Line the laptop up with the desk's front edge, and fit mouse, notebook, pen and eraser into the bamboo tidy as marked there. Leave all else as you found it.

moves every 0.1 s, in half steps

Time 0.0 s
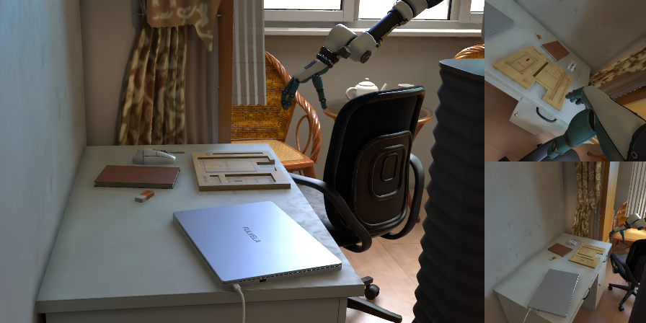C517 R549606717500600500401500485096t515488623i521606624m504606625r487607622l472604602e642518739

R501496497
E509507
E530524
E551540
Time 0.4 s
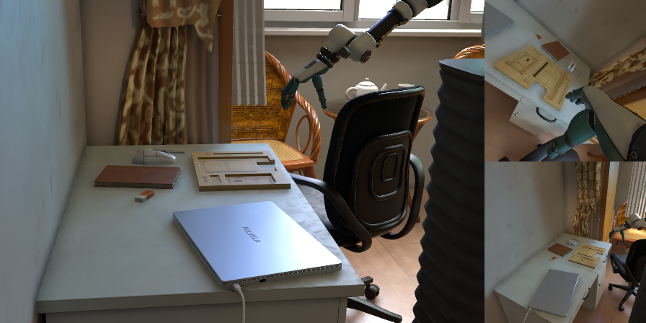C517 R549606717500600500401500485096t515488623i521606624m504606625r487607622l472604602e642518739

E557546
E543534
hold
hold
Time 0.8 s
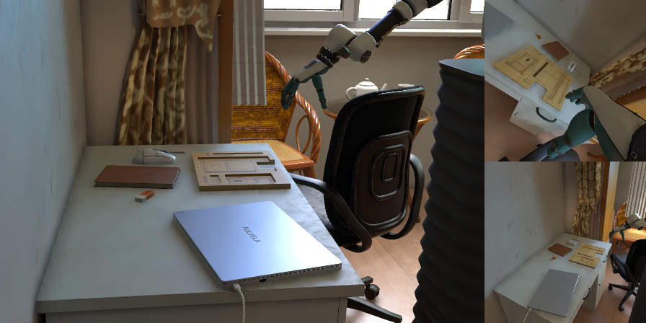C517 R549606717500600500401500485096t515488623i521606624m504606625r487607622l472604602e642518739

hold
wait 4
R500496500
R497496505501502504500
R490494512501504506500
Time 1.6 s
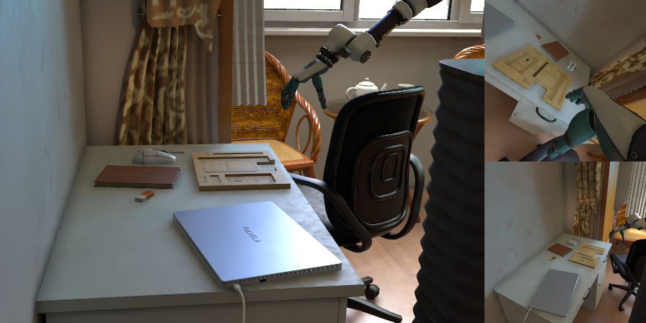C517 R549606717499600500401499485096t515488623i521606624m504606625r487607622l472604602e642518739

R486492519504506509500
R480490524504508511500
R478490531505510513500
R475490536505512515500
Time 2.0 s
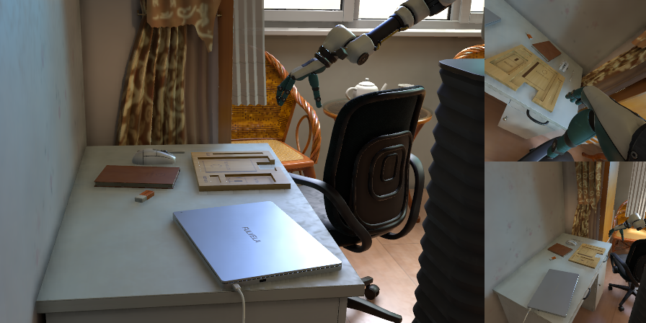C517 R545605723492600502401493490096t515488623i521606624m504606625r487607622l472604602e645525738

R473494538506514517500
R471498538504516520500
R471502537504518520500
R472508532506518517500
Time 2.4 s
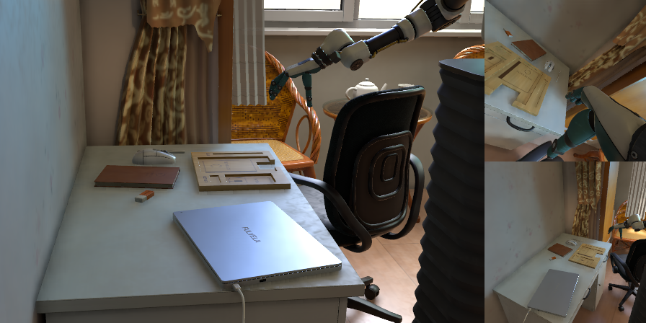C517 R539604731481598506402481500096t515488623i521606624m504606625r487607622l472604602e649537734

R470514524506518517500
R468522515503518516500
R464528503503520514500
R461532488500518512500
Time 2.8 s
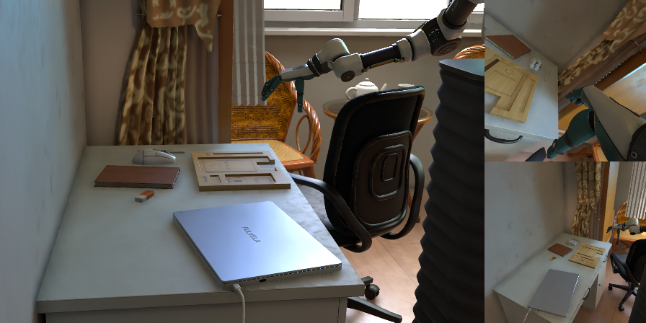C517 R532609735472595511405471512096t515488623i521606624m504606625r487607622l472604602e648554723

R458536472500518510500
R452538455500514508500
R447538437499512506500
R441536420497510505500
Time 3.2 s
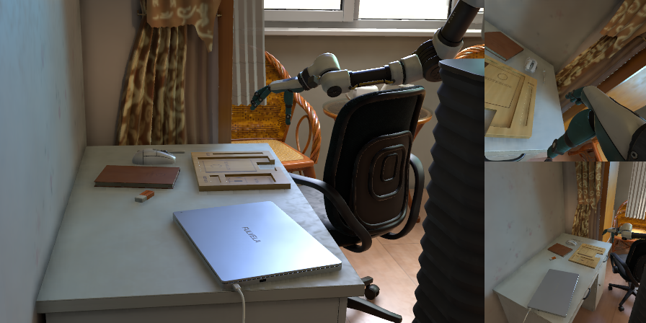C517 R523616727468594514408466521096t515488623i521606624m504606625r487607622l472604602e640570706

R438530404496506503500
R437520392496504501500
R436512384496500501500
R437504380496498501500
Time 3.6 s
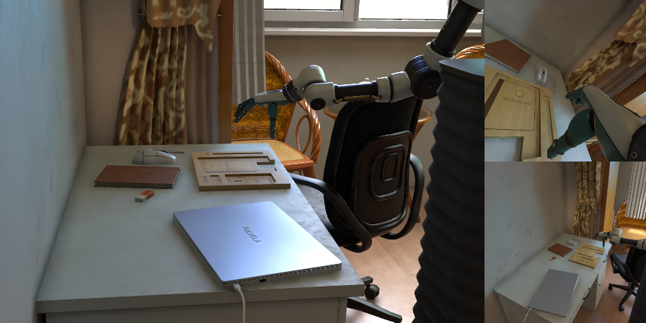C517 R511622707468594512409466525096t515488623i521606624m504606625r487607622l472604602e627578686

R439494378496496501500
R445486380498494500500
R450480386498494500500
R456478395498494500500
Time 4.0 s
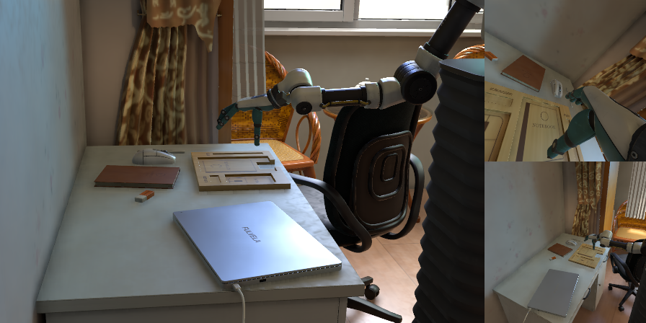C517 R499620684467594509409466523096t515488623i521606624m504606625r487607622l472604602e617578668

R463476408498494500500
R472478422500494500500
R479480437500494502500
R487482454
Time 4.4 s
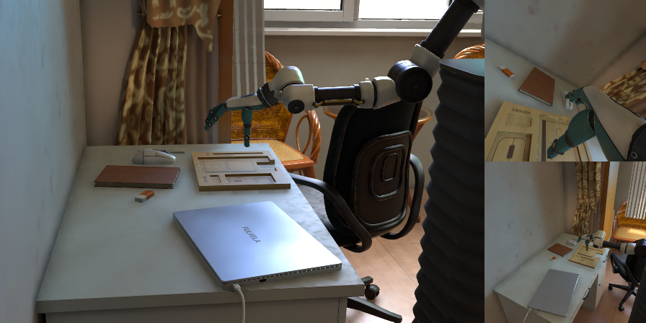C517 R493617668467594507408466519096t515488623i521606624m504606625r487607622l472604602e611576658

R493488475
R498492488498498500500
hold
hold
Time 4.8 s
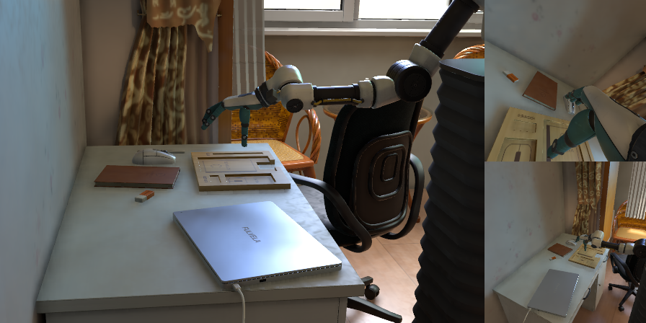C517 R491616665466594506408466518096t515488623i521606624m504606625r487607622l472604602e610575656

hold
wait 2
R504494497
R505494497
R505494497
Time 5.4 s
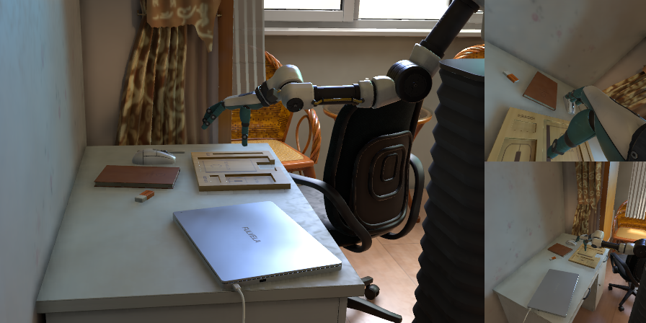C517 R492615665466594506408466518096t515488623i521606624m504606625r487607622l472604602e610575656

hold
hold
hold
R502478498
R502460498
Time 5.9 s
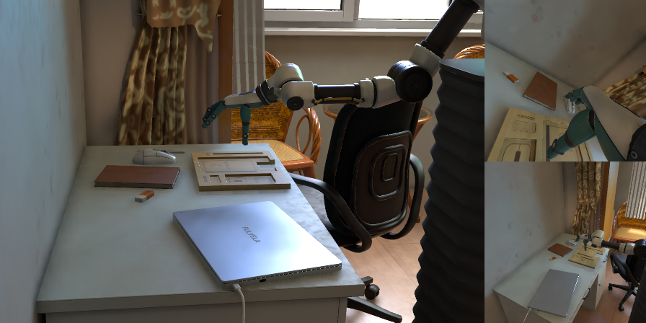C517 R492613665466594506408466518096t515488623i521606624m504606625r487607622l472604602e610575656

R502444498
R502442500
R500446500502502500500
R500456500
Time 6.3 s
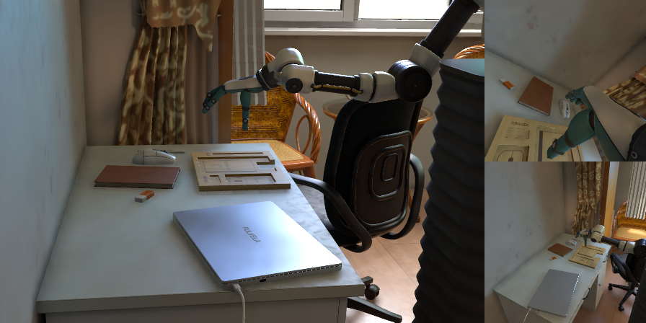C517 R492603665466594507408466519096t515488623i521606624m504606625r487607622l472604602e610575656

R502474498
hold
hold
hold
B502501503
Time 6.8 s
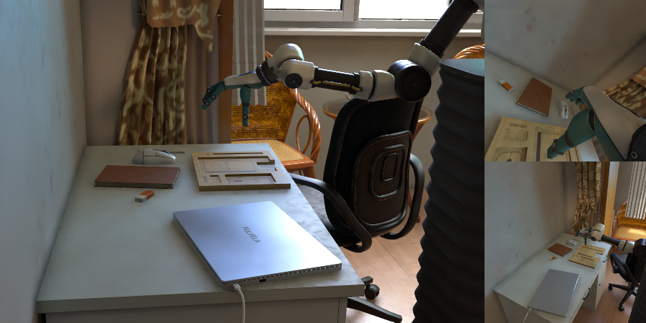C517 R492602665467594507408466519096t515488623i521606624m504606625r487607622l472604602e609575655

B508505510
B517510521
R497498493 B526515531
B534520541
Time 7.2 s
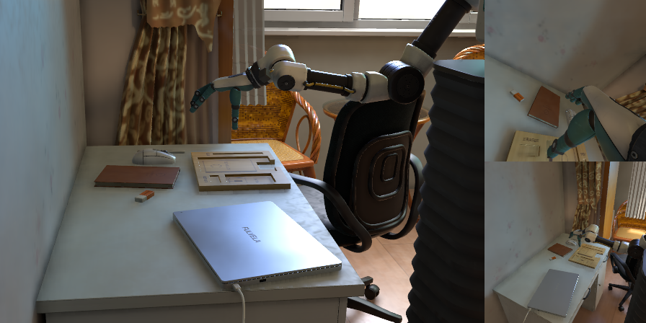C517 R482601648466594505407466512096t515488623i521606624m504606625r487607622l472604602e602575648

B540524548
B543527553
B543528554
B543527554
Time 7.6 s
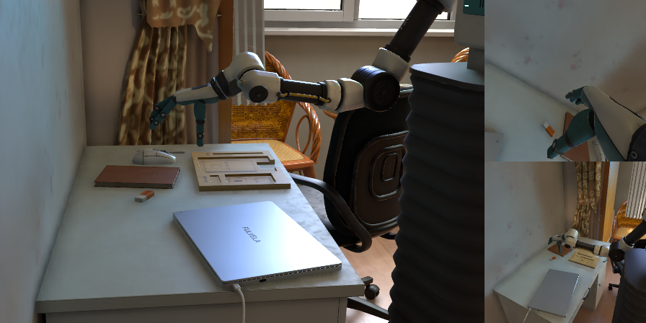C517 R463602605466594500406466498096t515488623i521606624m504606625r487607622l472604602e582575625

B540524549
B535521543
B528517535
B520512524
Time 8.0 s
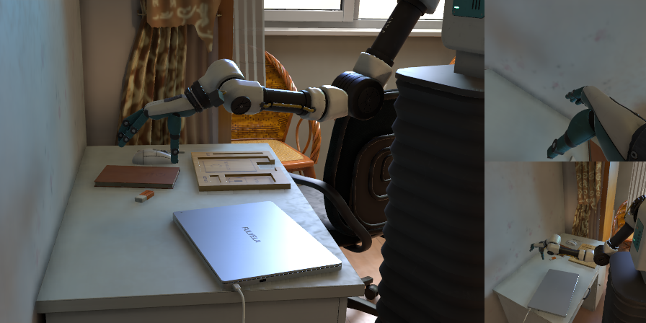C517 R453602572466594496407466487096t515488623i521606624m504606625r487607622l472604602e569575604

B511506513
hold
hold
hold
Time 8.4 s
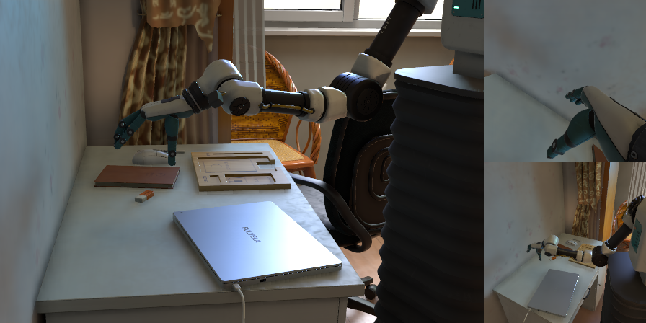C517 R453601569466594495407466486096t515488623i521606624m504606625r487607622l472604602e567575600

hold
hold
hold
hold
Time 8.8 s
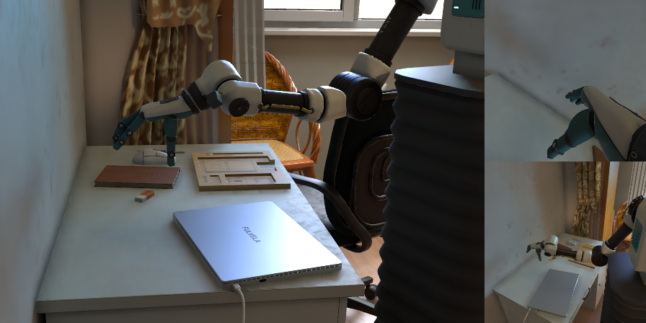C517 R452602568466594495407466486096t515488623i521606624m504606625r487607622l472604602e566575600

hold
hold
hold
hold
R502500498
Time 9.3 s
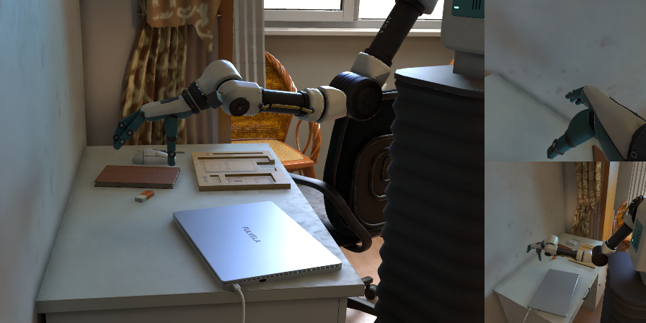C517 R453601568466594495407466486096t515488623i521606624m504606625r487607622l472604602e566575600

R502512498e498516502
R502528498e498534502
R504548501e500552502
R502556500e500554502
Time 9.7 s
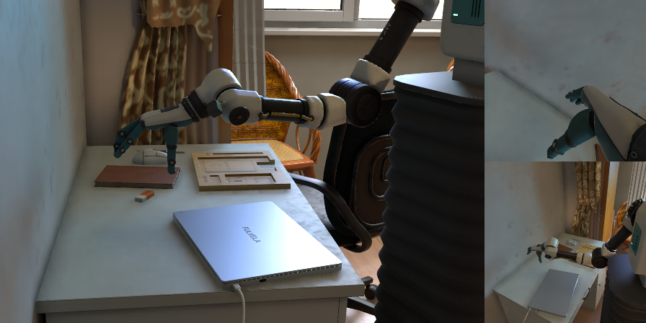C517 R453607568466594495407466486096t515488623i521606624m504606625r487607622l472604602e566580600

R502552500e500552502
R502546498e498550502
R502542498500500500500e498550500
R504542499e498550500
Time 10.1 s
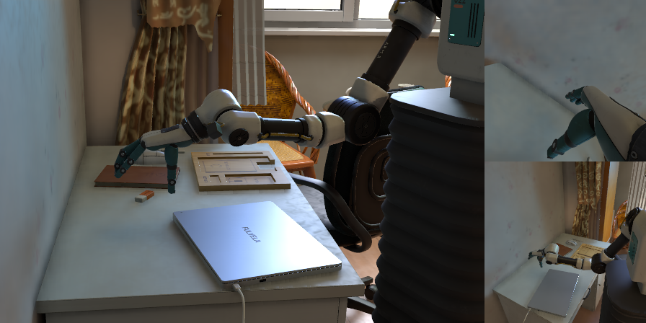C517 R453618568466594496407466486096t515488623i521606624m504606625r487607622l472604602e566590600

R502540498e498550502
R502538498e498550502
R502538500e498550502
R502536500e498550502
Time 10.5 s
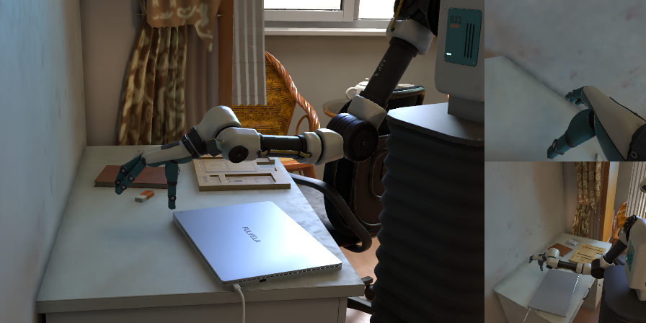C517 R453627568467594495407466486096t515488623i521606624m504606625r487607622l472604602e566600600

R502528500e496550501
R502514498e496538499
R502500498
hold
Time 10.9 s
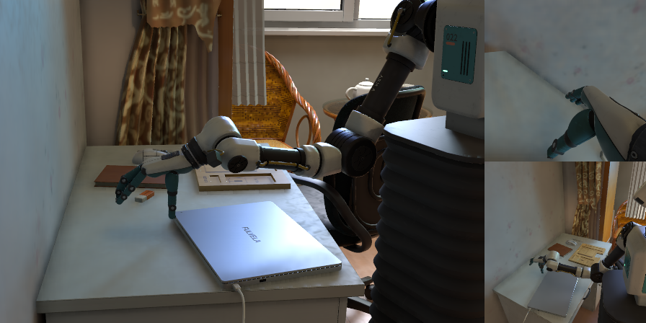C517 R453631568466594496407466486096t515488623i521606624m504606625r487607622l472604602e566608600

hold
hold
hold
hold
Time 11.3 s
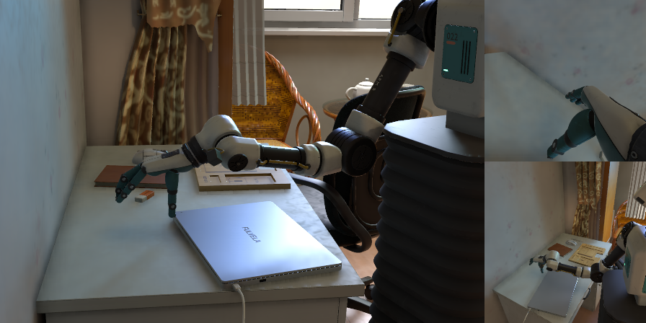C517 R453631568466594495407466486096t515488623i521606624m504606625r487607622l472604602e566607600

R502502498
R505506497
R507508495
R509508497500498502500
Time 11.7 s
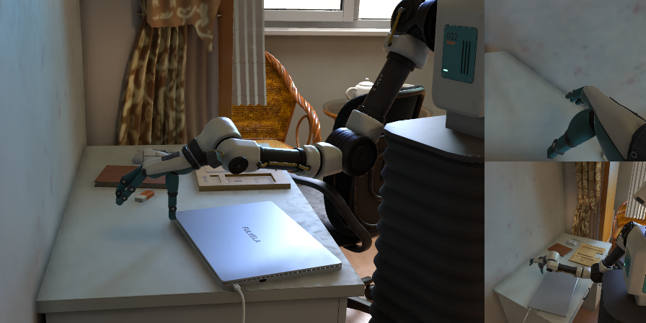C517 R453632568467594495407466486096t515488623i521606624m504606625r487607622l472604602e566607600

R507508497
R506508499
R504510499
R504510499
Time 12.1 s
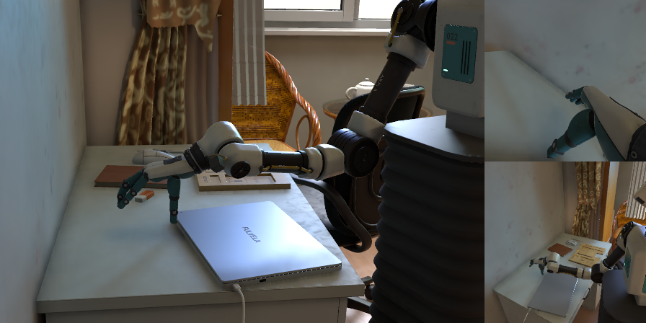C517 R454634568466594495407465485096t515488623i521606624m504606625r487607622l472604602e567608600

R502510498
R502508498
R502508500
R502508500
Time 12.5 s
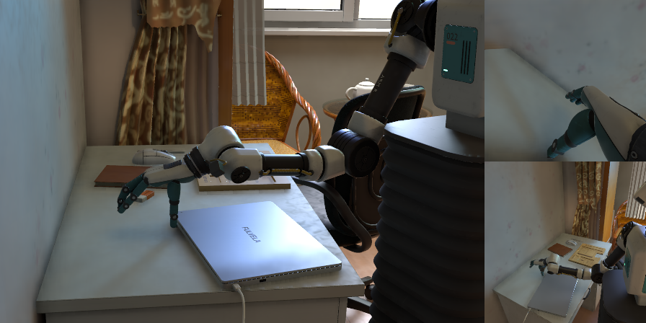C517 R454637567466594495407465485096t515488623i521606624m504606625r487607622l472604602e568608600

R502508500
R502508498
R502508498
R504508499
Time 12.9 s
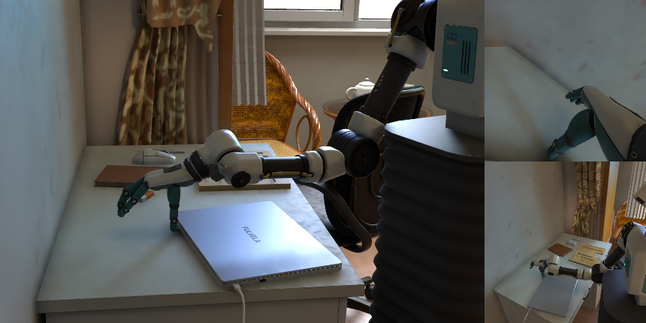C517 R454639567466594495407465485096t515488623i521606624m504606625r487607622l472604602e568608600

R504508501
R502508500
R502508500
R502496498
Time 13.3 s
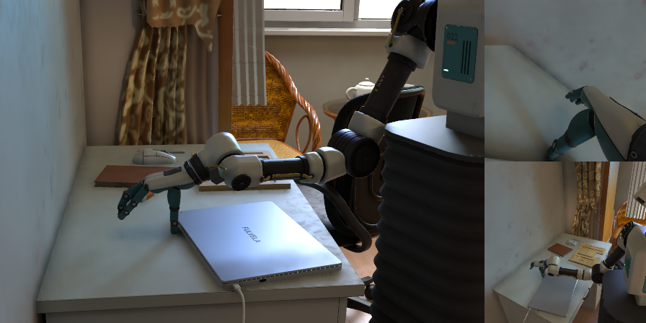C517 R454640567466594495407465485096t515487623i521606624m504606625r487607622l472604602e568608600

hold
hold
hold
R504496501
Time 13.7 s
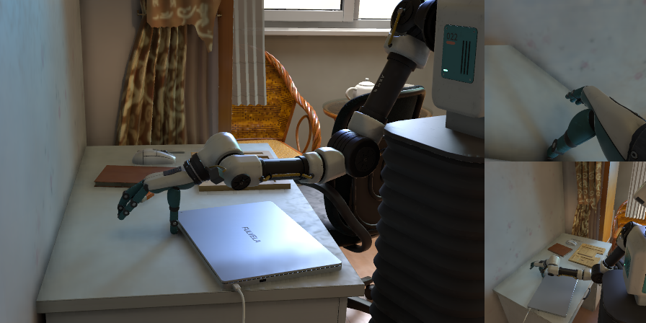C517 R454640567466594495407466485096t515488623i521606624m504606625r487607622l472604602e568608600

hold
R506494501
R512492504498500500500
R517492507
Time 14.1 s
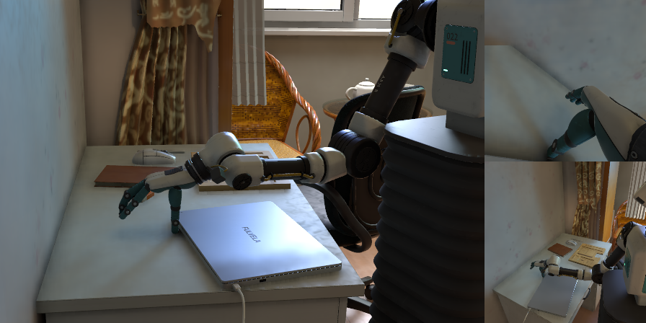C517 R455640568466594495407466485096t515488623i521606624m504606625r487607622l472604602e569609601

R523492511
R526496514
R526496514
R528498516t498494498
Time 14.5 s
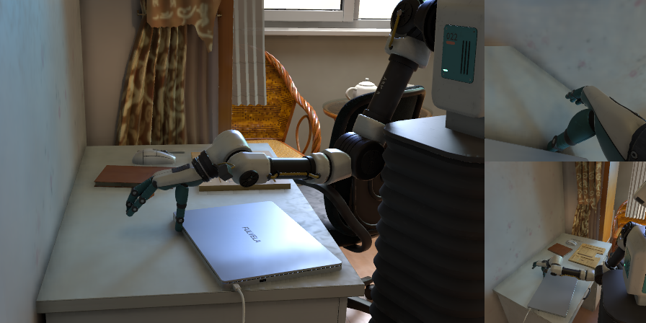C517 R458639570466594494407465486095t518496625i521606624m504606625r487607622l472604602e572611603

R530498517t497490497
R530498517t497488496
R528498514t498487496
R528498514t498487496
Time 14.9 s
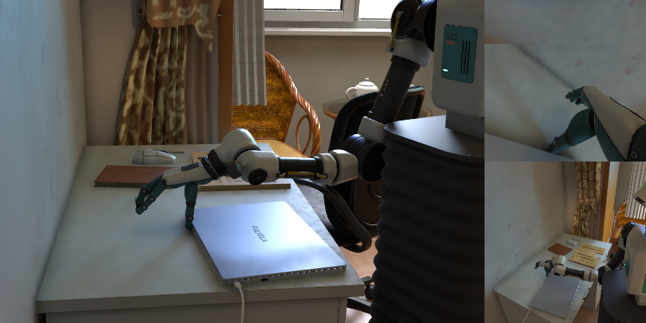C517 R463639573466594494407465486096t515492624i521606624m504606625r487607622l472604602e577613606

R528498514t499489496
R525498512t500489496
R517498507
hold
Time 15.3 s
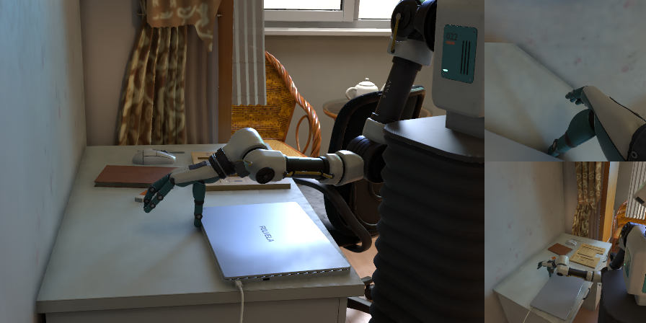C517 R467639575465594494408465486096t514489623i521606624m504606625r487607622l472604602e580614609

hold
Rt501490496
hold
Rt501489496
hold
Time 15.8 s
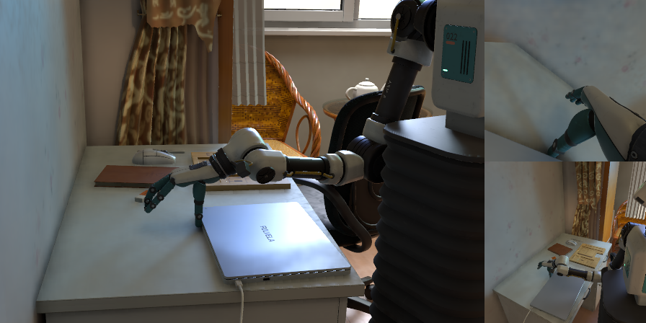C517 R467639575466594494407465485096t514488623i521606624m504606625r487607622l472604602e580614609

hold
Rt502490496
hold
hold
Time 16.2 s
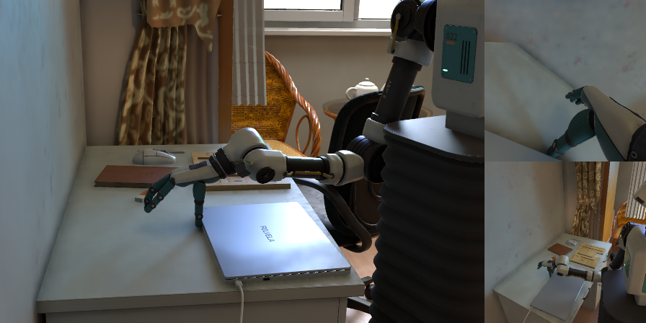C517 R467639575466594494407465485096t515488623i521606624m504606625r487607622l472604602e580614609

R512498502
R518498505
R521498507
R521498507
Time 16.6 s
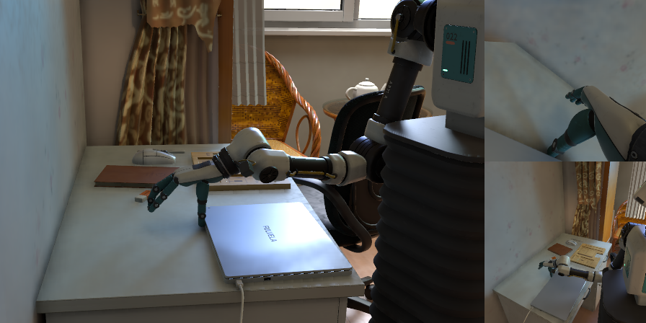C517 R469639577465594494408465485096t515488623i521606624m504606625r487607622l472604602e582614610

R521498507
R521498507
R521498507
R519498507t501490496
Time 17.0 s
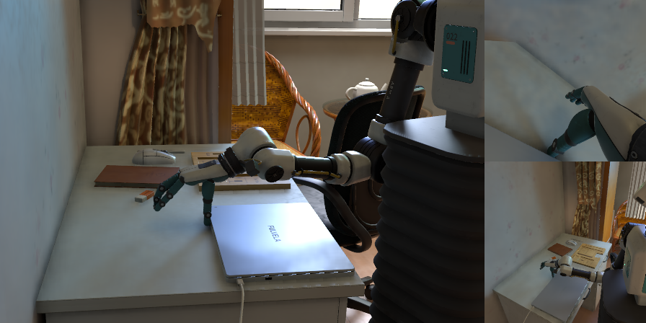C517 R472639578465594494408465485096t515488623i521606624m504606625r487607622l472604602e585615611

R510492503
R500484500t501490496
R494466497
R497446495
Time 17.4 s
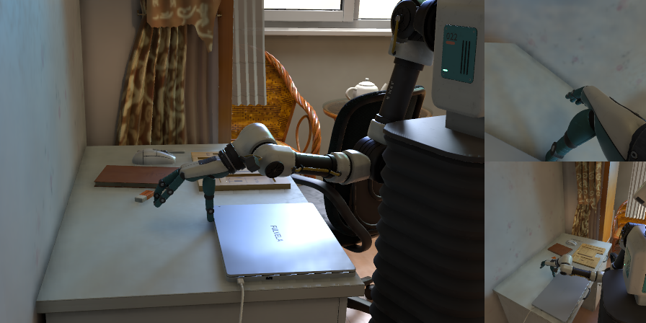C517 R471636578465594494408465485096t516480620i521606624m504606625r487607622l472604602e585615612

R500442498t500497499
R500448498t499505502
R498466500t499508503
Rt499508503
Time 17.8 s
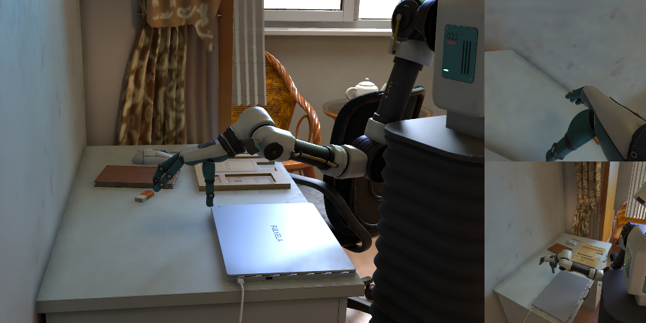C517 R471628578466594494407466486096t515484622i521606624m504606625r487607622l472604602e582614611

R500494500
hold
hold
hold
R502496498
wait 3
Ri501500500r500494501l500499500
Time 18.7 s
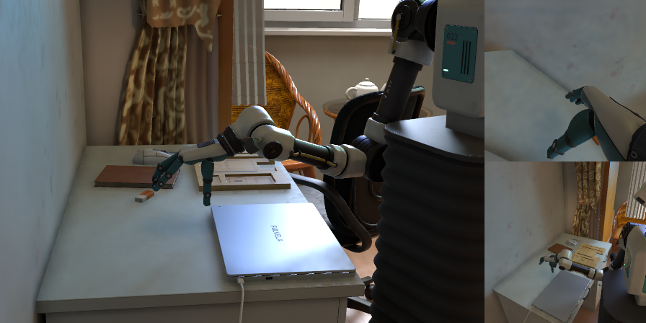C517 R471627578466594494407466486096t515488623i521606624m504606625r487607622l472604602e581614611

Ri502500500m501500500r500467498l502482507
Rm502500500r502439474l505451500
Ri502500500r502446453l507438474
Rr504471452l505458454
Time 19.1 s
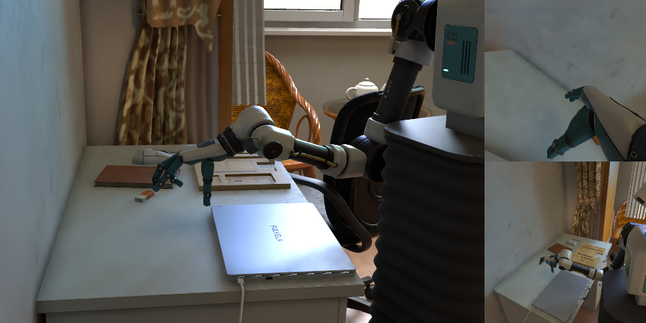C517 R471627578466594494407466486096t515488623i523605624m506606625r489546596l475553601e581614611

Rr502495473
Rr500499489l501500481
Rr500500495l501501493
R497496510500504498500t500510501i500486501m500489500
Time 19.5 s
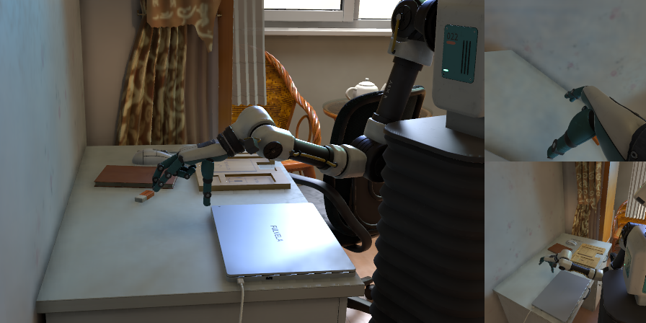C517 R471628578466594494407466486096t515488623i524605624m506606625r490540567l479539561e581614611

R484496528501510492500t500511501i500485501m500488500
R468498552502518488500t500514501i500488500m500488500
R452498574501526482500t500512500i500489500m500488500
R444498589501532480500t500512500i500488500m500488500
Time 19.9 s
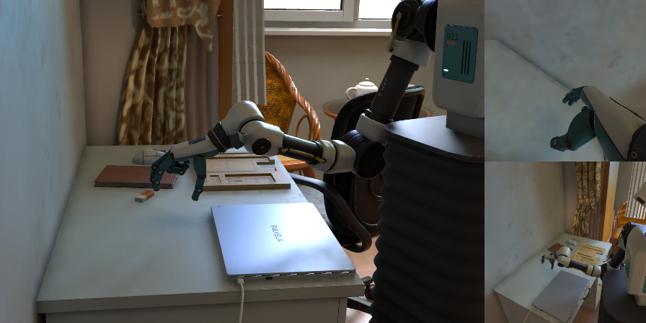C517 R466628587473596498404473496071t515503625i524588625m506591625r490540566l479539560e574612616

R441496594501534478500t500512500i500488500m500488500
R441498596499534478500t500511500i500490500m500488500
R441496594497534477500t500510500i500495500m500495500
R441502596497534479500t500502500i500497500m500495500
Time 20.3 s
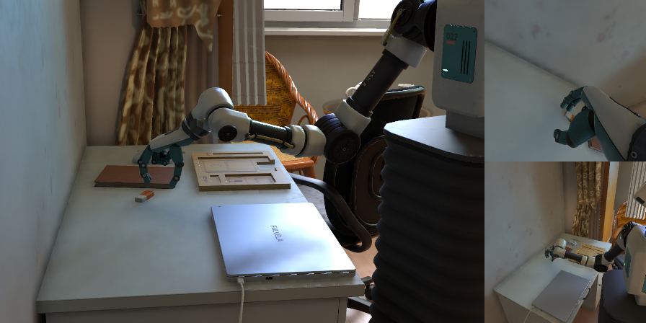C517 R454629606488599501402488518043t515517624i524574626m506577625r490540566l479539560e558604623

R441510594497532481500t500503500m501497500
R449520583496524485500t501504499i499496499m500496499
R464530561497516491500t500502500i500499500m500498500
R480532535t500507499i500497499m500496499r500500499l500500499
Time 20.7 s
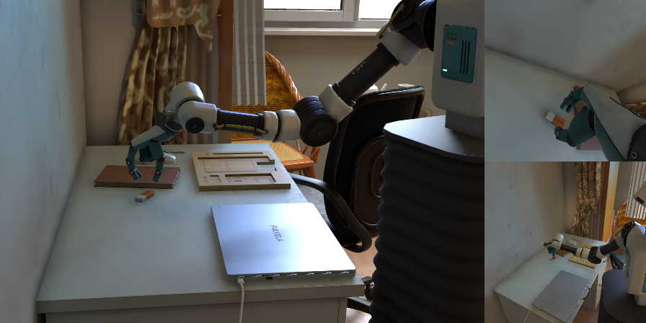C517 R444633622500600500406500535036t515521624i523571625m506573625r490540566l479539560e547595625

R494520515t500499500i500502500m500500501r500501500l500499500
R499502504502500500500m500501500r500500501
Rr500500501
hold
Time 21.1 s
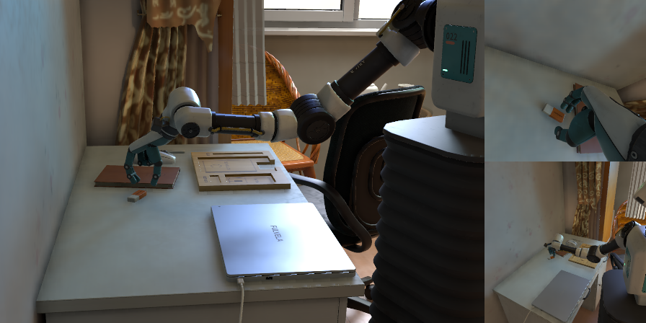C517 R443636625500600500407500536037t515521624i523573625m506573625r490540566l479539560e546594625

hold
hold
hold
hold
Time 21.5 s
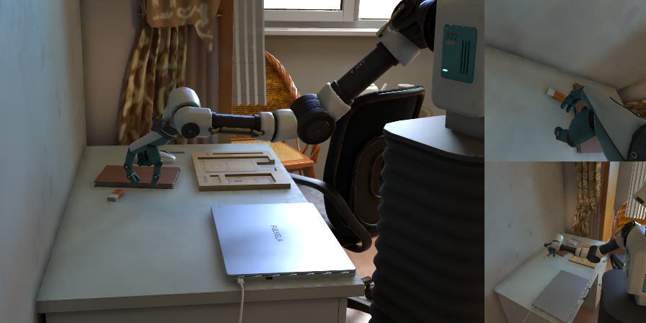C517 R443636625500600500407500536038t515520624i523573625m506573625r490540566l479538560e546594625

hold
hold
R502480498
R502466498
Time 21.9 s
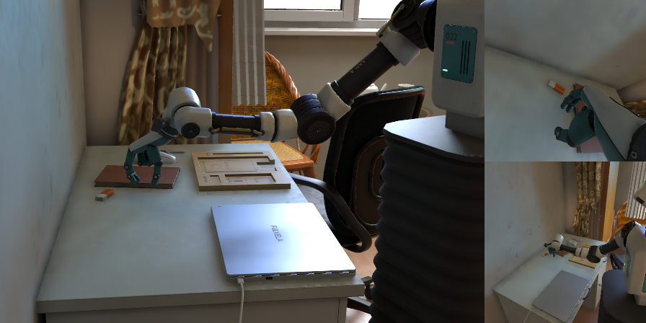C517 R443635624500600500407500536038t515520624i523573625m506573625r490540566l479538560e546594625

R502458500
R504464501l500501500
R504476501
hold
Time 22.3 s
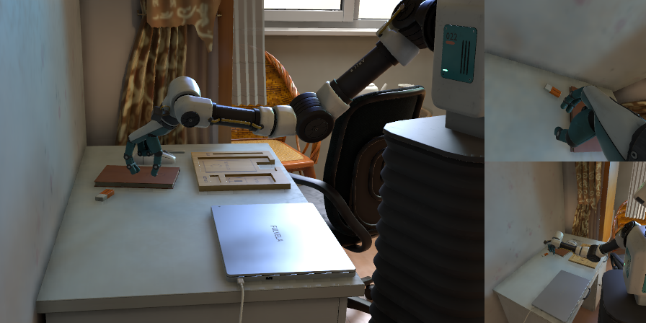C517 R443629625500600500407500536038t515520624i523573625m506573625r490540566l479539560e545593626

R502496498
hold
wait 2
B500499499
B503493491
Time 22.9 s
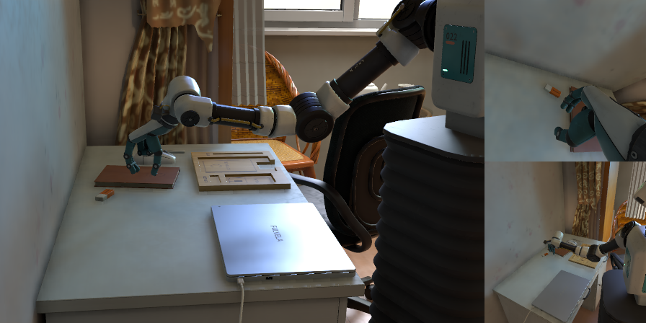C517 R443629625500600500407500536038t515520624i523573625m506573625r490540566l478539560e545593626

B509481476
B516466459
B520455446
B523447437
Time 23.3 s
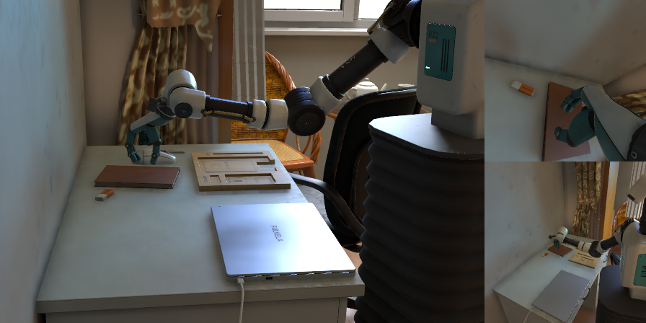C517 R438629651500600501411500545038t515520624i523573625m506573625r490540566l479539560e540593643

B524443432
B523444433
B520451441
B516462453
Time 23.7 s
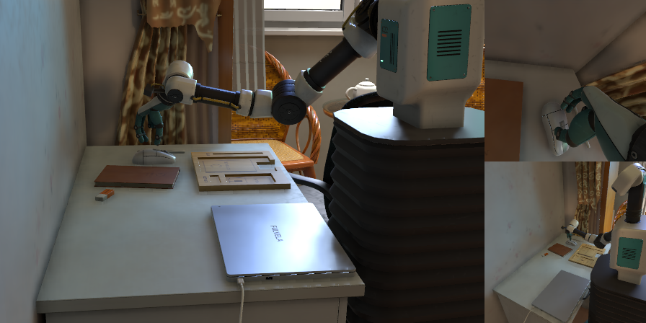C517 R436630703500600500421500561038t515520624i523573625m506573625r490540566l478539560e535593674

B511475469
B505489486
hold
hold
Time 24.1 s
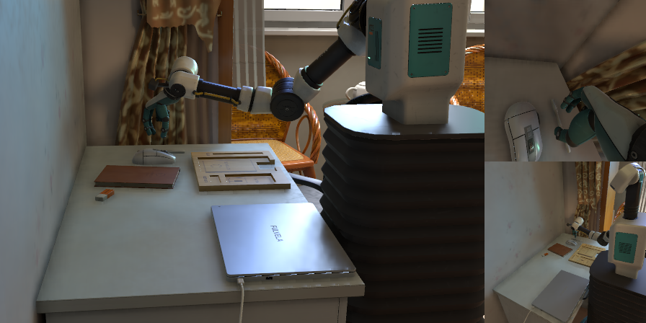C517 R438629717500600500424500565038t515520624i523573625m506573625r490540566l478539560e535594683

hold
hold
R499500506
hold
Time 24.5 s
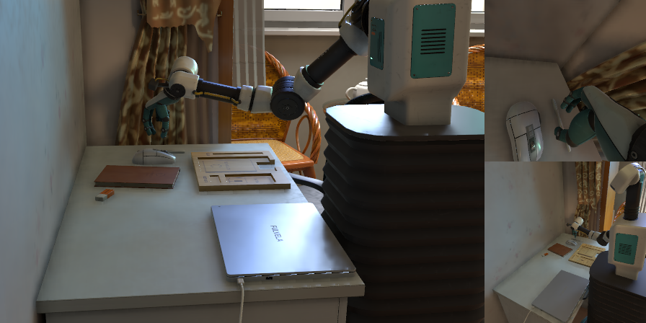C517 R438629717500600500424500565038t515520624i523573625m506573625r490540566l478539560e535593683

hold
hold
hold
hold
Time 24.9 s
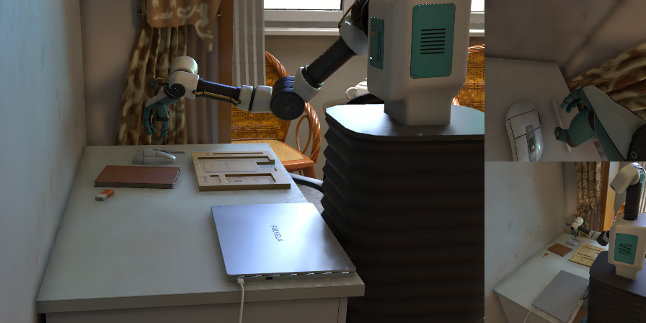C517 R438629717500600500424500565038t515520624i523573625m506573625r490540566l478539560e535593683

R497496476500496500500
R494496448500492500500
R489494414500486500500
R487496394500482500500
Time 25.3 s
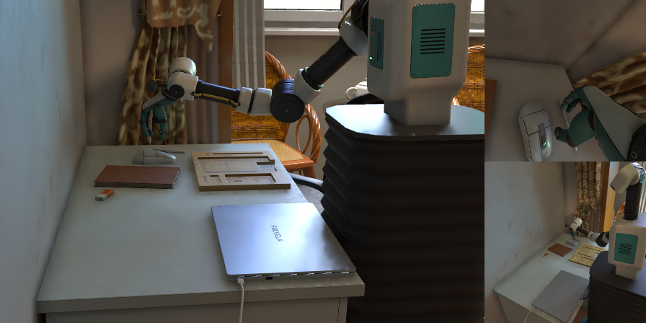C517 R437629708500600500421500562038t515520624i523573625m506573625r490540566l478539560e534595679

R482496381500480500500
R482496379500480500500
R482496379500480500500
R484496379500480500500
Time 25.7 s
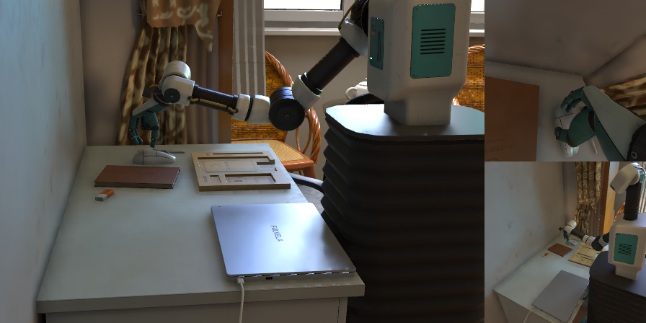C517 R433629685500600500414500550038t515520624i523573625m506573625r490540566l478539560e532597665

R484496379500480500500
R482496379498478502500
R482496377498478502500
R482496379500480500500
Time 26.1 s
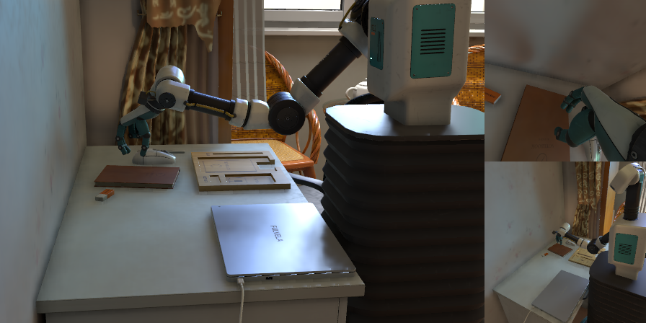C517 R429629662500600500407500537038t515520624i523573625m506573625r490540566l478539560e531597650

R482496379500480500500
R482498379500480500500
R484506381500480500500
R486514387500482500500
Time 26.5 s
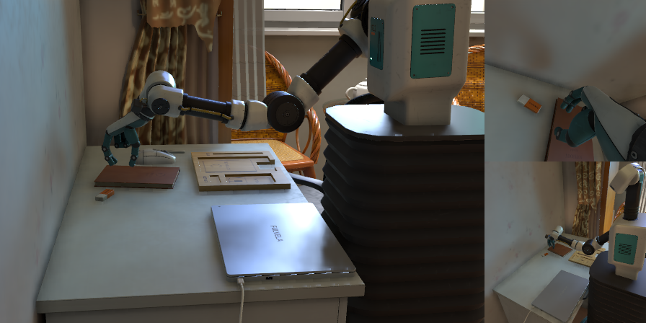C517 R425629638500600500403500525038t515520624i523573625m506573625r490540566l478539560e528592636

R489526413498488502500
R492534440498494502500
R498526472
R500510490
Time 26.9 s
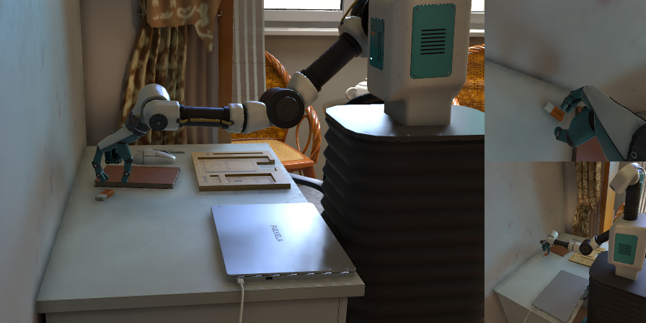C517 R424636625500600500402500519038t515520624i523573625m506573625r490540566l478539560e527589630

hold
hold
hold
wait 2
R493506495500496500500
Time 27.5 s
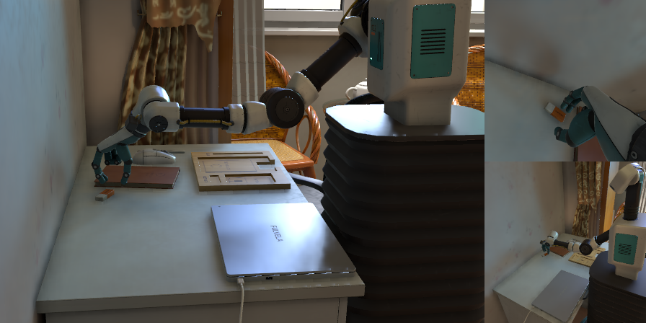C517 R423636625500600500402500519038t515520624i523573625m506573625r490540566l478539560e527589630

R484516491502494500500
R486524493
R495526497
R502526500
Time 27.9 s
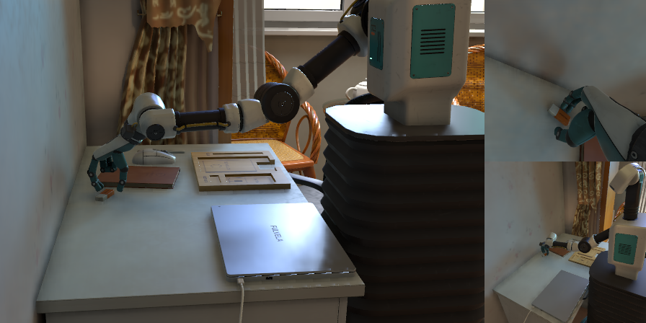C517 R421641624500600501401500516038t515520624i523573625m506573625r490540566l478539560e524586630

R504524499
R504514497
hold
hold
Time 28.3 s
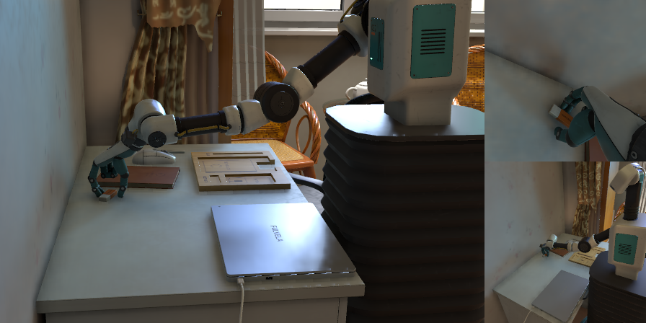C517 R421644624500600500401500517038t515520624i523573625m506573625r490540566l478539560e524585631

Rt500504500i500496500m500496500
hold
Rt500504500i500496500m500496500
Rt500503500i500496500m500496500
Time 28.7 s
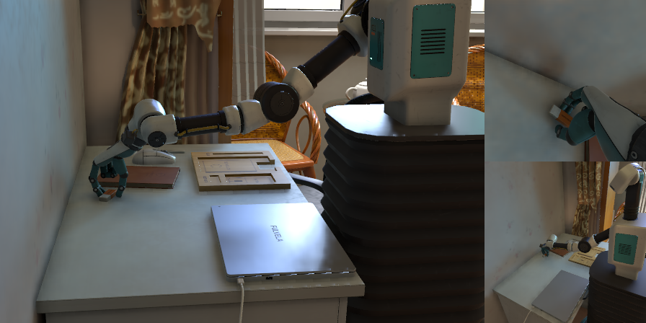C517 R421644624500600500401500517030t515524624i523569625m506569625r490540566l478539560e524585631

Rt500503500i500496500m500496500
Rt500503500i500496500m500496500
Rt500503500i500496500m500496500
Rt500503500i500496500m500496500
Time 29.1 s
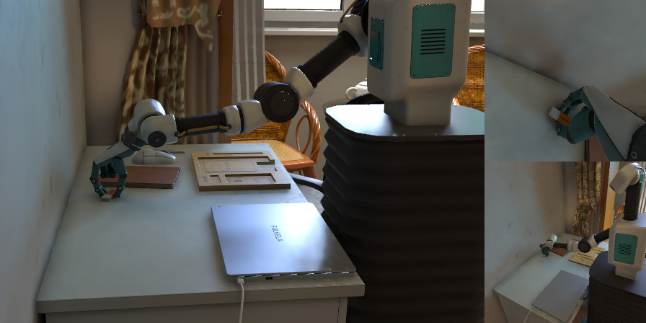C517 R421644624500600500401500517021t516528624i523564625m506564625r490540566l478539560e524585631

Rt500503500i500496500m500496500
Rt499499500i500496500m500495500
Rt500503499i500499499m500499499r500500499
Rt500509498i500499499m500498499r500500497l500500498
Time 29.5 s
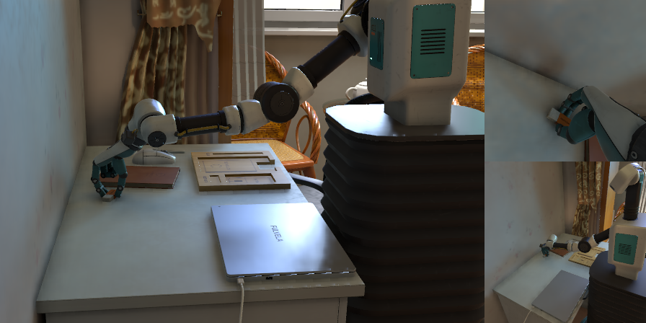C517 R421644624500600500401500517020t515527624i524562625m506562625r490540566l478539560e524585631

Rt501514497i499498499m500498498l501500497
Rt501511497i499496499m500496498r500500497
Ri499494499m500494498r500500497l501501497
Rr500500497
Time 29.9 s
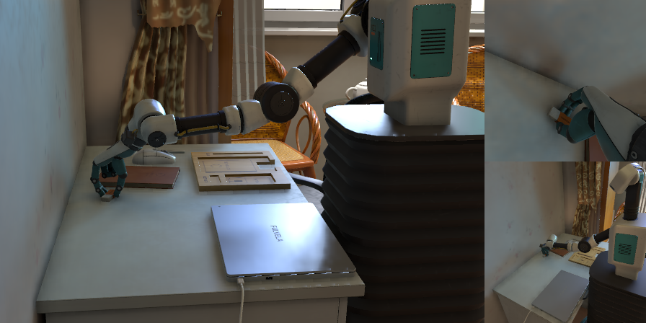C517 R421644624500600500401500517018t516530624i523563625m506562625r490540562l479540556e524585631

Rr500500497l500500498
Rt501510498r500500497l500500498
R502488500
R502474500r500501497l500501498
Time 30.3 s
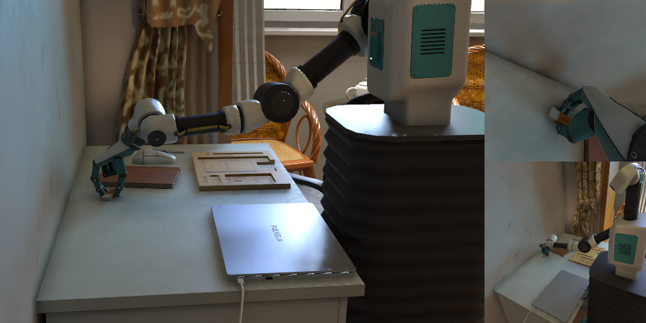C517 R421643624500600500401500517018t516529624i523562625m507562625r490540559l479540553e524586631

R508454500
R517442505
R536438515500498500500t501511497r499501499l500501498
R558444527500494500500
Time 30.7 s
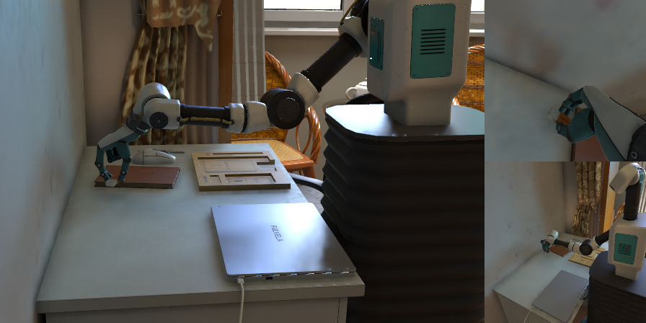C517 R425633626500600500401499516018t516529624i523562625m507562625r490541557l478542551e528589630

R578458535500488498500
R594474542500486498500r500502499
R601488547500484498500
R605496548500484498500
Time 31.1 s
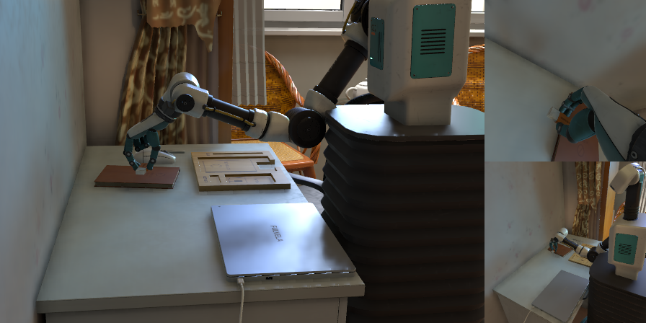C517 R443629635500600500400500506018t516529624i523562625m507562625r490543556l478542551e541602634

R605496548500482500500
R605498548502482500500
R605500548502482498500
R605500548500482498500
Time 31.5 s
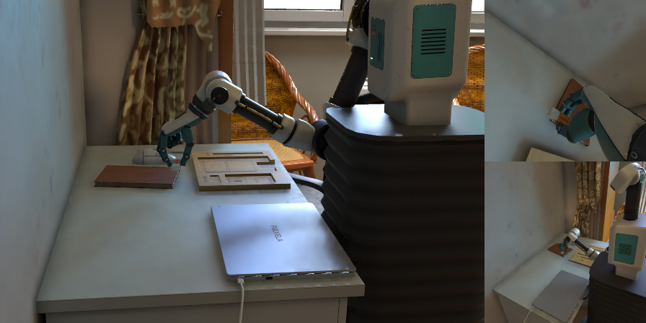C517 R463629644500600500400500495018t516529624i523562625m507562625r490543556l478542550e558612641

R605504548500484498500
R601516545500484498500
R589528539500488498500
R565540528500492498500
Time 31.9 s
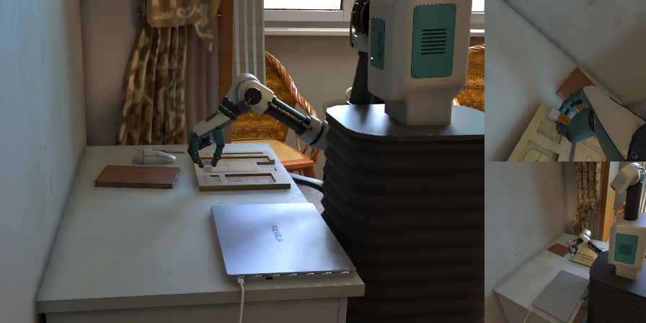C517 R482633653500600500401500485018t516529624i523562625m507562625r490543556l478542550e575617656

R538540515
R517528505
R506512501
hold
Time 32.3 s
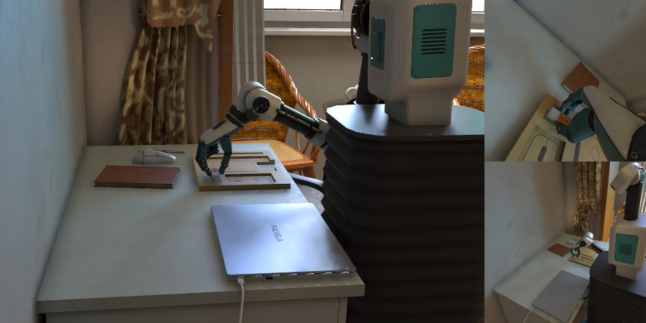C517 R485638654500600500401500485018t516529624i523562625m507562625r490543556l478542550e583617660

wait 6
R500498498
hold
hold
R500496498
hold
hold
hold
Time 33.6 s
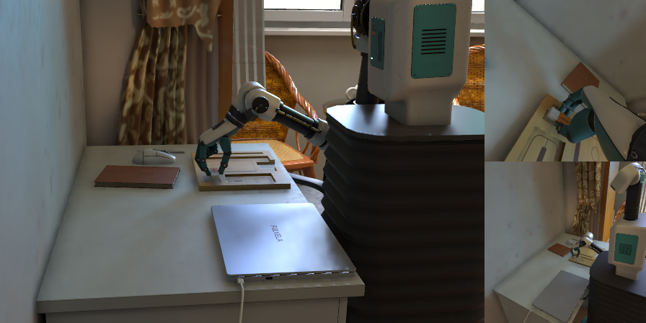C517 R485638654500600500401500485018t516529624i523562625m507562625r490543556l478542550e582617660

R502502498500498502500
R504504497502496502500
R504508497502496502500
R502506498
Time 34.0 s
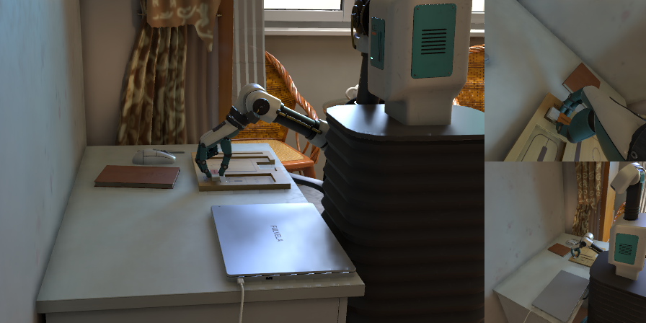C517 R485639654499600501402500483018t516529624i523562625m507562625r490543556l478542550e583617660

R502508498500498500500
R502508500
R502508500
R502506500
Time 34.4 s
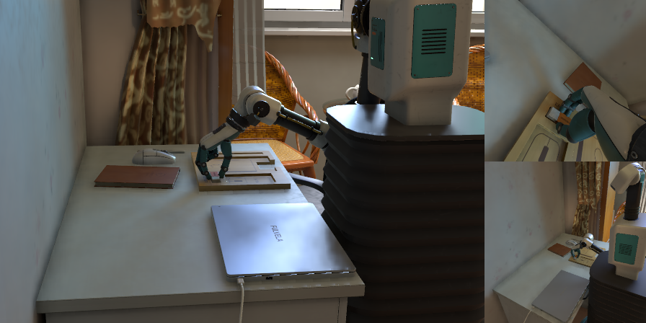C517 R485641654499600501402499482018t516529624i523562625m507562625r490543556l478542550e584617660

R502498498
hold
R500498498
hold
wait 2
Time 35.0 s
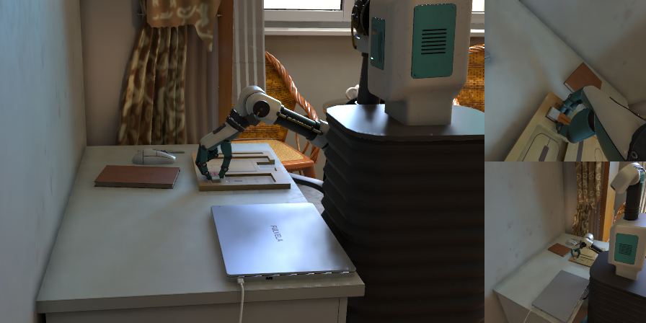C517 R485640654500600501402500482018t516529624i523562625m507562625r490543556l478542550e584617660

Rt500505499i500497499m500497499
R500496500t499500500i500499500m500499500
Rt500498500i500502500m500502500
Rt500496500i500504500m500504500
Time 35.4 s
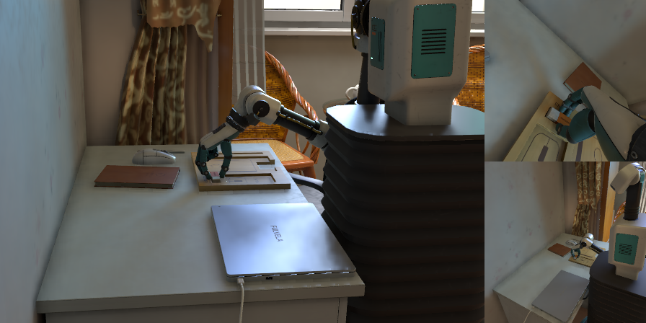C517 R485640654500600501402500482021t515527624i524563626m507563626r490543556l478542550e584617661

Rt500495500i500507500m500508500r500499502l500499501
Rt500497500m500506500r500496504l501498505
Rt500499500i500503500r500499505l500499504
Rr500499503l501498504
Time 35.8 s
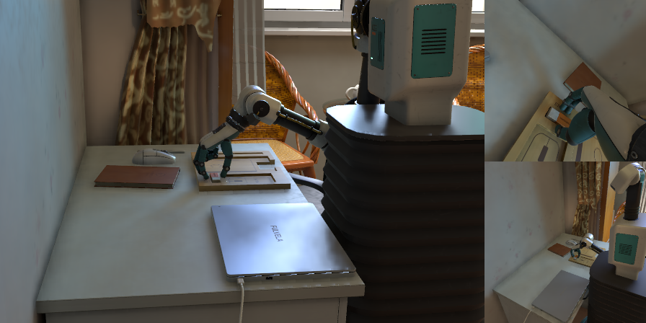C517 R485640654500600501402500482031t515524624i524569626m507570625r490541560l478540555e584617661

R502492498r500501504l500499504
R502482498l501499504
R502472498r500501503
R502468498r500500502
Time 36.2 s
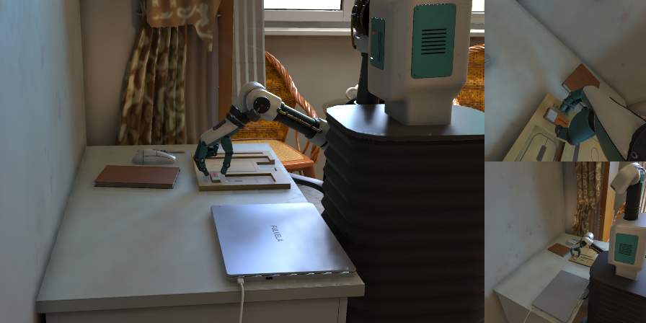C517 R485637654499600501402500482031t515524624i524569626m507570625r490541564l479539559e583617660

R500468498l500500501
R500466498r500499501
R500462498r500499501
R502458498
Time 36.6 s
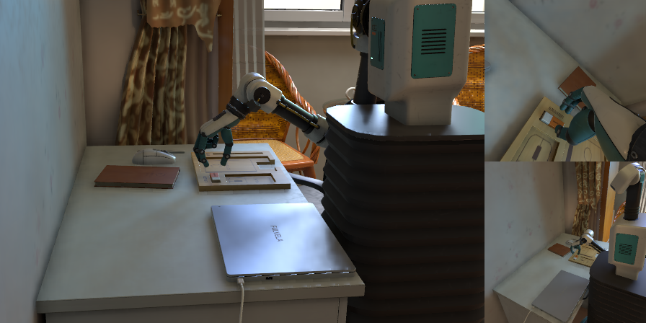C517 R485631654500600501402500482031t515524624i524569626m507570625r490540566l479539560e580617661

R502464498
R500478498
R500490498
hold
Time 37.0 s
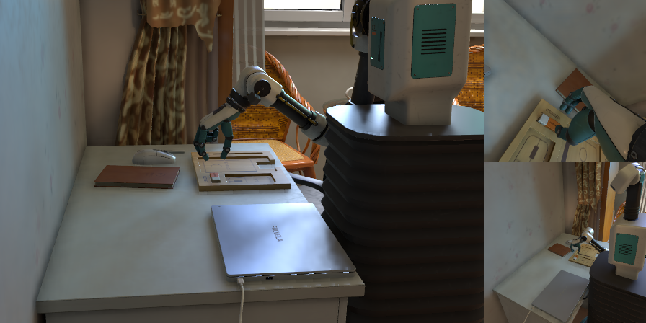C517 R485627654500600501402500482031t515524624i524569626m507570625r490540566l479539560e578617661

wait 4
R495498505500508500500t500488500i500512500m500512500
R487498515498516500500t500478500i500522500m500522500
R474498525498526500500
R466500533498532500500
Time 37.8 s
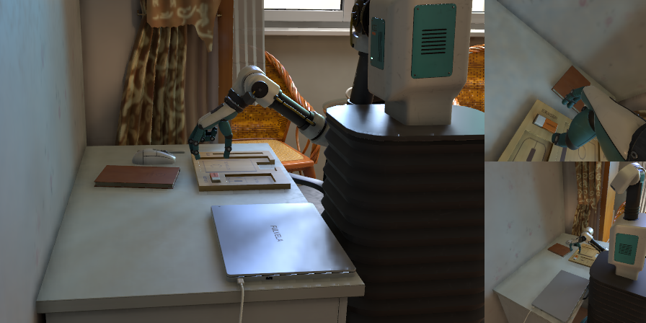C517 R482627657500600500400500491068t515506625i524589626m507589626r490540566l479539560e576616662

R461500538498538500500
R459500541496542501500
R457498541496544501500
R457500541496542501500
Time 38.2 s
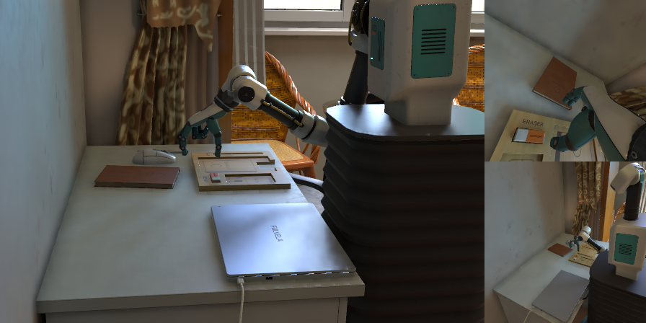C517 R474628665499600497402500518075t515502624i524591626m507592625r490540566l479539560e570615665

R457500541498542502500
R460500543498542502500
R459498541498542502500
R459498541496542503500
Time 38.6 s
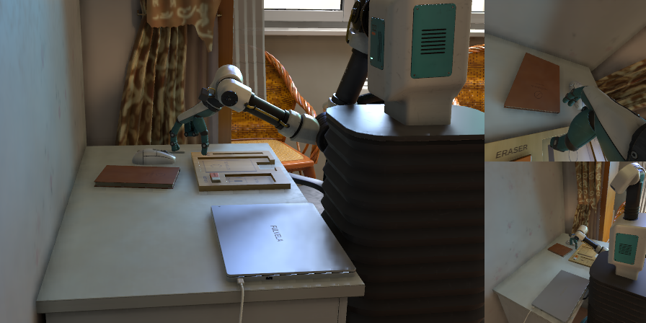C517 R466629673498600495411500545075t515502624i524591626m507592625r490540566l479539560e562613666

R459500541496542503500
R460500543498544502500
R459498541498542502500
R459498541499542504500
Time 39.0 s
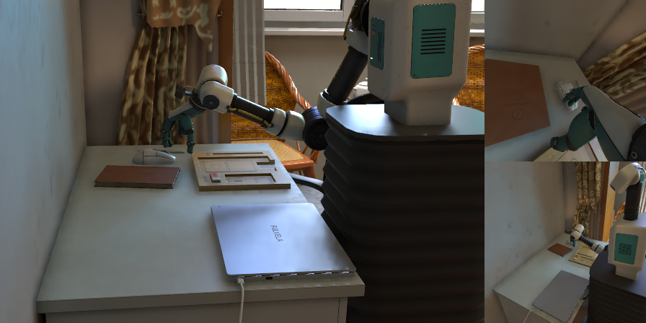C517 R457629681495600494427500569075t515502624i524591626m507592625r490540566l479539560e553610666

R459498541499542504500
R459500541499542504500
R459498541499542504500
R459500541499542504500
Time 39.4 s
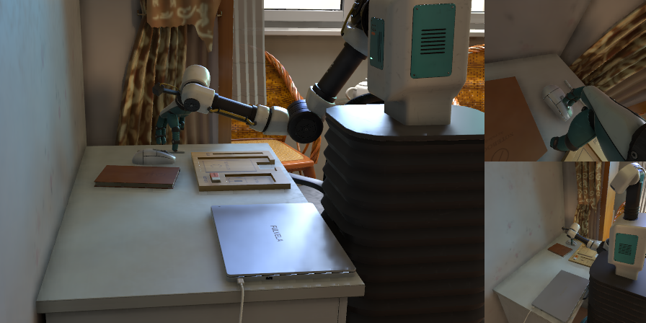C517 R449630690491599495449500586075t515502624i524591626m507592625r490540566l479539560e543605666

R459498541499542504500
R463498538499542504500
R466496535499538504500
R471496530500530502500
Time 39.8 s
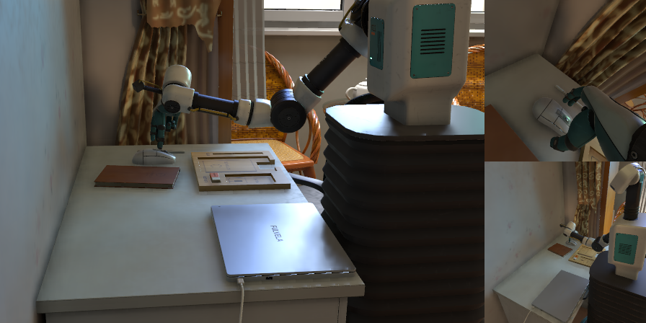C517 R441630698487599496475500597075t515502624i524591626m507592625r490540566l479539560e532597665

R480496522500522502500
R488496513500516502500
R497498505
R498496500
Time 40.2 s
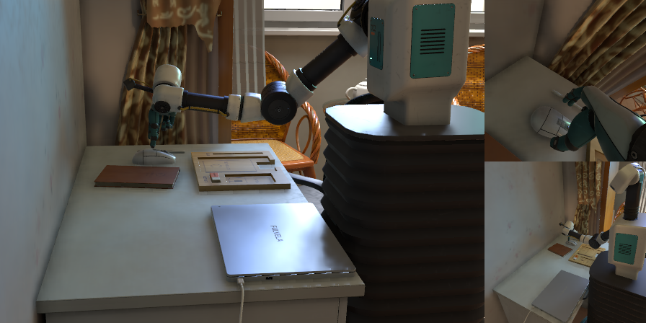C517 R437630701486599498487500599075t515502624i524591626m507592625r490540566l479539560e527593665

hold
hold
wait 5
R504496499
hold
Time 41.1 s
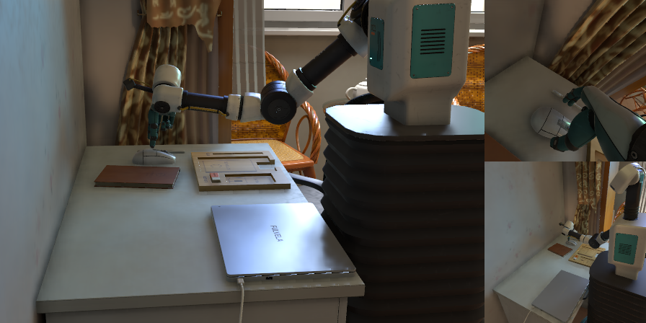C517 R437630701486599498487500599075t515502624i524591626m507592625r490540566l479539560e527593665

hold
R504494497
hold
hold
R504518499
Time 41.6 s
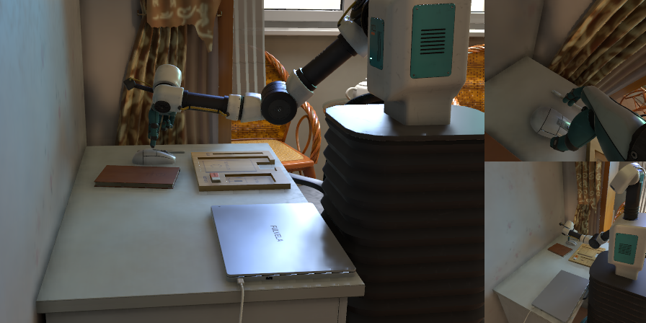C517 R437630701486599498487500599075t515502624i524591626m507592625r490540566l479539560e527593665

R504536499
R504544499
R502534498
R502532498
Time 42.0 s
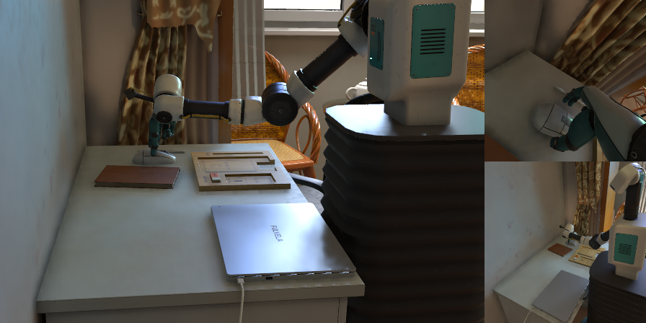C517 R437638701486599498487500599075t515502624i524591626m507592625r490540566l479539560e528594664

R502528498
R502516500
hold
hold
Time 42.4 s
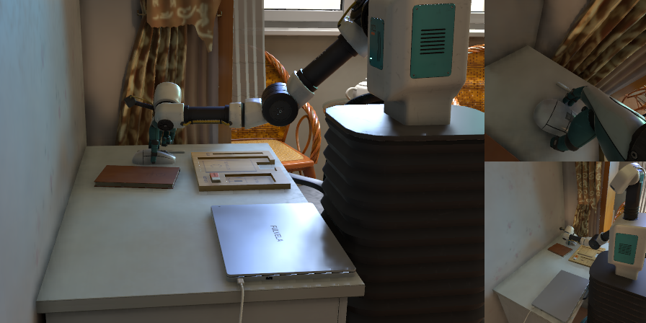C517 R437642701486599498487500599075t515502624i524591626m507592625r490540566l479539560e528594664

Rt500506500i500496500m500495500
hold
Rt500506500i500496500m500495500
Rt500505500i500496500m500495500
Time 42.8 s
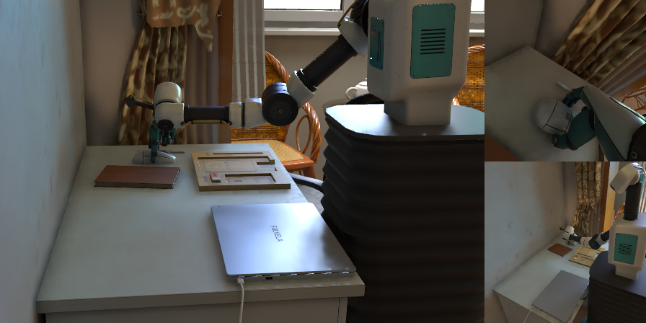C517 R437642701486599498487500599064t515508624i524587626m507586626r490540566l479539560e528594664

Rt500505500i500495500m500495500
Rt500505500i500495500m500495500
Ri500495500m500495500
Rt499500500i500499500m500499500
Rt500505500i500498500m500498499l500500499
Rt500510500i500497500m500496499r500500497l501500498
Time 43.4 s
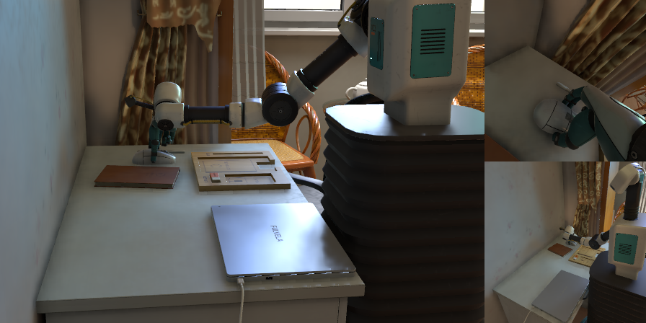C517 R437642701486599498487500599056t515511624i524582626m507581625r490540566l479539559e528594664

Rt501513499i500495500m499495499l501500497
Rr500500497
Rt501512499i499494500m500494499r500500497l501500497
Ri499493499m500493499r500500497
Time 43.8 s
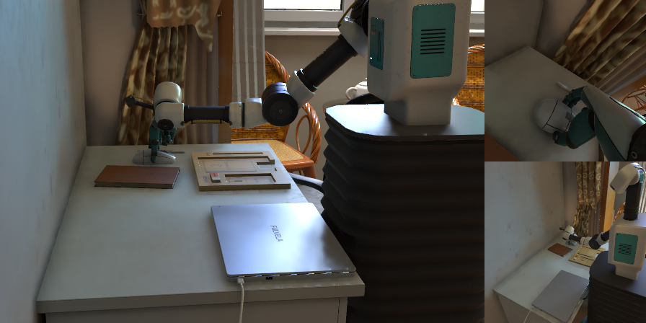C517 R437642701486599498487500599054t515513625i523582626m506581625r490540561l479539555e528594664

Rr500500497l500500498
Rr500500497l500500498
R502488500
R502474498i500494500m500494499r500501498l500501498
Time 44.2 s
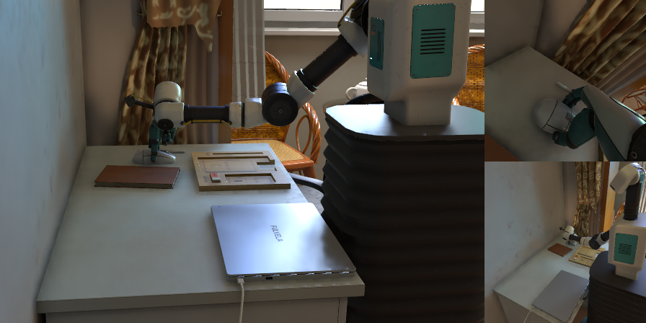C517 R437641701486599498487500599054t515512625i523582625m506581625r491540558l479539553e528594664

R507454495502498500500
R516440491500494500500
R526438487500484500500r499501499l500501499
R529450484500472500500
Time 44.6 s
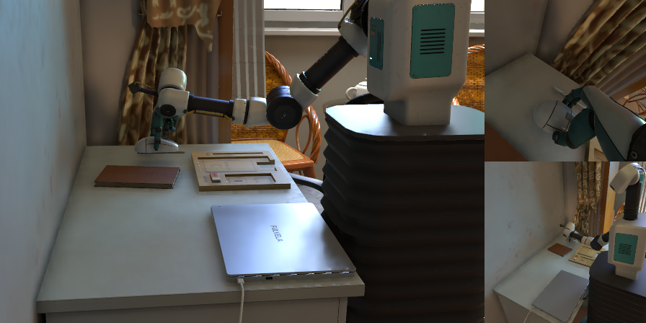C517 R440631700486599497480500598054t515512625i524582626m507581625r490541557l479541552e531596665

R529466484500462498500
R527478484500458498500r500501499l500501499
R524486485500458500500
R522490485500458500500
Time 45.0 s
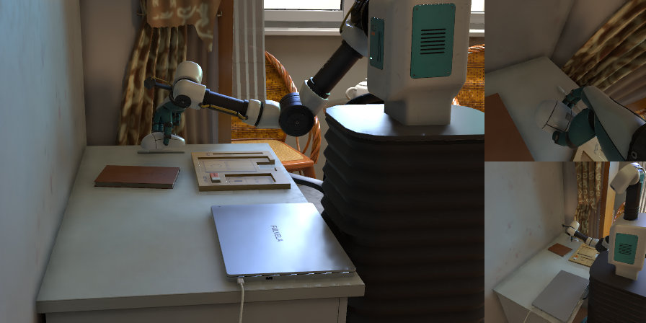C517 R445628697488599494454500589054t515512625i524582626m507581625r490542556l478542551e539602670

R522494485500458500500
R522494487500458500500
R522496487500458500500
R522494487498460500500
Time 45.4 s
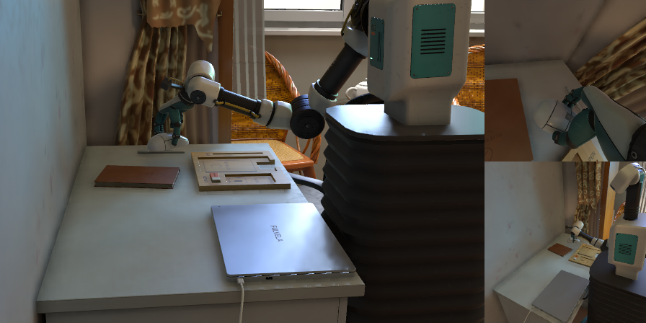C517 R449628694490599491431500572054t515512625i524582626m507581625r490542556l478542551e547605676

R522496487498460500500
R522496487500458500500
R520496488500458500500
R520494488500460500500
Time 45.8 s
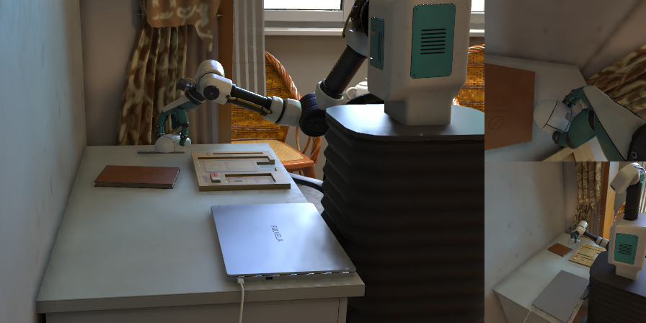C517 R453628692493599488413500550054t515512625i524582626m507581625r490542556l478542551e554605684

R520496488500460500500
R520496488498458500500
R520496488498458500500
R522494487498458500500
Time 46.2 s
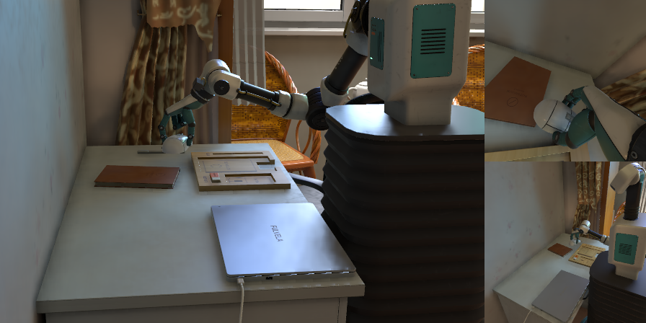C517 R457628690497599486403500524054t515512625i524582626m507581625r490542556l478542551e559602693

R522494485500460500500
R522494485500458500500
R520496488500458500500
R520496488498458500500
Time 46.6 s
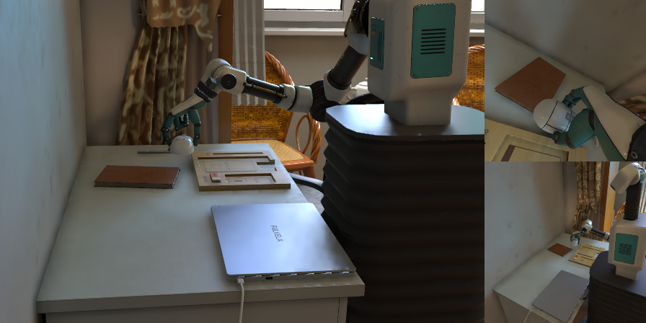C517 R461628688501599486400500496054t515512625i524582626m507581625r490542556l478542551e563598701

R520496488498458500500
R522496485500458500500
R522496485500460500500
R523494483500460500500
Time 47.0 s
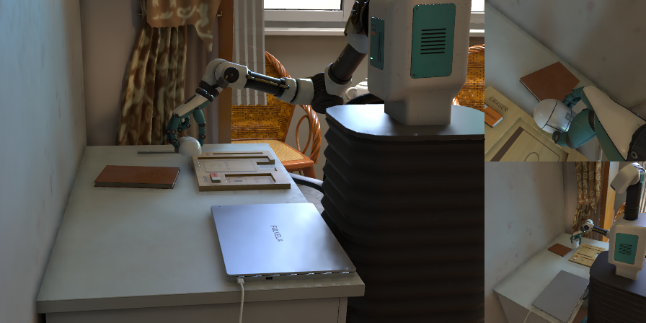C517 R465628685505599487405500468054t515512625i524582626m507581625r490542556l478542551e564594708

R524494485500458500500
R526496485500458498500
R525496483498458498500
R527496482498460500500
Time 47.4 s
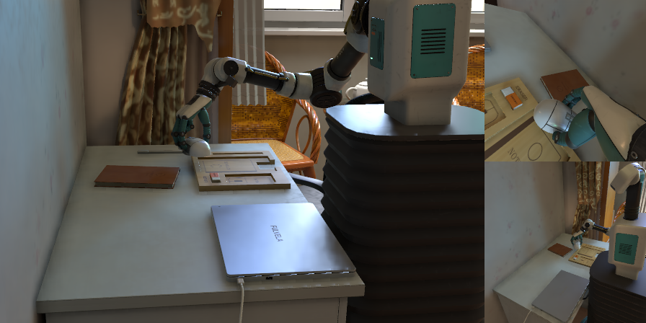C517 R470628682509599488418501443054t515512625i524582626m507581625r490542556l478542551e563590711

R529494480500460500500
R531496480500460500500
R532496477500458500500
R535496479500458500500
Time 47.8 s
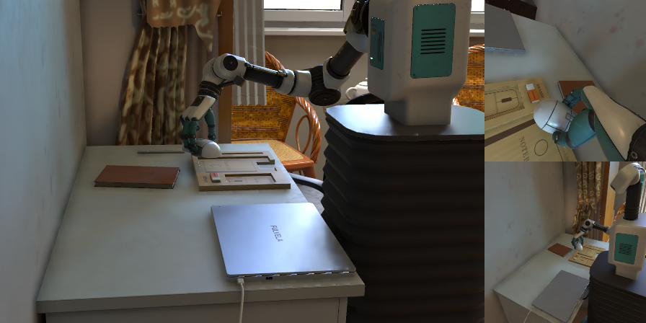C517 R476628678511599492437501422054t515512625i524582626m507581625r490542556l478542551e562589712

R538496476500458498500
R540496474500458498500
R545496471500458500500
R547496468500460500500
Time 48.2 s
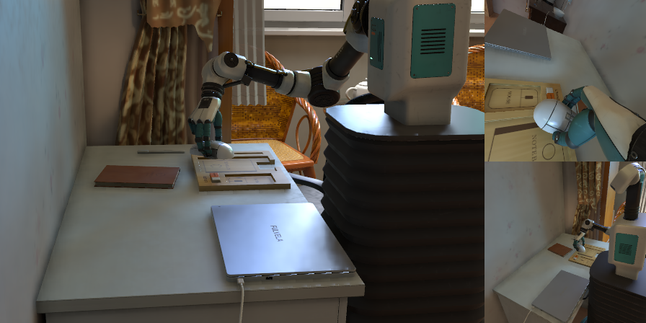C517 R484628674513599495461501408054t515512625i524582626m507581625r490542556l478542551e562590711

R553496467500460498500
R556496464500460498500
R560496464500458500500
R562498461500458500500
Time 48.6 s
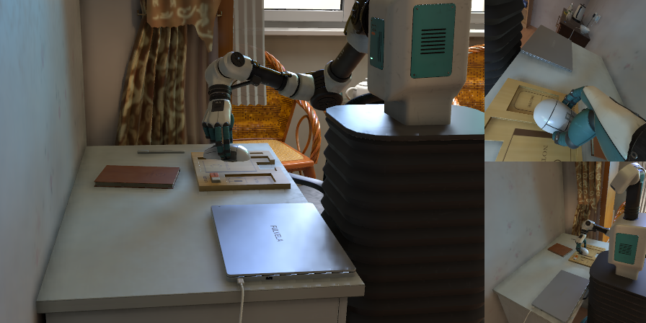C517 R495628667514599499488501401054t515512625i524582626m507581625r490542556l478542551e563592709

R564504461500458498500
R565514458500460498500
R562528461498466498500
R547540470500480500500
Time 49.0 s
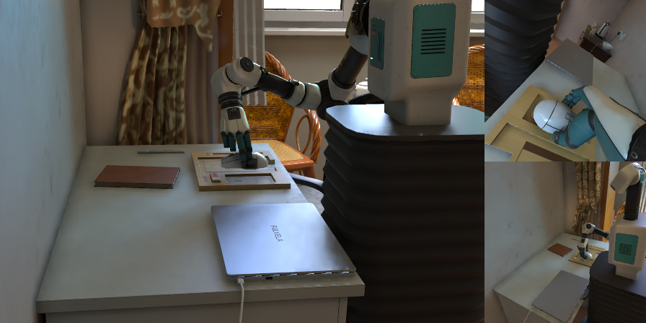C517 R506632660515599502513500401054t515512625i524582626m507581625r490542556l478542551e567598704

R531536482500490500500
R515520491
R504504497
hold
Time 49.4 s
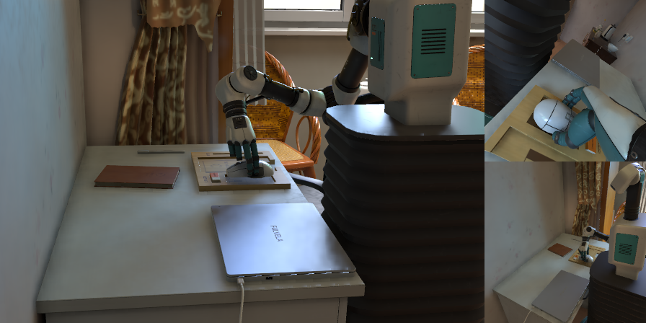C517 R509636659514599503515500401054t515512625i524582626m507581625r490542556l478542551e571602700

hold
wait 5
R500498498
hold
hold
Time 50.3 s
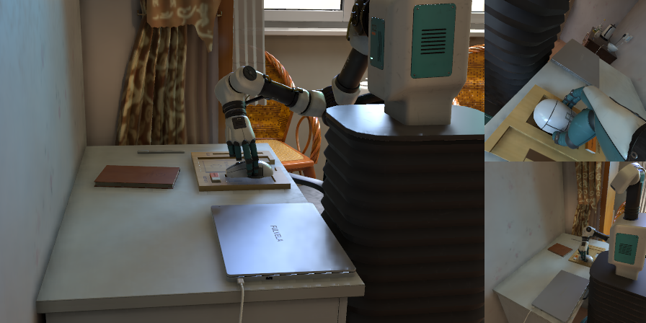C517 R509636659514599503515500401054t515512625i524582626m507581625r490542556l478542551e570602700

hold
R502498498
R501502496500498500500
R501506494498498502500
R499508494
R499506496
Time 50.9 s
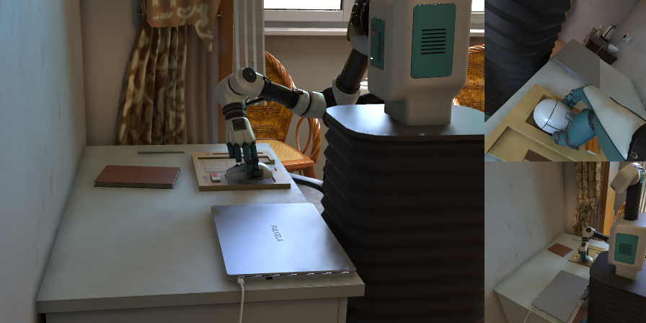C517 R509638658513599502516500401054t515512625i524582626m507581625r490542556l478542551e571603698

R501506496
R502506498
R502506498
R500506500
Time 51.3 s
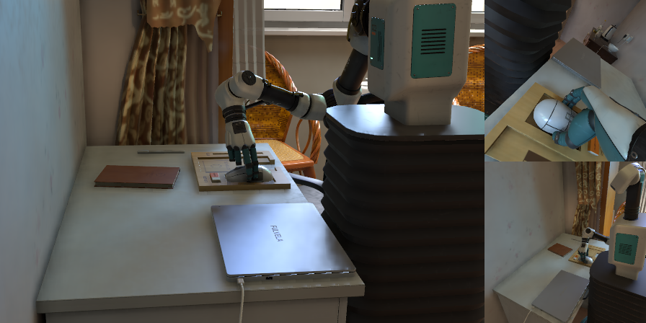C517 R509639658513599502516500401054t515512625i524582626m507581625r490542556l478542551e571604697

R500506498
R502504498
R502496498
Rt499512499m500495500r500501500
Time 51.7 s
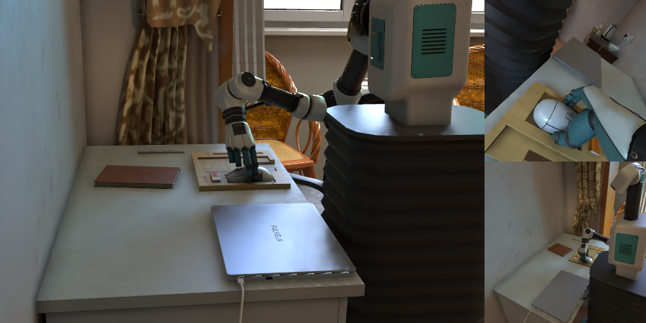C517 R509640658513599502516500401054t516512625i524582626m507581625r490542556l478542551e571604696

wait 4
Rt500510499i500495500m499496499
Rt500504500i500498500m500498500
Rt500499500i500501500m500501500
Rt500497500i500503500m500503500
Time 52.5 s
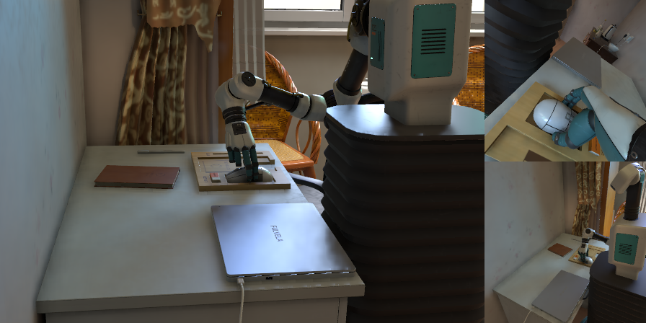C517 R509640658513599502516500401057t515511625i524583626m507582626r490543556l478542551e571604697

Rt500495500i500505500m500505500
Rt500493500i500507500m500507500r500500503l500499501
Rt500496500i500504500r500499504l501498505
Rr500498507l500499504
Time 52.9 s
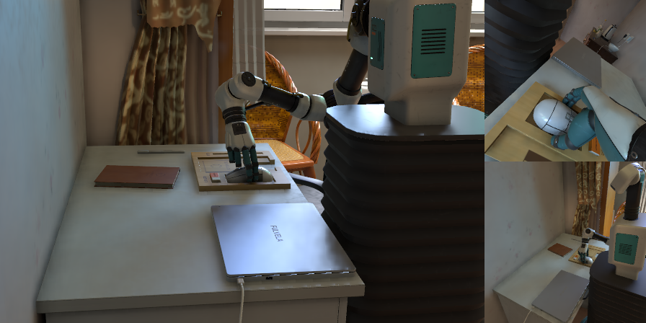C517 R509640658513599502516500401069t515505625i524589626m507588626r490542559l478540554e571604697

R500496498m500501500r500499504l501499506
R500488498m500501499r500500503
R502478498r500500502l501499504
R502470500l500500502
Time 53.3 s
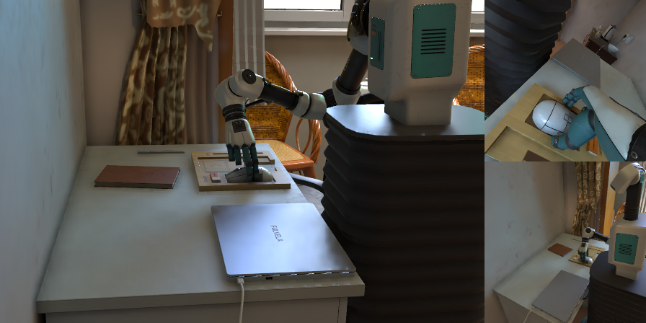C517 R509638658513599502516500401069t515505625i524589626m507589625r490541564l479539559e571603698

R502470500r500500502
R500468498r500499501
R500466498r500499501
R500462498r500499501
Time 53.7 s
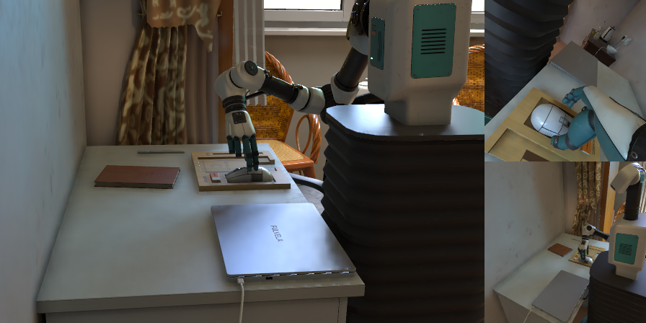C517 R509632658513599502516500401069t515505625i524589626m507589625r490540566l479539559e569600701

R502460498
R502470498
hold
hold
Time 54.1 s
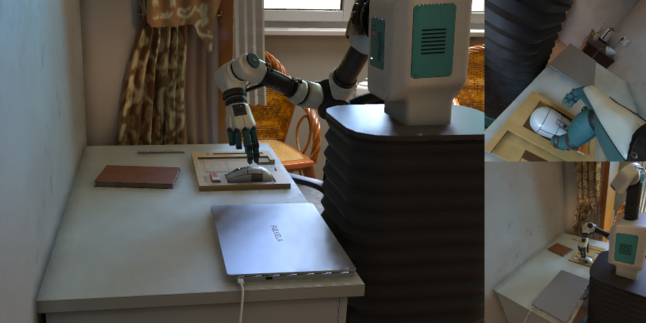C517 R509627658513599502516500401069t515505625i524589626m507589625r490540566l479539559e568598704

hold
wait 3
R486492513500508500500
R471486528500518502500
R456482544500530502500
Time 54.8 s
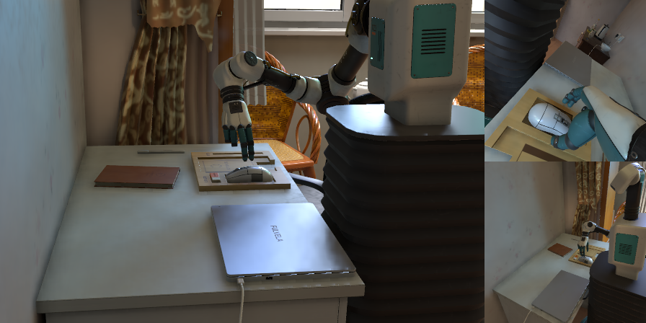C517 R505626661513599501509500400069t515505625i524589626m507589625r490540566l479539559e567595708

R451480549501536504500
R449480551501540504500
R452482546501542504500
R457484541501540504500
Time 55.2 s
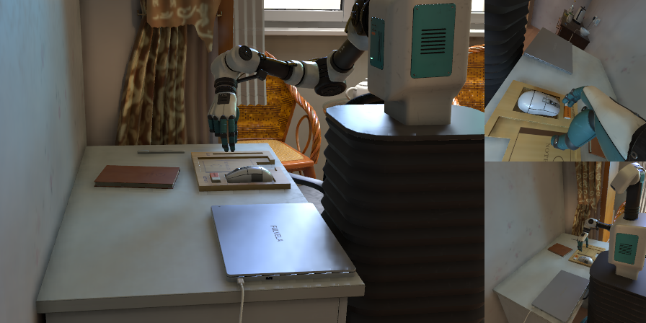C517 R495623671511599498482500402069t515505625i524589626m507589625r490540566l479539559e567583718

R461484538500540502500
R464484534500540502500
R467486531500542502500
R471488528501542504500
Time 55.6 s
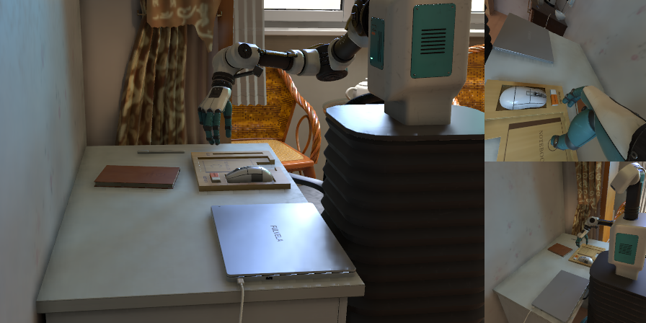C517 R488620678509599495455500411069t515505625i524589626m507589625r490540566l479539559e568574725

R473488528501540504500
R473488526500540502500
R474488524502540502500
R476490523502540502500
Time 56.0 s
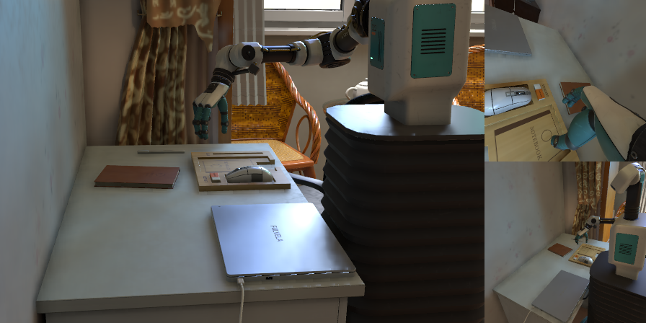C517 R482619683507600494433500426069t515505625i524589626m507589625r490540566l479539559e570565729

R478490521502540502500
R478490521502540502500
R477490519502540502500
R479490518500540502500
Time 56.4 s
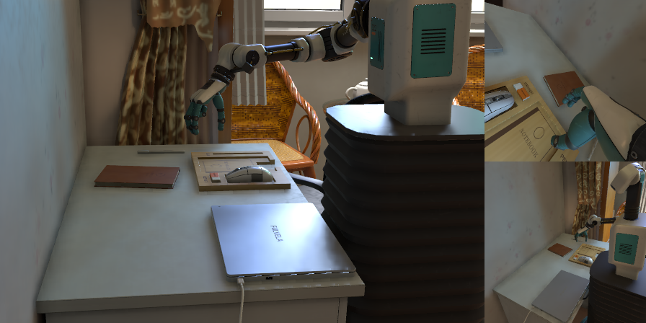C517 R478617688504600494415500447069t515505625i524589626m507589625r490540566l479539559e571560731

R481490516500542502500
R481490518502542502500
R481492518502542500500
R481492518502540500500
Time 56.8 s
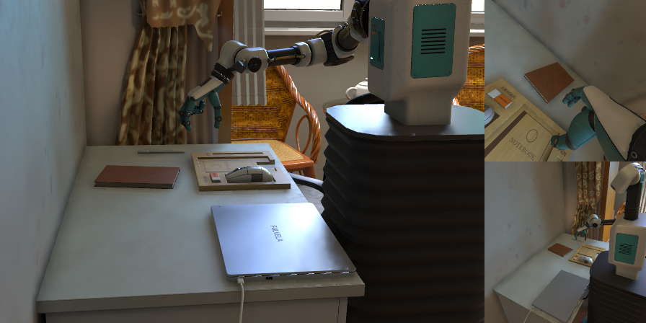C517 R474616692502600493404500473069t515505625i524589626m507589625r490540566l479539559e572564730

R479490516502540500500
R481490516502540502500
R481490516502540502500
R483492516502538500500
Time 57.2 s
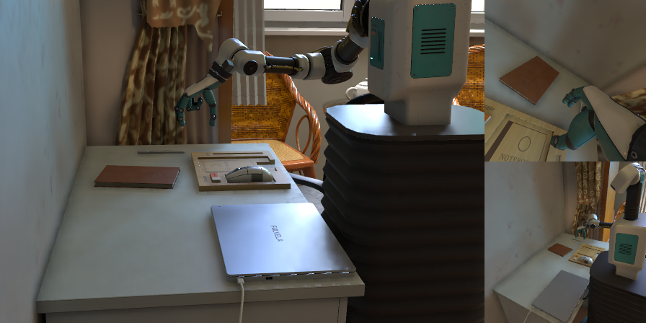C517 R470615696500600494400500500069t515505625i524589626m507589625r490540566l479539559e571576724

R482492514502536500500
R488494511502528500500
R491494508502520500500
hold
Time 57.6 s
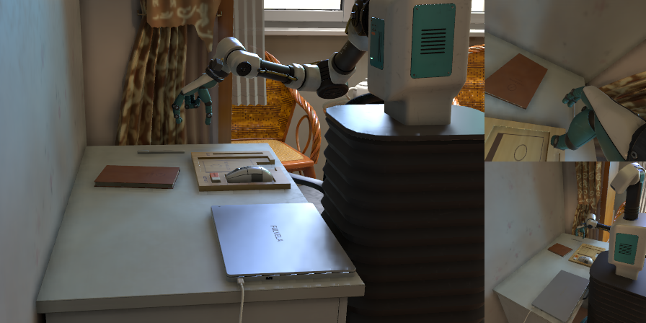C517 R467614698499600494401500517069t515505625i524589626m507589625r490540566l479539559e568585717

R500496500500504500500
hold
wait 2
Rm500499500
Rt500496500i498505500m499488498
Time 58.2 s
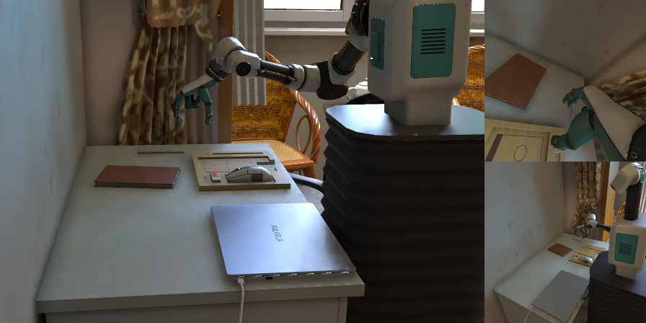C517 R467614698499600494402500518069t515505625i524589626m507589625r490540566l479539559e568586717

Rt500490500i495511500m498469483
Rt500486499i494514499m499459461
Rt500487498i494510498m501471456
Ri496505498m501488470
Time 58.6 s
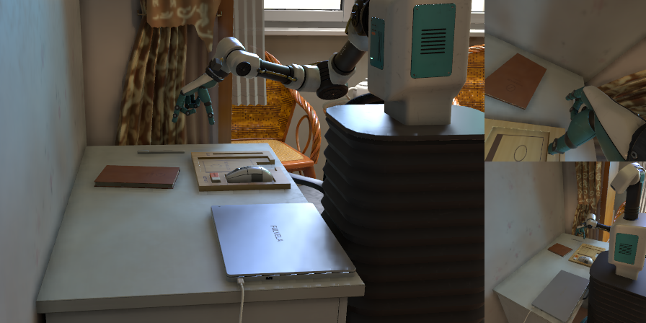C517 R467614698499600494402500518069t515491624i517604625m505546588r490540566l479539559e568586717

Rt500497499m501497488
Rm500499496
hold
R500500498
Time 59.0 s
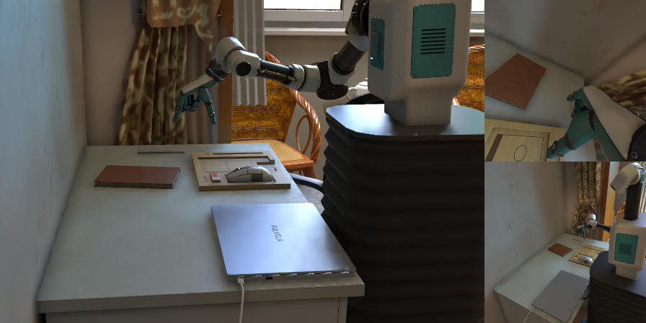C517 R467614698499600494402500518070t515488623i515602625m506543575r490540566l479539559e568586717

R500514498e500512502
R500532498502500500500e499524506
R502552498e500536512
R500554498e501534516
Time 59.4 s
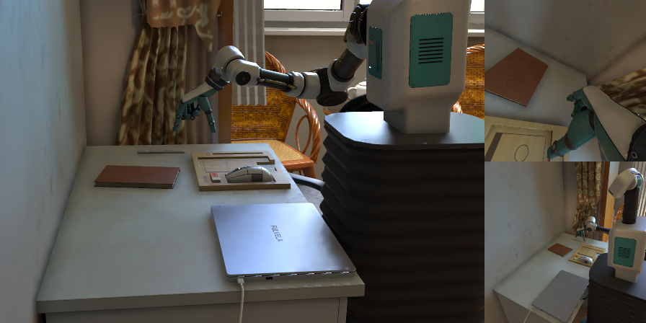C517 R467622698500600495402501518070t515488623i515602625m506543575r490540566l479539559e568591717

R500550498e502528518
R502540498e501516524
R502522498e499496535
hold
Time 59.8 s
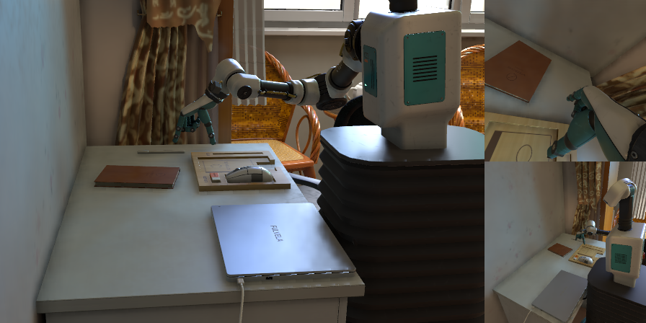C517 R467629698499600495402500518070t515488623i515602625m506543575r490540566l479539559e568595721

hold
hold
hold
R502498498
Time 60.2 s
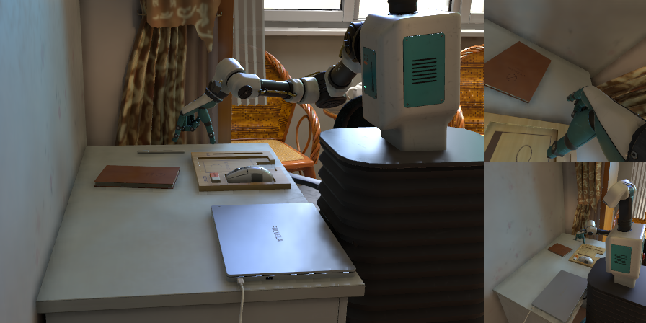C517 R467629698499600495402500518070t515488623i515602625m506543575r490540566l479539559e568594722

hold
R496498501500504500500t500515502i500489501
R485498505500512502500t500517499i500488500
R470498512500522502500t500515497i500489499
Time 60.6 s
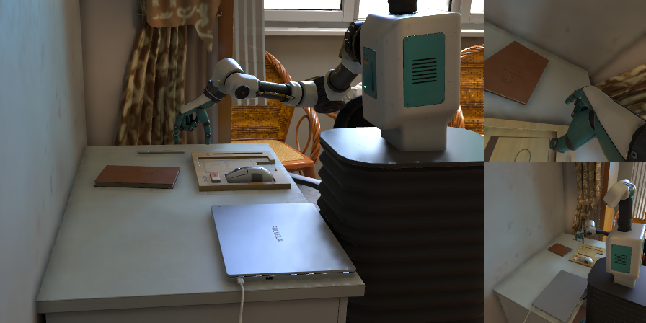C517 R465629699499600495403500523050t515503624i515591626m506543575r490540566l479539559e566597720

R458498514500532500500t500510491i500491489
R453498518502538500500t501511484i501488482
R453498518502540500500t501510487i501490485
R455496519504540499500t501511491i501491492
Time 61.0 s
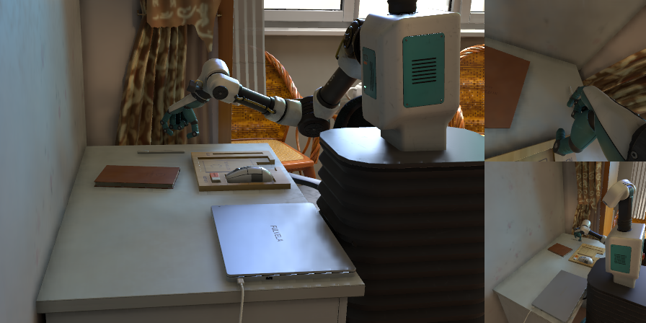C517 R456629703498600495411500546029t516516608i516577608m506543575r490540566l479539559e555611703

R457496521502540500500t501510497i501490499
R460496522502540500500t500506499i500495500
R464498524504540499500t500502500i501495500
R468498523504540499500i500498500
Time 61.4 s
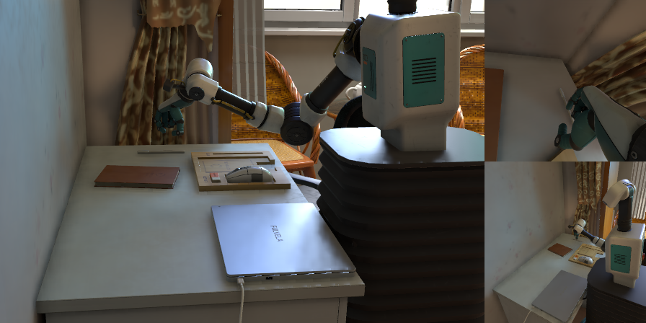C517 R448629707498600497427500568018t517524607i517569608m506543575r490540566l479539559e542613690

R474498524502540500500
R478496525502540500500t500501500
R483496526502540498500t500503499i501496499m500500499r500500499l500500499
R487496527502540498500t500503500i500499500r499500500l500499500
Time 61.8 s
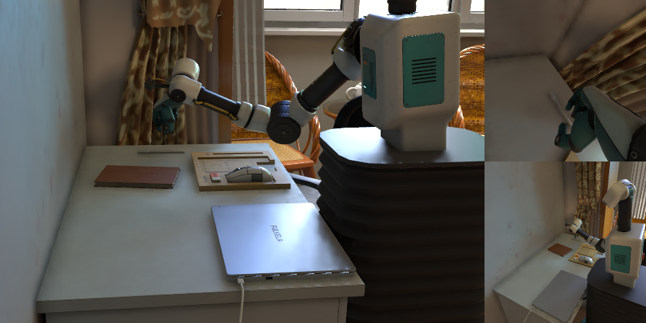C517 R443629713498600498447501585015t517525606i518566608m506543574r490540566l479539559e533611683

R493496528502540500500t500503499i500497499r500500499l501500500
R498498529504540499500t500501500i499502500r500500501l500500501
R500502529502540498500m500500501
R498514531502538498500
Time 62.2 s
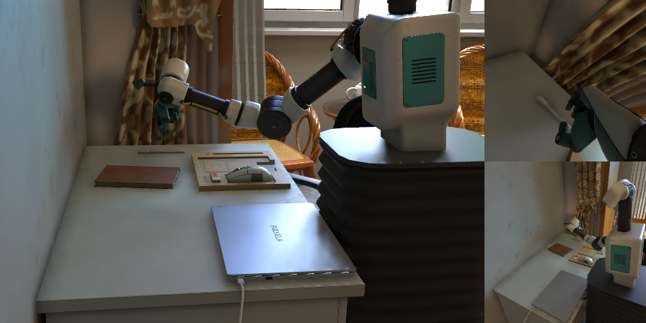C517 R442630718499600499472501596014t517527606i517568608m506543574r490540566l478539560e526606679

R494532534502536498500
R492548532502530500500
R488552523500518500500
R493542514
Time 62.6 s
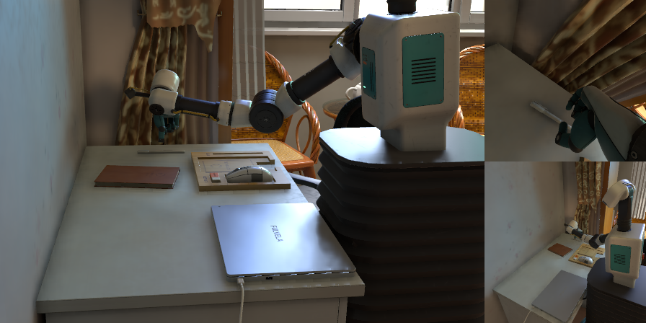C517 R440640724500600499489501599014t517527606i517568608m506543575r490540567l478539560e521601677

R497522505
hold
hold
R502496498
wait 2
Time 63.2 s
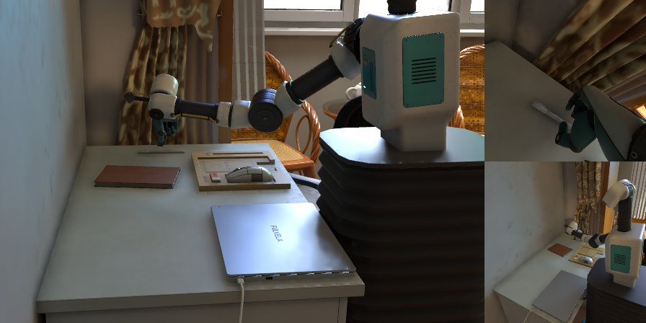C517 R439642725500600499489501599014t517527606i517568608m506543575r490540567l478539560e520601677

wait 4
R506494499
hold
hold
hold
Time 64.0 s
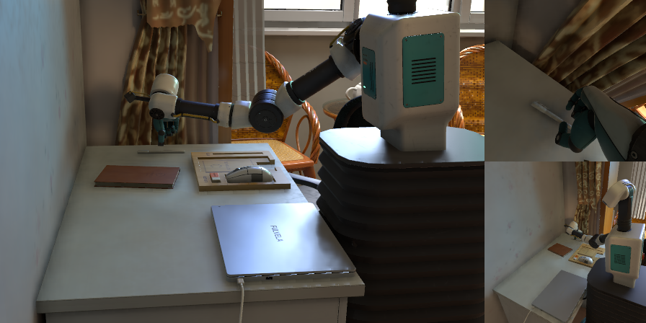C517 R440641725500600499488501599014t517527606i517568608m506543575r490540567l478539560e521601677

R504510499
R504524499502500500500
R506530499
R504522497
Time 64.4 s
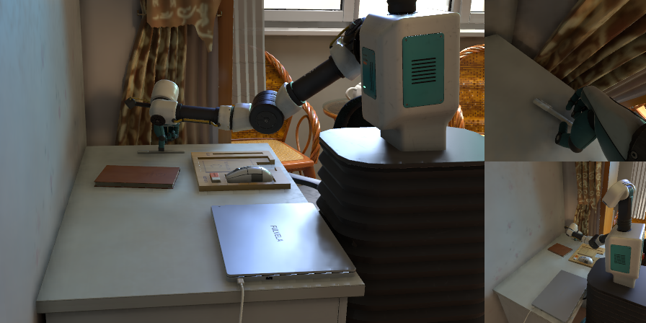C517 R440646725500600500488500599014t517527606i517568608m506543575r490540567l478539560e521602676

R504518499
R504514497
R504508499
hold
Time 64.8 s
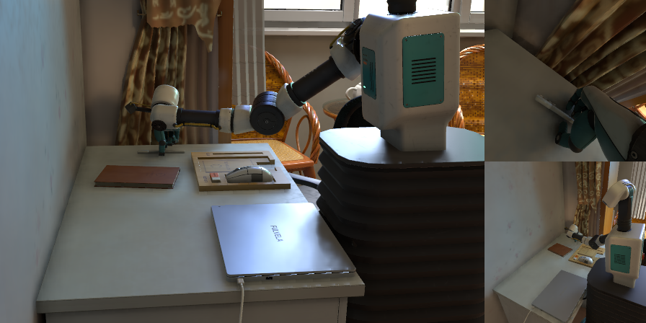C517 R440649725500600500488500599014t517527606i517568607m506543575r490540567l478539560e521603676

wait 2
Ri500500501
R502498498
Rt501505500i501496500
Ri501495500
hold
Ri500496500
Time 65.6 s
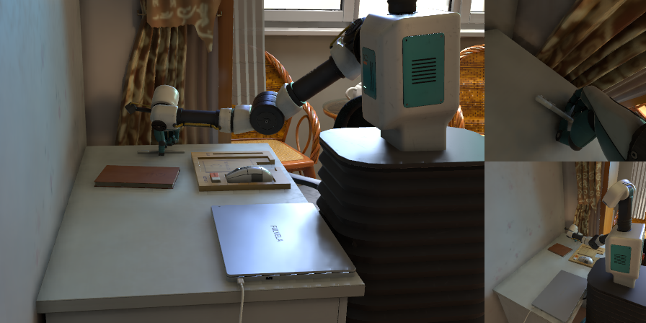C517 R440649725500600500488500599007t518531606i518563607m506543575r490540567l478539560e521602676

Ri500496501
Rt500501500i500496501
Rt499503500i500496500
Rt499504500i500495500
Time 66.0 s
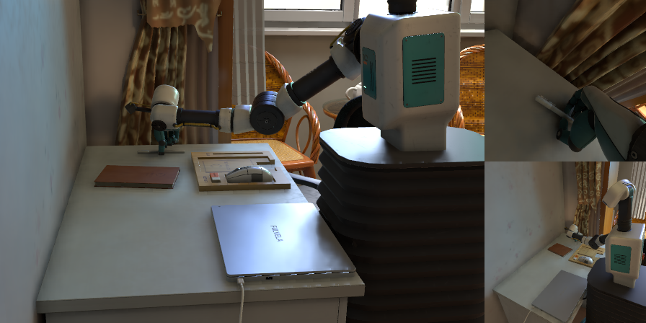C517 R440649725500600500488500599003t518533606i518559608m506543575r490540567l478539560e521602676

Rt500504500
Ri500496501
Rt500499499i500499499m500500499r500500499l501500499
Rt501501498i501497498m500500497r500500497l501500497
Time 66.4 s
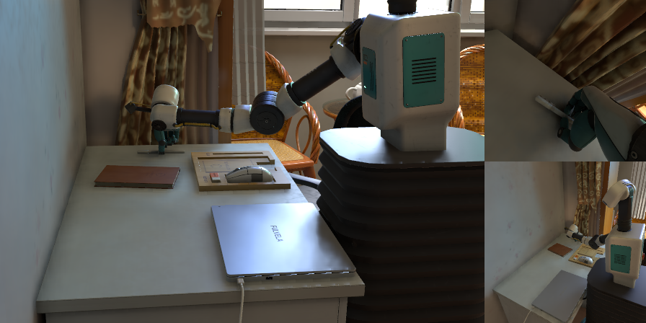C517 R440649725500600500488500599000t517535607i519556608m506543574r490540566l479539560e521602676

hold
Rt500504498m500500497r500500497l501500497
Rt500504499m500500497r500500497l500500497
Rm500500497r500500497
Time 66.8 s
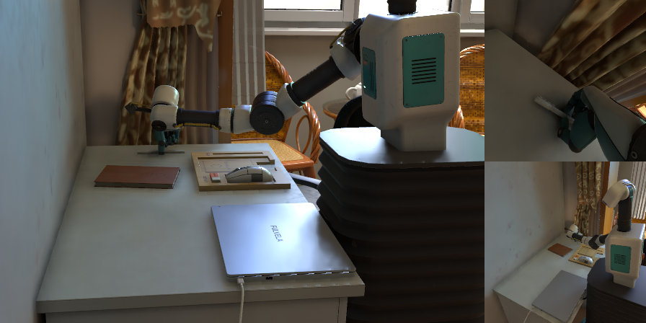C517 R440649725500600500488500599000t517535605i519556607m506543570r490540562l479539556e521602676

Ri500497499m500500497r500500497l500500498
R504494499m500500497r500501497l500501498
R504488499
R504482499m500501497
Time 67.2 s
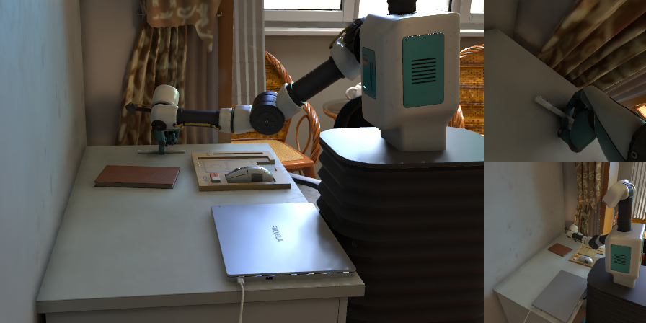C517 R440649725500600500488500599000t517535606i519556607m506543567r490541559l479540553e521603676

R502476500r500501499l500501499
R502476500
R502480500
hold
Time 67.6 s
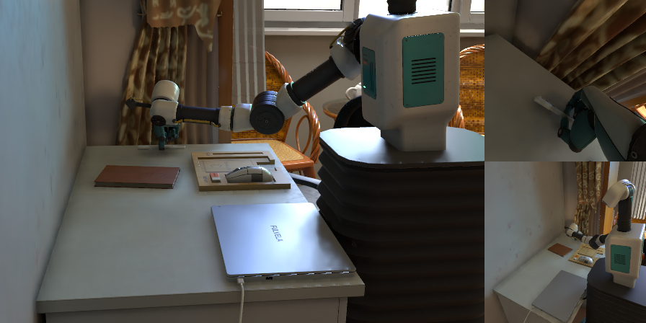C517 R440646725500600500488500599000t517535606i519556607m506544565r490541558l478541552e521602677

hold
hold
R502490498
R502476498500500502500e498476498
R502458498e499452496
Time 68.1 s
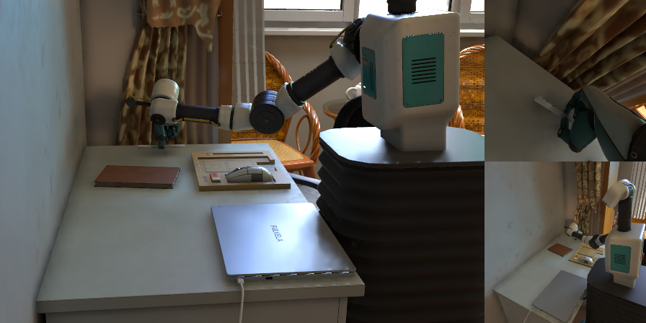C517 R440644725500600500488500599000t517535606i519556607m506544565r490541558l478541552e521602677

R502440498e499434496
R504436497e497434496
R504444497e497438496
R502450500e497438496
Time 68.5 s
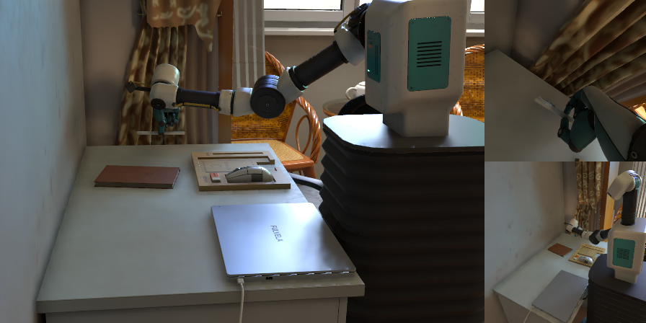C517 R440633725499600500488500599000t517535606i519556607m506544564r490541558l478541552e521590676

R502456500e497440496
R504458499e497442496
R504462497e497440495
R504474497e497444495
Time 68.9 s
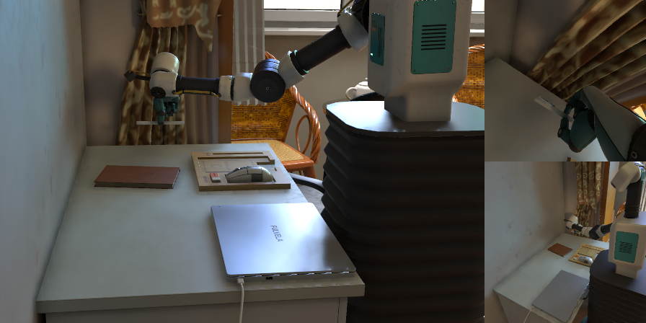C517 R440625725499600500488500599000t517535606i519556607m506544565r490541558l478541552e521579675

hold
hold
hold
hold
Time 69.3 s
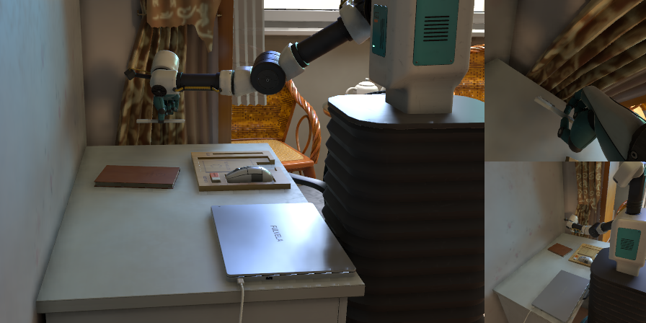C517 R440625725500600500488500599000t517536606i519556607m506544564r490541558l478541552e521575674

R504492499
R506494499
R524496495
R547498493
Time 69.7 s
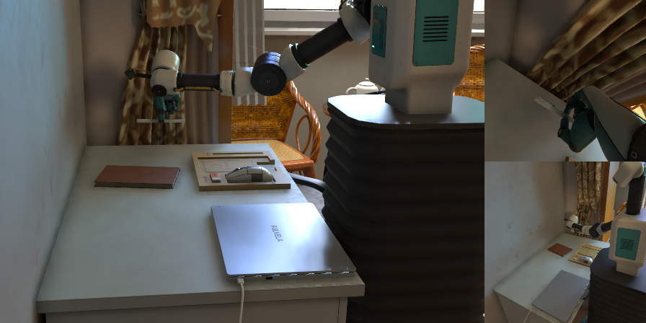C517 R441624725499600500488500599000t517536606i519556607m506544564r490541558l478541552e522576675

R575500489500498500500
R591500486
R605502483500498498500
R611504482500498498500
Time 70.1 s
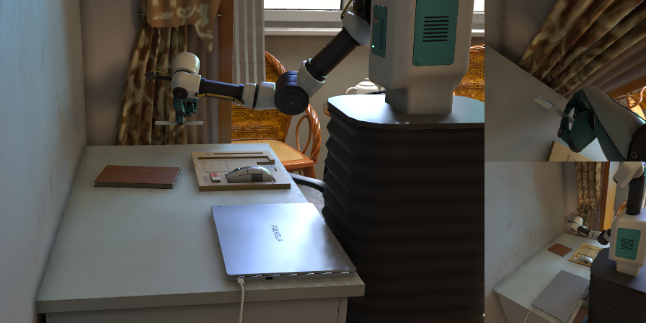C517 R457626722499600500487499599000t517536606i519556607m506544564r490541558l478541552e540591682

R615504483
R617506481500498498500
R617508481
R615512483500498498500
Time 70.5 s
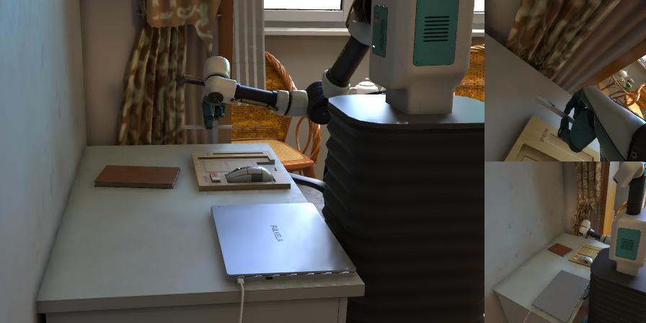C517 R480627719500600501486499599000t517536606i519556607m506544564r490541558l478541552e562598692

R605526485
R593548486
R569560488
R543562491
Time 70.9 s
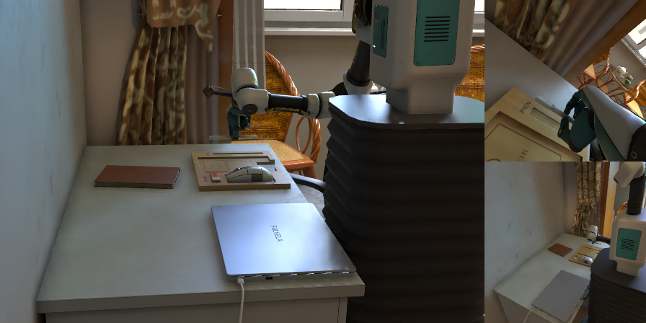C517 R498636717500600501485499599000t517536606i519556607m506544564r490541558l478541552e582598698

R517542495
R505522497500498500500
hold
hold
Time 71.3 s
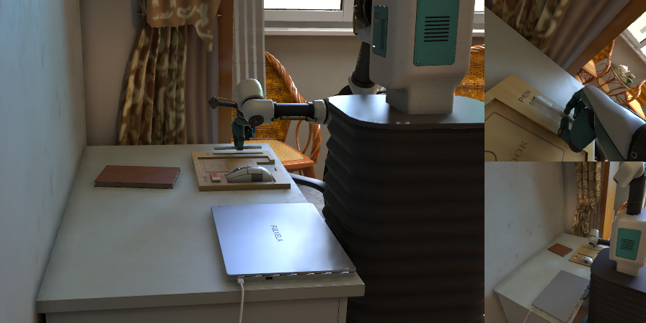C517 R500642716500600501485499599000t517536606i519556607m506544564r490541558l478541552e585599696

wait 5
R500498498
R498498498
hold
hold
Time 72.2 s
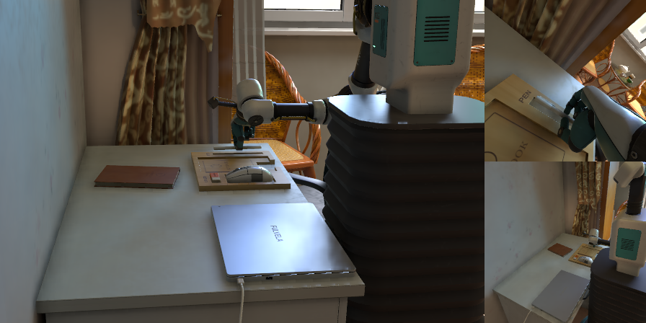C517 R500642716500600501485500599000t517536606i519556607m506544564r490541558l478541552e585599696

hold
R502498498
R502502498500502500500
R502506498
R500508498500504500500
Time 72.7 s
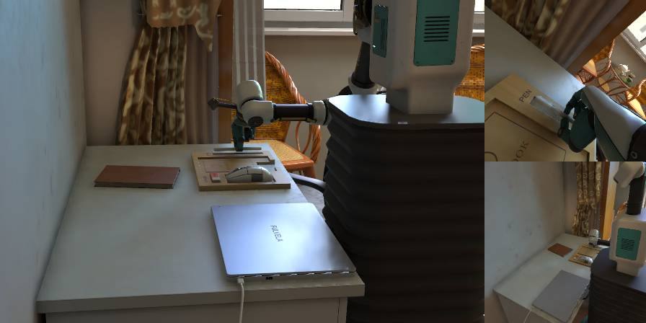C517 R500643716500600500485500599000t517536606i519556607m506544564r490541558l478541552e585600695

R502508498
R502508498
R502508498500502498500
R500508498
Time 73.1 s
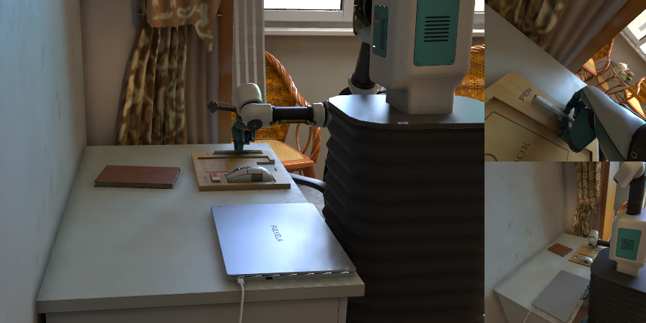C517 R500645716501600500487500599000t517536606i519556607m506544564r490541558l478541552e584600694

R500508498
R500498498
hold
hold
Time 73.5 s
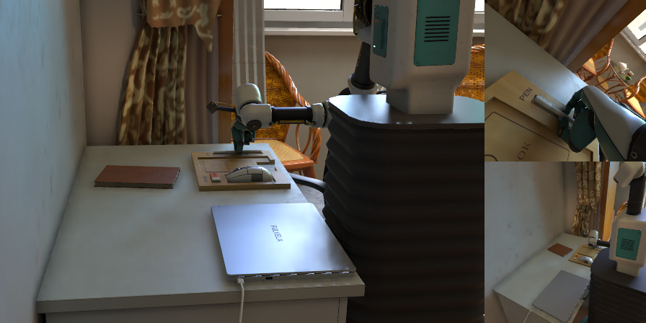C517 R500645716501600500488500599000t517535606i519555607m506544564r490541558l478541552e584601693

hold
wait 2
Rt500503499i501496498r499501499
R502496498t500501500i500498499
Rt500499500i500501500r500499500
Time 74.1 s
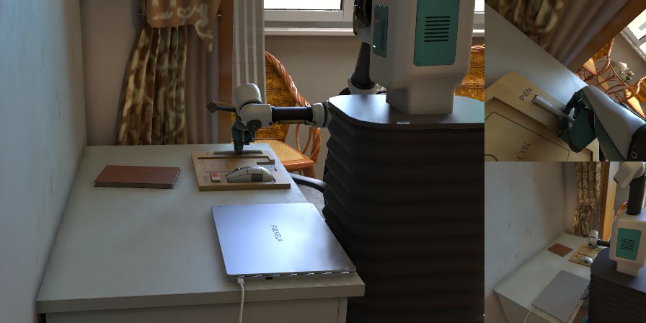C517 R500645716501600500487500599000t517535606i519556607m506544564r490542557l478541552e584601693

Rt500498500i500503500r501499501
Rt500496500i499505500
Rt500494500i499508500m500499503r500500502l500500502
Rt500496500m500499506r500498503l501498503
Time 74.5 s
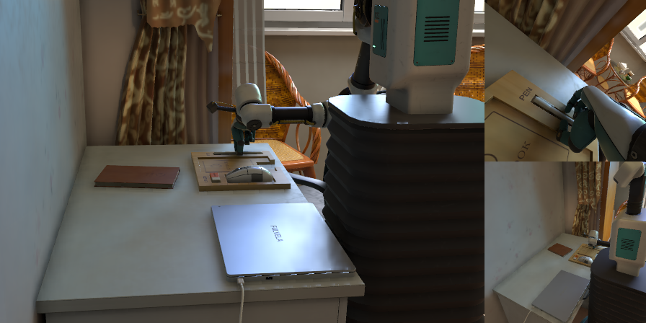C517 R500645716501600500487500599008t517530606i518563607m506544566r491541559l478541553e584601693

Rm500500506r500498503l501498503
Rm500500506r500498503l500499502
R500490498r500500502l500500502
R500480498r500500502l500500502
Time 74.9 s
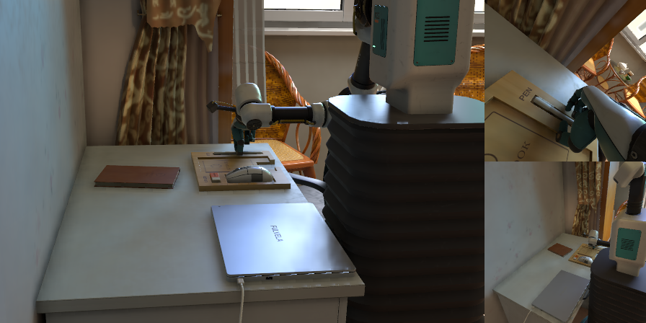C517 R500644716501600500487500599010t517529606i518565607m506543573r491539563l479539557e584600694

R500470498m500500501
R500468498r500500502l500500502
R500468498
R502468498l500500502
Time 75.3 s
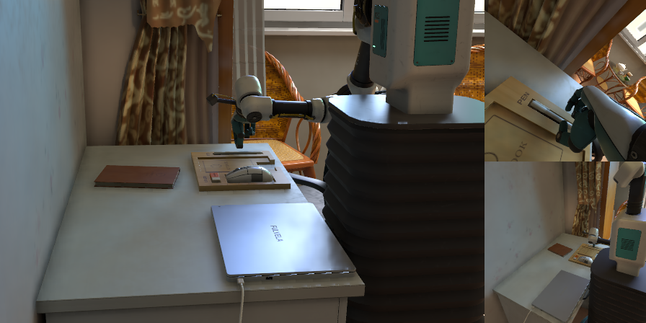C517 R500639716501600500487500599010t517529606i518565607m506543574r491539565l479539559e583599696

R502462498r499501501
R500456500
R500450500
R500450498
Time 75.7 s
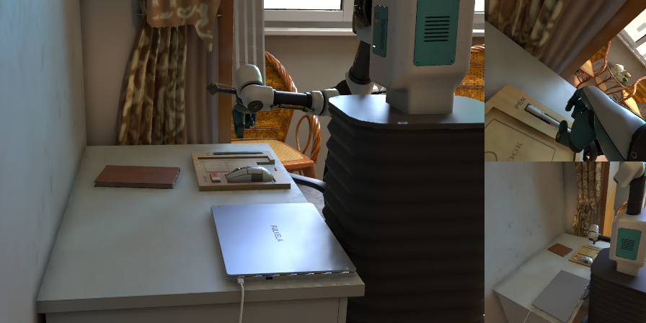C517 R500631716501600500487500599010t517529606i518565607m506543574r490540566l478539560e582596700

R500460498
R500478498
hold
R500496498
R500496498
hold
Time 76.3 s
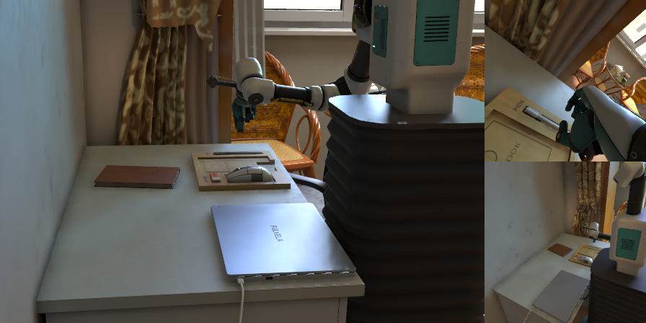C517 R500627716501600500487500599010t517529606i518565607m506543574r490540566l478539560e581594703

hold
R486490482502500502500
R469482465503502505500
R450472443505504507500
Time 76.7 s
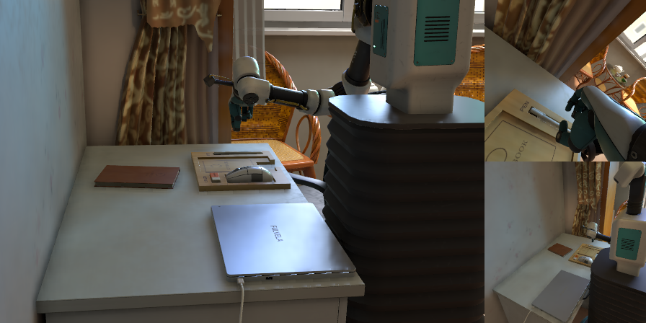C517 R496625712499600501488499599010t517529606i518565607m506543574r490540566l478539560e579598698

R438466433507504507500
R429460422509504506500
R429460422509504506500
R429460420510504508500
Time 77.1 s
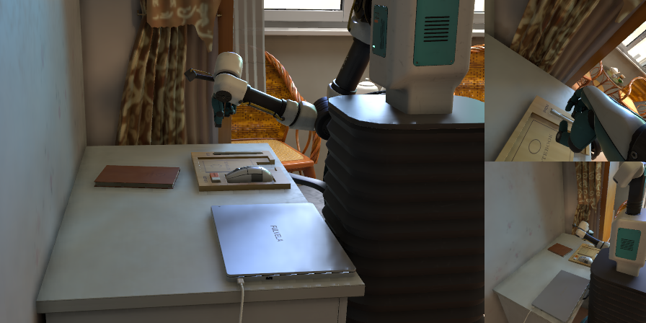C517 R483618698495600507491493599010t517529606i518565607m506543574r490540566l478539560e563605673

R429460422510504508500
R427460421510504508500
R430460424510504508500
R435462427510502508500
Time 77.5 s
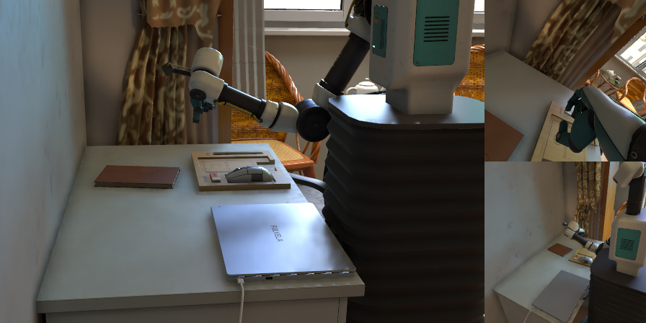C517 R468611683490599514495485599010t517529606i518565607m506543574r490540566l478539560e549602653

R442466434509502506500
R457474449505502505500
R471480465503502505500
R486488482
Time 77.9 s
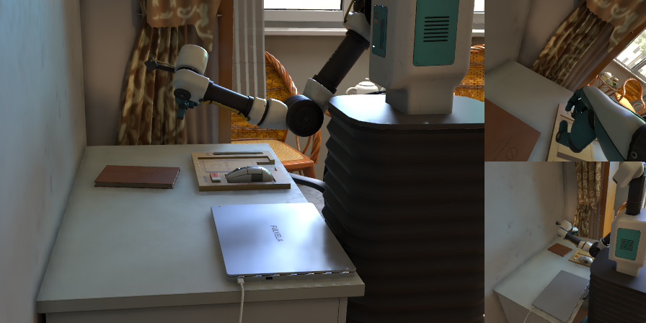C517 R460607675487598518496481598010t517529606i518565607m506543574r490540566l478539560e541596642

hold
R502496498
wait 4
R504496499
hold
hold
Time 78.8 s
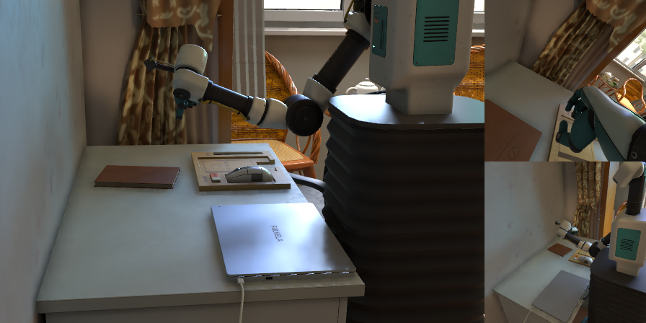C517 R460606674487598518496482598010t517529606i518565607m506543574r490540566l478539560e540596642

hold
Ri500500501
Rt501497505i499503506m500500505
Rt501487514i499516515m499504521
Rt501475517i502531516m498525542
Rt500467512i505532509m499549543
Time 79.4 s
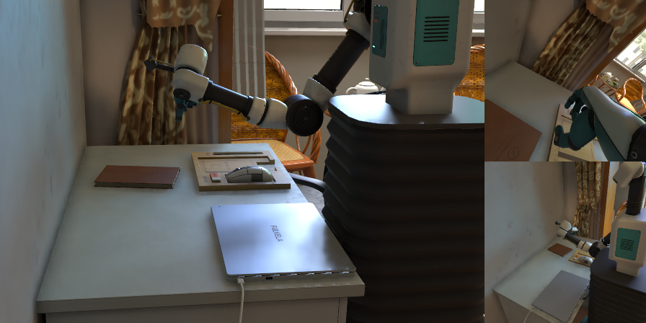C517 R460606674487598518496482598035t518516620i517583623m505548598r490540566l478539560e540596642

Rt497472503i505522501m501557527
Ri505509500m502535508
Ri503504499m501518500
hold
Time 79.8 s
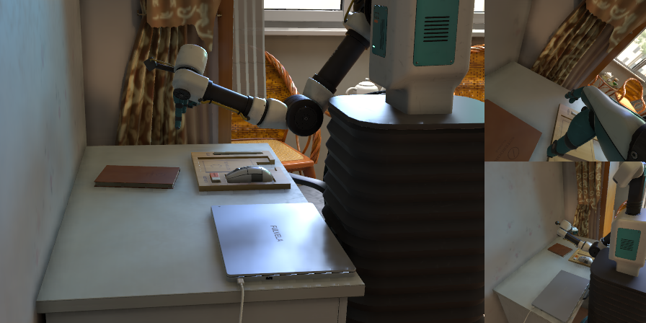C517 R460606674487598518496482598096t516488623i523605624m506603625r490540566l478539560e540596642

hold
R502506498e500508500
R504522497e498526500
R504542497e498546500
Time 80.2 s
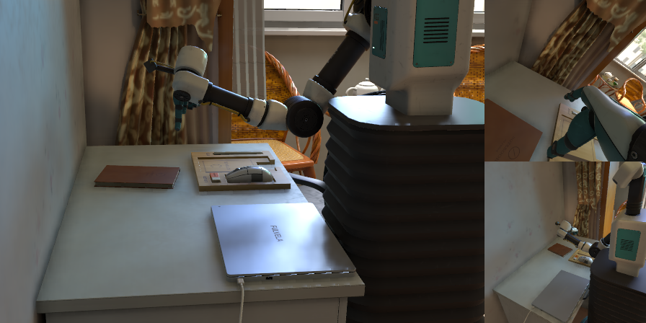C517 R460608674487598518496482598096t515488623i523602625m506606625r490540566l478539560e541598642

R502554500502500498500e498556500
R502556500e498558500
R502548500e498556500
R502544498e498554500
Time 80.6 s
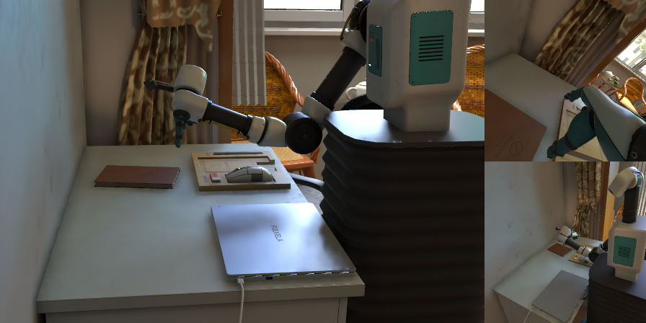C517 R460620674488598518496481598096t515488623i523602625m506606625r490540566l478539560e541609642

R502540498e496552501
R502536498e494550499
R502522498500500502500e490550500
hold
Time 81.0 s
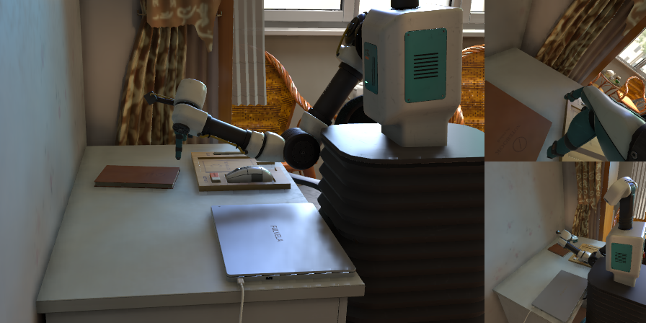C517 R460628674488598518496481598096t515488623i523602625m506606625r490540566l478539560e540619641

hold
hold
R504498499
hold
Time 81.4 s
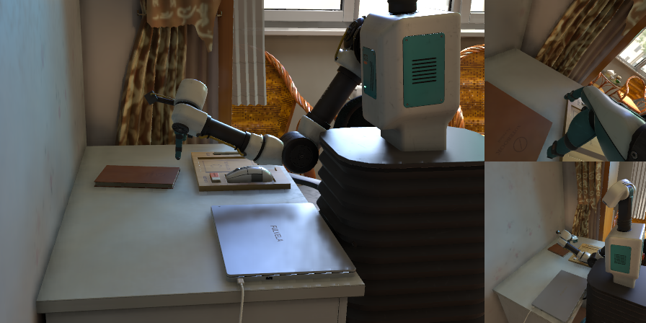C517 R460627674487597518496481598096t515488623i523602625m506606625r490540566l478539560e539620641

hold
R484498481502500502500t500514501i500494500m500491500
R468498462505502505500t500517501i500490500m500487500
R447498441507502507500t500515501i500490500m500487500
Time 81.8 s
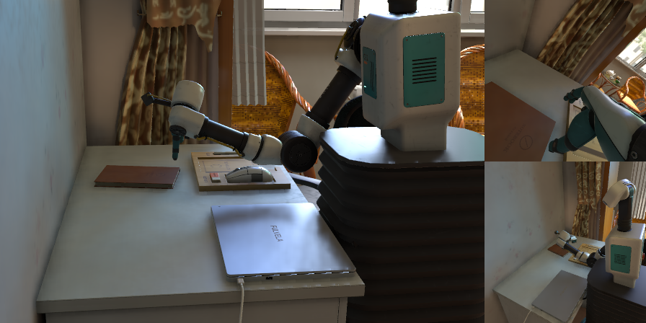C517 R457627671486597520497480598083t516500624i523596626m506598625r490540566l478539560e537618638

R437500431509504506500t499514500i500490499m500488500
R427500423510504508500t499507500i500489500m500488500
R427502421510502508500t500506500i500490500m500490500
R430514424510502508500i500495500m500495500
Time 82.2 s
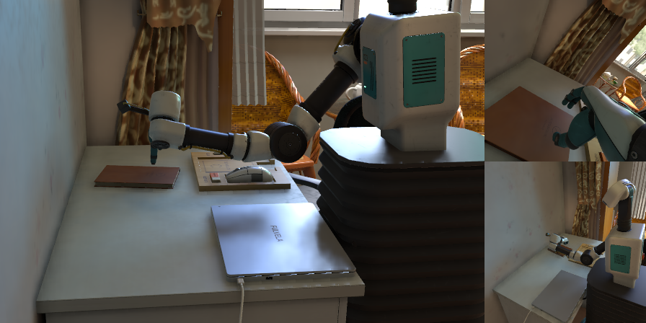C517 R443628657483595527500473596057t515511624i523583626m506583625r490540566l478539560e529609629

R440528433507502507500t500504500i500499500m500499500
R456540452t501514498i500494499m500494499r500501498l501500498
R474542471t500504500i500497500m500497500r500501500l501500500
R489530486t500497500i501500500m501500500r500500501
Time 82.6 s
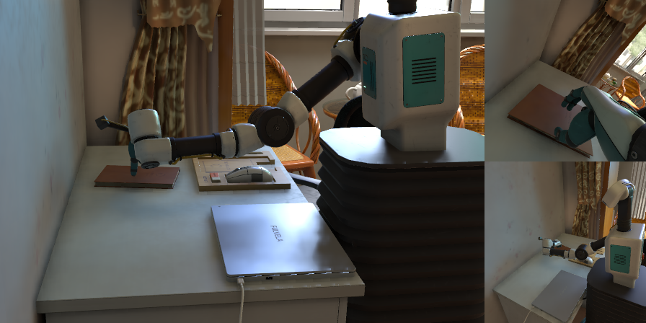C517 R433635647481593531502469595042t516521623i523577625m506578625r490540565l479539559e521599625

Rl500500501
Ri500502500
hold
hold
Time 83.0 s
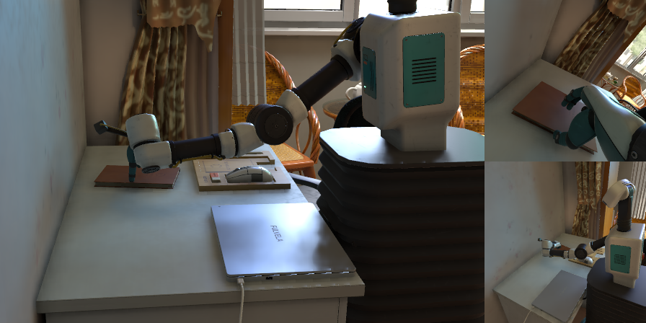C517 R432637647480593530502470595051t515514624i524580625m507580625r490540566l479539560e520598625

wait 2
R502510502502500500500
R503520504
R503526504
R503518504
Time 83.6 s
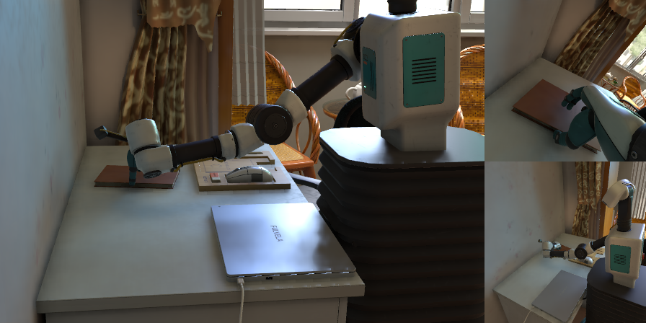C517 R432641647480593531502469595051t515514624i524580625m507580625r490540566l479539560e520598625

R503510505
R504500509
R504494511
R504488509
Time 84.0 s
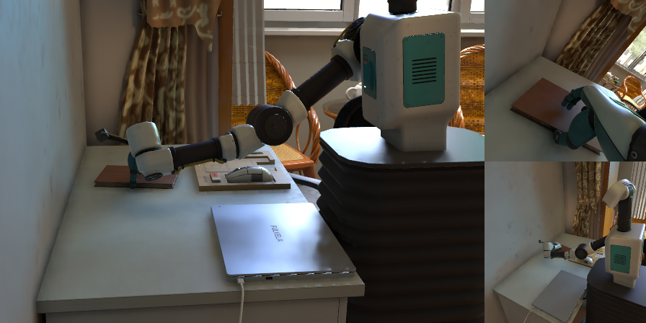C517 R433642649480593530502469595052t515513624i524580625m507580625r490540566l479539560e520599626

R502480508
R502472508i500494500m500495500
R502466512i500488500m500488500
R503460514500500498500i500488500
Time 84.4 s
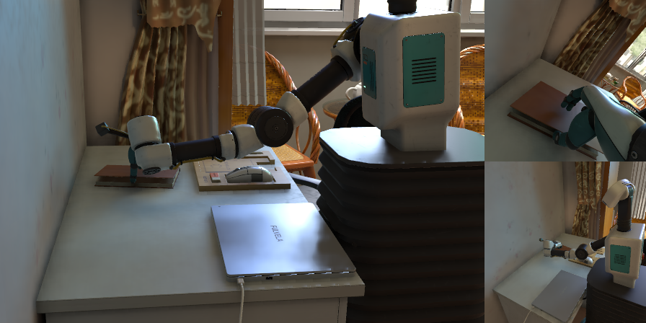C517 R433638651480593531502469595047t515513624i524574625m507575625r490540566l479539560e521600627

R502450520497502495500i500493500m500493500
R501438526496502491500t500506500i500503500m499503500r500500499l500500499
R501434535494502489500t500511499i500502499m499503499r500500497l500500497
R500436543494504489500t501518498i499496499m499496499l501500497
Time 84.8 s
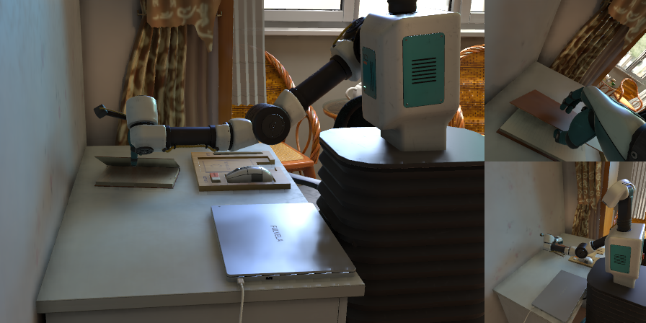C517 R433628656485595528501472596038t515518624i524570625m506572625r490540565l478539559e519598629

R500440553494504489500i499493499m500494499r500500497
R501446557496504489500t501510498i500494499m500494499r500500497l501501498
R503456565495504487500t500507499i500495499m500495499l501500498
R502462569493504487500t500506499i500495499m500495499r500500497l500500498
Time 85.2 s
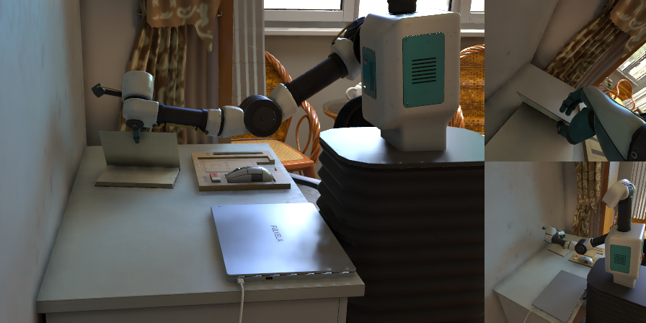C517 R433618667494597525502475597016t516533622i523563624m506564623r490540561l479540556e514595636

R503474565494502489500i500496500r500501497l500500498
R504480558494502491500t500504499i500497500m500496500l500500498
R503490534t499496503i501501502m500500503r500500507l500499505
hold
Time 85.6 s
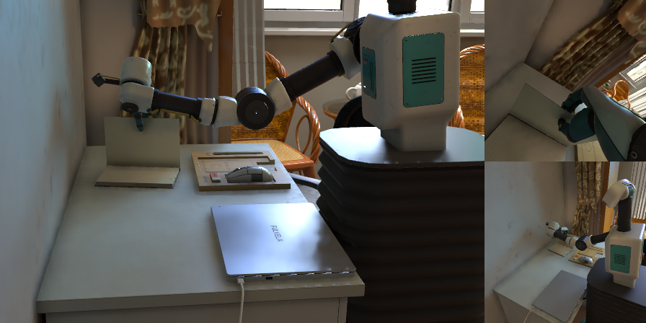C517 R433614678501598521502479598008t516536622i523559624m506560624r490540560l479539555e511592643

Rt499496502i500502501m500502501r500500506
Rt500506498i499497499m500496498r500501499l500501500
Rt500504500i500495500m500495500r500500501l500500501
Ri500497501m500496501r500500501
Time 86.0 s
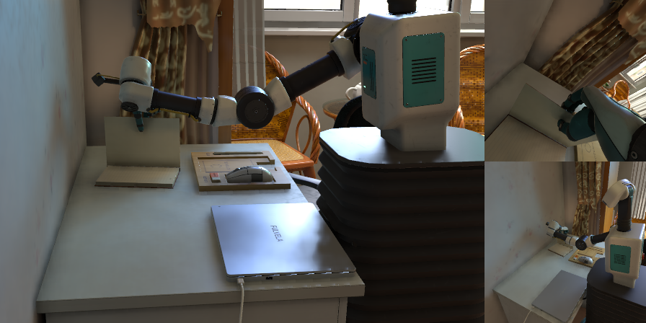C517 R433614678501598521502479598007t515537623i523558625m506558624r490540565l478539559e510592643

Ri500497501m500497501
Rt500502501i500495500m500495500
Rt500503501i500494500m500495500
Rt500504500m500495499
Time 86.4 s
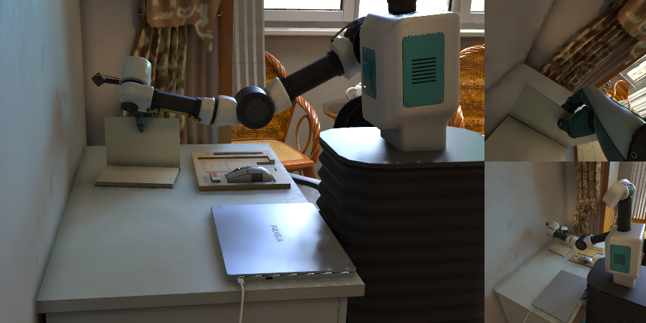C517 R433615678500598521502479598001t515537625i524553626m506553626r490540566l478539560e510592643

Rt500502499i500498499m500499499
Rt500507497i499496498m500498498r500500499l501501499
Rt501512495i499494497m500495497r500500497l501500497
Rt501515495i498493497m500494497l501500497
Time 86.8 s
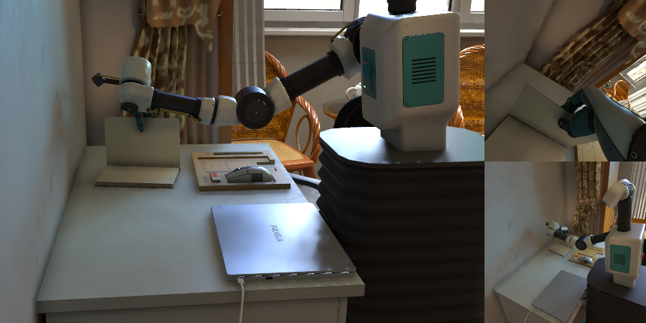C517 R433615678501598521502479598000t515539624i524552625m506552625r490540565l479539559e510592643

Rr500500497l501500497
Rr500500497l501501497
Rm499494497r500500497
Rr500500497l500500498
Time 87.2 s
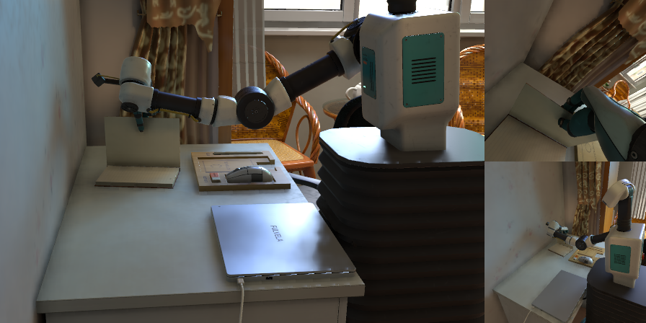C517 R433615678501598521502479598000t515540624i523552625m506552625r490540561l479540555e511592643

Rr500500497l500500498
hold
Rt502513495r500501498l500501498
R504494499
hold
Rr499501499l500501499
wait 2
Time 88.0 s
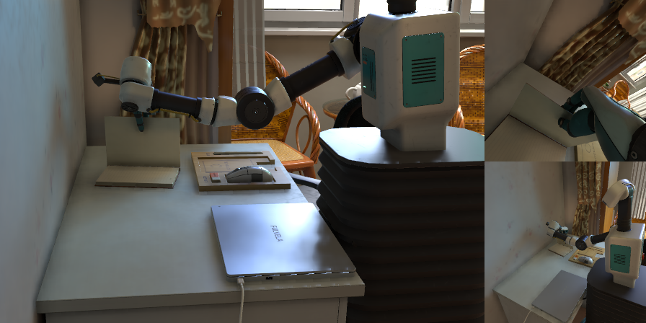C517 R433615678500598521502479598000t515540624i523552625m506552625r490541557l478541551e511592643

R502490498r500501499
R502480498e498482500
R504466497e500464502
R504454499e502446502
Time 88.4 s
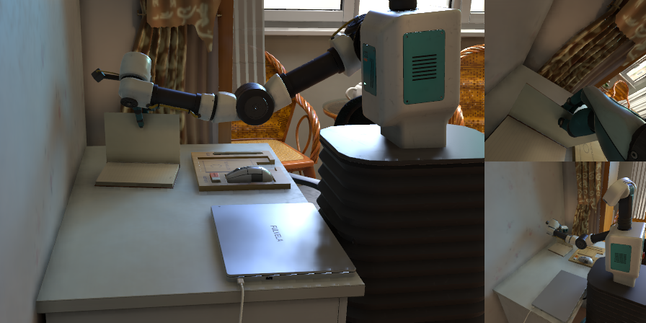C517 R433611678500598521502479598000t515540624i523552625m506552625r490542556l478541551e511589643

R504444499e502436502
R504438499e500434502
R502440498500500502500e500434502
R502448498e502436502
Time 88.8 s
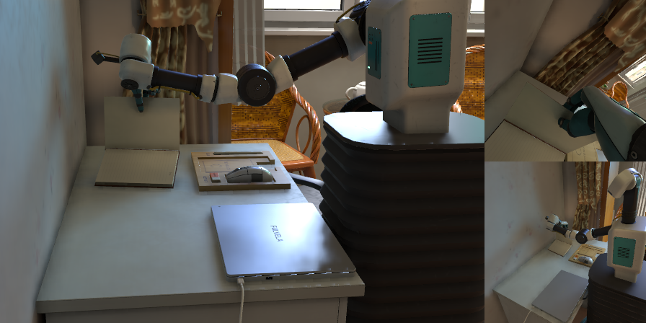C517 R433600678500598521502479598000t515540624i523552625m506552625r490542556l478541551e511577643

R502454498e502438502
R504452499e502438502
R504450499e502438502
R504448499e500436502
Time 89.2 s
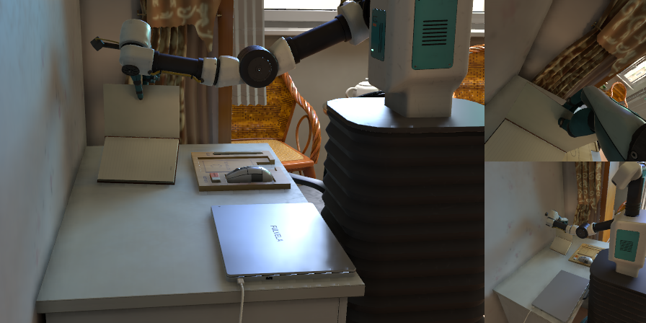C517 R433591678500598521502479598000t515540624i523552625m506552625r490542556l478541551e512566643

R504450497e500436500
R504450497e500436500
R504448497e500434500
R502446500e498434502
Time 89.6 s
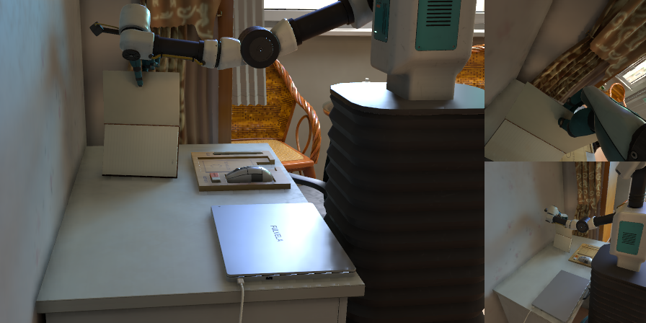C517 R433582678500598521502479598000t515540624i524552625m506552625r490542556l478541551e512554643

R504450499e498436502
R504448499500500500500e498436500
R504446497e498436500
R504448497e498438500
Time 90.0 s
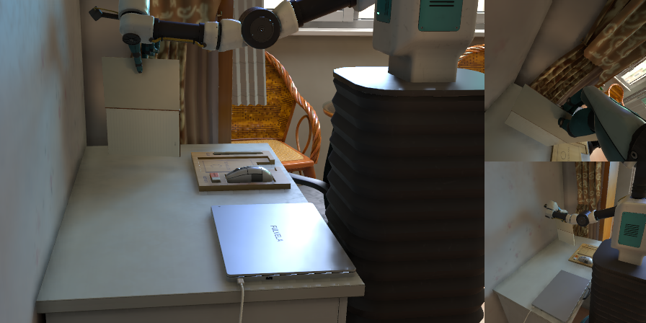C517 R433573679500598521502479598000t515540624i523552625m506552625r490542556l478541551e513542643

R504458497e500442500
R504468497e498454500
R504480497
hold
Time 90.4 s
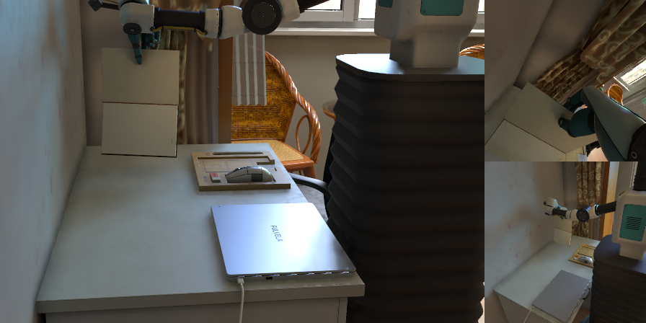C517 R433568678500598521502479598000t515540624i523552625m506552625r490542556l478541551e513534643

hold
hold
hold
hold
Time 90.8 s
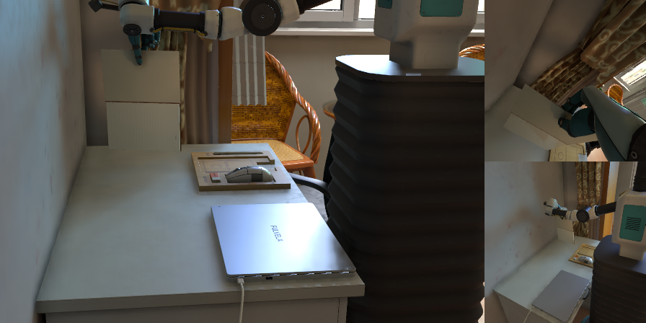C517 R433568678500598521502479598000t515540624i523552625m506552625r490542556l478541551e513534643

R504492497 B500499500
B499492500
B497482500
B495470499
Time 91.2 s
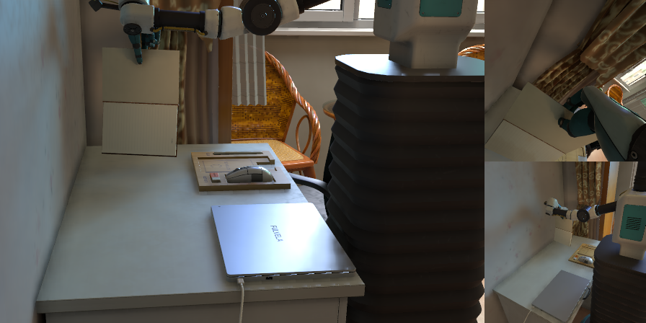C517 R433568681500598521502479598000t515540624i523552625m506552625r490542556l478541551e513534647

B494463499
B494457499
B494458499
B494462499
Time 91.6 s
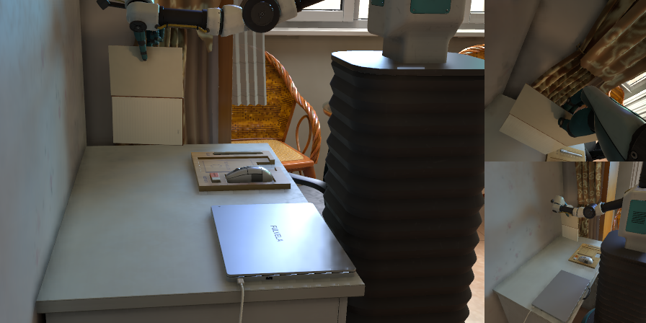C517 R433569702500598520502480598000t515540624i523552625m506552625r490542556l478541551e513534663

B495469499
R503488487502500500500 B497479500
R504490489
hold
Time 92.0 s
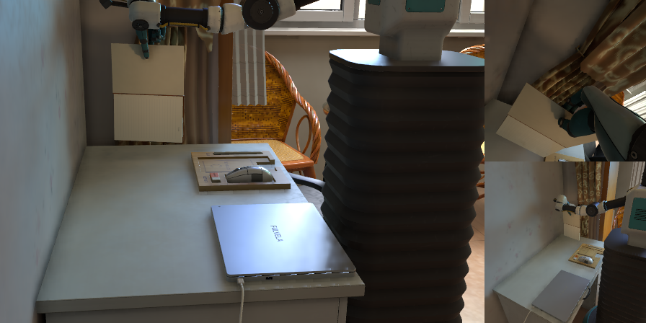C517 R433568709501598521502479598000t515540624i523552625m506552625r490542556l478541551e513534672

hold
hold
hold
hold
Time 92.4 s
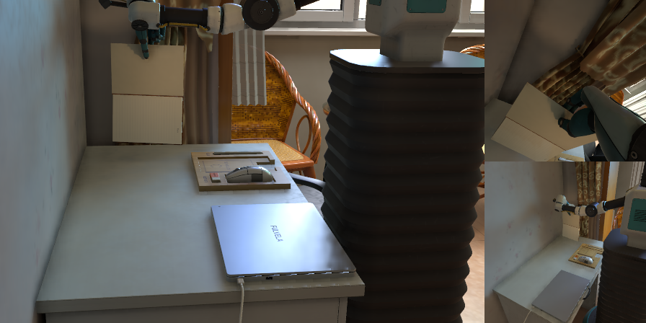C517 R433568708501598521502479598000t515540624i523552625m506552625r490542556l478541551e513534672

hold
hold
hold
hold
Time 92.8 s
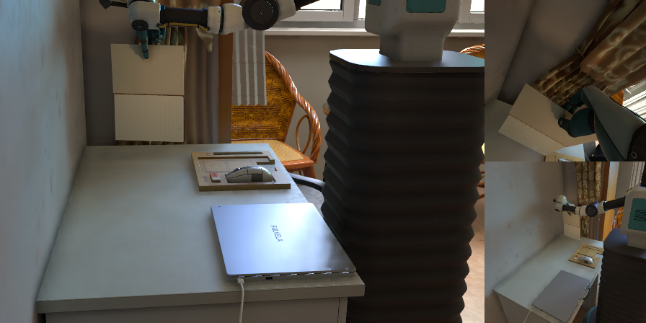C517 R433568708501598521502479598000t515540624i523552625m506552625r490542556l478541551e513534672

hold
R506494499500496500500
R510496500500492500500
R514496499500486500500
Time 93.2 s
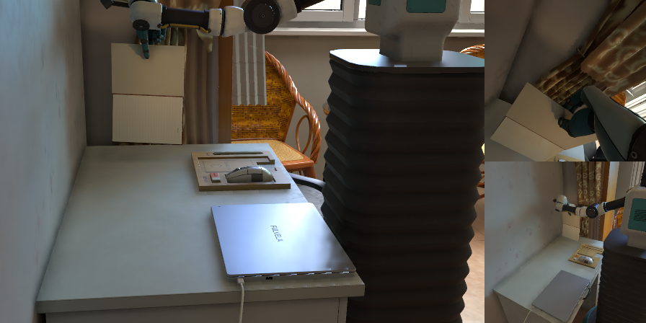C517 R434568708500598521499479598000t515540624i523552625m506552625r490542556l478541551e514536673

R518496498500480500500
R520494498498474500500
R524496499498470500500
R529496500500466500500
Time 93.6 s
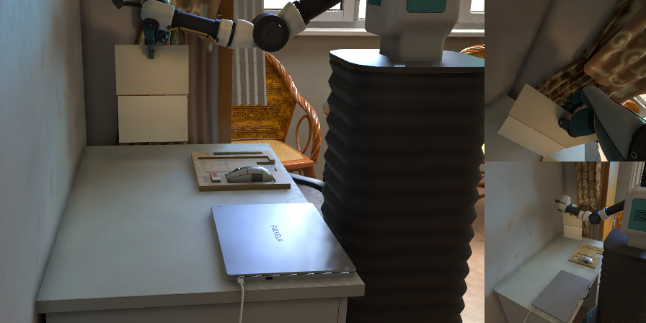C517 R437568708496598519481480596000t515540624i523552625m506552625r490542556l478541551e520548674

R533496499500462500500
R533496499498458500500
R533496499498458498500
R531496500498458498500
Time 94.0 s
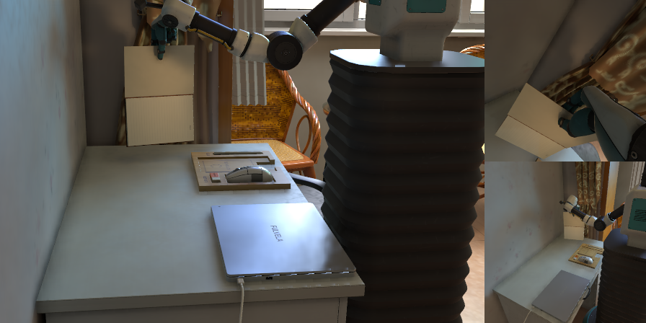C517 R443569708492598517456481588000t515540624i523552625m506552625r490542556l478541551e529560677

R531496500500458498500
R531496500500458500500
R531496500498458500500
R531496500498458498500
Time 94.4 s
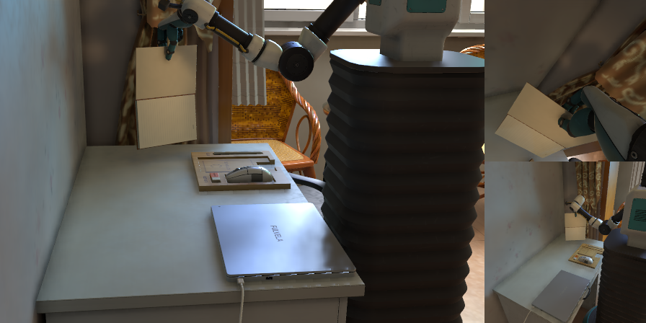C517 R448569708488598513432482572000t515540624i523552625m506552625r490542556l478541551e538568682

R531496500498458498500
R531496500500458498500
R531496500498458498500
R530496498498458498500
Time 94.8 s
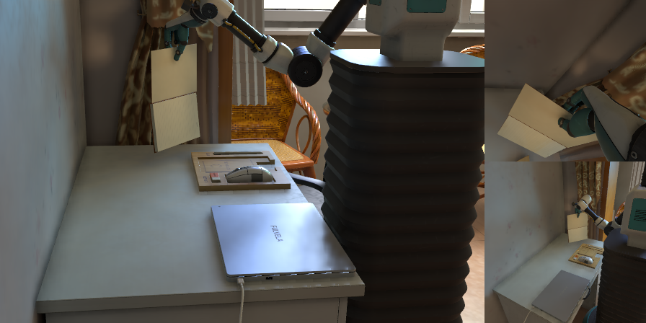C517 R453570709486599508415484550000t515540624i523552625m506552625r490542556l478541551e545572690

R530496498498458498500t501513496i499494498r500501499
R532496498500458498500
R531496500500460498500
R531496500500458498500
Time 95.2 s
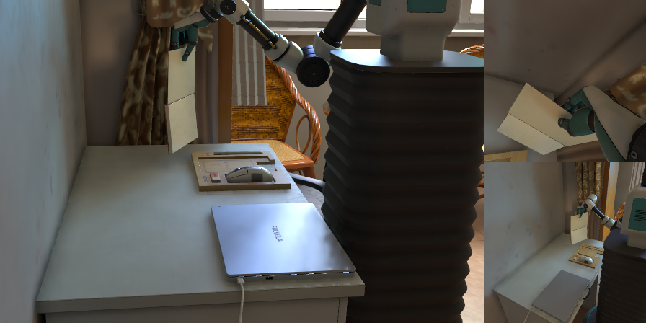C517 R459570709486599504404485524000t515540624i524552626m506552625r490543556l478541551e552574703

R529496502498458498500
R531496500498458498500
R531496500500458498500
R530496498500458498500
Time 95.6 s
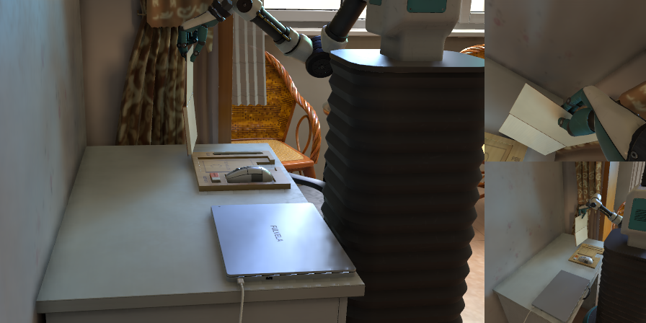C517 R465570709487599500401487496000t515540624i524552626m506552625r490543556l478541551e560569723

R528496498500458498500
R528498498500458498500
R529498500500458498500
R529498500498458498500
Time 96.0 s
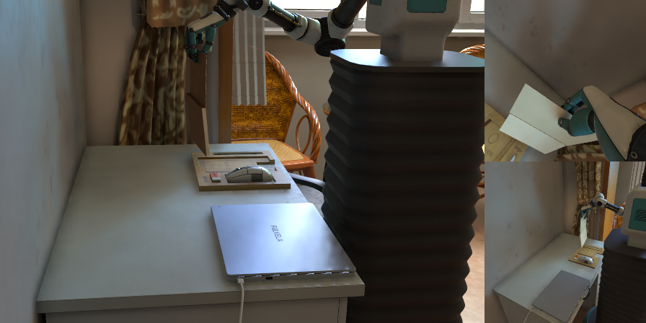C517 R470571709488599497406488468000t515540624i524552626m506552625r490543556l478541551e568557743

R529496500500458498500
R526496499500458498500
R524496499500458498500
R524496499500458498500
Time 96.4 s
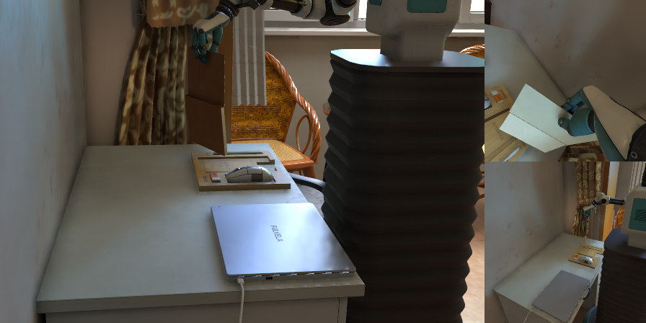C517 R476571709491599494419490442000t515540624i524552626m506552625r490543556l478541551e572535758

R525496501500458498500
R525496501502458498500
R525498501502458498500
R526498499502458500500
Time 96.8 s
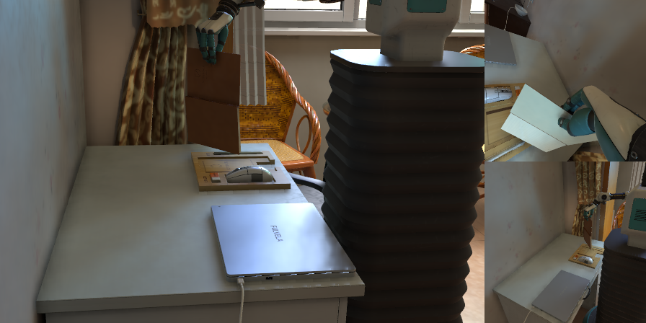C517 R481572709494600493439491422000t515540624i524552626m506552625r490543556l478541551e571520763

R526496499502458500500
R526496499502458498500
R526496497502458498500
R528498498502458498500
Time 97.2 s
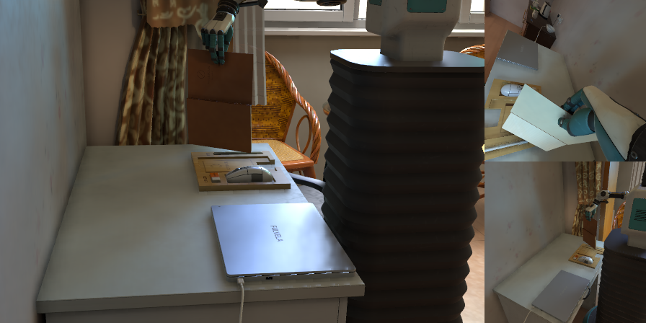C517 R486572709497600493463492408000t515540624i524552626m506552625r490543556l478541551e570522762

R528498498502458500500
R528498498502458500500
R528498498502458500500
R526498499502460500500
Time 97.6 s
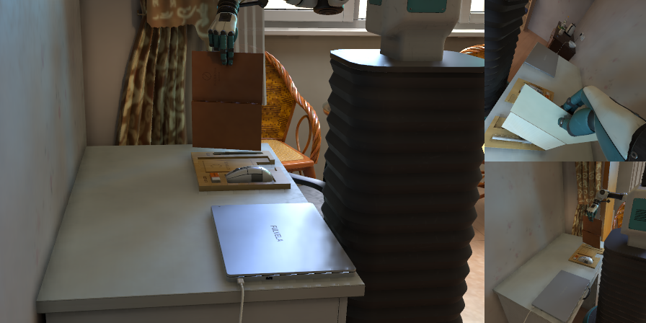C517 R492572709499600493490493401000t515540624i524552626m506552625r490543556l478541551e568528760

R522498498502466498500
R520496498502472498500
R516496497502478500500
R512496498502482500500
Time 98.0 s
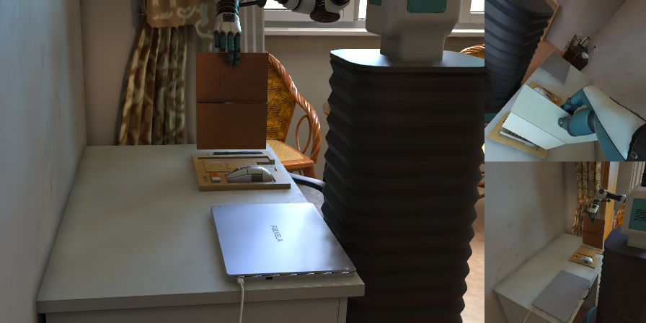C517 R495573710500600494509494401000t515540624i524552626m506552625r490543556l478541551e566533757

R510496498502488500500
R506496499502492500500
hold
R502496498
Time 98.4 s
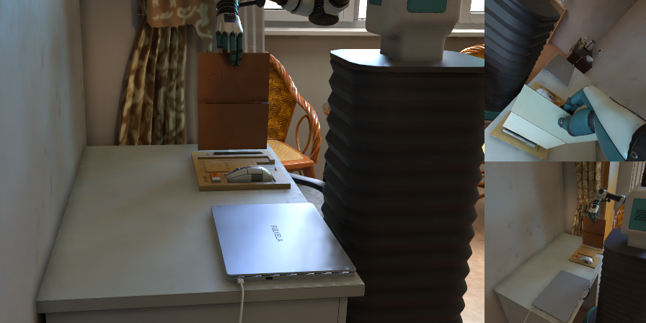C517 R496573710501600495514495401000t515540624i524552626m506552625r490543556l478541551e565535756

hold
hold
hold
hold
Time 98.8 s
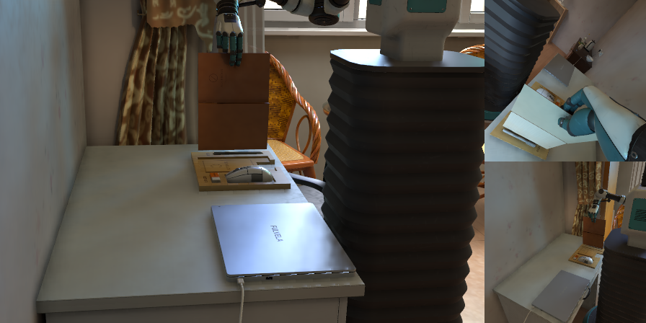C517 R496573710501600495514495401000t515540624i524552626m506552625r490543556l478541551e565535756

R499496496
hold
hold
hold
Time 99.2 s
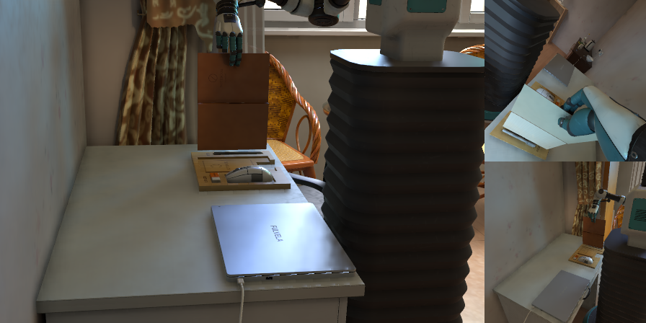C517 R496573709501600495514495401000t515540624i524552626m506552625r490543556l478541551e565536755

R502496498
R500500500
R500504500500498500500
R498508500
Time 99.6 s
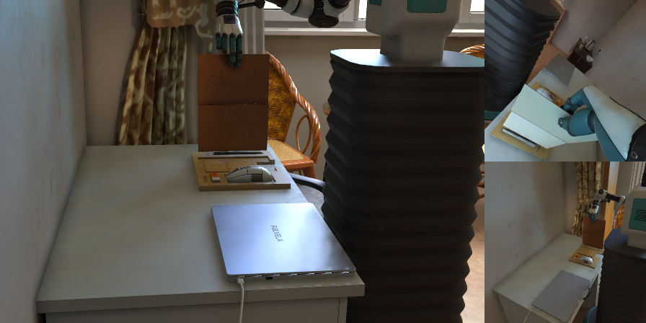C517 R496574710501600494514494401000t515540624i524552626m506552625r490543556l478541551e564537755

R498508500t502513495
R498506500500498500500
R502506500
R502504498
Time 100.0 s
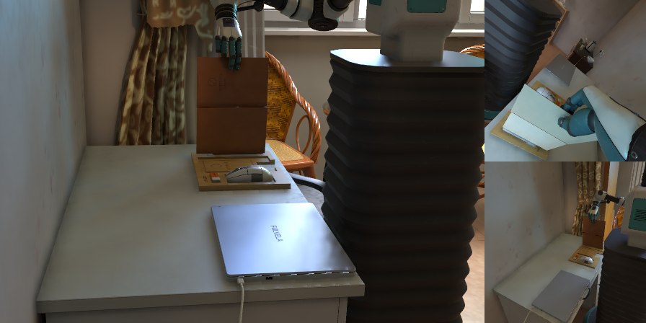C517 R495576710501600494515494401000t516540624i524552626m506552625r490543556l478541551e564539754

R502504498
R502504498
R502504498
R502494498
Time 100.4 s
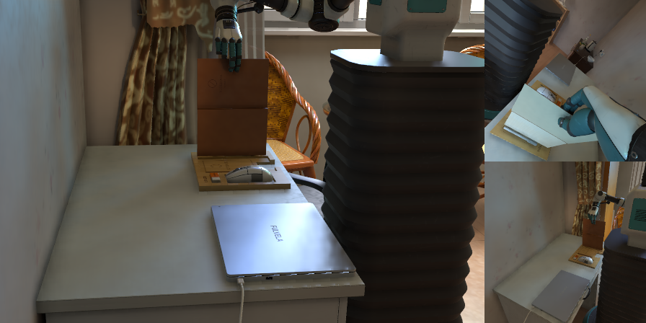C517 R495577710501600494515494401000t516540624i524552626m506552625r490543556l478541551e564540753

hold
hold
R500496498
hold
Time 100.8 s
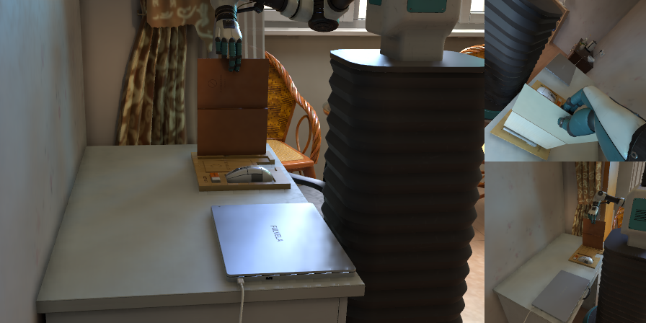C517 R495577710501600494515494401000t516540624i524552626m506552625r490543556l478541551e564540753

hold
R501496496
R502498491496500501500
R503498487494498499500
R503500487494498499500
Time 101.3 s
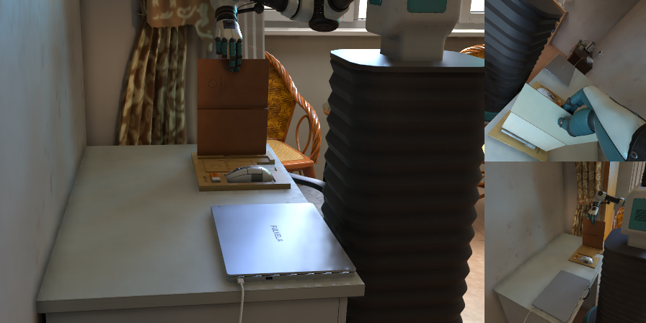C517 R496577709501600492515492401000t516540624i524552626m506552625r490543556l478541551e564540753

R503502483494498499500
R503506477492500500500
R505510473491500498500
R506510468489500498500
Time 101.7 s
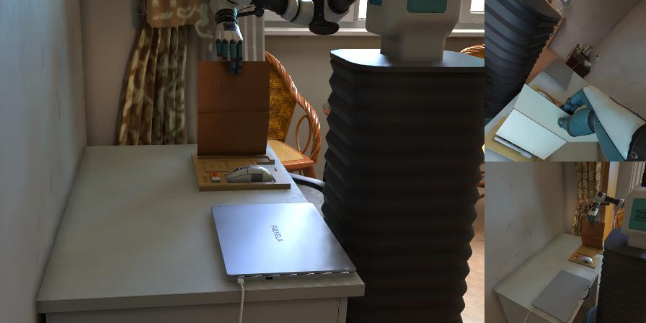C517 R496579705502599487516487402000t516540624i524552626m506552625r490543556l478541551e564542752

R507516462489500498500
R509524453487500498500
R509532445489500498500
R509540443489500498500
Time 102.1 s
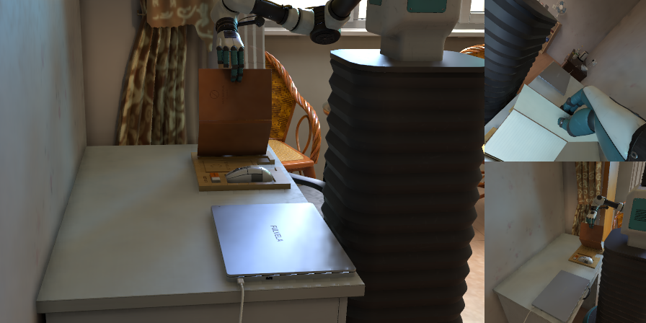C517 R498583697503598479516479403000t516540624i524552626m506552625r490543556l478541551e565550747

R509546443
R510554447494500499500
R509558453
R507562462496500501500
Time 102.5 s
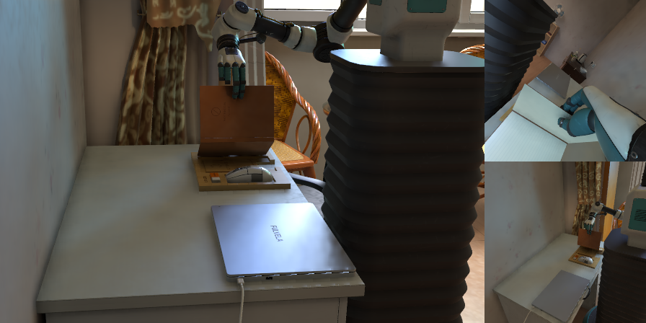C517 R499594686504597475516475405000t516540624i524552626m506552625r490543556l478541551e567562737

R506560470
R505560476498500500500
R503554483
R501548485498500500500
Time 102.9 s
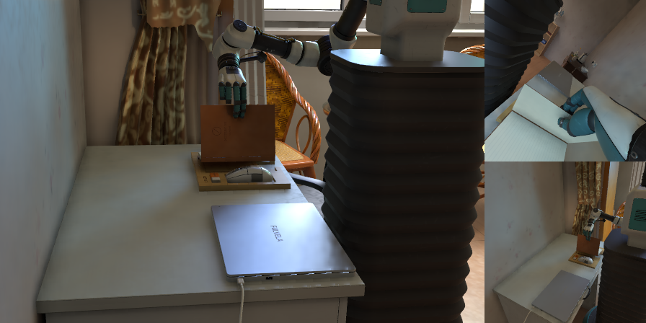C517 R500607682504596473516473405000t516540624i524552626m506552625r490543556l478541551e569570727

R500528490
R501510496
hold
hold
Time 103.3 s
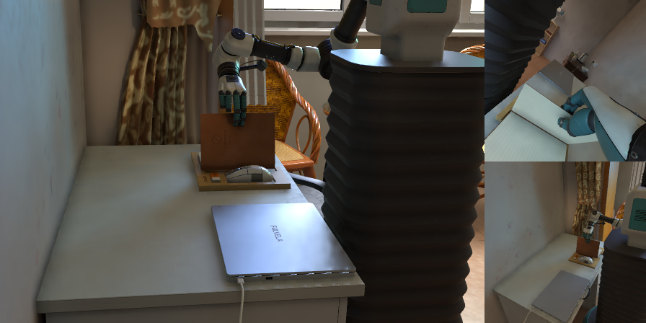C517 R500611681504596473516472405000t516540624i524552626m506552625r490543556l478541551e569571725

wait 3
R502498498
R504500499
R504504499t500513495i498493497m500495498
R504508499
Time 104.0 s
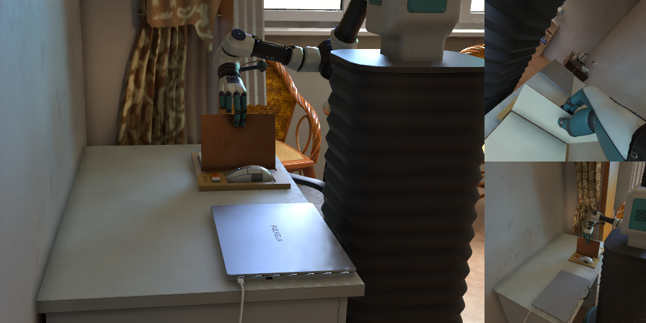C517 R500612681504596473516473405000t515540624i524552626m506552625r490543556l478541551e570572725

R502508498
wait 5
Rt501507498i499497499m499497499
Rt499500500i500499500m500499500
Rt500498500i500502500m500502500
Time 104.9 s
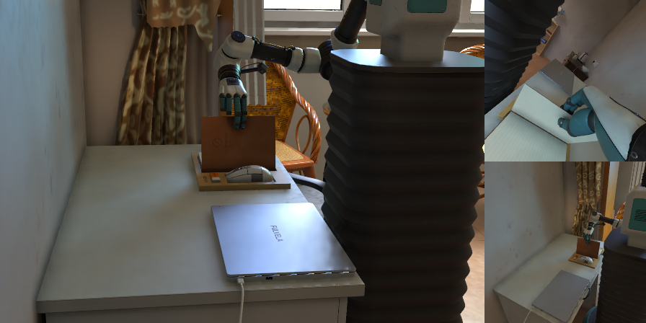C517 R500613681504596473516473405000t515539624i524553626m506553626r490543556l478541551e570572724

Rt500496500i500504500m500504500
Rt500496500i500505500m500505500
Rt500497500i500505500m500505500r500500501
Rt500499500r500499502l501498503
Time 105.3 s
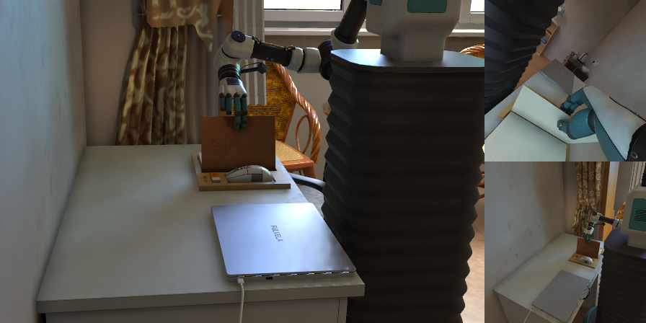C517 R500613681504596473516473405008t515535625i524557626m507558625r490543556l478541551e570572724

Rr500498506l500498505
R500500508t500490500i500511500m500511500r500499504
R497502525499502504500t500489500r500497504
R495508538499504506500r500498503l500500502
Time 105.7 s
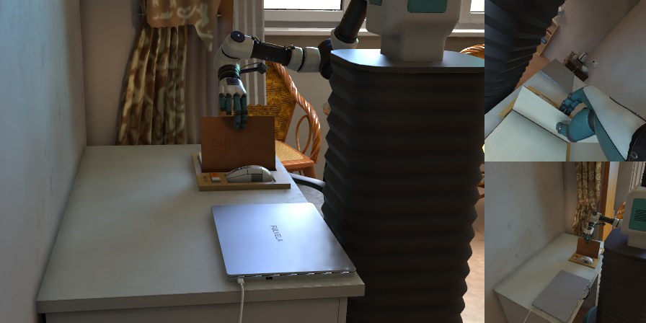C517 R500613683503596473516472405025t515527625i524567626m507567625r490541561l478539556e570571726

R497512544498504509500r500499503
R496520542496504509500t500491500i500509500m500508500r500500502l501500502
R495526544496504511500t500489500i500511500m500511500r500500502
R496534542494504511500t500491500r500500502l500500502
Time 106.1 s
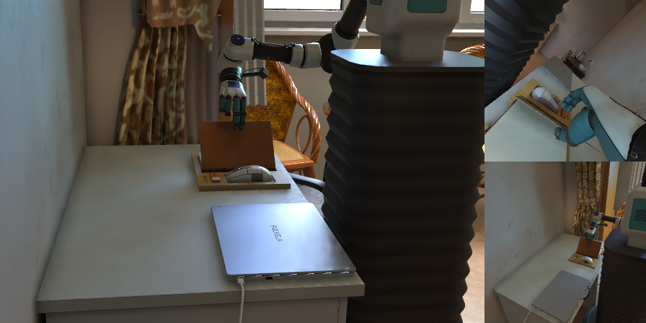C517 R499617691496595470515471405044t515517625i524576626m507576625r490539565l479539558e571567732

R496540542495504513500r500501501l500500502
R497544535495504513500r500501501
R498544529497504513500
R500544522498504513500
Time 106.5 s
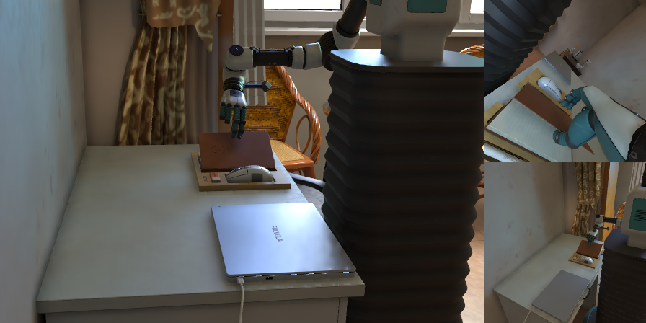C517 R498626699488594467515469406052t515513625i524580626m507580625r490540566l479539560e572566734

R500544520500504512500
R502540518500504508500
R499530515499502504500
R500522508
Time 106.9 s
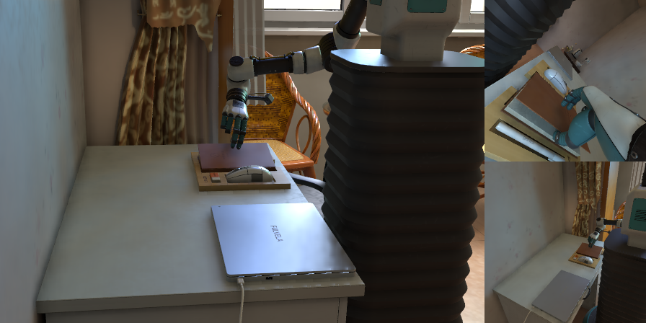C517 R497634703481592466514469406053t515513625i524580626m507581625r490540566l479539560e572567732

R498516502
R502512498
R501506494
R502500487t500501500
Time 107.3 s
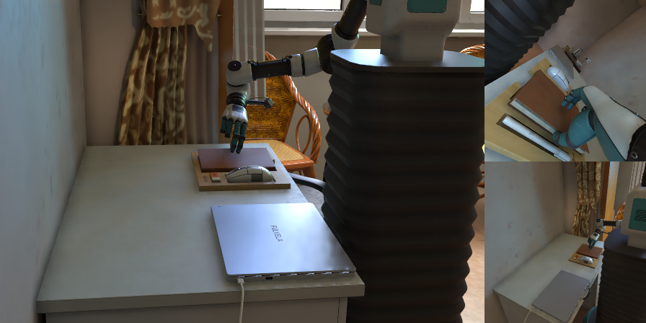C517 R497637703481592466515469406054t515512625i524580626m507581625r490540566l479539560e571568731

R503498483
R504498481t500503500
R503498483
R503498487t500504500
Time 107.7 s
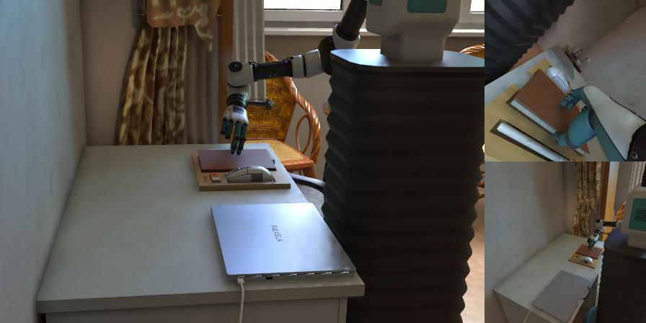C517 R498637700481592466514469406054t515512625i524580626m507581625r490540566l479539560e572569729

R502498491
R502498498
R499498504
R498498509
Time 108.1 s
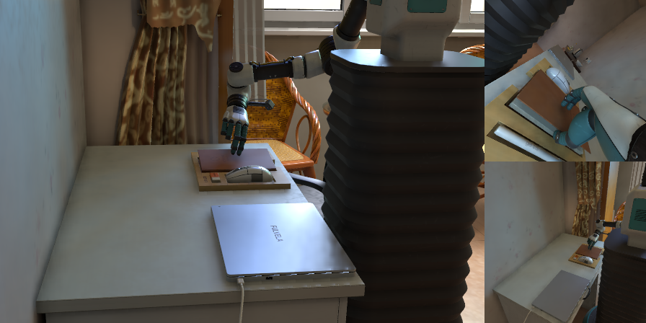C517 R498637700481592466514469406051t515514625i524580626m507581625r490540566l479539560e572569729

R498498509
R499494506t500499500
R501488504502500500500
R501476504504498497500
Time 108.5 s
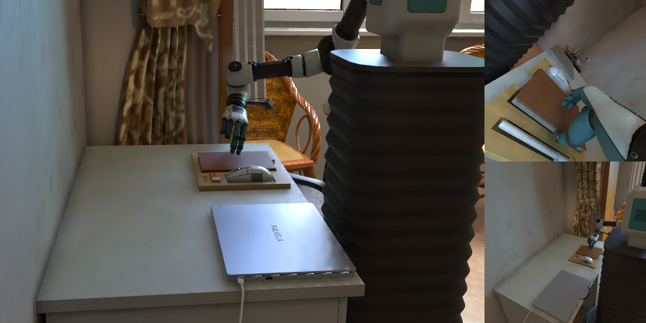C517 R497637702481592467514469406051t515514625i524580626m507581625r490540566l479539560e572569730

R498458502507498493500
R496442501508496490500
R496432501510496488500
R498428500t500488500i500512500m500511500
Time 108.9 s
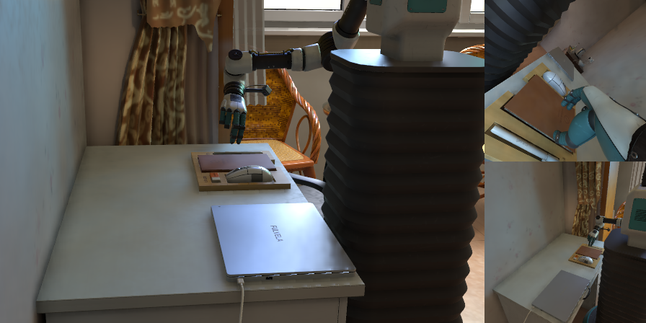C517 R497627702487595471515473405052t515514625i524580626m507581625r490540566l479539560e572566734

R500428500503498495500t500476499i500523500m500523500
R502432498502500498500t500476498i499520499m500523499
R502440498i499511498m500514499
R502454498i500504499
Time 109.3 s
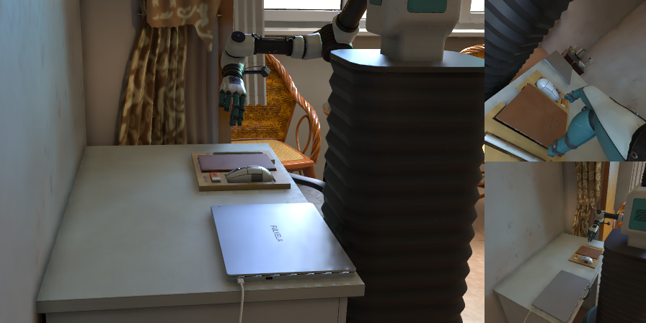C517 R497615703490596473515475404096t515489623i523600626m507605625r490540566l479539560e573560741

R500474498
hold
hold
hold
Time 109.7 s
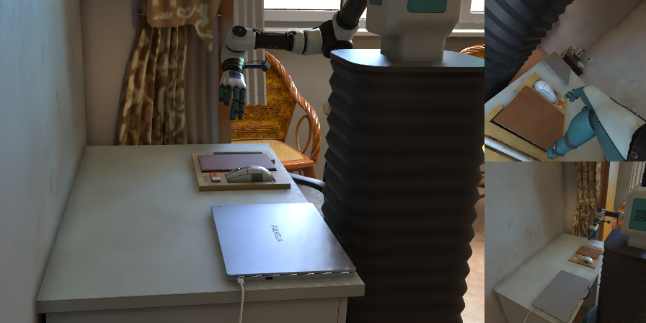C517 R497612703490596473515474404096t515488623i524606624m507606625r490540566l479539560e573558742

hold
hold
hold
hold
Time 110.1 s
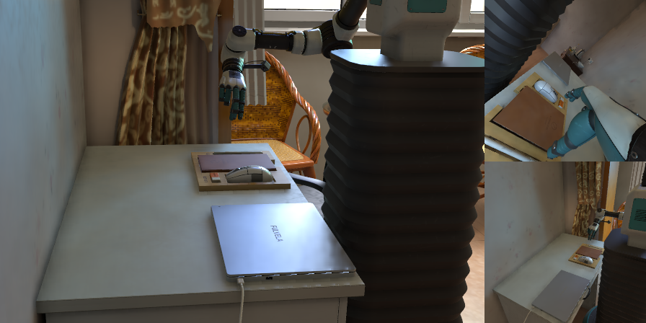C517 R497612703490596473515474405096t515488623i524606624m507606625r490540566l479539560e573558742

hold
hold
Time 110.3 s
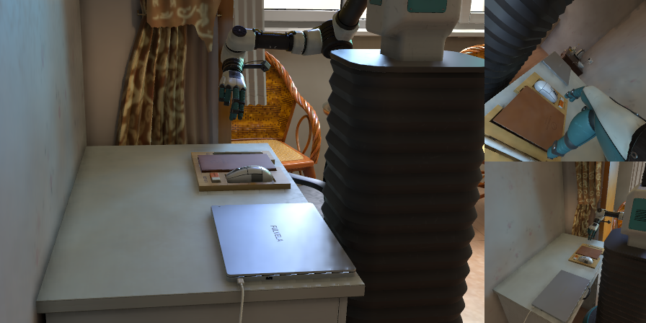C517 R497612703490596473515474405096t515488623i524606624m507606625r490540566l479539560e573558742

hold
hold
hold
hold
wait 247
done
